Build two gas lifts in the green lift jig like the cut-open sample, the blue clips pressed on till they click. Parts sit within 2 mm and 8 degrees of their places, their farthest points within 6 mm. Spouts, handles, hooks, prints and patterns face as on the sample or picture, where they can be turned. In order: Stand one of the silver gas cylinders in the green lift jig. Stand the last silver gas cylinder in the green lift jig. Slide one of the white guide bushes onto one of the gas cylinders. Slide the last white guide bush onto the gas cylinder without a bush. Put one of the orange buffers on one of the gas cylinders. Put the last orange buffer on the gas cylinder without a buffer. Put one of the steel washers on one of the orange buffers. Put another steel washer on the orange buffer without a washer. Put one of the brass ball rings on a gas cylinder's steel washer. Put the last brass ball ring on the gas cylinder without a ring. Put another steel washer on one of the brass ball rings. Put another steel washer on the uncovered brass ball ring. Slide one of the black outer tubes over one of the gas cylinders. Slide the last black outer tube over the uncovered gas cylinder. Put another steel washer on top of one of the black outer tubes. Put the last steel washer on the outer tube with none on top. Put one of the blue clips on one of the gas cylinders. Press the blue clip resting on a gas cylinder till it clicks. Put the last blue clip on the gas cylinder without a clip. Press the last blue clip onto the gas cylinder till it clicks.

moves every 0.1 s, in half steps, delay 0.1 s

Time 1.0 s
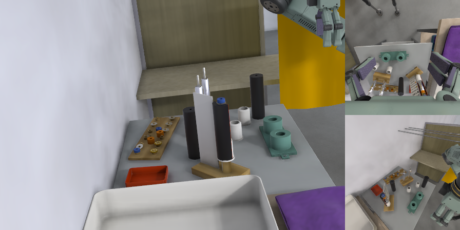C522 R595580551500600500493500400120e581558632

hold
R500494500
R500480500e500482500
R500464500e500464500
R502454499e500456500
R500452500e502456499
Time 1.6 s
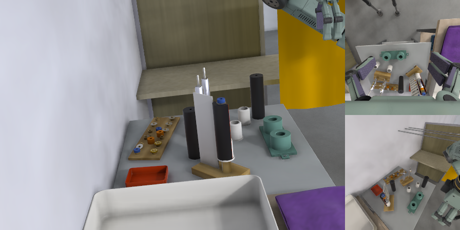C522 R595574551500600500493500400120e582554632

R500458500e500460500
R500470500e497464503
Re497480503
hold
hold
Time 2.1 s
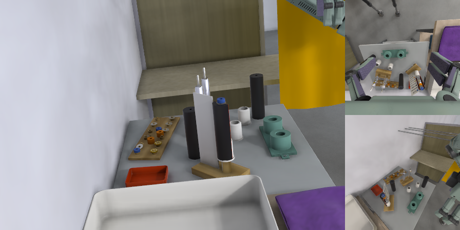C522 R595566551500600500493500400120e581544632

hold
hold
hold
B502504498
B505510496
B508516494
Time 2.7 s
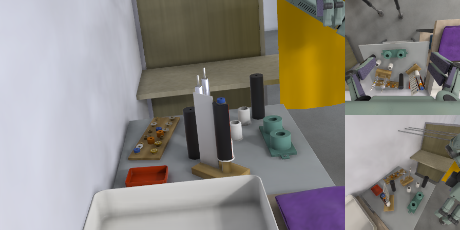C522 R595566551500600500493500400120e581544632

B512521491
B515527489
B517531487
B519535485
B520538484
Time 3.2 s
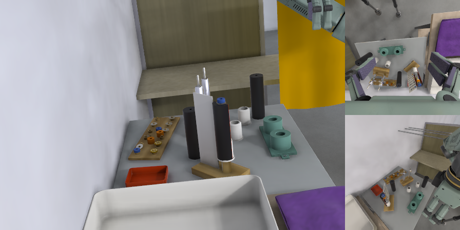C522 R585566543500600500489500401120e574544624

B522540483
B522539483
B522540483
B521539484
B520536485
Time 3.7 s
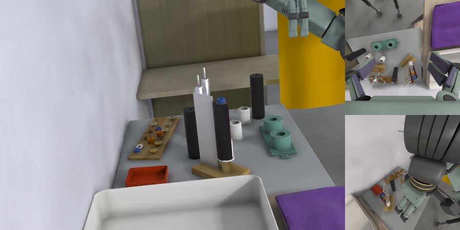C522 R568566531500600500483500401120e562544612

B518533486
B516530487
B514525489
B511520491
B508514494
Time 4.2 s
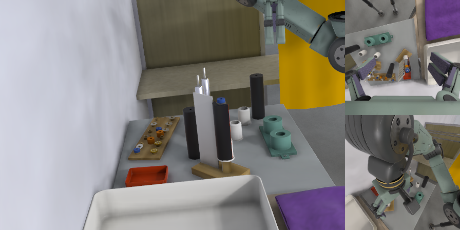C522 R553566521500600500478500402120e552544603

B504508497
hold
hold
hold
hold
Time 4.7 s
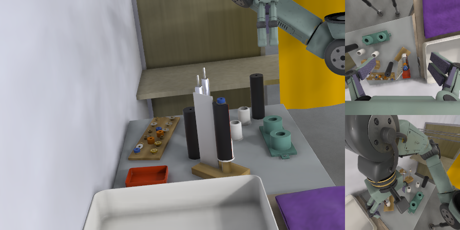C522 R550566519500600500477500403120e550544601

R494506515499504498460
R488512535499510496460
R477522560498518494460
R469530579498524492460
R465534593498528492460
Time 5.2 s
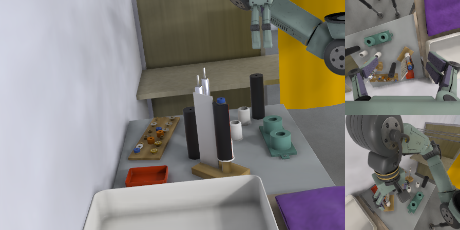C522 R548569527502600499470500405109e551548608

R466534595498528492460e553534584
R464536596498528492460e569522583
R465534593498528492465e574514573
R463534594496530493500e575514564
R465534593496528493500e576510553
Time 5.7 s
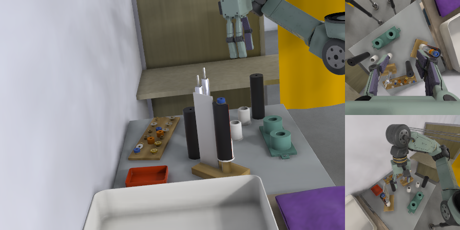C522 R538579553509599494445500416063e566557630

R463534594494528494500e573508544
R462534596494528494500e559520540
R463536594494528496500e552516531
R464538596494530496500e554506524
R466538595494530496500e542514520
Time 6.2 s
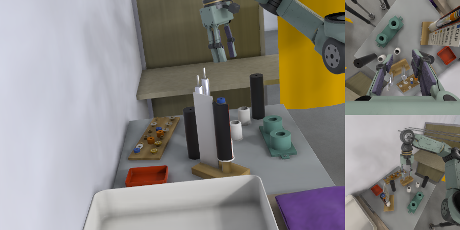C522 R528588579513598484425500434047e584562643

R465538593494530496500e527528519
R464542590492528496500e525514513
R464544590492530496500e526502508
R467548586492530496500e522512510
R470550575493528498500
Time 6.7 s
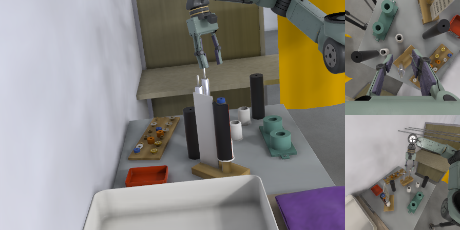C522 R518600605512596473409500459047e593566647

R477544552496522499500
R488534527497516499500
R495518510
R499504503501502502500
R499498498
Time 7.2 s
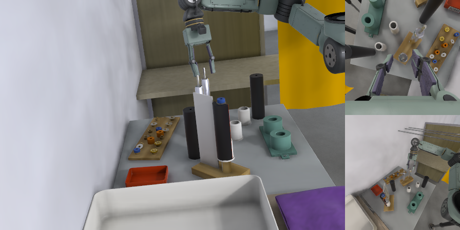C522 R513610617509594467403501476047e595572649

hold
hold
hold
R499514498
R501530496
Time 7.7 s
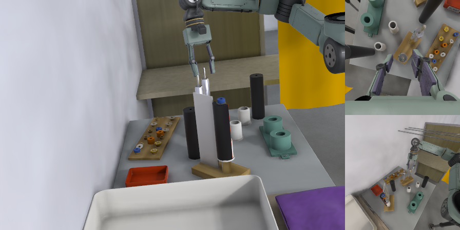C522 R513610617508594467403500476047e595572649

R502550493
R501560491
R500552494
R501538496500500500469
R501516497
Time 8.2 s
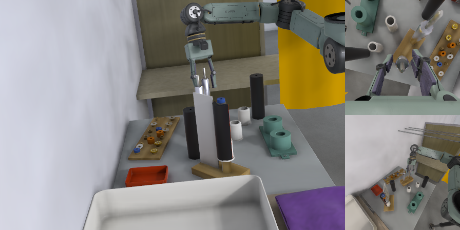C522 R513623615508594467403500476047e596578651

R500504500500498500500
hold
R500500500
hold
hold
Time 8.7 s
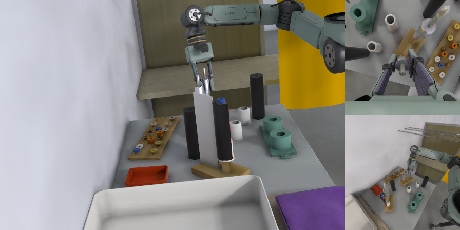C522 R513625615509594467403500475026e596579651

R500482500
R500460500
R502428499
R512406498
R548420493e539458498
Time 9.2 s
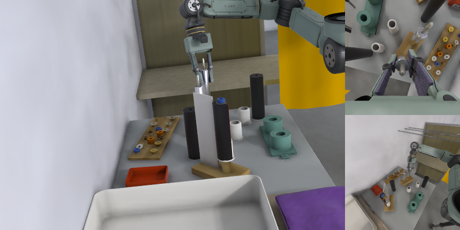C522 R513614615509594467403500475026e596576650

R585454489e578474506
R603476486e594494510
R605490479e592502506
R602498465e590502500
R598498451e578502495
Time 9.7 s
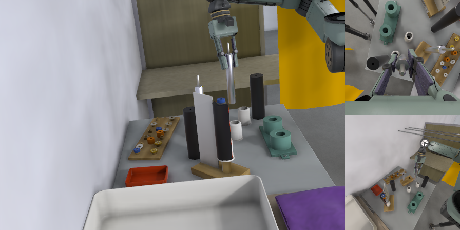C522 R537605611508594467403500475026e615570651

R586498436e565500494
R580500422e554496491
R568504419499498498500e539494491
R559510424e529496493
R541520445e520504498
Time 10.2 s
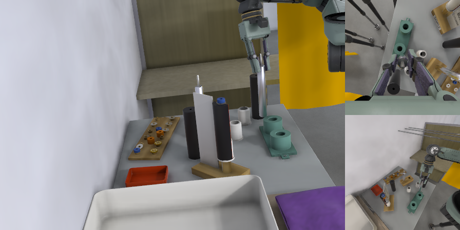C522 R559605591508594468403500474026e633569649

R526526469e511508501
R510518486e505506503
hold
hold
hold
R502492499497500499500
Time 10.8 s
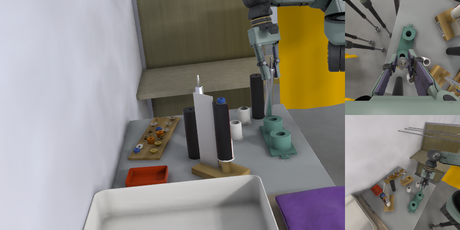C522 R564609585509594467403500474025e636570649

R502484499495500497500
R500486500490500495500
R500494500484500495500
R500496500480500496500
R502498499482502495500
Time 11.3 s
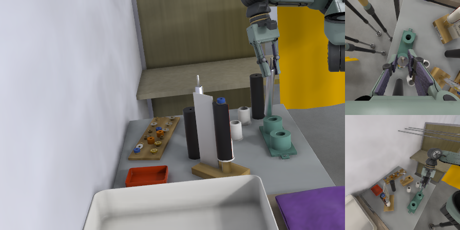C522 R564607585511591460403500474025e636573650

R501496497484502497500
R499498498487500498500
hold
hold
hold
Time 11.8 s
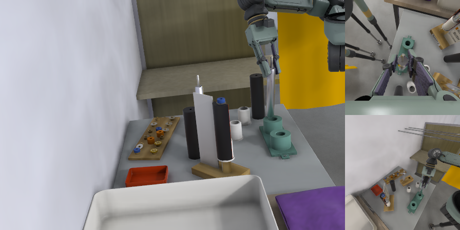C522 R564606585513585448403499475025e636579651

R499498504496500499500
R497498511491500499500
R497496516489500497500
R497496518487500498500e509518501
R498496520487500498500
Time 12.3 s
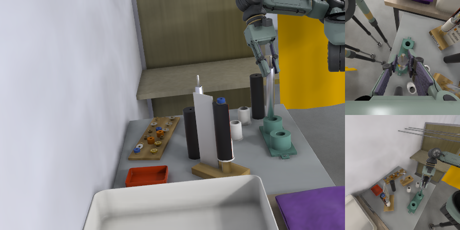C522 R564606587514582444403499475025e637582651

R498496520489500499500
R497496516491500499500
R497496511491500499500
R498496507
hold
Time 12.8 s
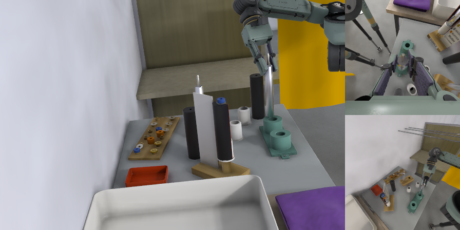C522 R563606591515575435403498475025e638587651

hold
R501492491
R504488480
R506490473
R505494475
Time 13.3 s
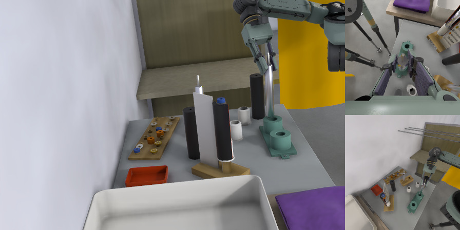C522 R563605590515575435403498475025e637587652

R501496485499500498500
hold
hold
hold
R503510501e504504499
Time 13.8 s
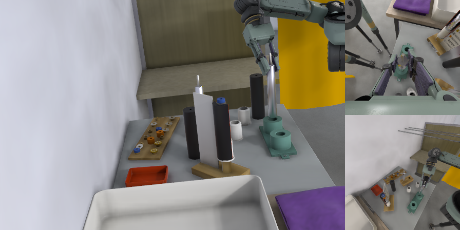C522 R564604586516575435403498475025e637586652

R503524501e510510499
R501536502e508516499
R500544500
R500544500500500500500
R501534502
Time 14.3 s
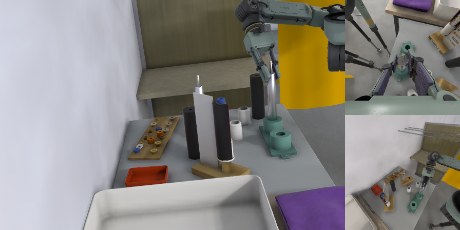C522 R564612586515574435403498475026e638590651

R501518502
R500506500500500500521
hold
R500502500502498499500
hold
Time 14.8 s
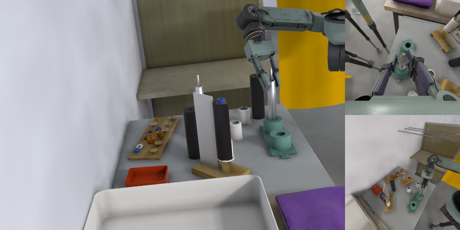C522 R564617586515574435403498475030e639593651

hold
hold
hold
hold
R497488511
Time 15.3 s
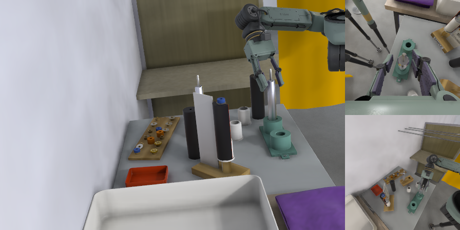C522 R564617586516575436403498474047e638593652

R493474525
R490458541503500501500
R488446552507502502500e497460499
R482450548518508505500e501444496
R477458539527512506500e498434492
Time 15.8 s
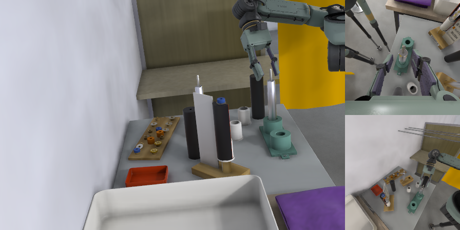C522 R562609595515577437403498475047e638588652

R472462530533514506500
R466466524533514506500
R459472516533512504500
R452476507533512504500
R445478499535514503500
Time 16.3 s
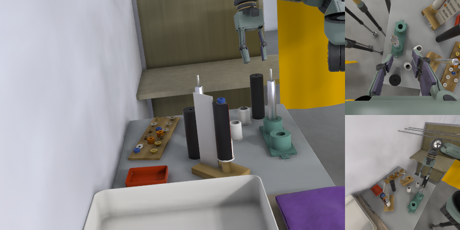C522 R553598602504592461401499486047e634569649

R439482495534514502500e440436484
R437484493534514502500e422462492
R434482492532514500500e409474492
R427480488530514501500e403466481
R420480486527516500500e395472475
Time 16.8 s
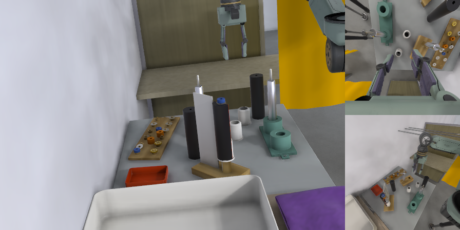C522 R536593601500600492400500499047e615555645

R410480483525516498500e391474468
R404486483523518499500e383486462
R415516485525520498500e397492462
R436552489526522496500
R458576495526520496500
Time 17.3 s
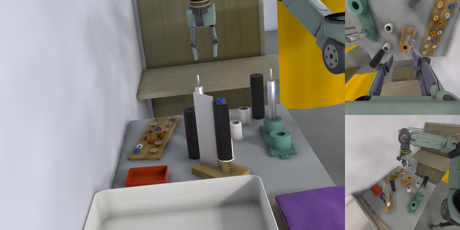C522 R513590597503599516401501516047e585549636

R478588497522518497500
R492574501514512498500
R498548501508508499500
R500522500
R500508500
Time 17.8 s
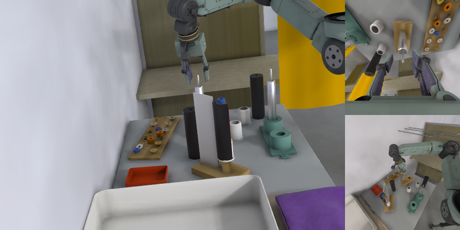C522 R506609596510594532405500531047e573550631

R500500500500500500500
hold
R500502500
R501514502
R501530504
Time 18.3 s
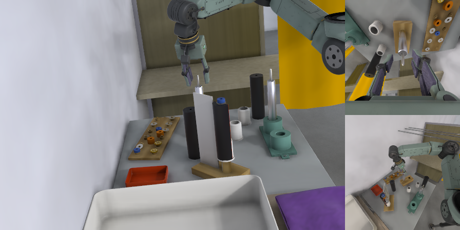C522 R506610596510594533405500531047e572550631

R502548508
R503560510
R502552506
R501536504499498498469
R501518502
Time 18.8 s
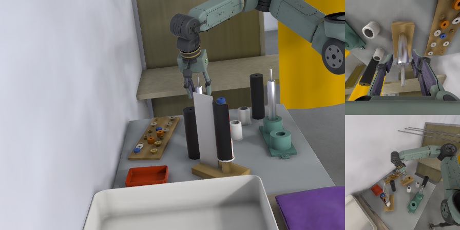C522 R507622598510594533405500531047e572556633

R500506500500498500500
R500500500
hold
hold
hold
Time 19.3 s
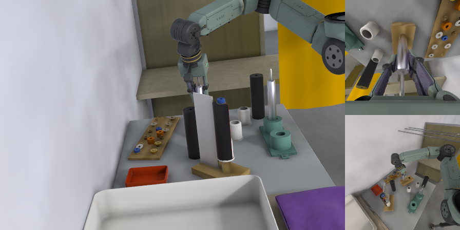C522 R507625598511594532405500530027e571557634

hold
hold
R500482500
R500462500
R502434499
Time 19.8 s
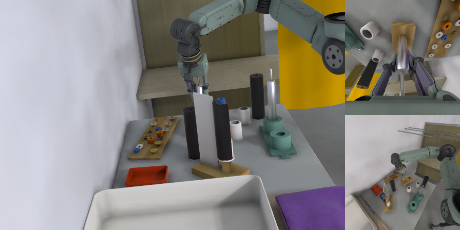C522 R507624598511594532405501530026e571556634

R508416493500504500500
R534426474500516500500e510478492
R563450454502528499500e509496503
R579474445502530499500
R586484441500530500500
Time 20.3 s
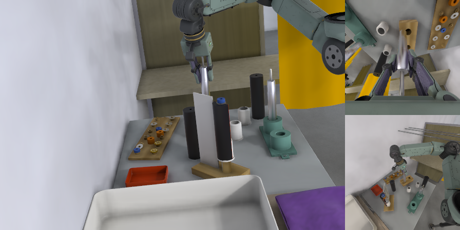C522 R514607593514594531408500540026e575551632

R588492440499528498500e516492503
R589496437499528498500e506506506
R584498441499526498500e503502503
R587500438499526498500e497508505
R585502439499528498500e494506502
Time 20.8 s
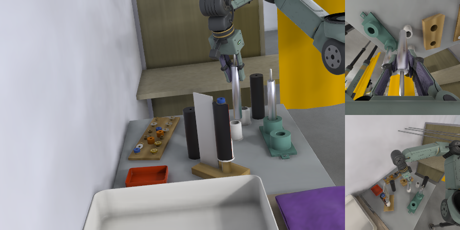C522 R535605578521594527420500561026e579549633

R587504438499528498500e488512502
R582506442499528498500e487510500
R574512449499526498500e479518500
R553516462499520498500e479518500
R531518477497514499500
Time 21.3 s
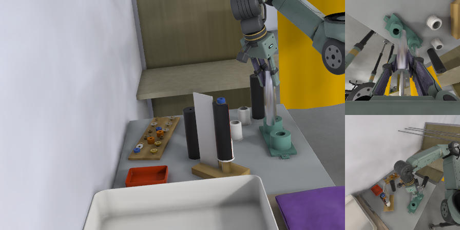C522 R560607561527594521440500580026e575552633

R515512489497508499500
R505502496500504500500
hold
hold
R496500499
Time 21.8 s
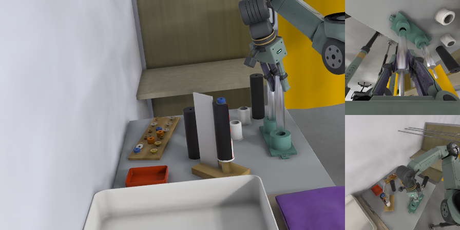C522 R565610558529594518446500584026e574552633

R494506500
R496514499
R500522500
R500534500
R500544500
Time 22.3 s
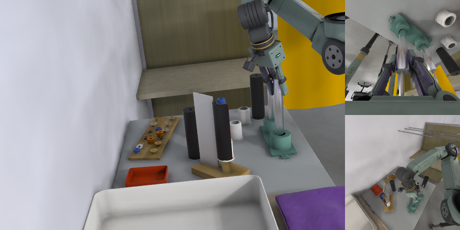C522 R564613558529594518446501584026e573554633

R500544500
R500534500
R500516500
R500506500501500502521
R500500500501498502500
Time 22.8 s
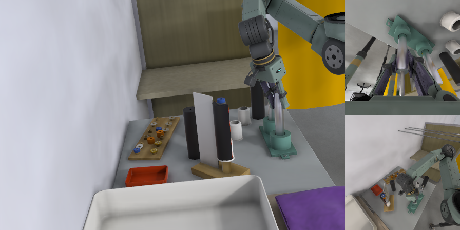C522 R564623558529594518446501584026e571557633

hold
hold
hold
hold
hold
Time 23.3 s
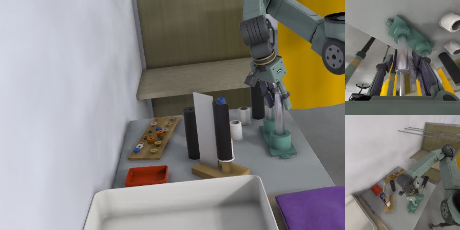C522 R564623558528594519445500583047e571557633

hold
hold
hold
hold
hold
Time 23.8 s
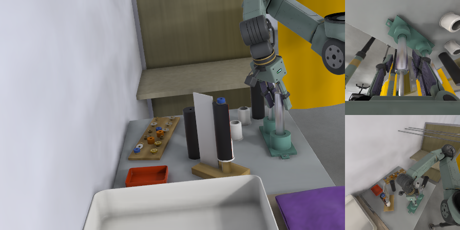C522 R564623558528594519445500583047e571557633

hold
R500484500
R500464500
R500438500499502498500
R498418501501506496500
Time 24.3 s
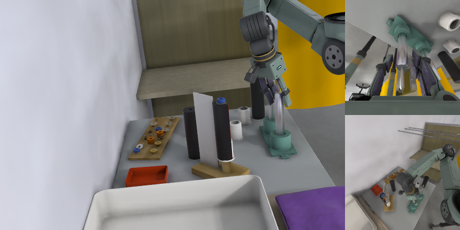C522 R564620558528594519445500583047e572555633

R490408501504510492500e499484490
R476408504507516489513e480496485
R447440507506518487500e471500482
R424482512506520487500
R418522518506518487500
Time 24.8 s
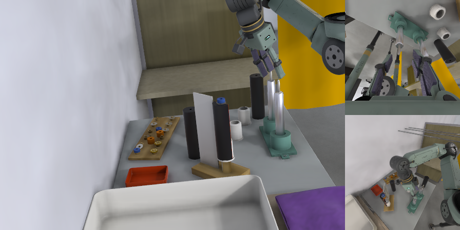C522 R558598559537591518455501589054e571552631

R420546526505514490500
R429558540504512492500
R439560551504514494500
R448562565504514492500
R458564572504512492500e511512513
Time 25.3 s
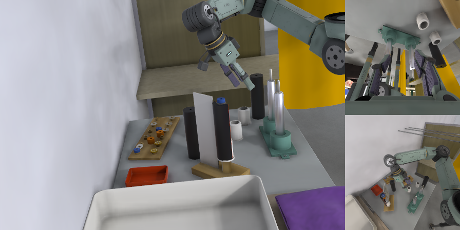C522 R538609568548586515469501595060e564560630

R470572564504512492500e512506511
R477580554504514494500
R483588537504514492500e494528508
R490586522502512493500e489514497
R495566510501508497500
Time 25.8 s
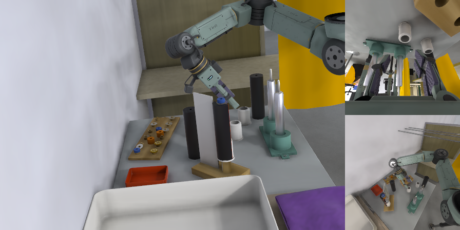C522 R529629583557581510481501598060e564567633

R499544504502504499500
R500522500502502499500
hold
hold
hold
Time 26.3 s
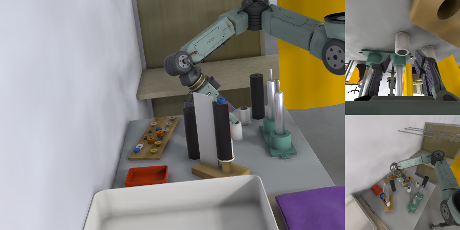C522 R529640584560580509486500599060e562570633

hold
R503510501
R507522502
R509536501
R511544501498502501500
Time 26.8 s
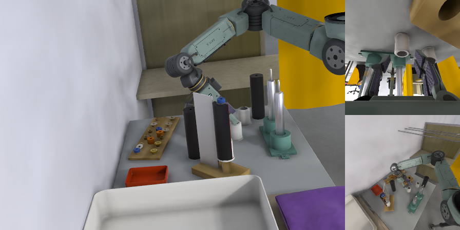C522 R530642585560580509486499599060e562571633

R509538501
R506526500498500501471
R504514499500498500500
hold
hold
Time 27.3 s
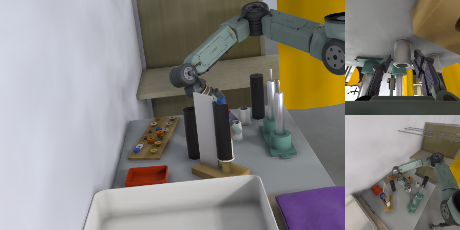C522 R532651585560580508486500599053e562575635

hold
hold
R500484500
R500464500500502500500
R502438499500506500500
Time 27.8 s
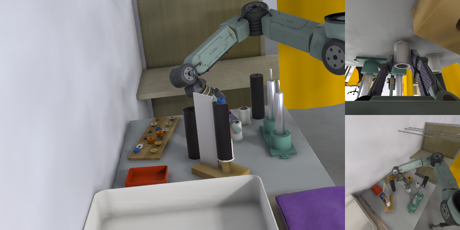C522 R532650585560580508486500599040e562575635

R503416497500510500500
R506404494499512498500
R511398490499514498500
R518400486499514498500
R523404480499514498500
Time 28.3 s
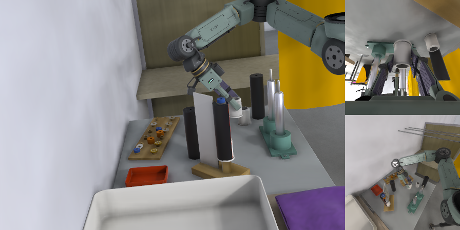C522 R533627583560580503495500600039e569562634

R529408474499514498500
R538412467499514498500e528476503
R546422460499514498500e521502514
R552430454499514498500e521502512
R560438447499514498500e518500509
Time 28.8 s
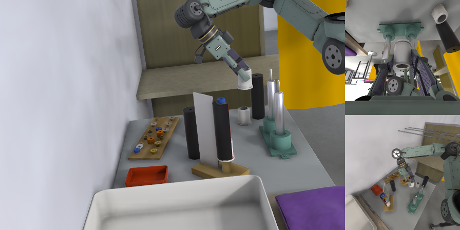C522 R542602575559581495508500600039e577553635

R566446443499514498500e516504510
R566460443499516496500e506516513
R562474444497516497500e501526515
R542500461497514499500e495536516
R521518481497510499500e496532514
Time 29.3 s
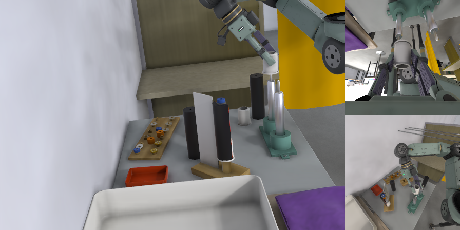C522 R560589560558580487522500598039e580555638

R508518491
hold
hold
hold
R498516501
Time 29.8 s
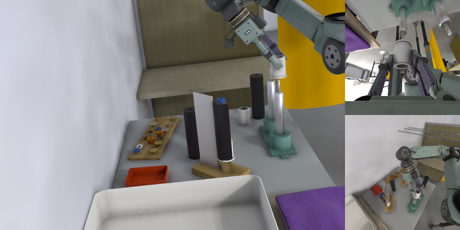C522 R563592558558580483526501597039e580559639

R500534500502500499500
R500548500
R500554500
R500546500
R500540500
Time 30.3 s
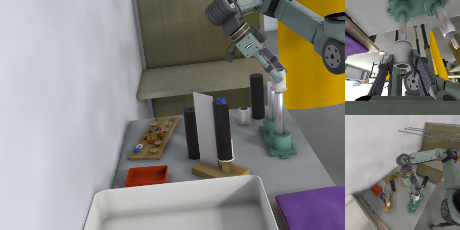C522 R562603558559579484526500597039e579563641

R500554500
R498572501
R498588501
R500598500
R500590500
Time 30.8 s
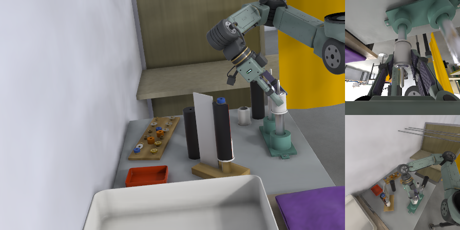C522 R562622558559579484526500597039e577571643

R500576500
R500550500
R500530500
R498512501
R501504502502500499521
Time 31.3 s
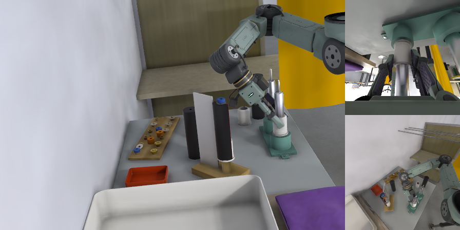C522 R562638558558580484526500597039e575579644

hold
R500500500500498500500
hold
hold
hold
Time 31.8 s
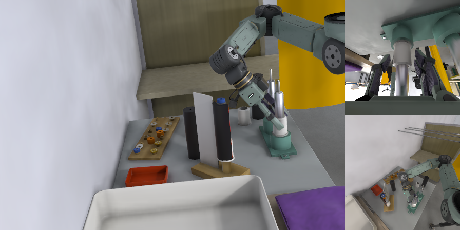C522 R562638558559580485525500597060e574579643

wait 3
R498484501
R494466502
R484446507500496500500
R465438516500492500500
R438458529500488500500e477494487
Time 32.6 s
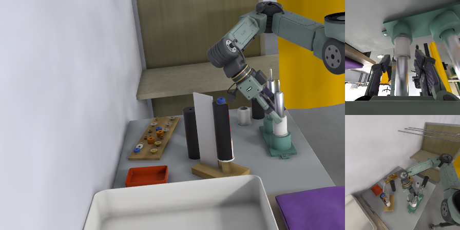C522 R561631559559580486524500597060e575576643

R418488539500486500500e468490479
R410508546500486500500e469476474
R411516550500486500500e468474473
R422520563500484500500e476480478
R439524579503484501500e491490490
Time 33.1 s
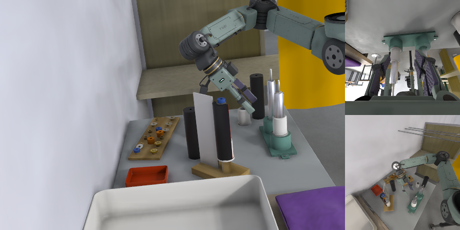C522 R540627569560580492512500599060e567571637

R466524591503484501500e513480502
R492524599501482502500e532480513
R516522602501484502500
R532520597503486501500
R537522593502486499500e557486526
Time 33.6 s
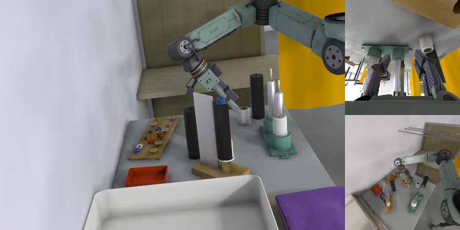C522 R533633593560580501497500600060e572568639

R533526582500486500500e547474514
R526526559500488500500e533488510
R515522533e517502507
R504514513503496501500
hold
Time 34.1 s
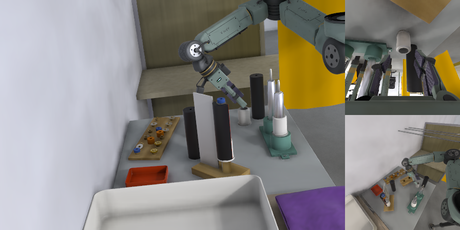C522 R540639612560580507487500599060e583565644

R500500500500500500500
hold
R500502500
R502512499
R506522498
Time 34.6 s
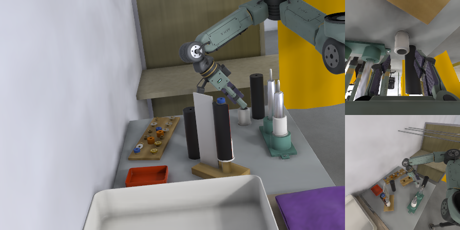C522 R541640613560580508487500599060e583565644

R508536499
R511544501
R509538501
R506528500500500500471
R503514501500498500500
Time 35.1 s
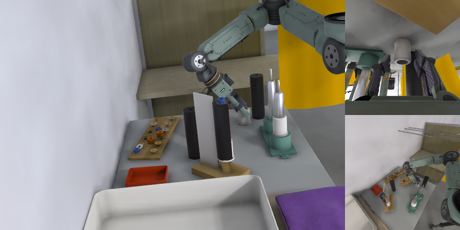C522 R543649613560580508487500599060e583570645

hold
hold
hold
hold
hold
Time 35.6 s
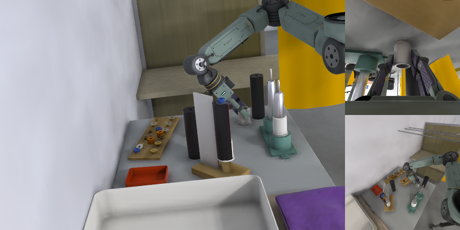C522 R543651613560580509486500599041e583571645

hold
R501482497
R501460496500504500500
R500432487500514500500
R500410475500522500500
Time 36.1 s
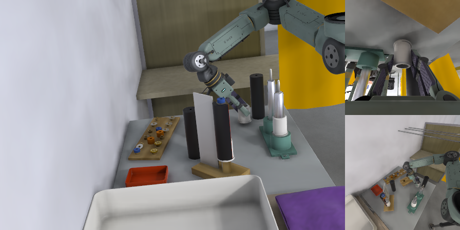C522 R543647612560580508487500599040e584569645

R500400460499526498500
R501404451499526498500
R504406446499526498500
R507404443499528498500e515466489
R514402447499528498500e523484499
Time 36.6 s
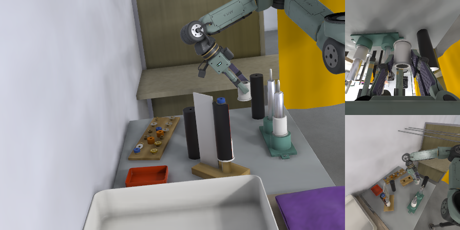C522 R543621601560580495510500600040e588555641

R524404458497528499500e532496508
R535402465497528499500e542500512
R546404472499528498500e548498512
R554410478499530496500e557504513
R558426483497532497500e562510516
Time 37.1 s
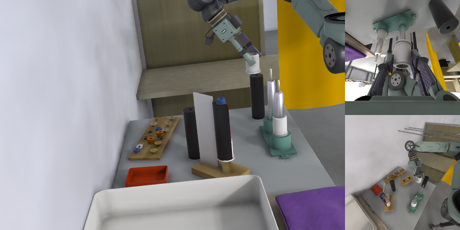C522 R551594590556581479535500594040e598551642

R551470488497534497500e561524520
R537514490499532498500e558526517
R519538494499526498500
R506538498499516498500
R502524499
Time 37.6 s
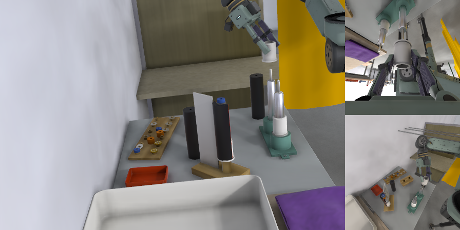C522 R563589587548580464561500580040e614556646

R500508500
hold
hold
R501516502
R501534502501500502500
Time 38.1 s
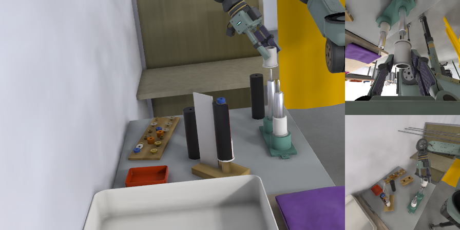C522 R563592586547579462563500578040e615557647

R501548502
R501552502
R500546500
R500542500
R500554500
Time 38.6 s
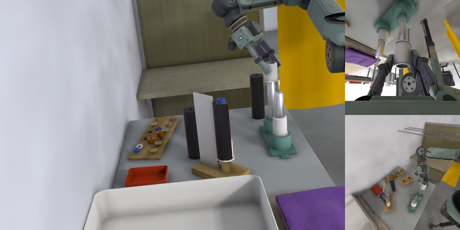C522 R563605587547580462563500578040e616563649

R498572501
R498590501
R498596501
R500590500
R500574500
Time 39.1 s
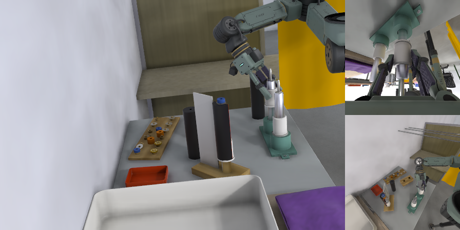C522 R563628587547579462563500578040e614573652

R500552500
R500532500
hold
R500502500501500502520
R498502501
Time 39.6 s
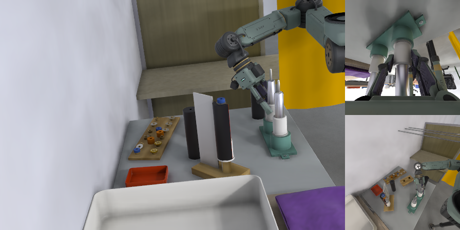C522 R563638587547580462563500578041e613579653

hold
hold
R500498500500498500500
hold
R500500500
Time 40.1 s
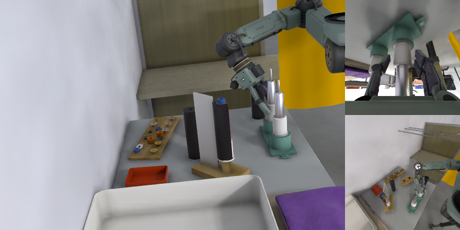C522 R563638587547580463562500578060e613579653

R500498500
R501484502
R495466504
R483448512503500503500
R465442522506500506500
R440462534508498510500
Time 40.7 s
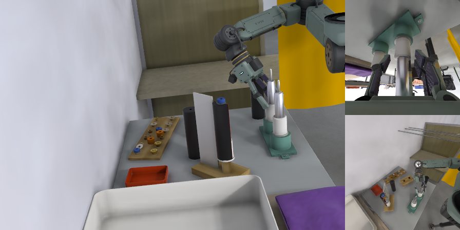C522 R561631588546581463562500578061e613575652

R417488548509498514500
R410508552511498513500
R408516553511498513471
R407520549511498513500
R405520544511498513500
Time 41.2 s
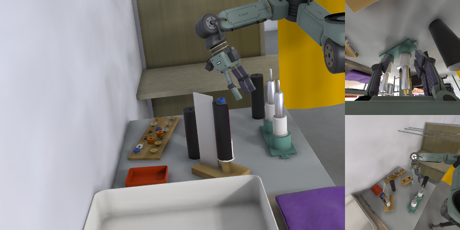C522 R540627600537588471561501579060e602572651

R402522536511498515500
R397524527514498517500
R396524515513498515500
R396522502511498515500
R395524488512498517500
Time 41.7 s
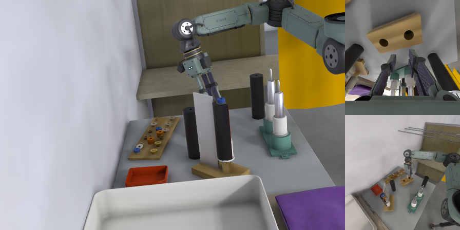C522 R516632609527594480559500580031e584573646

R398524477512498517500
R400522465511498515500
R407522459511498515500
R407522453511498515500
R406524451509498516500
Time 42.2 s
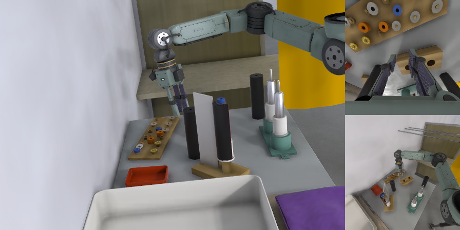C522 R486638602513599491558500582032e564575636

R411528453509498516500
R419530457509498514500
R441528467508500512500
R467526481507500508500
R485516492
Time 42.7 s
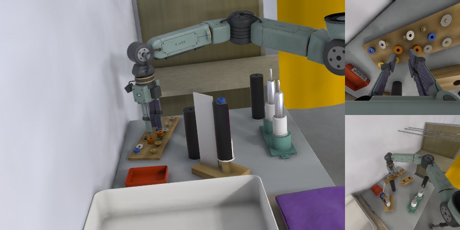C522 R464644590502600499556500583032e548579622

hold
hold
R500500500
R500502500
R499508498
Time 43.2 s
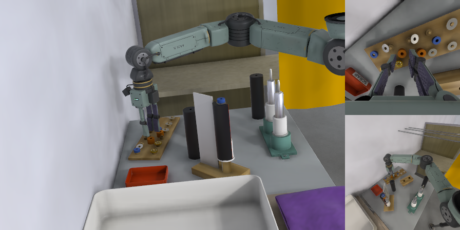C522 R462646589500600500556500583032e546580621

R501514496
R501518496
R499522498
R500522500
R500520500
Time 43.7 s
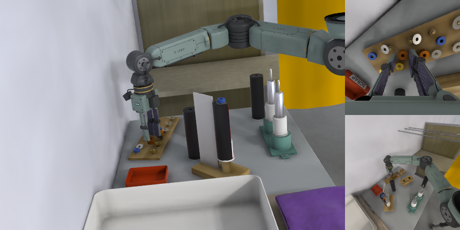C522 R462651589500600500556500583032e546581621

R500514500
R500506500499500503483
R500502500499498503500
R501500502500498500500
hold
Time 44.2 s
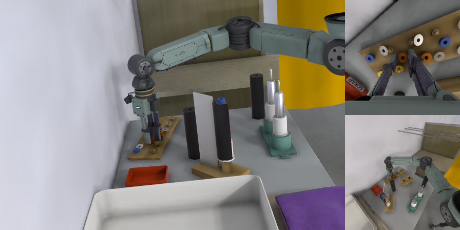C522 R462653589499600500555501583024e546583621

R500500500
hold
hold
hold
hold
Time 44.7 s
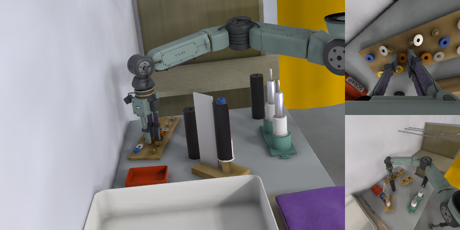C522 R462653589499600500555501583022e546583621

R502484499500498500490
R510466499
R535450499
R561444499e545468540
R577440498
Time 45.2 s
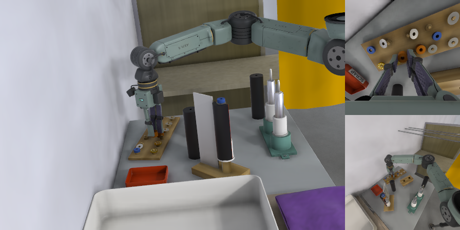C522 R467645588499600500555501584022e549579624

R585444497
R587446497499498498500
R590446498
R592448497
R591450496
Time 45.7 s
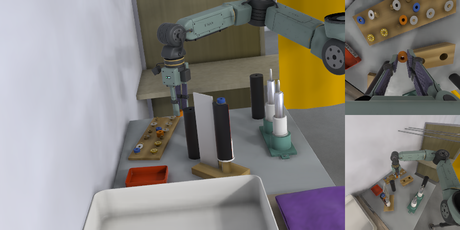C522 R491630588498600500554501584022e567568635

R589450496e566478527
R589450496499498498500e561504533
R592452497e562506530
R592452497e566492523
R594452497
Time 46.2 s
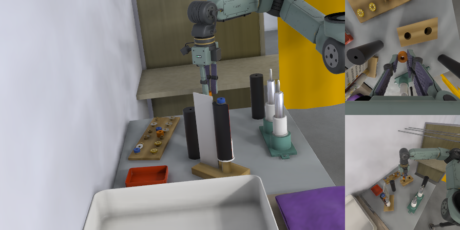C522 R516616587498600500553501585022e585563644

R594452497499498498500
R596454498
R594456497
R594458497
R594460497499498498500
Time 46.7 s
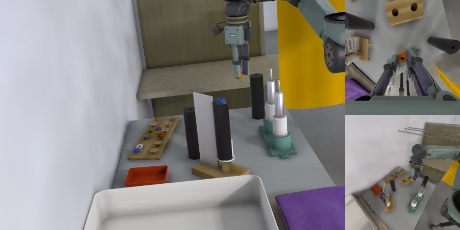C522 R542603586498600500553501585022e606559647

R596466496e582498499
R589476496e579502497
R565494498e555512501
R535510499497498497500e528516503
R515510499e511510503
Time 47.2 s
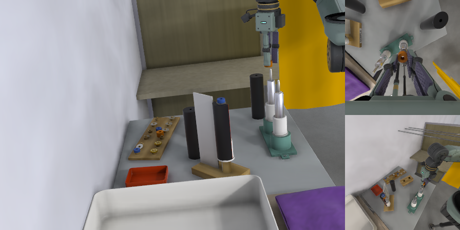C522 R563598586498600500552501585022e626560647

hold
R500500500
hold
R500502500
R500512500502500499500
R498524501
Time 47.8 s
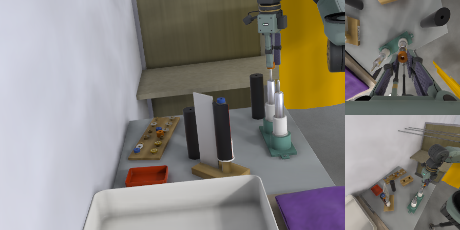C522 R565599586499600499551501586022e627561648

R498540501
R498552501
R500546500
R500534500
R500518500
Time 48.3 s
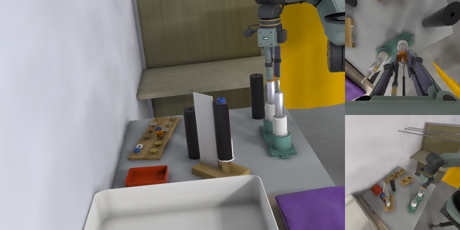C522 R564610586499600500551501586022e627565649

hold
R500508500
R502502499499500498521
R502500499
hold
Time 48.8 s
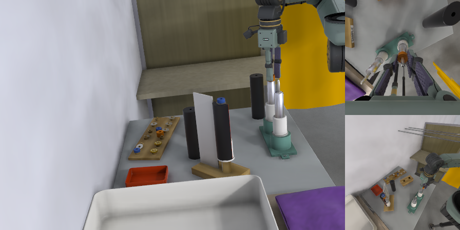C522 R564610586499600500551500586026e627565649

hold
R498498501500498500500
hold
R500500500500500500500
hold
R500496500
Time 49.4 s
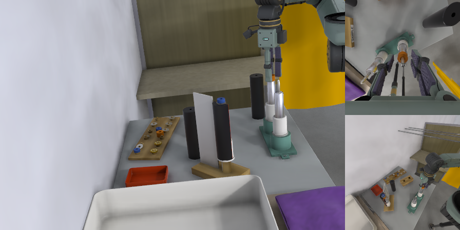C522 R564610586499600500551500586043e627565649

R500482500
R496470501500494500500
R482470504500482500500
R464478505500472500500
R450494508500466500500
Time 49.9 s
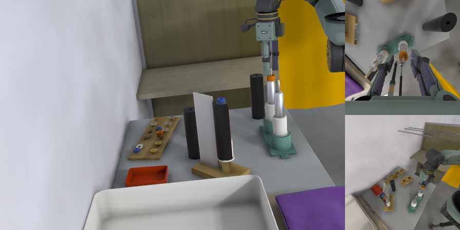C522 R561604586499600500543500590043e625564649

R440506509500464500500
R434514511502464499500e449496500
R428520511502462499485e453490497
R427522513501464502500e447508498
R425526514501466502500
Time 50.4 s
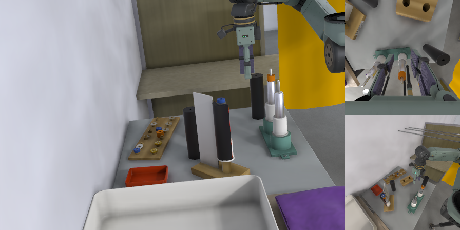C522 R544607589500600500509500600041e610565649

R422530513501464502500
R421532511501464502500
R420534511501462502500e443520493
R418536514501462502500e451498486
R418536514501464502500e453500486
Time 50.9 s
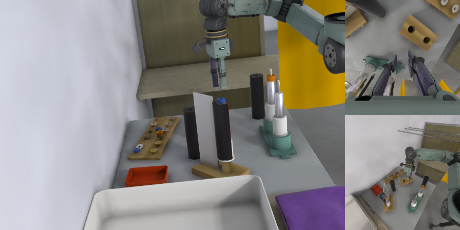C522 R522615592501600500475500597028e593571648

R418536514501464502500
R418538514501464502500
R420538513501464502500
R420538513501464502500
R420538513501464502500
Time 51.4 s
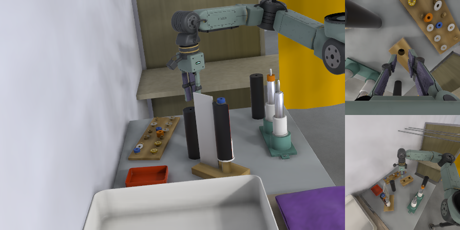C522 R500626596501600500443501582028e577575644

R422540513499464503500
R425540514499464504500
R427542513501464504500
R430544512501464502500
R436546510501466502500
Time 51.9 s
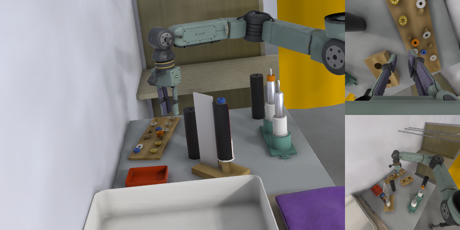C522 R479637600501600500418501558028e563582637

R446544509501468504500
R464536505501476502500
R480526504501484502500
R492514502
hold
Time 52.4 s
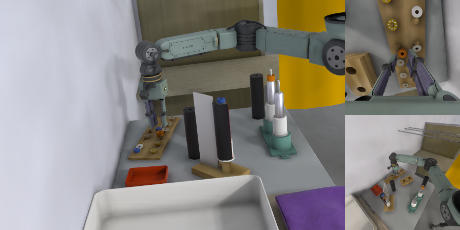C522 R469647601500600500407500538028e554588630

hold
hold
R501504496
R503510495
R501516496
R500520500
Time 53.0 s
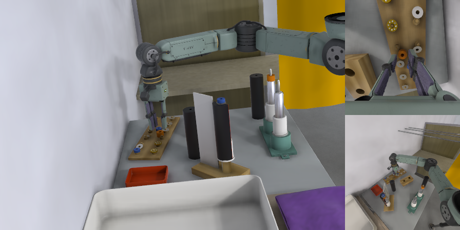C522 R469648601500600500407500538028e554589631

R500522500
R500520500
R500514500
R500506500500500500486
R500502500500498500500
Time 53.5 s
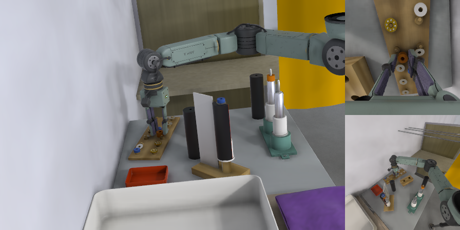C522 R469653601500600500407500538028e554591631

hold
hold
R504484499
R511466494500502500500
R531450486500508500500
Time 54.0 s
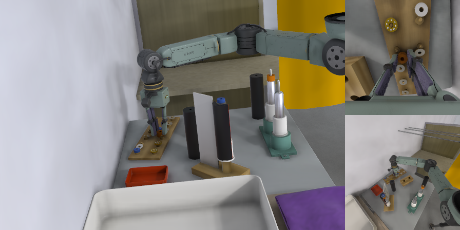C522 R469652600500600500407500537023e555591631

R555442474500512500500
R572440468499514498500
R579440464499516498500
R580444461499516498500
R582446463499514498500e538476521
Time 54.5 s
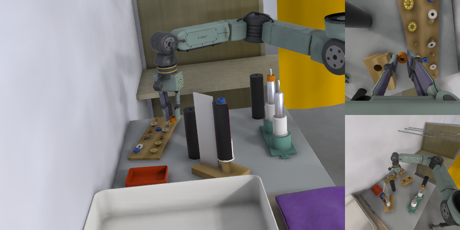C522 R484637593499600501412499547022e564582637

R584446462499514498500
R584448460499516498500
R586448459499516498500
R586448459497514499500
R584450460497514497500
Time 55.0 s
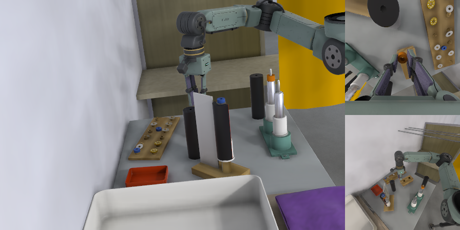C522 R507622583498600501419498559022e575574642

R584452460499514496500
R584452460499514498500
R586452459499516498500
R586452459499516498500
R588454459499516498500
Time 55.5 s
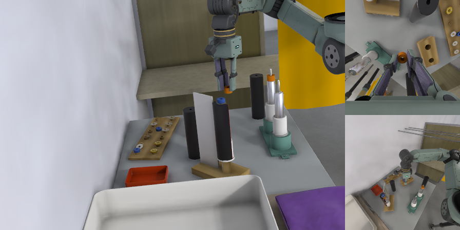C522 R530609572499600501428498569022e584564643

R588456459499516498500
R588458459497516497500
R587466457497516497500
R578476462499516498500
R558494473499514498500e501492496
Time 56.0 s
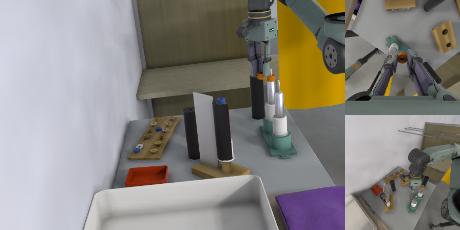C522 R554598561499600501439499579022e593553641

R534508483499510498500e477518506
R514510491e480516504
R503504497499502498500e492508502
Re498502501
hold
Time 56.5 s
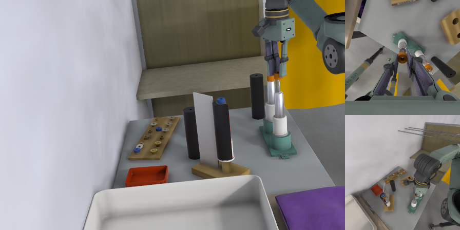C522 R563598557500600501446499584022e591553641

R500500500
R501502502
R499502504498500501500
R499508503
R500516500
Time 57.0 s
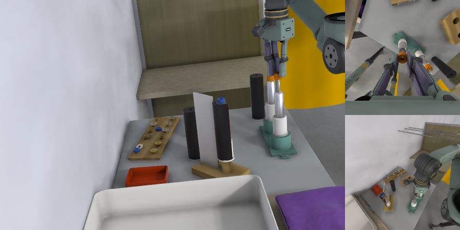C522 R563598557500600500446500584022e591554642

R500528500
R500536500
R500540500
R500540500
R500532500
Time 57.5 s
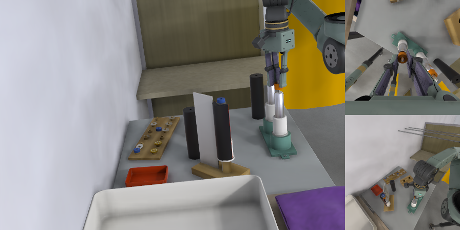C522 R563606557500600500446500584022e591557643

R500524500
R500516500
hold
R500506500
R500500500500498500520
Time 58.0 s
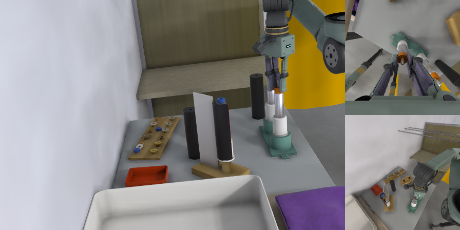C522 R563610557499600500446500584022e591558643

R500498500
R500498500500498500500
hold
hold
hold
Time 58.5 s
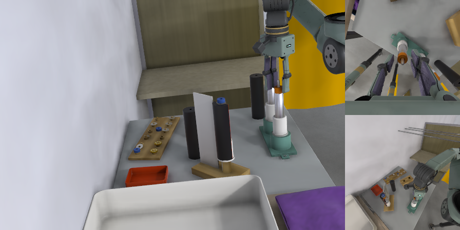C522 R563610557499600500445500584043e591558643

R500484500
R498464501
R493440504500502500500
R483422512500504500500
R458434526499506498500
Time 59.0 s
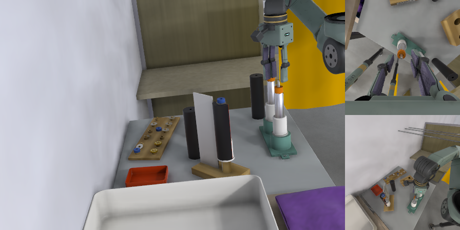C522 R562599558499600500446500584043e591556642

R433458539501508497488
R421492547502508499500
R417520548501506502500
R417538548501506502500
R419546547
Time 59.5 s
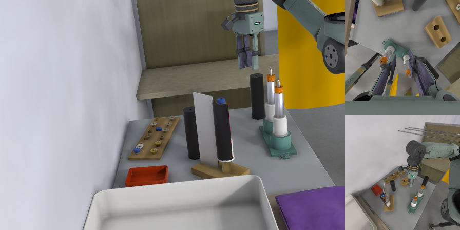C522 R543595569500600499451501587030e590557643

R424552550501504502500
R427554553501506502500
R429554555
R431554558501504502500
R432554562501504502500
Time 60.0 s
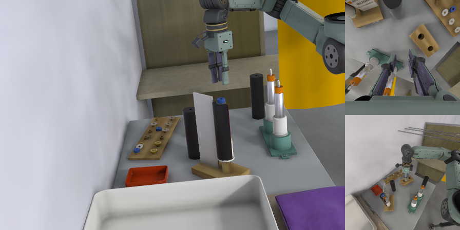C522 R522609583500600499455501589031e586566645

R434554563503504501500
R437554565503506501500
R439554564501506502500
R438556568501504502500
R440554568501504502500
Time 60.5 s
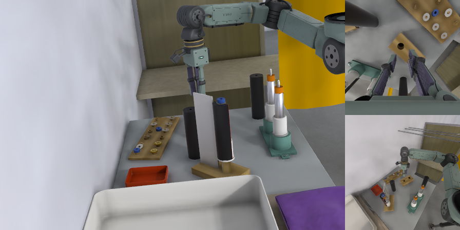C522 R505623601501600499459501591031e582575646

R443554569501504502500
R443554571501504502500
R445554570503504501500
R445554570503504501500
R447550570501504502500
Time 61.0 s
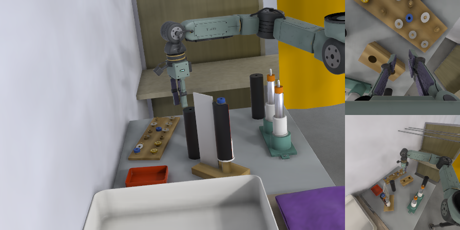C522 R489637620501600499463501593031e576583645

R451546564501504502500
R464538550
R477526533503502503500
R488514516
hold
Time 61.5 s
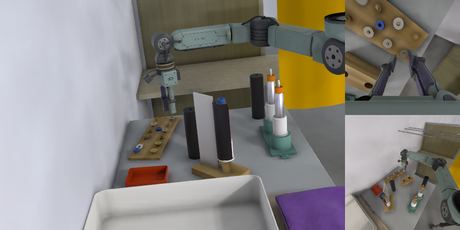C522 R479647634500600499466501594031e570589642

hold
hold
R500510500
R501522502
R501530502
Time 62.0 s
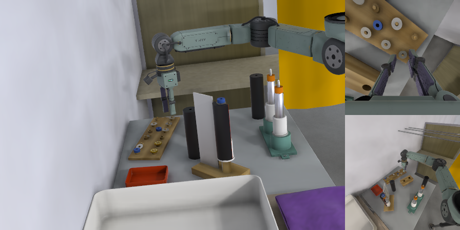C522 R479649634500600500466500594031e570589642

R500528500
R502518499
R502508499499500498489
hold
R500502500500498500500
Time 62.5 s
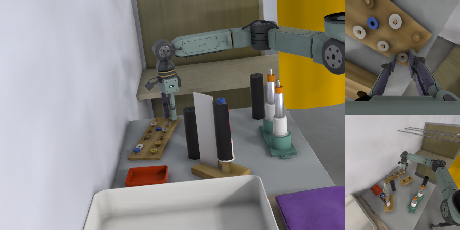C522 R479654634500600500466500594028e570592642

R500500500
hold
hold
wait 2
R502482499
R507462496
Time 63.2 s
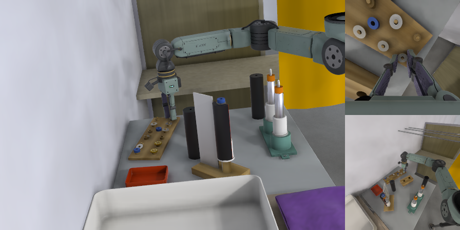C522 R479653634500600500465500594023e570592642

R529442484e525478513
R550430471500502500500
R566430464
R574436457
R579438453499502498500
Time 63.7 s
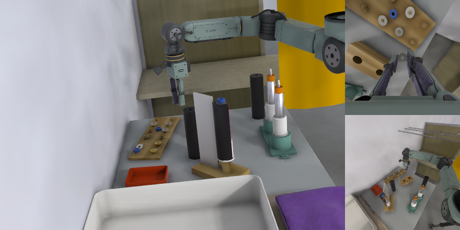C522 R491637627499600500466499594023e578585646

R583442452
R583444452
R582446454
R583448452497502499500e561446501
R587448451e564440496
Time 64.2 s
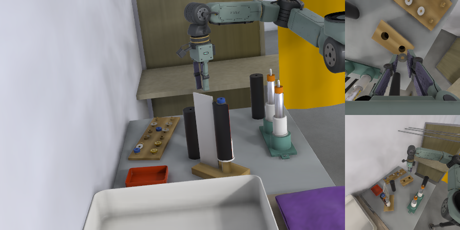C522 R514621614499600501467499594023e594576650

R587448451499502496500
R585452451499502496500
R584454449497502499500
R586452449497502499500
R588452448
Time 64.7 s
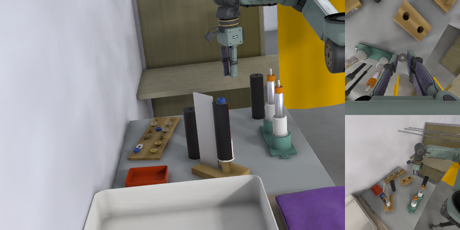C522 R537608601499600500469499595023e611565649

R588458448
R589466450499502498500
R583474452
R560494466497502497500
R536510480
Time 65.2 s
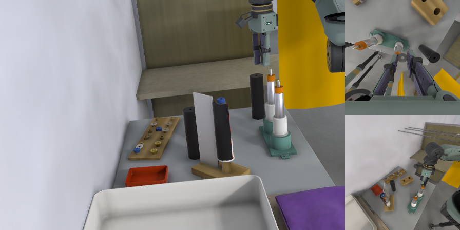C522 R561598588499600501470499595023e625559647

R516512491
hold
hold
hold
R497506499
R497512499
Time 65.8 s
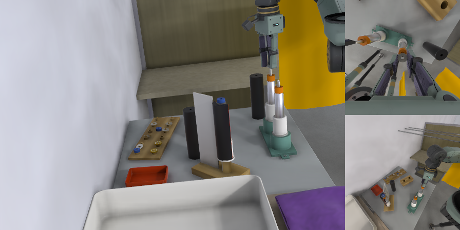C522 R564600586500600500471500596023e627560647

R498520501501500502500
R500522500
R500522500
R500520500
R500514500
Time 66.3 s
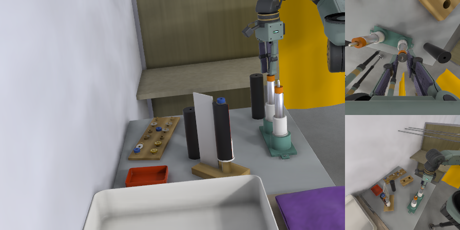C522 R563606586500600500471500596023e627562648

R500504500500500500520
hold
R500500500500498500500
hold
hold
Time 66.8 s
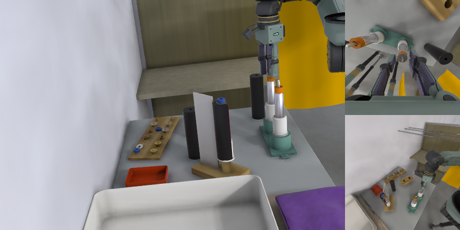C522 R563607586500600500470500595039e627563648

hold
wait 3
R500484500
R496466501500502500500
R476448504500504500500
R454444507500508500488
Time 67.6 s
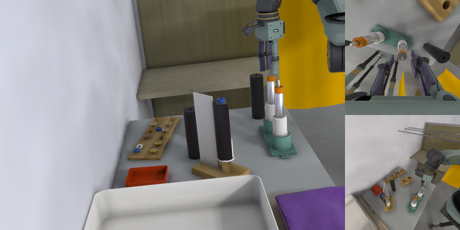C522 R563603586500600500470500596043e627561648

R427466509500508500500
R409500513500508500500
R403526513500508500500
R406540514501506502500e421514503
R408548515501506502500e417538510
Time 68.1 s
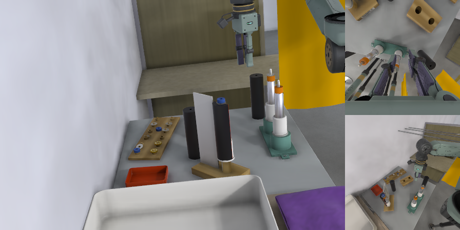C522 R543598589501600499477501597031e612554645

R409552517501506502500e423536504
R413550522501506502500e438526497
R414552526501506502500
R415552530501506502500
R414552534501506502500
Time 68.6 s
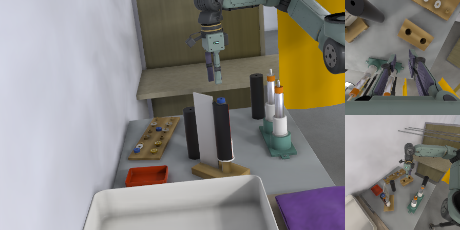C522 R519611594501600499483501599031e592562645

R417552535501506502500
R418552537501506504500
R419552541501506504500
R421552542501504502500
R421552542501504502500
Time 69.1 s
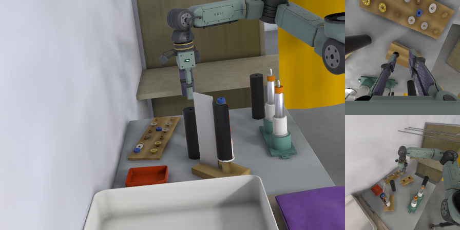C522 R496625604500600499489501599031e578569642

R422552544503506501500
R421554547503506501500
R423552546501506502500
R427550547501506502500
R433548545
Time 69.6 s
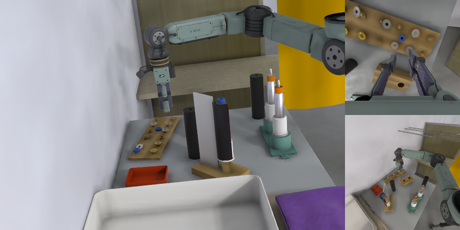C522 R474638616501600499494501600031e562579636

R450536533503504503500
R469524521
R485512511
R495506504
hold
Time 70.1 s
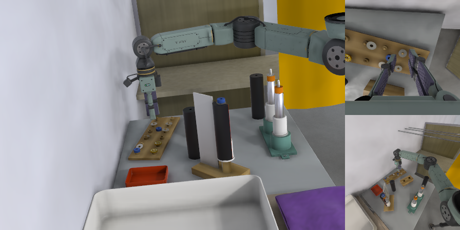C522 R463646624500600500497500600031e553584629

R500500500500500500500
hold
hold
R499512498
R499524498
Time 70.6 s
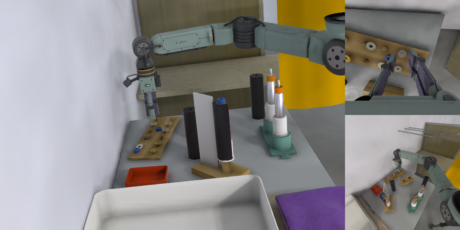C522 R462646624500600500497500600031e553584629

R499532498
R500532500
R500520500498500501500
R500508500498500501489
R500502500500498500500
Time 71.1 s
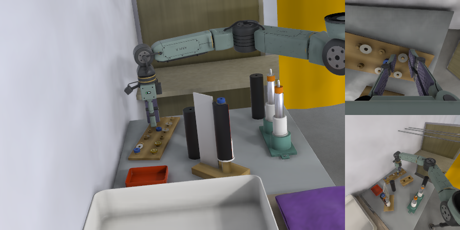C522 R462654624500600500497500600031e553588629

hold
hold
hold
hold
hold
R502482499
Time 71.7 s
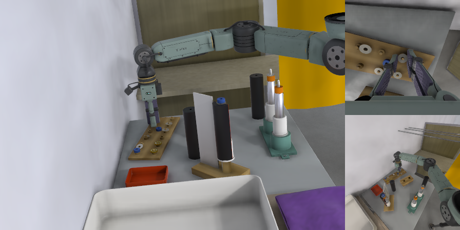C522 R462654624500600500496500600023e553588629

R504462494
R520442479
R539434460
R556436446
R566444437
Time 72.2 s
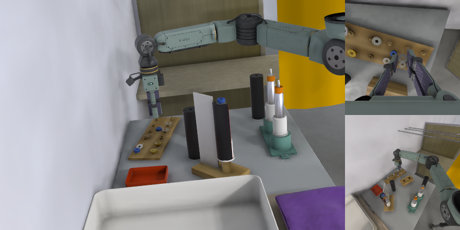C522 R467643619500600500496500600023e557582632

R569454433
R571456428
R571458428497502499500
R573462428e532476513
R576464431e531476511
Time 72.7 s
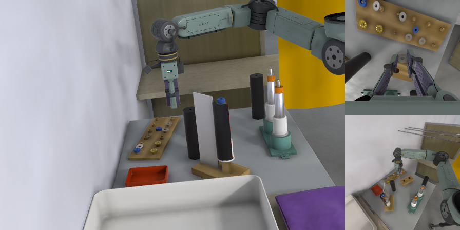C522 R486629601499600500496500600023e569571638

R578462435499500498500e530474509
R581460438
R583462439
R585462443
R588460446
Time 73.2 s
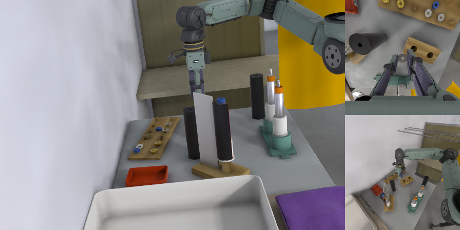C522 R507619583499600500497500600023e578563640

R589462450e531480505
R593462451499502498500e521506512
R593462457e518508511
R593464461
R595464461
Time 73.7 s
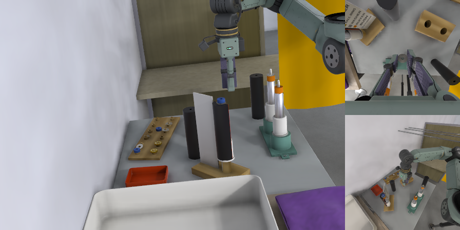C522 R532608570498600500498500600023e585560642

R596464460
R595470461
R587478463497502497500
R567492472
R543506482
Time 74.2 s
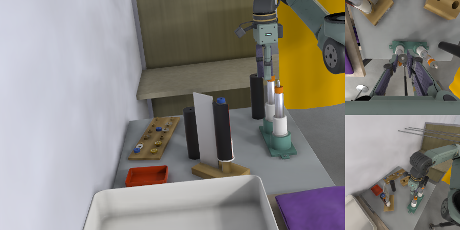C522 R557600560499600500498500600023e594553642

R518508492
R506502498
hold
hold
R499510498e485510499
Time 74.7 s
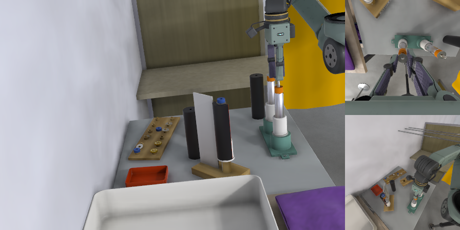C522 R563601557500600499499501600023e595552642

R499520498501500497500e472522503
R497530499e466532507
R499532498e479526507
R502520499e493512504
R500506500501500502521e499504503
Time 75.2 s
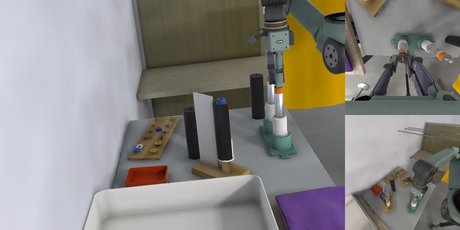C522 R563606557501600500499500600022e589558643

R500502500501498502500e501502502
hold
hold
hold
hold
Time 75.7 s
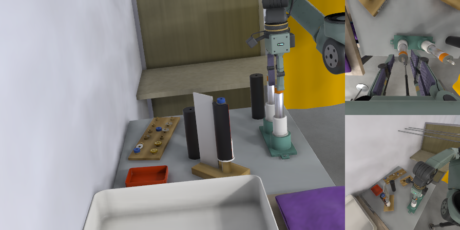C522 R563607557500600500498500600044e589558643

hold
R498482501
R494464502
R478448511
R457444524500500500488
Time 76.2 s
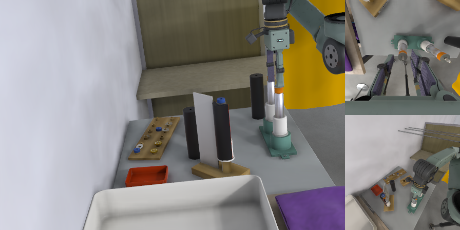C522 R562603557500600500498500600044e589557642

R434470536
R419508543500498500500
R414534547
R416548546
R418554539
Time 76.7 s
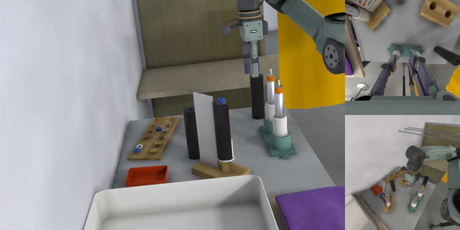C522 R544599567501600499497501600032e587562644

R415556536e469540502
R415556530
R414558526
R414556520
R411556516
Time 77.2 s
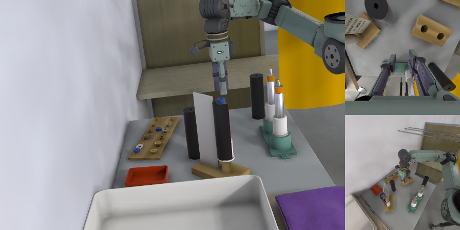C522 R522614576501600499497501600032e579571644

R412556514
R411556512
R408556509
R408556507
R410556506
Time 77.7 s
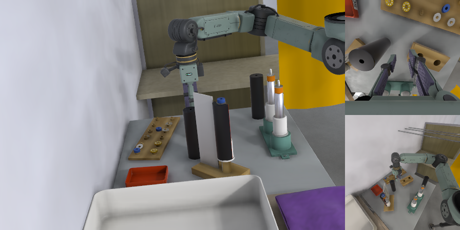C522 R497629580501600500497500600032e565579638

R411556504
R414552501
R416550500
R435540500
R460526498
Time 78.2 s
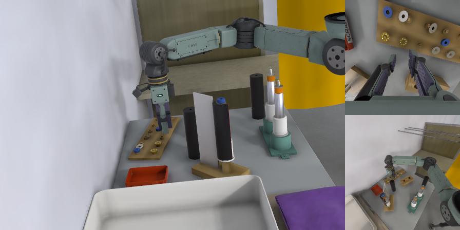C522 R473644582501600500497500600032e551586627

R480512498
R493504498
hold
hold
R500512500
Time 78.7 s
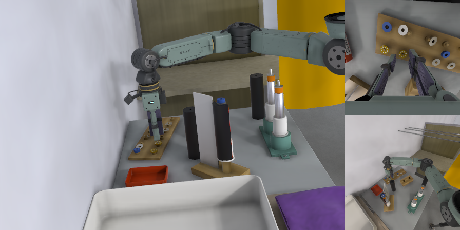C522 R467647581500600500497500600032e548588624

R501522502
R501528502
R501528502
R500518500e497516499
R500508500500498500489
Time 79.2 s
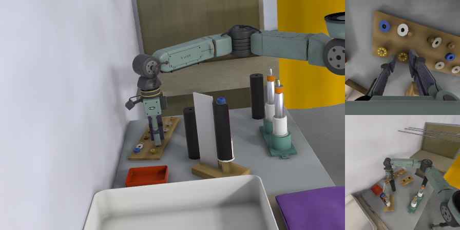C522 R468653582500600500497500600032e548590624

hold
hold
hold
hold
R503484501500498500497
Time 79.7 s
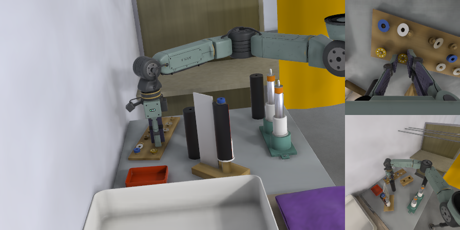C522 R468654582500600500496500600023e548592624

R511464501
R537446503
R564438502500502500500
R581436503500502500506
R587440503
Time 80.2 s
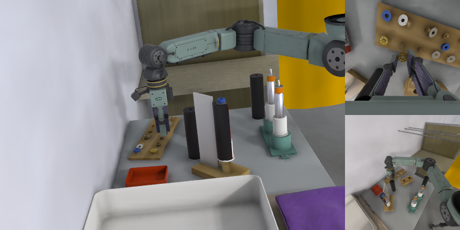C522 R475643582499600500496500600024e553586629

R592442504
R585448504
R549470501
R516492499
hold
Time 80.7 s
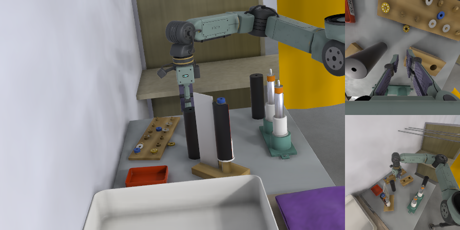C522 R496629583498600500496500600020e567579639

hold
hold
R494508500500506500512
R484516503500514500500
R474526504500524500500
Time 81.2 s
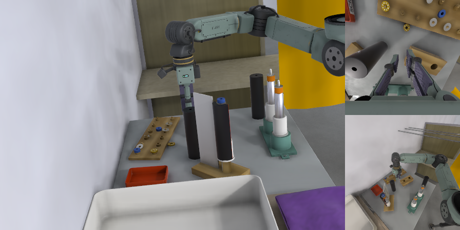C522 R496630583500600500498500600020e567579639

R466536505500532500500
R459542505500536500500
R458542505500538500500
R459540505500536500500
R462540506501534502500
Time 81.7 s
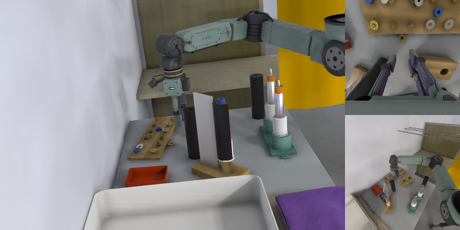C522 R486640584500600500527500596032e561582635

R472530505501526502500
R482520502500518500500
R490508501
R496502501501502502500
hold
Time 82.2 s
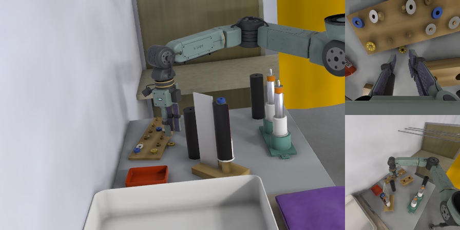C522 R480647585501600500547500588032e557586632

hold
R502516499
R502534499
R499546498
R499546498
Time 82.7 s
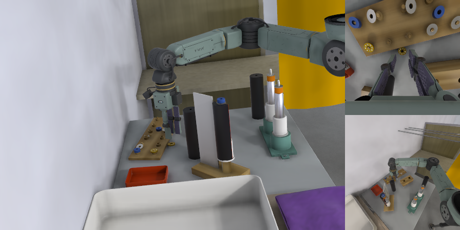C522 R480650585500600500547500588032e557587633

R500532500
R500514500498500501489
hold
R500500500500498500500
hold
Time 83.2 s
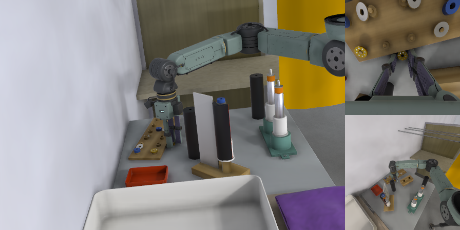C522 R479658585500600500547501588025e557591633

hold
hold
R502482499
R504462501500500500497
R516436505500498500500
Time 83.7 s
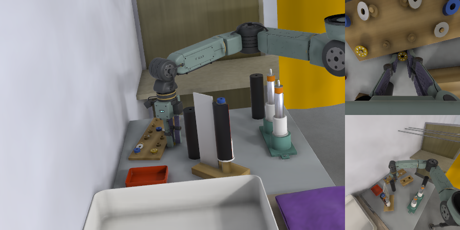C522 R480656585500600500546500589023e557590633

R533420510
R554416518
R570424521499498498500e557466534
R580432525e567474537
R586440525499498498500
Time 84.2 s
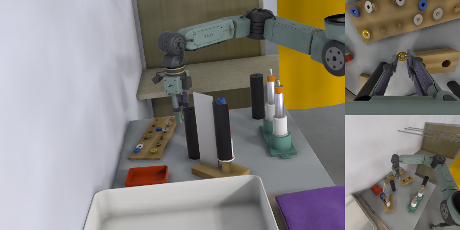C522 R491636589499600500545500589023e567580639

R587446522499498498500
R590446519499498498500
R593446514499498498500
R593446508499498498500
R593446501499498498500
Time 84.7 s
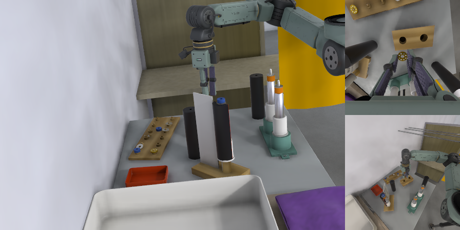C522 R515620594499600500543501590023e588573647

R594446497499498498500
R593446489499498498500
R591448483499498498500e556488503
R591448477499498498500
R591452475
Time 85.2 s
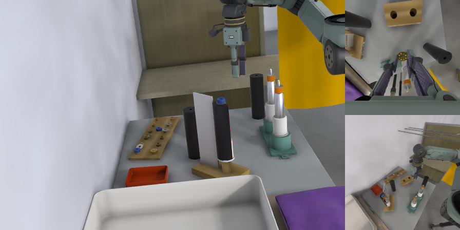C522 R541605592499600500541500591023e608567650

R592462472499498496500
R586476474499496496500e561484493
R561500482e564480490
R534518489497498499500e542492493
R511516494e516502499
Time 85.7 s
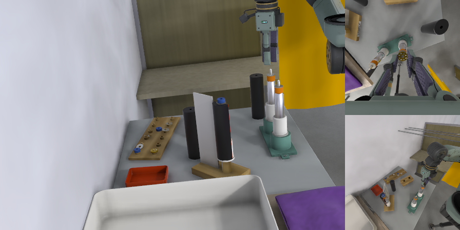C522 R564598586499600501540500592023e625562648

Re502502499
R500500500
hold
hold
R498502501
R496504501501500497500
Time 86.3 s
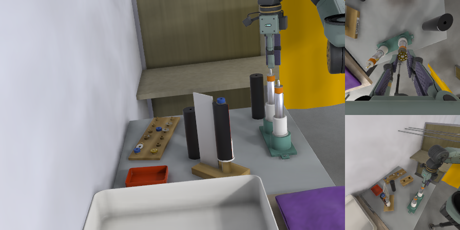C522 R565600586499600499539501592023e627563648

R496512501
R498518501500500500500
R500524500
R500526500
R500518500
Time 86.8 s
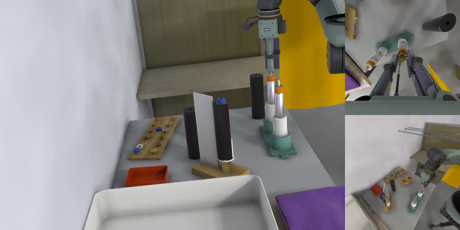C522 R564604586500600500539500592023e626564648

R500504500500500500520
R500500500
R500500500500498500500
hold
hold
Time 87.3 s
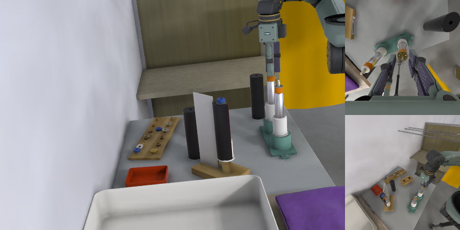C522 R564606586500600500538500592036e626565649

hold
hold
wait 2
R500482500
R494464500
R473448502
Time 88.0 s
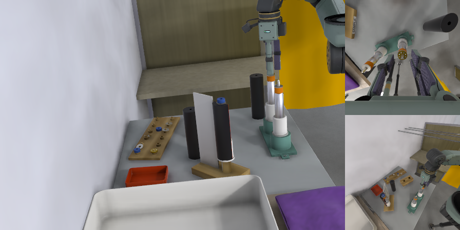C522 R564603586500600500538500592043e626564648

R449444504500500500488
R424472506
R406510508
R399536508
R401550507
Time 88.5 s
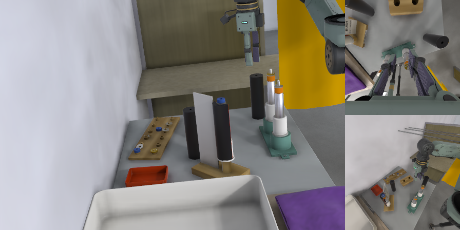C522 R546597587501600499538500592031e613557646

R406554503
R407556499e422520494
R407558492
R410560487
R410558483
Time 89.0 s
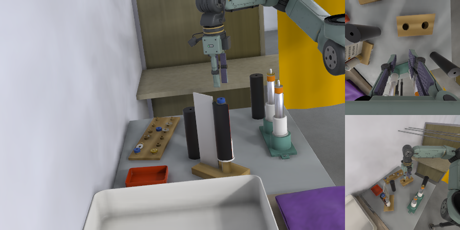C522 R520612587501600499538500592031e591560644

R409558479
R411558478
R412558476
R413558472
R412558470
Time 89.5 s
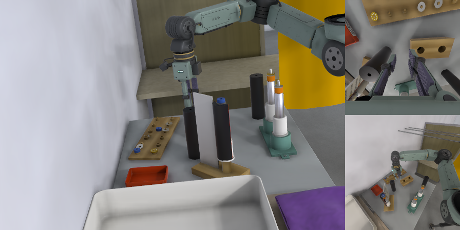C522 R495627581501600499538500592031e569567636

R414558469
R414558467501498502500
R418556468
R424552468501500502500
R441542473
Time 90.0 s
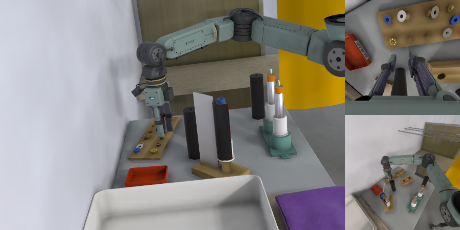C522 R472642572501600500537500593031e549576623

R463528483
R480516492
hold
R500500500
hold
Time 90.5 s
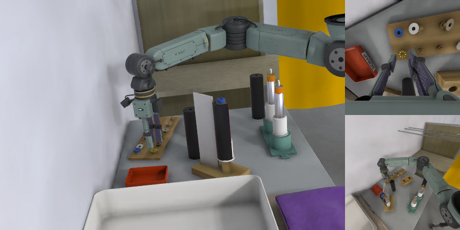C522 R465647569501600500538500593031e542581615

R500502500
R500510500
R500520500
R500526500
R499526498501500502500
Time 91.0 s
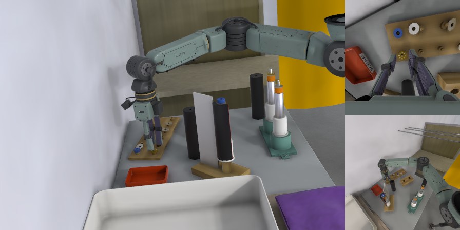C522 R465650569500600500538500593031e542582615

R499518498
R500508500500500500489
hold
R500500500500498500500
hold
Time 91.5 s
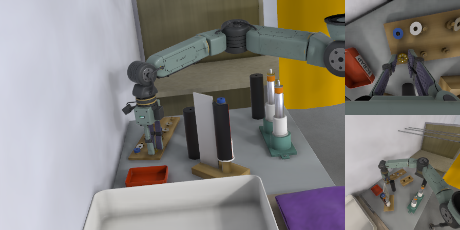C522 R465653569500600500538500593027e542584615

hold
hold
hold
R500484500
R500464500
R504438501
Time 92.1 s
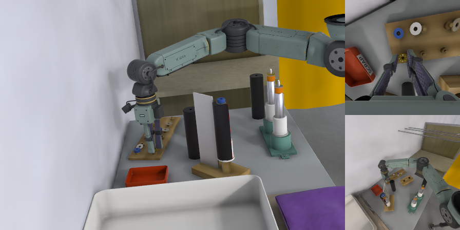C522 R465651569500600500537500593023e542583615

R511418503
R522406503
R533406504
R546410506500502500500
R561420507e542458531
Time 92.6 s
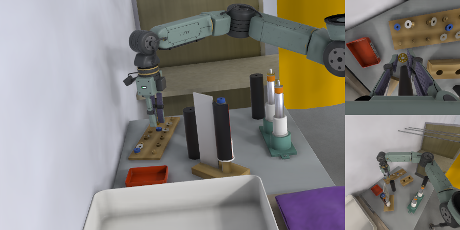C522 R470628569499600500537500593023e546572617

R576436509e551468540
R586450512
R592464512
R598472510
R601476505
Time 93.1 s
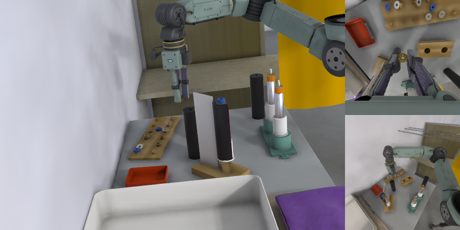C522 R493613572498600500538500593023e561562628

R599478501e560488535
R601476494e548514537
R600476491499502496500e542518533
R596478486e545500523
R598476479e547488516
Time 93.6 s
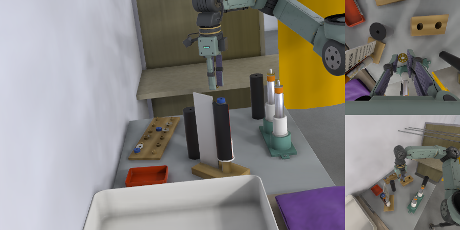C522 R520606571499600500538500592023e577561639

R598476472e543484509
R595478469499500498500e538482507
R594478465e533482504
R591480464e527482500
R591486464499502498500e525482498
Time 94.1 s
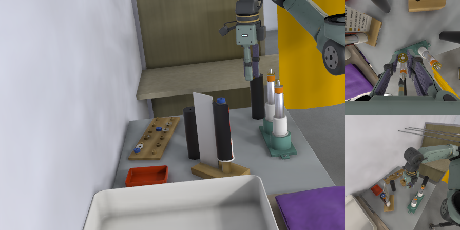C522 R547600563499600501538500592023e589556641

R582492469
R560504476
R535512484
R515510493
hold
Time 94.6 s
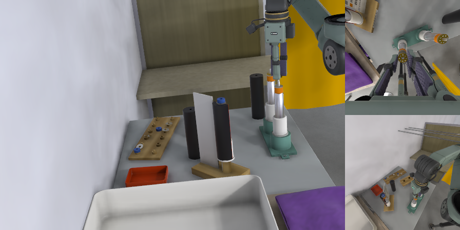C522 R563600557499600501539500592023e595552641

hold
R499500498499500498500
hold
R500502500
R498508501
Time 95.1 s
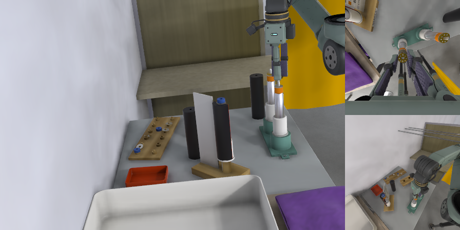C522 R563600557500600500539500592023e594552641

R498518501
R498526501499500498500e480526509
R500528500e466542511
R499518498e473530507
R500506500501500502520
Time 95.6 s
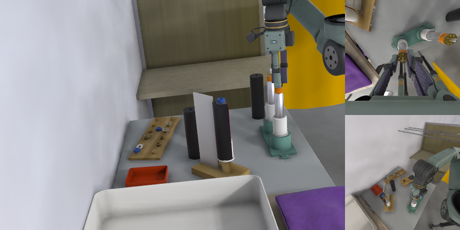C522 R563606557501600500539500592023e590557642

hold
R500500500500498500500
hold
hold
hold
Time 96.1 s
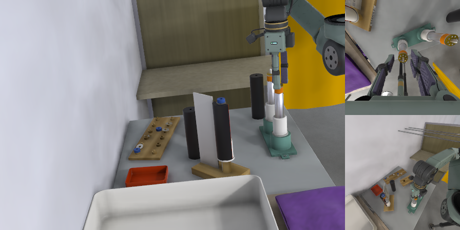C522 R563606557500600500538500592043e589559643

hold
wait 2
R498486501500496500500
R493474504500492500500
R473478513500482500500
R450492521500472500488
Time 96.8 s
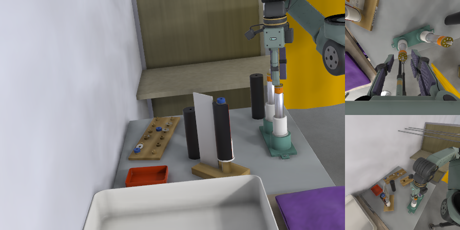C522 R562603558500600500534500594043e589559642

R431508529500468500500
R421520534500466500500e479536507
R417528535500464500500e489522504
R413532537501464502500e494510502
R409536538501466502500e492508501
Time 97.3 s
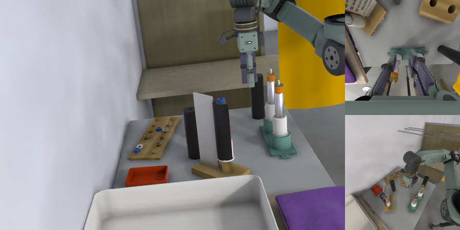C522 R544606565502600500506500600031e583567644

R410540540501466502500e481522500
R413542537501466504500e482516497
R413542537501468504500e483504493
R411542537501468502500e475514493
R413542537499468503500
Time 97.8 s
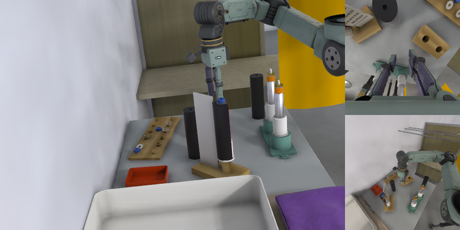C522 R517618577501600500472500596031e578571643

R413544537499468504500
R413544537501470504500
R413544537501470502500
R413544537501468502500
R412544539501468502500
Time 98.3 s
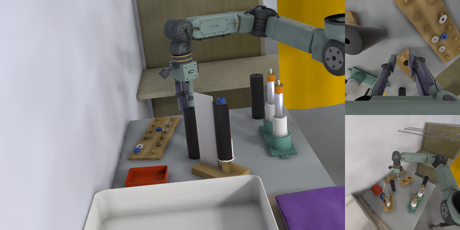C522 R494630587501600499445501583031e568579639

R413544537501468502500
R413544537501468504500
R413544537501468504500
R415542536501470504500
R422540532501472502500
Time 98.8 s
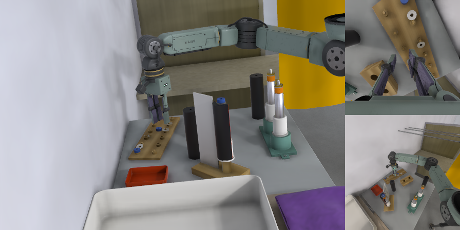C522 R470641597502600499422502563031e555586631

R439530526501478502500
R459518517501486504500
R480508509
R492504502501498502500
R498500501
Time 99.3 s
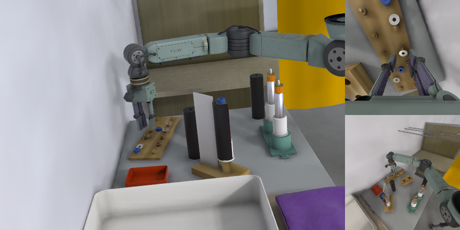C522 R458647602501600500414501551031e546590622

hold
hold
hold
R499512498
R499526498
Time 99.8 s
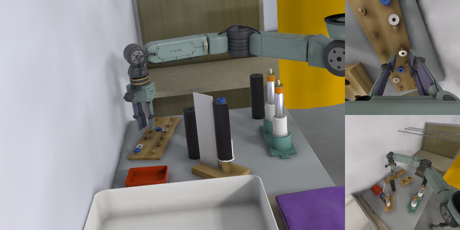C522 R458648602500600500414501551031e546590622

R497534499501500502500
R497532499
R500522500
R500510500500500500489
hold
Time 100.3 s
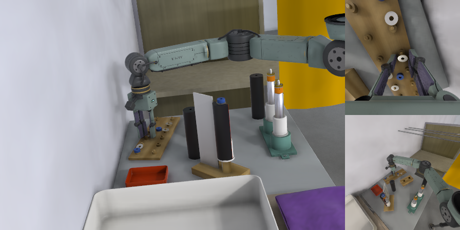C522 R458655602500600500414500551031e546594622

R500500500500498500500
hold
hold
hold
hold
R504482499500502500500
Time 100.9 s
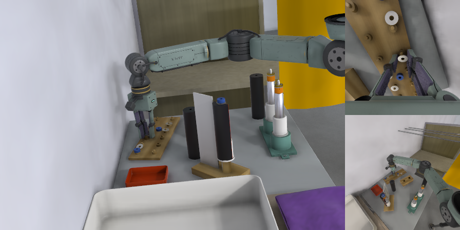C522 R458655602500600500414500550022e546594622

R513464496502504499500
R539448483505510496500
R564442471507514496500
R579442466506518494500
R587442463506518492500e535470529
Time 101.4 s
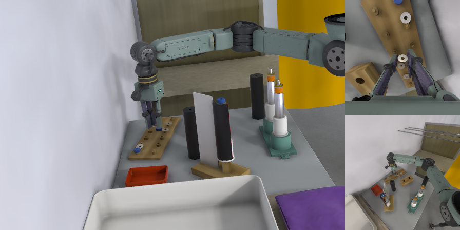C522 R468643597501600504418499557024e550588627

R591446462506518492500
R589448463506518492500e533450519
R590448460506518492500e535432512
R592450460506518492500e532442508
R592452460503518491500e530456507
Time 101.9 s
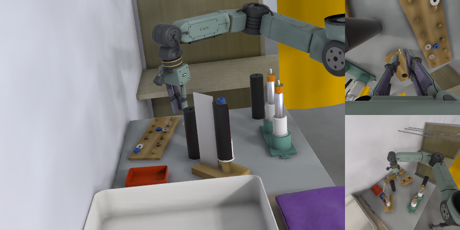C522 R493629587508599510429498571020e561575633

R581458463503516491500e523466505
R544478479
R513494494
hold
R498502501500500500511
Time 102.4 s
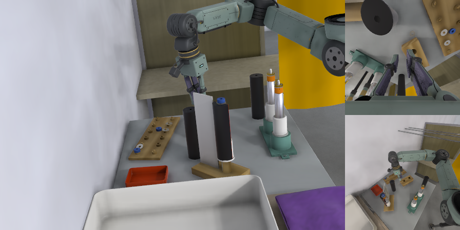C522 R506622581513599511436499576020e566567634

R487506500501496502500
R470512499499492503500
R448524500497488503500
R429534500495484504500
R416540500494480506500
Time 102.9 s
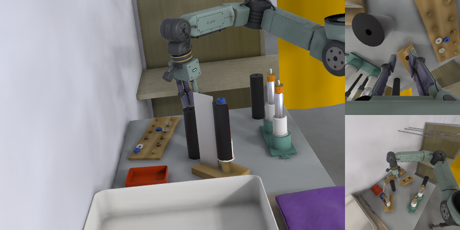C522 R498626581510599511430499572031e562570633

R412542501494478506500
R410542500494478506500
R410542500494478506500
R410542500494478506500
R412542501494478506500
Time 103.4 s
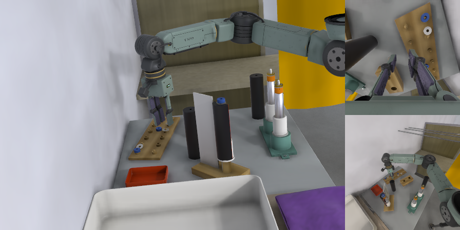C522 R476636581505600506418501558031e550579624

R414540501494480506500
R420536501494482506500
R439528501496486506500
R460518500497490505500
R481508500
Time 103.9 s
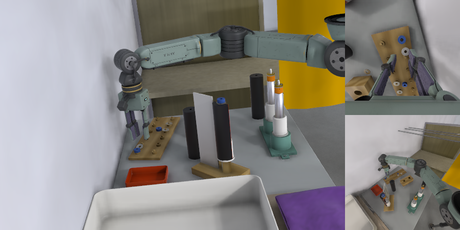C522 R453646581501600500409501542031e539587611

hold
hold
hold
R500512500500498500500
R500526500498496501500
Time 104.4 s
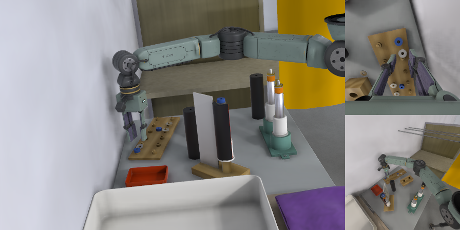C522 R452647581500600500409500541031e538588610

R500534500498494501500
R501532502
R500524500500498500500
R500510500500498500489
hold
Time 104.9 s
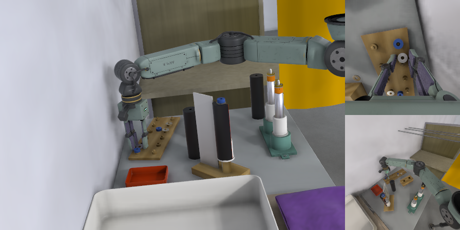C522 R452655581500600499407500537031e538592610

R500500500500498500500
hold
hold
hold
hold
R504484499
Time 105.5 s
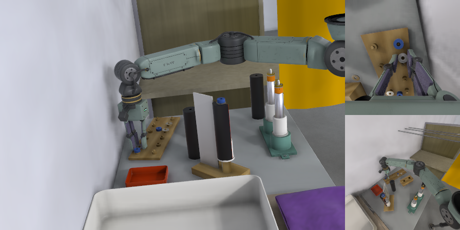C522 R452655581500600500407500536023e538592610

R511468501499500503500
R535452503497500503500
R560444504494502502500
R577442504492502502500
R585444504492502502500
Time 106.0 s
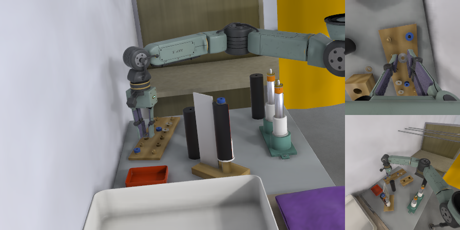C522 R461644582497600497407499537023e544587619

R588446505492502502500
R590448506492500502500
R592450506492500502500
R592450504492502501500e570488547
R590452504494502500500e571492542
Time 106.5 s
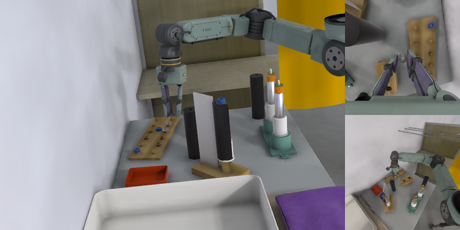C522 R486629583493599490408497538023e564581637

R592452506494500502500
R592452506492500502500
R592452506492502501500
R592452506492502501500
R594452505492500501500
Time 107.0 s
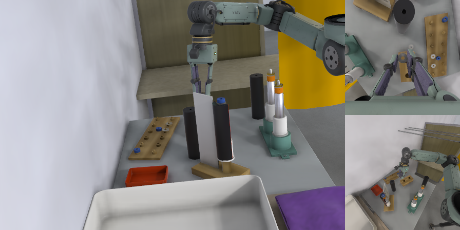C522 R511616585489598484408496540023e585578647

R596456504492500502500
R596456504492502502500
R594458505492502502500
R594458505492500501500
R599462506490500501500
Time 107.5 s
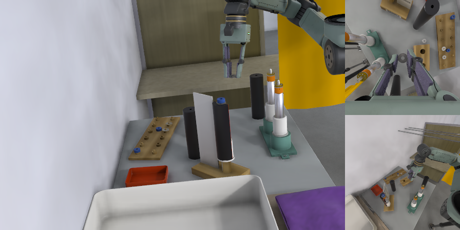C522 R537604586485596478409495541023e608579653

R599468506490500503500
R597478506490502503500
R588490505490502503500
R562508503492500502500
R532520500
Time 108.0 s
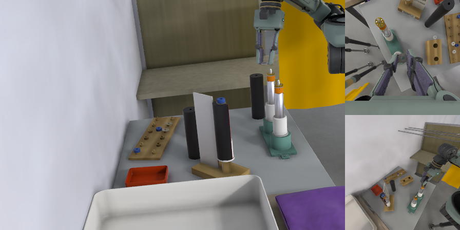C522 R562598588480594471410494543023e633588652

R511518501497500499500
hold
R500500500
hold
hold
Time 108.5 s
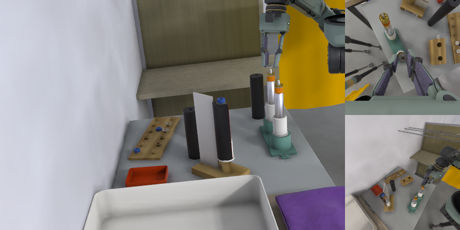C522 R564601588480593470410495543023e637593652

R501500497499500498500
R501504496
R501510496
R499514498
R500518500
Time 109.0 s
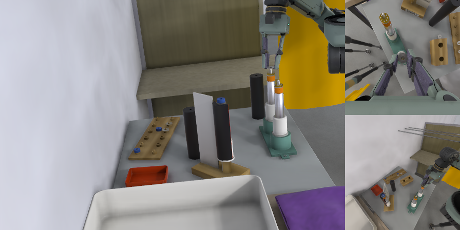C522 R565602587481593469410496543023e637593652

R500520500
R500514500
R500504500500498500521
hold
hold
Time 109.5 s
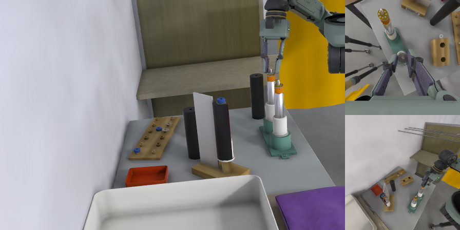C522 R564606587481593469409496542027e637596652

hold
hold
hold
R500484500502500499500
R497466503504504499500
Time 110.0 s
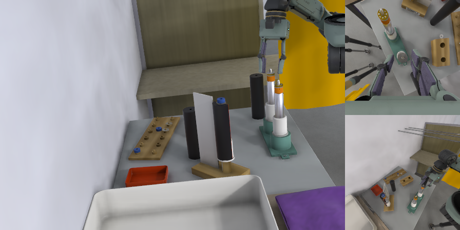C522 R564605587481593469409496542044e637596652

R483450514505514496500
R464444526506522494488
R442472540508526493500
R426508551510526492500e472452499
R422534557508524493500e468472500
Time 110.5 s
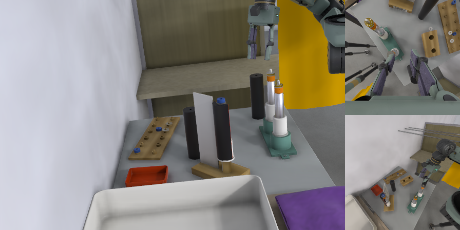C522 R555595594482596479418497557036e632581652

R423546554508522493500
R426556549506520494500
R426558543507518496500
R423558540507518496500
R421558534507518496500
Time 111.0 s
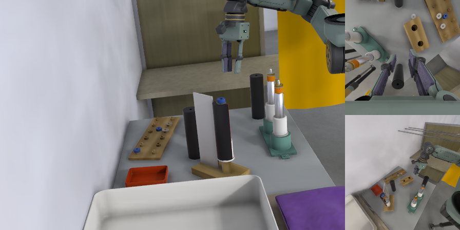C522 R534609607486598488430499571032e621577653

R418560531507520496500
R416560527504518494500
R415558523504518494500
R418558520504518494500
R415558517505518496500
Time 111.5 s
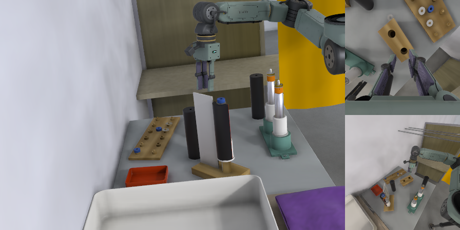C522 R511624615491599494443500582032e602578652

R415560515504518494500
R414560513504518494500
R413558511504518494500
R417556510504516494500
R425552508503516495500
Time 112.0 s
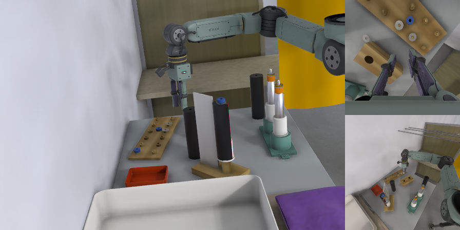C522 R488639619498600498458501591032e579582646

R443542506503512497500
R463528504501508497500
R481516500
hold
R500502500
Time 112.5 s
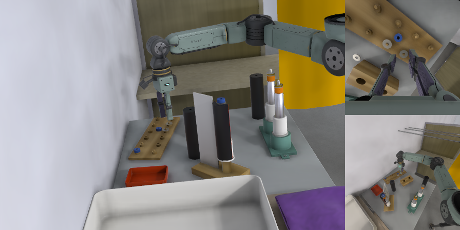C522 R476647620501600499466501594032e565586638

hold
hold
R499504503503500501500
R500508506
R501514504
R501520502
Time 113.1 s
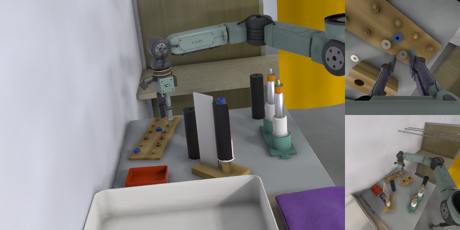C522 R476648621500600501466500594032e565586639

R500524500
R500522500
R500514500
R500506500500500500488
hold
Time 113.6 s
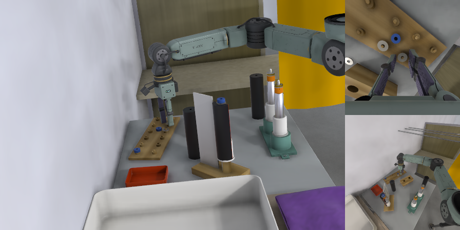C522 R477653621500600500466500594032e565589639

R500500500500498500500
hold
hold
hold
hold
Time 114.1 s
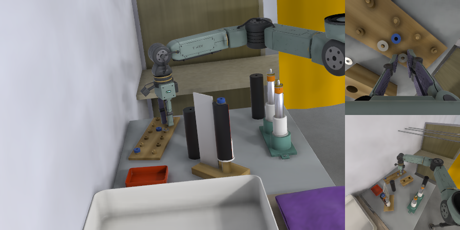C522 R477654621500600500465500594023e565589639

R501482497
R506464492
R524448471
R542438448500502500500
R555438436e530470513
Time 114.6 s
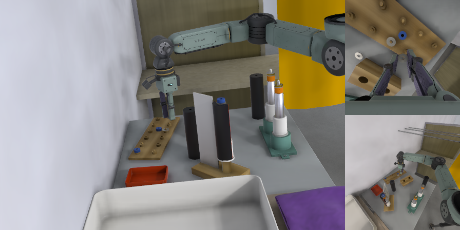C522 R480645617500600501465499594023e567585640

R561444430
R563448427499502498500
R564452426
R566452426
R571452427497502499500
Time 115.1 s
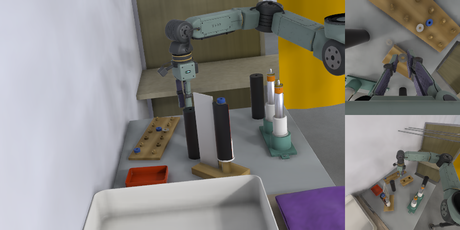C522 R497630597499600501466498594023e575576643

R574452430
R574452436
R579452439499502498500
R580452442
R581452446
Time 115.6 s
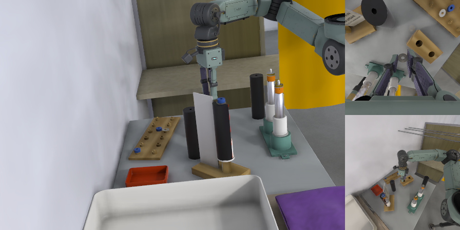C522 R518617580499600501468498595023e581567643

R584452449
R590452452499502496500
R591452456
R591454458499502498500
R594458459
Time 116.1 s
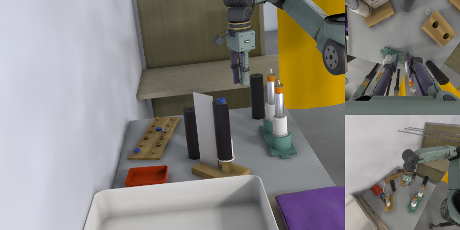C522 R541604567499600501469498595023e589557642

R594468459499502498500
R588480461e516486499
R565502473e492510502
R533518485497502497500e473530509
R513516494e477526506
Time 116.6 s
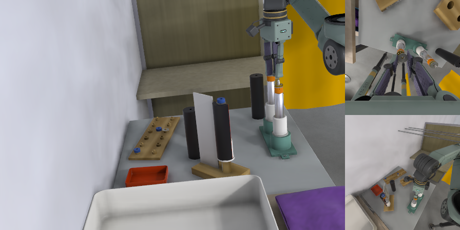C522 R563599558499600502470498595023e594552641

R504506499
hold
hold
R497500499
R495500497
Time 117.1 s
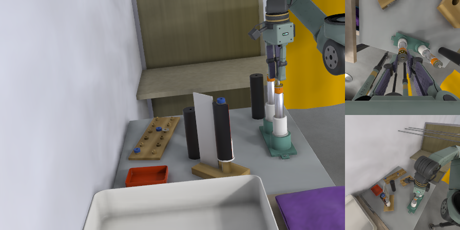C522 R564601557500600500471499596023e591556642

R497506499
R500514500
R500520500
R500520500
R500512500
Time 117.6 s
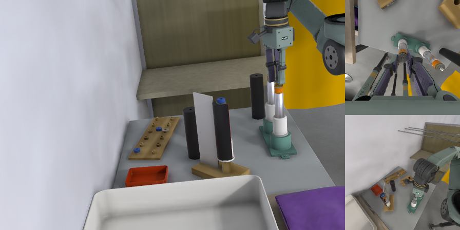C522 R563604557500600500471500596023e590556642

R500504500500500500520
R500500500500498500500
hold
R500500500
hold
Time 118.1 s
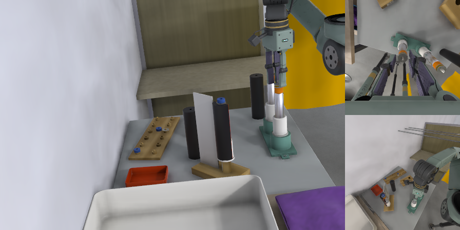C522 R563605557500600501470499595037e590557642

hold
hold
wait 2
R496486499501502497500
R485476501501506496500
R455480504501514491500
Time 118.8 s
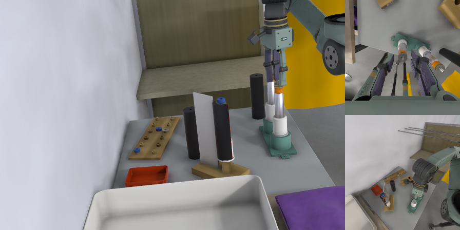C522 R562603557501600501471499596043e590556642

R424490506505522488523e455490479
R408500507504524486500e443496474
R403510506502524487500e447496473
R399514508503524489500e446498471
R399518508501522489500
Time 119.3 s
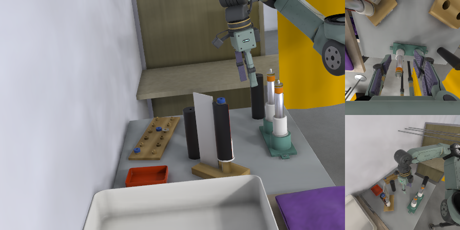C522 R540602559514599501491500600060e579554636

R401520507501522489500
R401522507501522489500
R401524507499522490500
R401526507499522490500
R405528506499522490500
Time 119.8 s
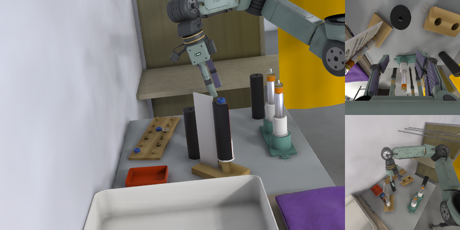C522 R513608561526596497513500599066e563557627

R413530503497520490500
R440528503498516492500
R463524502499512496500
R484514501
R496504499500502500500
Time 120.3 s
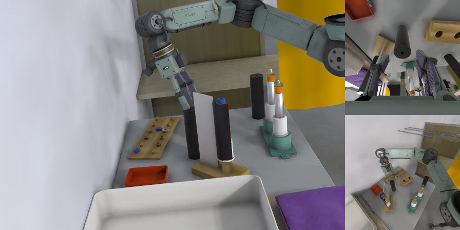C522 R496615562533594491527500596066e550564618

hold
R500500500
R500502500
R502514499
R504532499
R506552498
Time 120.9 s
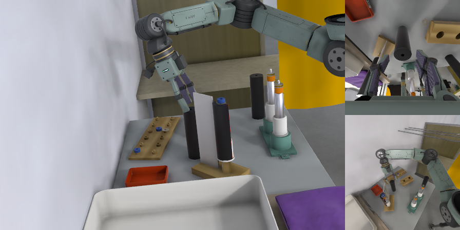C522 R496617561533594491528500596066e550564618

R508564498
R508558498
R506540498499500503471
R503518501499498503500
hold
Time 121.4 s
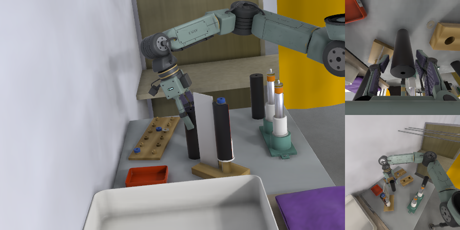C522 R498631561532594491527500596064e550571621

R500500500500498500500
hold
hold
hold
hold
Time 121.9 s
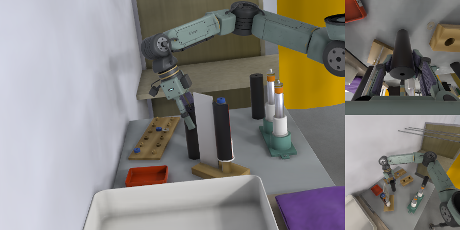C522 R498631561532594491526500596048e550571622

R502484499
R504464499500502500500
R515438499500504500500
R531418498500506500500
R547412497500508500500
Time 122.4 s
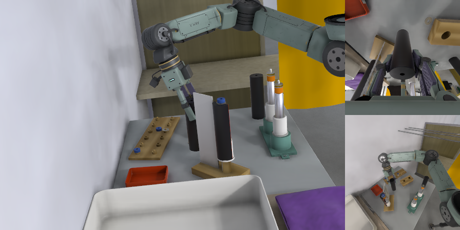C522 R500621561532594490528500596047e552567622

R558414496500508500500
R566420495500508500500
R570424496499506498500e541478522
R573426497499506498500e536494526
R575428497499508498500e543484524
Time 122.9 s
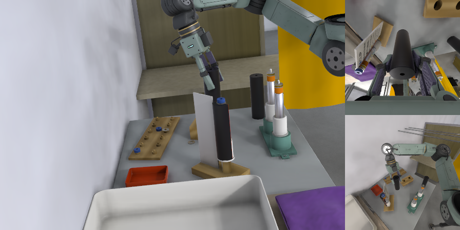C522 R517599560531594488535500594047e564556627

R578428495499508498500e548474518
R582430494499508498500e536492520
R580432495499508498500e536496520
R581434497499506498500
R585436496499508498500e550478511
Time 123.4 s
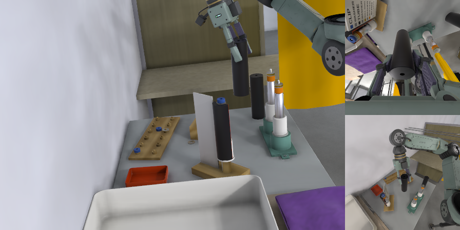C522 R539581559530594485542501591047e575552633

R587442495499508498500e532498515
R587454495499510498500e533504519
R580472495499510498500e544498517
R558496496499508498500
R525516498499504498500
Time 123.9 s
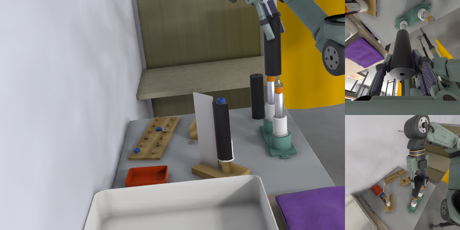C522 R562570557528595483550500587047e587549637

R506516500499502498500
hold
hold
hold
R500516500
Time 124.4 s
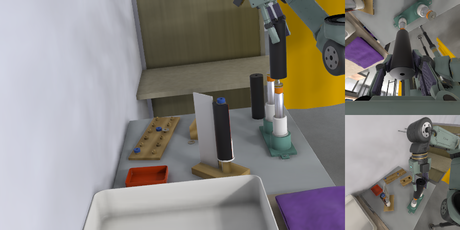C522 R564572557529594483551500586047e590551638

R500538500
R498564501
R498588501500502500500
R498596501
R500590500
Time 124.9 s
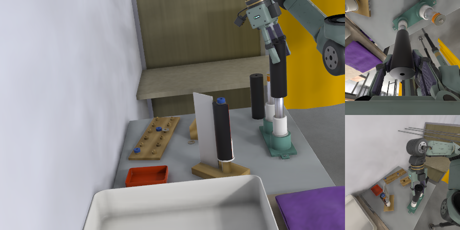C522 R563590557529594483552500586047e590557642

R500568500
R498546501
R499542503e497524509
R500544500
R500546500
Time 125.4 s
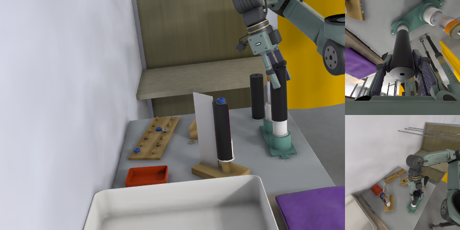C522 R563606557529594482552500586047e590565645

R500552500
R500546500
R500538500
R500534500
R500530500
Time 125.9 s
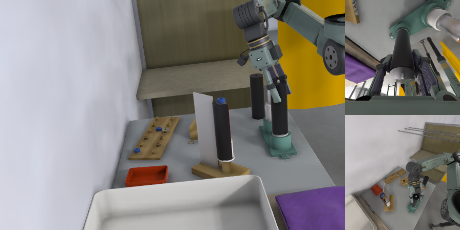C522 R563617557529594482552500586048e589569647

R500524500
R500514500
R500500500
R500494500500500500518
R500492500
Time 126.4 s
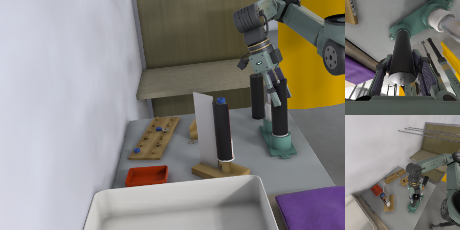C522 R563619557529594482552500586048e589570647

R500494500500498500500
hold
hold
hold
R500482500
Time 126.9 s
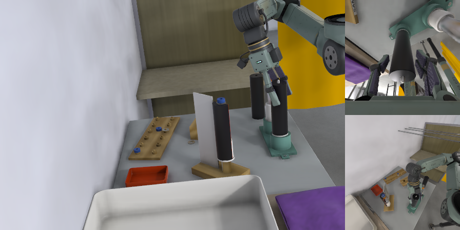C522 R563618557529594482551500586066e589570647

R500462500
R500434500500504500500
R501412502500508500500
R502400506500512500500e518464492
R504396511500516500500
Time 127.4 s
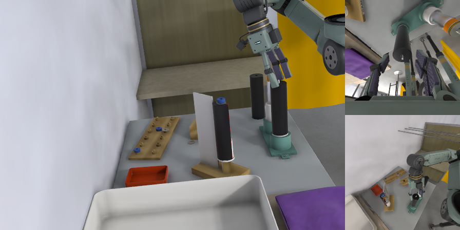C522 R563602557527594481555501584066e591564645

R509400527499520498500
R514410542499522498500
R520450567499524498500
R522492587499524498500
R520528594499520498500
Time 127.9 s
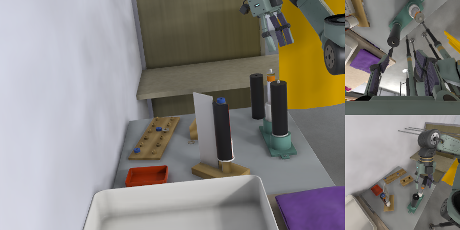C522 R567581569523594476570501571066e605558646

R513550592502516499500e597542515
R504558589502514499500e610508496
R495558588502514499500e602490484
R487560590502516499500e580488480
R480560588502516499500e554498486
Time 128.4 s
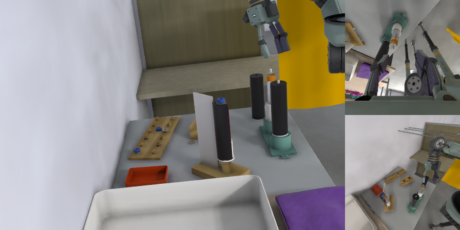C522 R568595594520594472580501559066e632566648

R476558588502514499500e527514498
R472560587502514499500e516510499
R468558584503514501500e510498497
R468552578503514501500e499504503
R475540559503510501500
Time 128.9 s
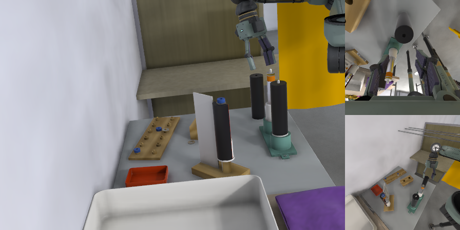C522 R561610617517594469588500548066e640567647

R481528540503508501500
R491514518
hold
hold
R498500501
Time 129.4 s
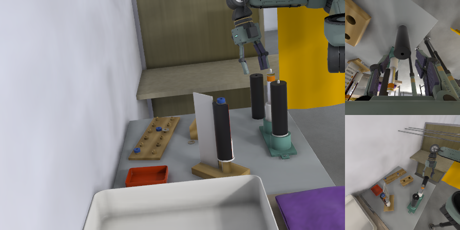C522 R558615625515594469590500543066e639570648

R498502501
R499516498
R501532496
R503550495
R503562495
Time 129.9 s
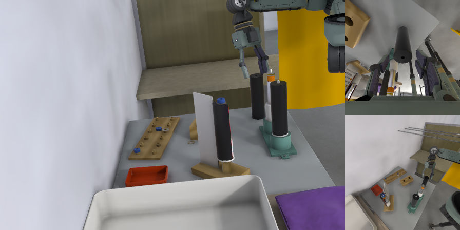C522 R558620624515594469590500543066e639571648

R503556495
R503536495502498499471
R501518497
R500506500500498500500
hold
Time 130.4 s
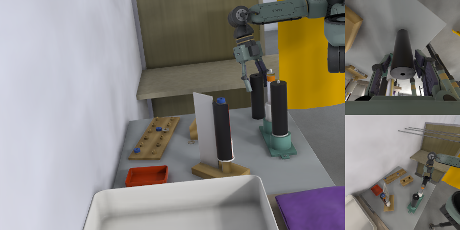C522 R558631623515594470590500544056e639577649

R500500500
hold
hold
Re501492497
Re501468491
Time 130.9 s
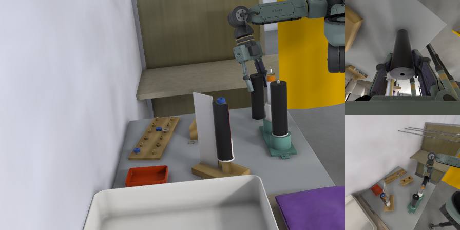C522 R558631623515594469589500545047e639577649

Re500452487
Re500456487
hold
hold
hold
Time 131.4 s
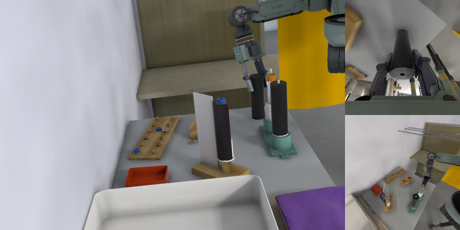C522 R558631623515594469589500545047e639568647

R500484500
R498466492503504501500
R484456465507510502500
R471456436509512503500e478488503
R464466415509514503500e463500510
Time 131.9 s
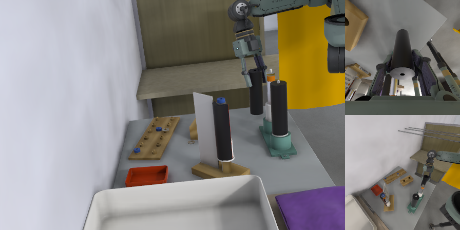C522 R556624618513595472592499540047e639564646

R462478409508514504500e450506514
R458482404508514504500e434496511
R458480404509516503500e423496510
R463470405510516505500e415496504
R466454410510518505500e415488498
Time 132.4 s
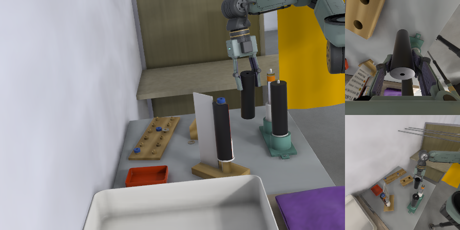C522 R545618593506598480596499527047e623563648

R476434426511518503500e421478490
R485416442511518503500e430478485
R497404459511518503500e453472484
R505400477509516501500e481452475
R510396486509514501500e496442470
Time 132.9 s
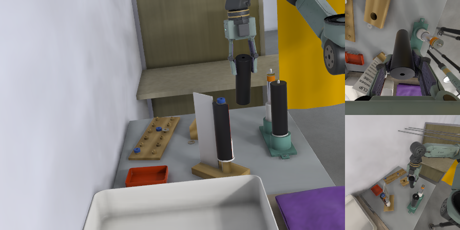C522 R541597576501600491599500511047e603557645

R516394491511514501500e486458475
R527406500506514500500e497476484
R538418513499512498500e512494498
R550446526485504499500e529534524
R557472534471496501500e549564541
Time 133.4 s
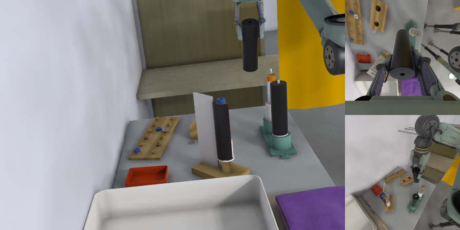C522 R549572576500600494600500498047e603548640

R560492542466492498500e580566539
R560504542468492498500e597552525
R545510528477494499500e580538514
R523512513485496499500e546524506
R508510506e520512502
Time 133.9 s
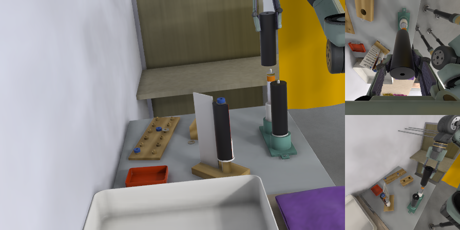C522 R563571585501595468600501504047e623563648

Re506502500
hold
hold
R498516501
R498538501
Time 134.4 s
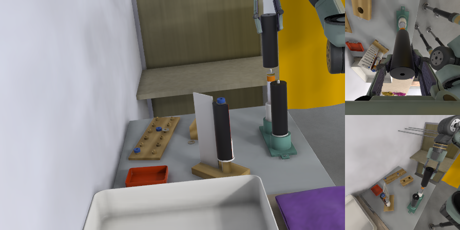C522 R563573586502594466600500504047e625564649

R500566500498500501500e529528505
R501588502e545528502
R501594502
R501590502
R501572502
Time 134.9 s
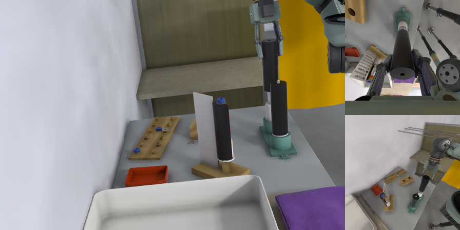C522 R563595586502594465600500505047e632572650

R501548502
R500540500
R500542500
R500546500
R500552500
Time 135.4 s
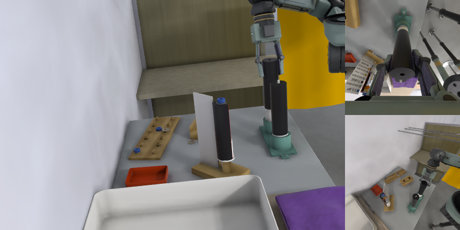C522 R563608586502594465600500504047e635581651

R500546500
R500538500
R500534500e501526502
R500532500
R500524500
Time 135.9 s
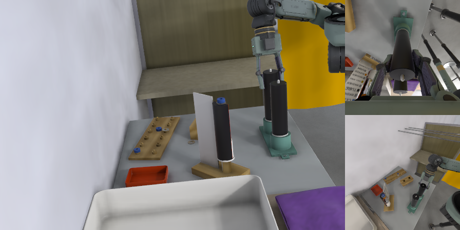C522 R563618586501594465600500504047e636587652

R499514498
R499502498
R499494498500500500519
hold
R500496500500498500500
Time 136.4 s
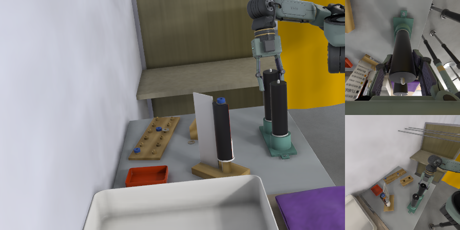C522 R563619586501594465600500504051e636588652

R501498502
hold
hold
hold
R500482500
R500460500
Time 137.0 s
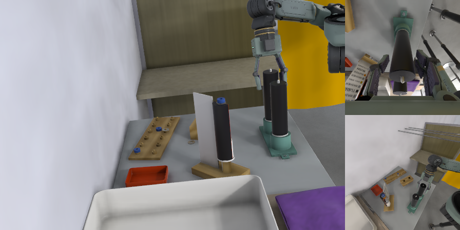C522 R563618586502594465600500505066e636588652

R498432501502496499500
R496410501504490501500
R486398502506482500500
R471404507509476501500e433436494
R444430514511472503500e416444494
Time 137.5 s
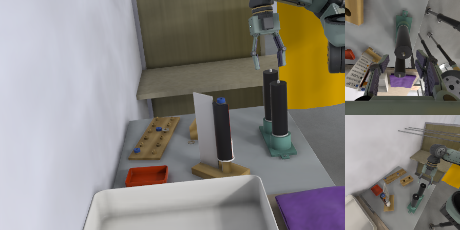C522 R562598586504595469599500512066e630575651

R418464520511472503465e422438486
R407506524511476503500e426458486
R405540525509480503500e425494495
R407556524508482504500e424518499
R407560524508482504500e425522497
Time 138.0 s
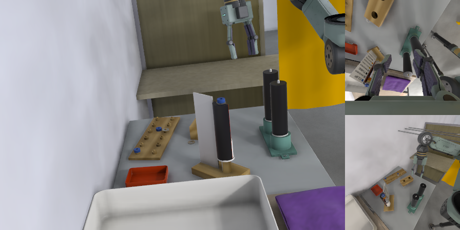C522 R541592591508598479594500535051e609563649

R408560521508482506500e429522494
R406560522508482506500
R407560524508484506500
R407560524508484506500
R405562525506482506500
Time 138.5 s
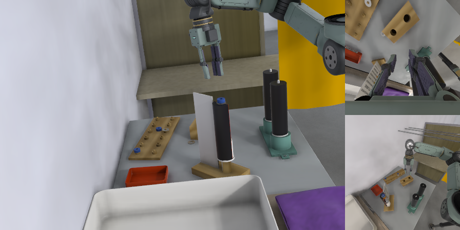C522 R516608598508599487586500550031e589570647

R404562523506482506500
R409560523508484506500
R411562523508484506500
R413566522507482508500
R416574521507482508500
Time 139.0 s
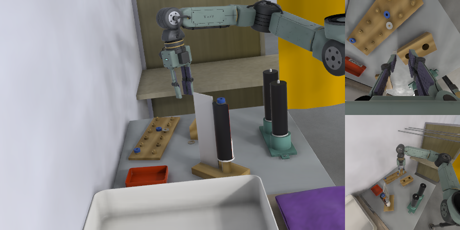C522 R491624604506600493577499564031e570576640

R428582519507482508500
R444586514507482508500
R467572509506486506500
R487550504504492505500
R496526501501496504500
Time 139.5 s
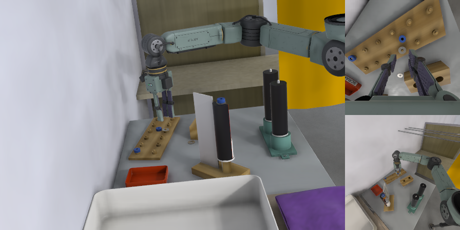C522 R474644608502600499566500575031e560586635

R498510501
hold
hold
R502512499502500499500
R502524499
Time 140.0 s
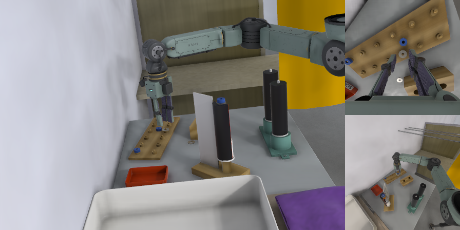C522 R473647608500600499565501576031e560588635

R500530500502498499500
R501528502
R500520500
R500510500500500500489
hold
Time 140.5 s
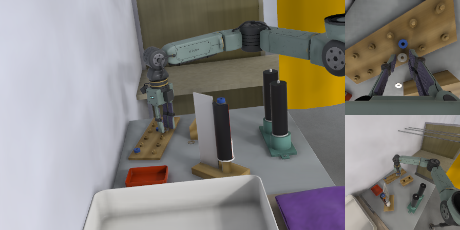C522 R473654608500600501564499577031e560590635

R500500500501498502500
hold
hold
hold
hold
R504484499
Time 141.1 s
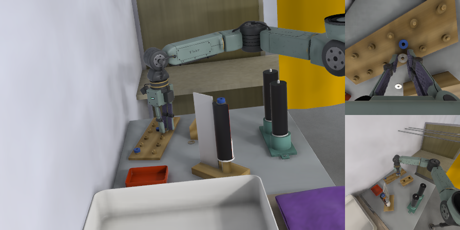C522 R473654608500600501563500577023e560591635

R511464496e508490506
R535446491
R559436487
R574434482
R584434479
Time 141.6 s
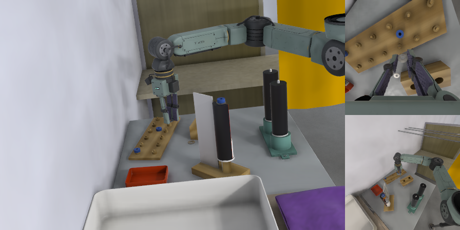C522 R481643606499600501563500577023e565586639

R586438478
R587440478
R587442478
R587442478
R591442477
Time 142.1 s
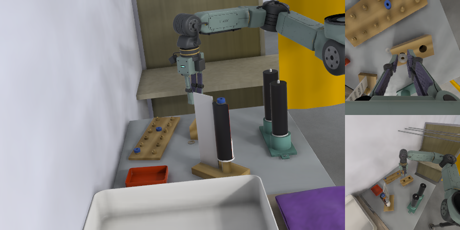C522 R504626600499600501563500577023e582576646

R591442477e556476511
R590444479e553480508
R588446480
R593446476499498498500
R595448475
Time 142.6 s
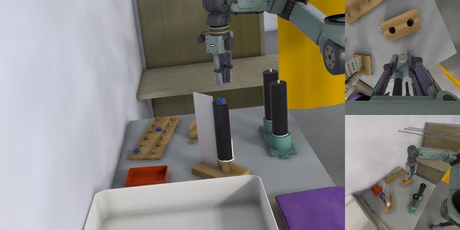C522 R528611595499600501563500577023e598569649

R595452475
R593456476
R596466477
R590482479e565488494
R562504484e560484491
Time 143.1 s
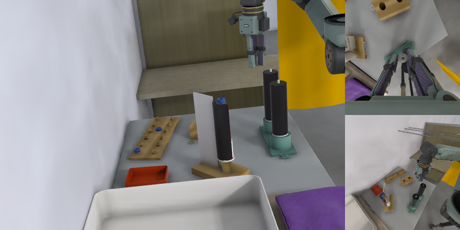C522 R554598588498600502563500578023e616564649

R533520491e538494494
R513518496e516500497
hold
hold
hold
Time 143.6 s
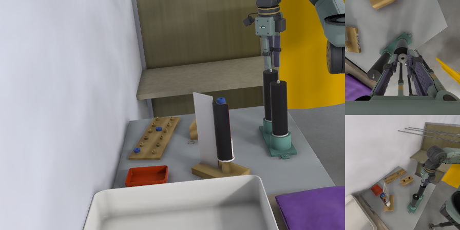C522 R564601586499600501563499578023e625562648

R498506501
R498512501
R500514500
R500512500
hold
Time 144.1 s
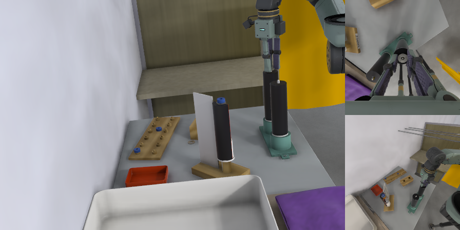C522 R563603586500600501563500578023e625563648

R500502500500500500520
hold
R500500500500498500500
hold
hold
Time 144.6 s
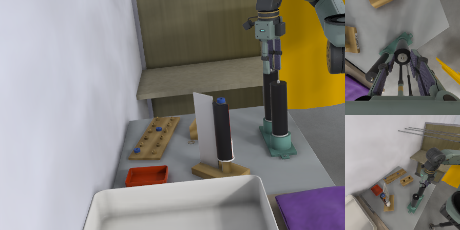C522 R563604586500600501562500578043e625564648

hold
R498488501500496500500
R496478499500490500500
R487476500500482500500
R475480500500472500488
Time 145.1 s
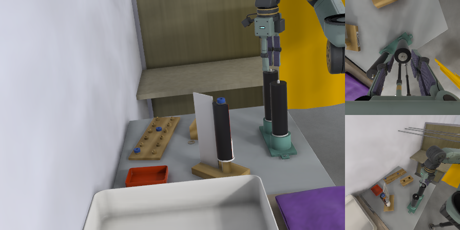C522 R563601586499600501559500581043e624563648

R464492499500466500500
R456502500500464500500e456500502
R452510501500466500500e465490497
R449516500500464500500e460498498
R448520500500464500500
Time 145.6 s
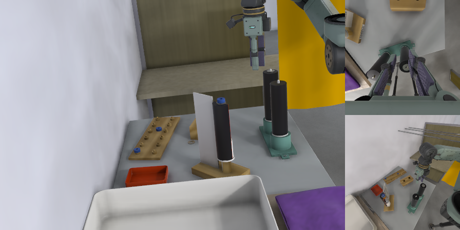C522 R551600586500600500529500596031e613563649

R443522500500464500500
R441526500501464502500e449516498
R441528500501464502500e464498493
R441528500501466502500e462500493
R439530499499466503500e452516495
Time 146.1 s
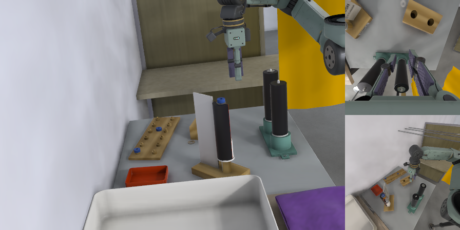C522 R536607586500600501494499600031e599566648

R437534501498464501500
R439534501500464500500
R441534500501464502500
R443536500501464502500
R445538499501466502500e469504489
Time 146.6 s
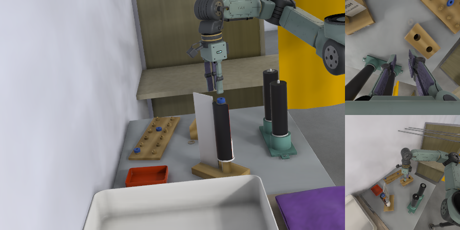C522 R519616586501600500461500592031e585572646

R446540501499464503500e472496486
R448540502499464503500
R452542501500466500500
R456544500500466500500
R460546498501464502500
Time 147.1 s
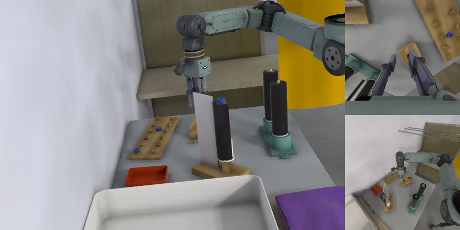C522 R504628586501600500432501574031e575576643

R464548499501464502500
R469550502500464500500
R475552502500466500500
R483552499501468502500
R492542501501476502500
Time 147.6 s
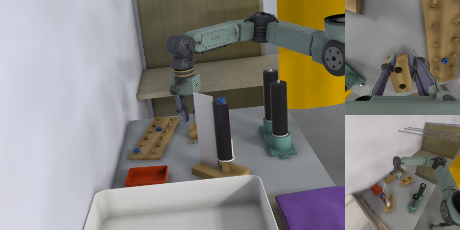C522 R496642586501600500412501547031e568585640

R496528501498486501500
R500514500498494501500
hold
R500500500
hold
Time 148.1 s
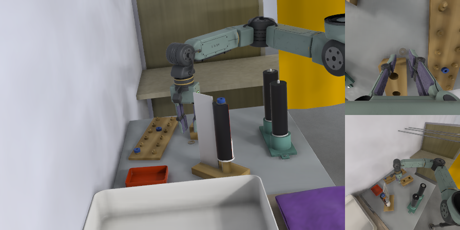C522 R495647586501600500407501538031e567588640

R500502500
R500516500
R500532500
R500544500503498501500
R499546498
R499532498500500500500
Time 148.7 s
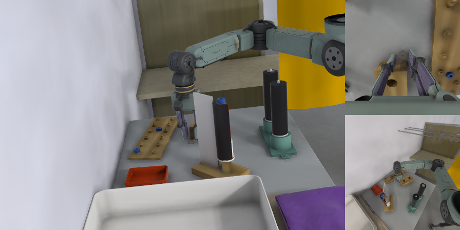C522 R495655586500600501407500537031e567591640

R500516500500500500491
hold
R500504500500498500500
hold
hold
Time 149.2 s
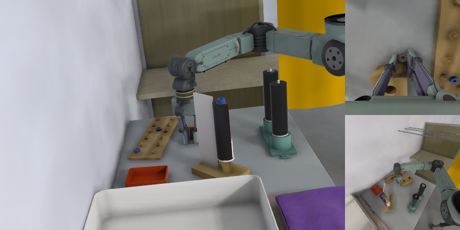C522 R495657586500600501407500536022e567593640

hold
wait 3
R501504502
R500502500499500498507
R500502500499502498500
R498502501497502497500
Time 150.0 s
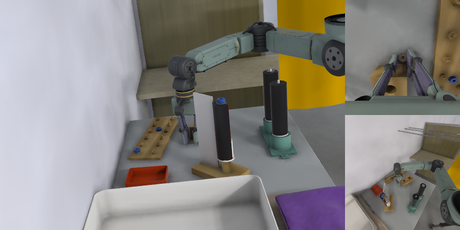C522 R495657586500600500407500536022e567593640

R498506501
R500506500
R500508500
R500512500
hold
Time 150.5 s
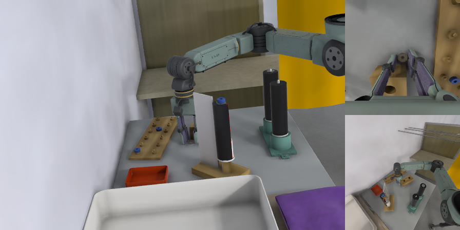C522 R495658586501600499407501537028e567594640

R502512499499500498494
hold
hold
hold
hold
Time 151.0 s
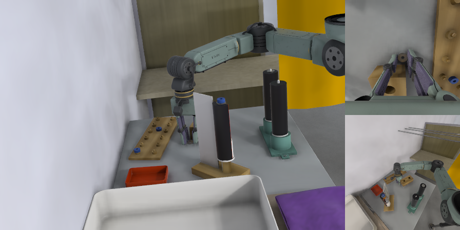C522 R494658586501600500407501537023e567593640

hold
R504504499
R504496499
R502488499
R500482500
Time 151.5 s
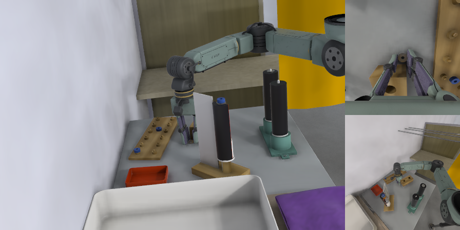C522 R495657586502600499407502537023e567593640

hold
hold
R500500500
hold
R500496500
R500482500500502500500
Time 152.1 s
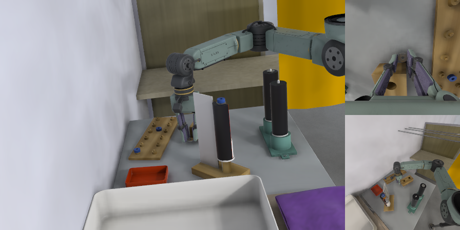C522 R495655586502600499407502537023e567592640

R500462500500504500500
R502432499500508500500
R501408497500510500500
R505398496500512500500
R506394494500514500500
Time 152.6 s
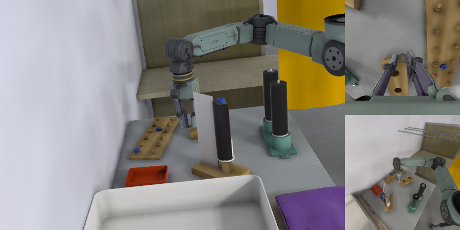C522 R495641586501600499409502542023e567585640

R510392491500516500500e501450489
R513392487500516500500
R519396481500516500500
R527402474499516498500
R543414463499516498500
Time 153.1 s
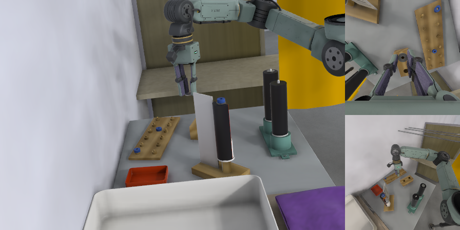C522 R498611583500600499417501555023e568570637

R556430452500518500500
R571454441500516500500
R580480436499514498500
R589492437499514498500
R597494448500514500500
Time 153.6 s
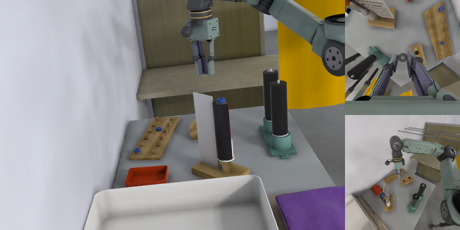C522 R515595569500600499426501567023e573558635

R601494461499514498500
R606494470499514498500
R605494479499514498500
R609498486499514498500
R604512491499516498500
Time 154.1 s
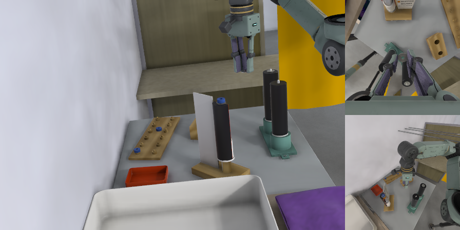C522 R543593558499600500436500577023e585551637

R592524493499516498500
R562534497497512497500e514526518
R529536499497508497500e483542518
R508524499e480528509
hold
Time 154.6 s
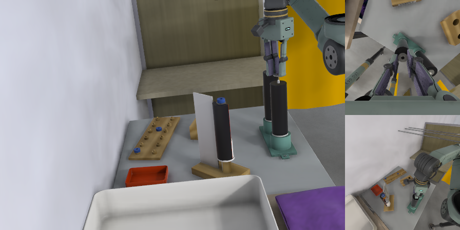C522 R563599557500600499446500584023e592554642

hold
hold
R500506500
R500514500
R501516502
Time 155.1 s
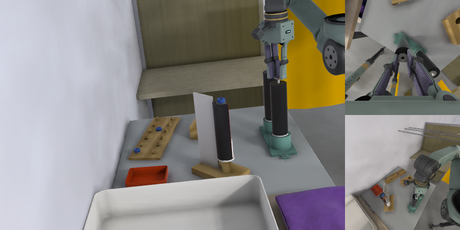C522 R563600557500600499446501584023e591556642

R499516503
hold
R500504500500500500520
R500500500501498502500
R500500500
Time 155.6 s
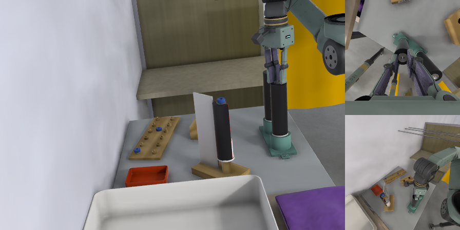C522 R563603557501600499446501584025e591557643

hold
hold
hold
R498482501
R489468504500504500500
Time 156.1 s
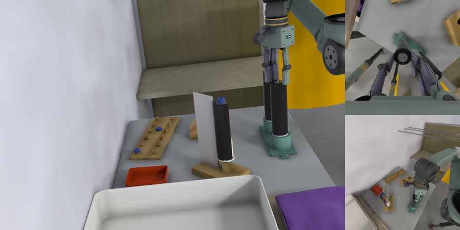C522 R563603557500600499445501584043e591557643

R456476514499508498500
R422494525499512498484
R405516531502514499500
R403532532503512501500
R405540531501510502500
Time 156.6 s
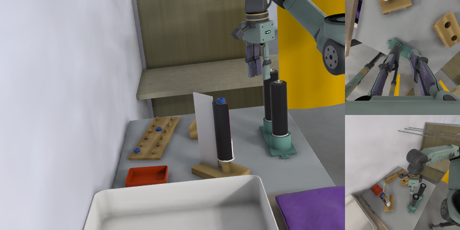C522 R548600562501600499452501588036e589556641

R406546533501510502500
R409548536501510502500
R410548540501510504500
R413548543501510504500
R412550547501510502500
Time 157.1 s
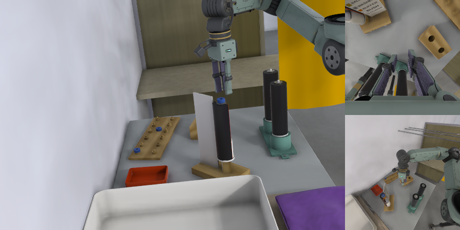C522 R523612572501600499461501592027e580562641

R416550551501510502500
R419548554501510504500
R418550558501512504500
R418550558501512502500
R422548559501510502500
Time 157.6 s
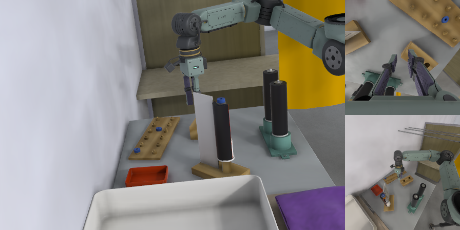C522 R500626586501600500471501596027e572570640

R423548561501510502500
R426548562501510502500
R422550565503510501500
R426548564503510501500
R433544560501508504500
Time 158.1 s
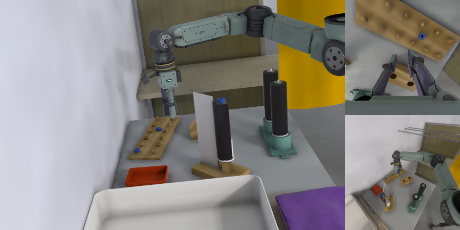C522 R479639603501600500480501598027e563579636

R450534546501506504500
R464524531
R482510514501502502500
hold
hold
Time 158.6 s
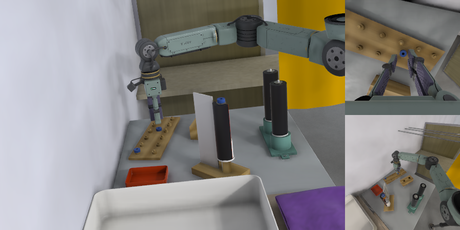C522 R467647614501600500486500599027e556584631

hold
R500514500
R500528500
R502536499502502499500
R500534500
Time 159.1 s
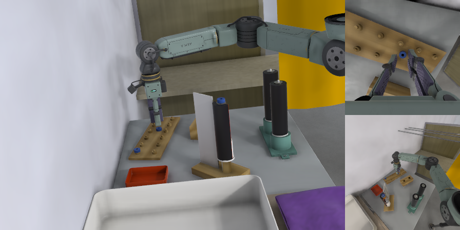C522 R467650614500600500486500599027e556586631

R500522500
R500510500500500500483
R500502500501498502500
hold
hold
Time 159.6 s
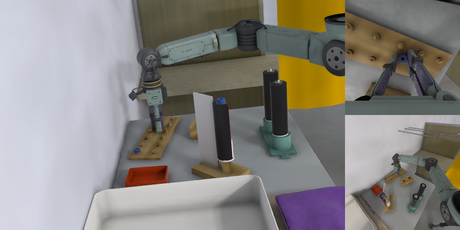C522 R467655613500600501486499599021e556588632

R500500500
hold
hold
hold
hold
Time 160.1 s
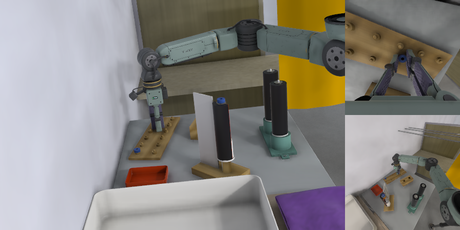C522 R467655614499600501486499599019e556588632

R502486499
R510468497
R533450491
R556442484e543472530
R571440479
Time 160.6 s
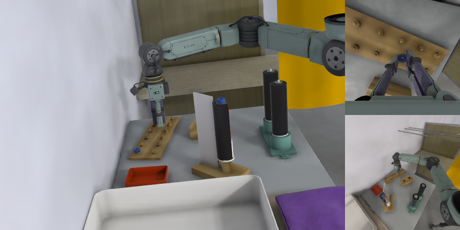C522 R470649613499600501486499599018e559584634

R580442476
R584444475
R586444474
R584448475
R584448475
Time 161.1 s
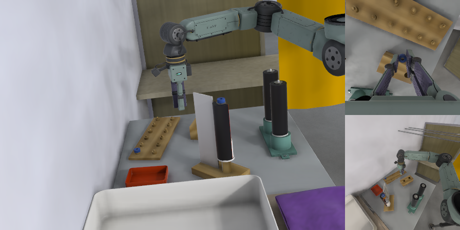C522 R492633606498600501486498599018e575575643

R584450475
R588450473499498498500
R588450473
R586450474
R586452474
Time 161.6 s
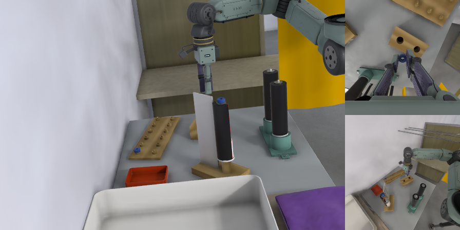C522 R516619599498600502485498599018e593566647

R590452473
R586454474
R586454474
R590456473
R590460473e554496499
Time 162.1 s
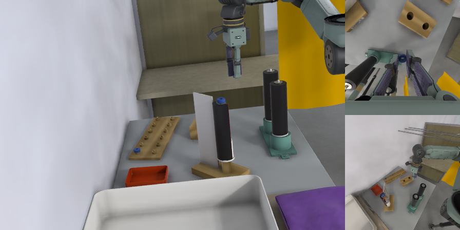C522 R540606592498600502485498599018e611560647

R588466473
R582476475
R561494482
R534510489
R513510496
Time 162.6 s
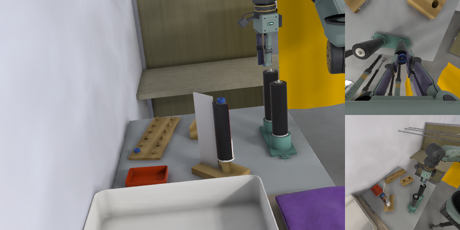C522 R562599586498600502485498599018e625559647

R504504499
hold
hold
R499500503
hold
R499508503
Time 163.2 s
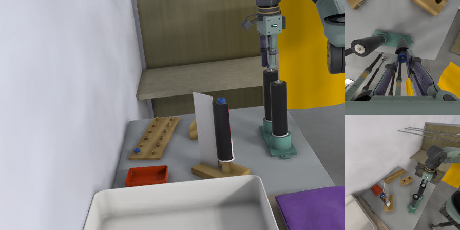C522 R563600585499600501485499599018e626560647

R501518502
R500524500
R500524500
R500524500
R500516500
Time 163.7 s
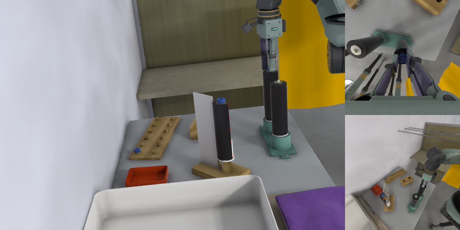C522 R563603586499600501485499599019e626562648

R500508500
R500500500500500500521
R500498500500498500500
hold
hold
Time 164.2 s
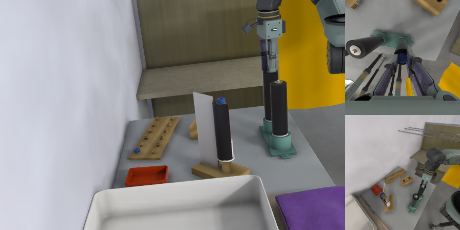C522 R563603586499600501484499599023e626562648

hold
hold
hold
hold
R500492500
R500484500
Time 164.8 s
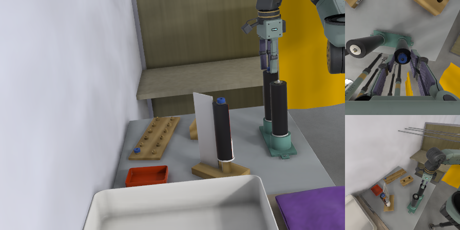C522 R563603586499600501484499599039e626562648

R500480500
R500482500497500499500
R501490502
hold
R500500500
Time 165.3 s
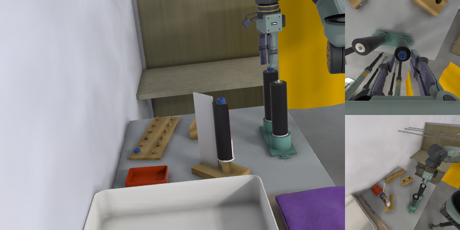C522 R563599586500600500484500599039e626561647

R500500500500500500468
hold
hold
hold
hold
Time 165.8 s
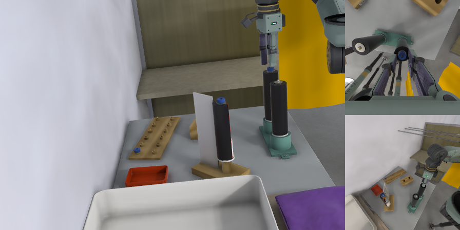C522 R564599586500600500484500599024e626561647

hold
hold
hold
R500502500
R500510500
R500518500
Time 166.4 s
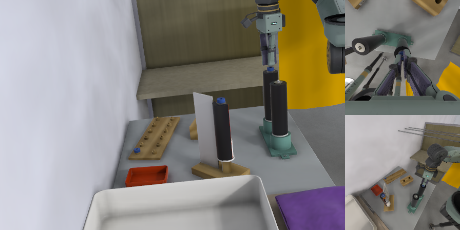C522 R564599586500600500484500599005e626561647

R500522500
R500522500
R500530500502498499497
R500536500
R500536500499500498500
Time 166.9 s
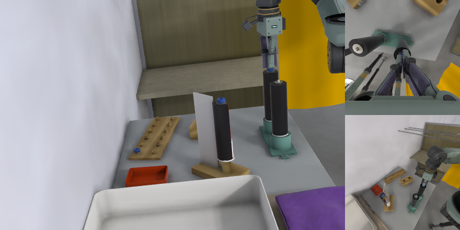C522 R564601586499600500484500599000e626562648

R500534500499500498521
R500526500
R500514500
R500504500
R500496500
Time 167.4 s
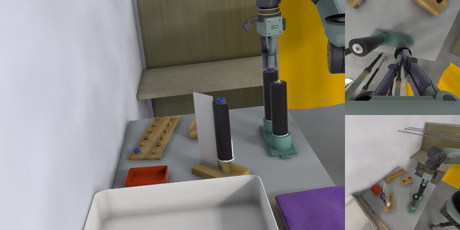C522 R564601586499600500484500599009e626562648

hold
R501498502
hold
hold
hold
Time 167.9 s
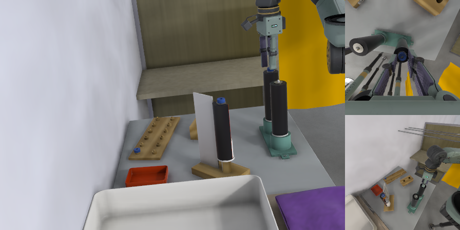C522 R564601586500600500484500599027e626562647

hold
hold
hold
hold
R497484499500502500500
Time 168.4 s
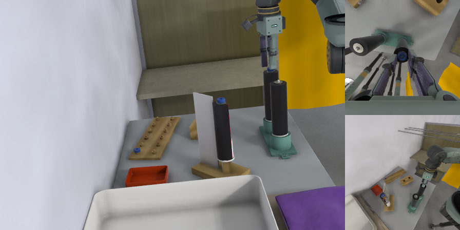C522 R564601586500600500484500599027e626562647

R491472499500506500500
R470478497500518500500
R446492495500528500500e453472492
R424510491500534500500e429482496
R412524489500534500500e422484492
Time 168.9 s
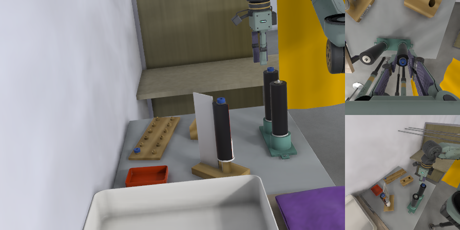C522 R555596585500600500499500600027e621556646

R405534487501536502500e410500496
R405538487501534502500e401524501
R403542487501534502500e400532497
R404544489501532502500
R406546489499532503500e424508479
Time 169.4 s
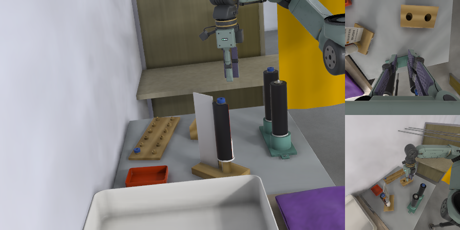C522 R532605582501600500529499596027e595558644

R408546488499532503500e419534484
R406548489501530502500e419540482
R406550489501530502500e427528475
R406548489501530504500
R408548488501530504500
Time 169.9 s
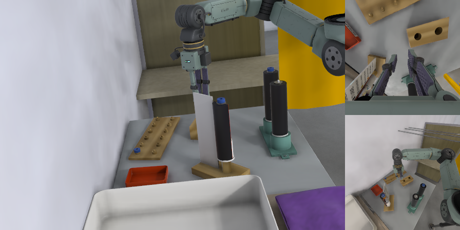C522 R503619578501600500558499581027e573564638

R408548488501530502500
R408548488499530503500
R408548488499530503500
R408548490501530502500
R406550489501532502500
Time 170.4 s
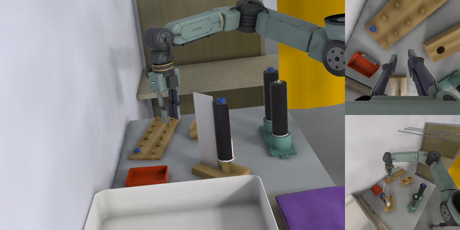C522 R478632575501600500579499562027e555570627

R405550487501530504500
R410548487501528504500
R417546489501528502500
R437536493501522502500
R458524495501514502500
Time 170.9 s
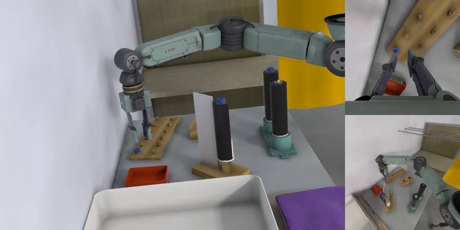C522 R454645572501600500592499538027e538580609

R480510498
hold
hold
hold
R500510500
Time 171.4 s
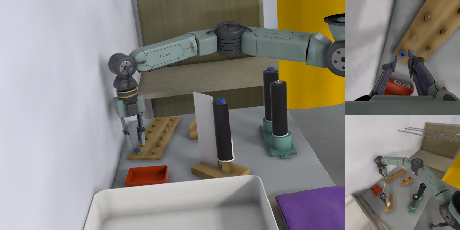C522 R451647572500600501594500535027e535582603

R500522500498500501500
R500530500
R498526501
R500516500
R500508500501500502483
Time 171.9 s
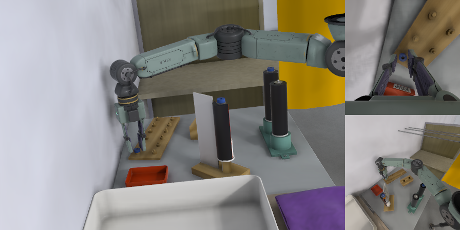C522 R450652572500600500594500535027e535585604

hold
hold
hold
hold
hold
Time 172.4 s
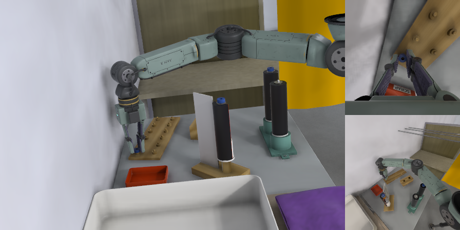C522 R450653572499600500594501535019e535585605

hold
R502484499500498500500
R508466498
R530450496500496500500
R553440495500492500500
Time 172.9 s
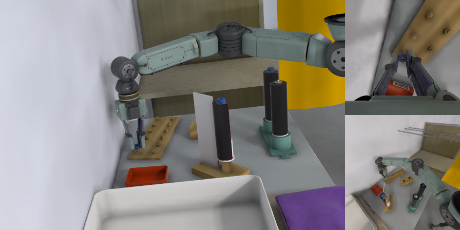C522 R452648571499600500593501536018e536583605

R573438491499490498500
R582442488499492498500
R589446488499492498500e548466552
R591450489499490498500
R591454489499490498500
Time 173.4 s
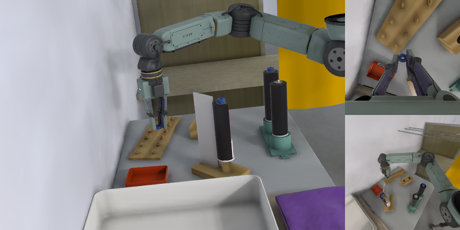C522 R473632569498600500590502543018e547572619

R591454487499492496500
R594454486499492496500
R595456488499492498500e550474532
R595458488499492498500e541502535
R592460487499492498500e538508532
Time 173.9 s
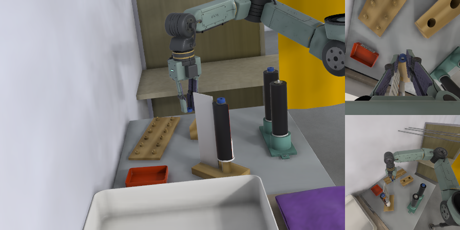C522 R499620566498600500586502550018e562563629

R594460486499492498500e542494526
R595458488499492498500
R595460488499490498500
R592462487499490496500
R594462486499492496500
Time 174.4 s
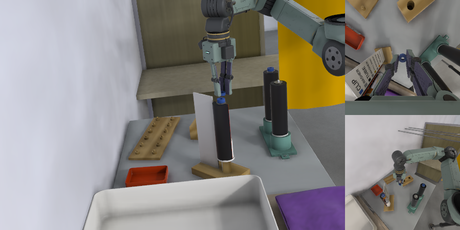C522 R525609562498600500582502557018e574560637

R597462487499492498500e540490514
R597466487499490498500e536494514
R599470487499490498500e535492512
R592476487499490498500e530494509
R589484488499490498500e526500508
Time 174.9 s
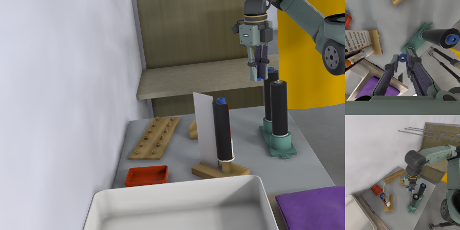C522 R551600559497600500577502564018e586557641

R565500492499492496500
R536512495
R516510497499498498500
hold
hold
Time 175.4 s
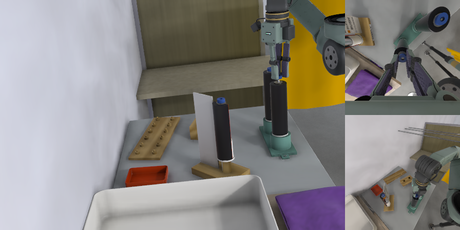C522 R563600557498600500573502568018e590557642

R499500498
R499502498
R499510498499500498500
R497518499
R498524501
R500522500
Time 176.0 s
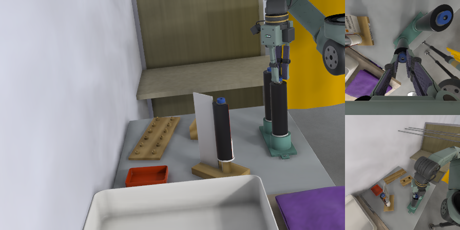C522 R563602557499600499573501568018e590558642

R500524500
R500518500
R500508500
R500500500500498500521
R500498500
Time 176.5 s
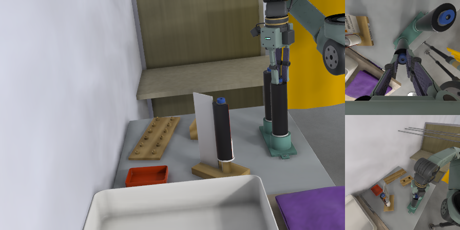C522 R563603557499600499573501568018e590558643

hold
hold
hold
hold
hold
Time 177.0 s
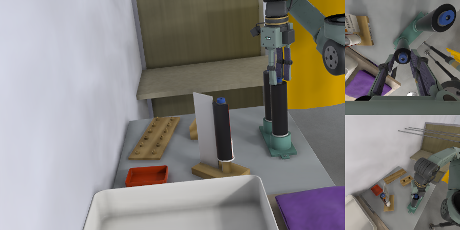C522 R563603557499600499573501568040e590558643

hold
R500492500
R500484500
R500482500501498497500
R501484502
R501490502
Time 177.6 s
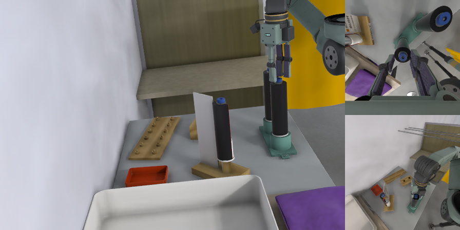C522 R563601557499600499573501569040e590557642

hold
hold
R499500498500500500468
hold
R500500500
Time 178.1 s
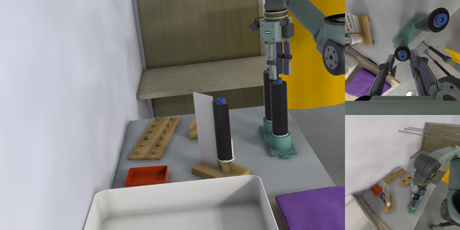C522 R563599557500600500572500569039e590556642

hold
hold
hold
hold
hold
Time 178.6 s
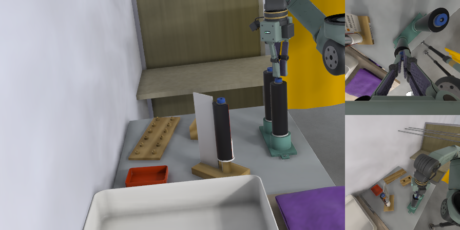C522 R563599557500600500572500569005e590556642

R500502500
R500510500
R500518500
R500520500
R502522499e495512504
R500530500500500500497
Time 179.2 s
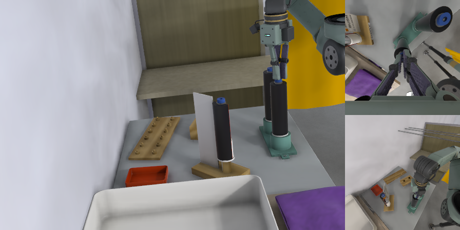C522 R563601557500600500572500569002e590557642

R501538502
hold
R500534500501500497521
R500526500
R501516502
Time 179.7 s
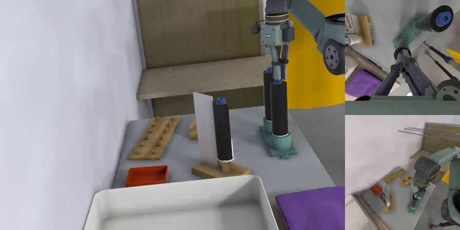C522 R563601557500600499573501569000e589558642

R501506502
R503498501
R503498501
hold
hold
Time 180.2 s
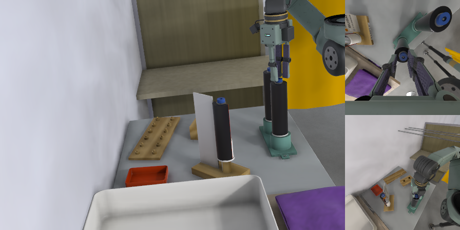C522 R563601557501600500573500569027e589557642

hold
hold
hold
hold
R500486500
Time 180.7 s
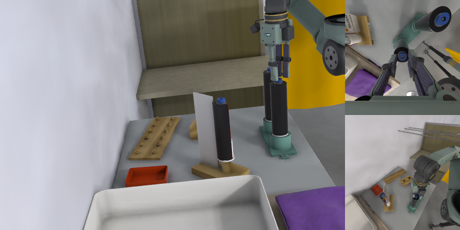C522 R563601557500600500573500569027e590557642

R497468499500500500540
R487448500500500500540
R473436500500500500540e487478485
R450442502500500500536e475480481
R435460500e470484478
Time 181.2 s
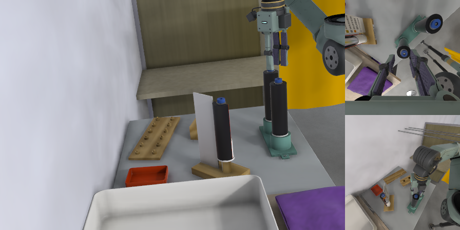C522 R560590557500600500573500569042e589553640

R444476501e475488483
R462486500e484492488
R481494500e492496494
Re497500499
hold
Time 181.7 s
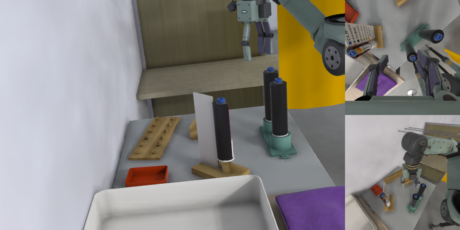C522 R548583557501600500572500569070e583551636

hold
hold
hold
hold
hold
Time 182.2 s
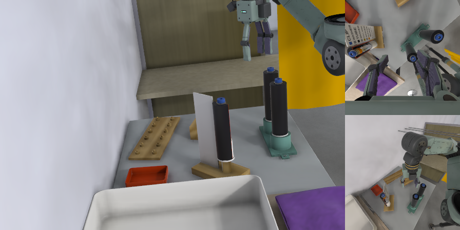C522 R548583557500600500573500569070e583551636

hold
hold
hold
hold
hold
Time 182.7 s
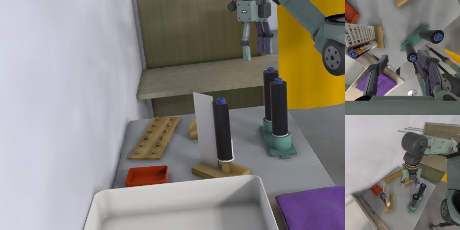C522 R548583557500600500573500569070e583551636

done
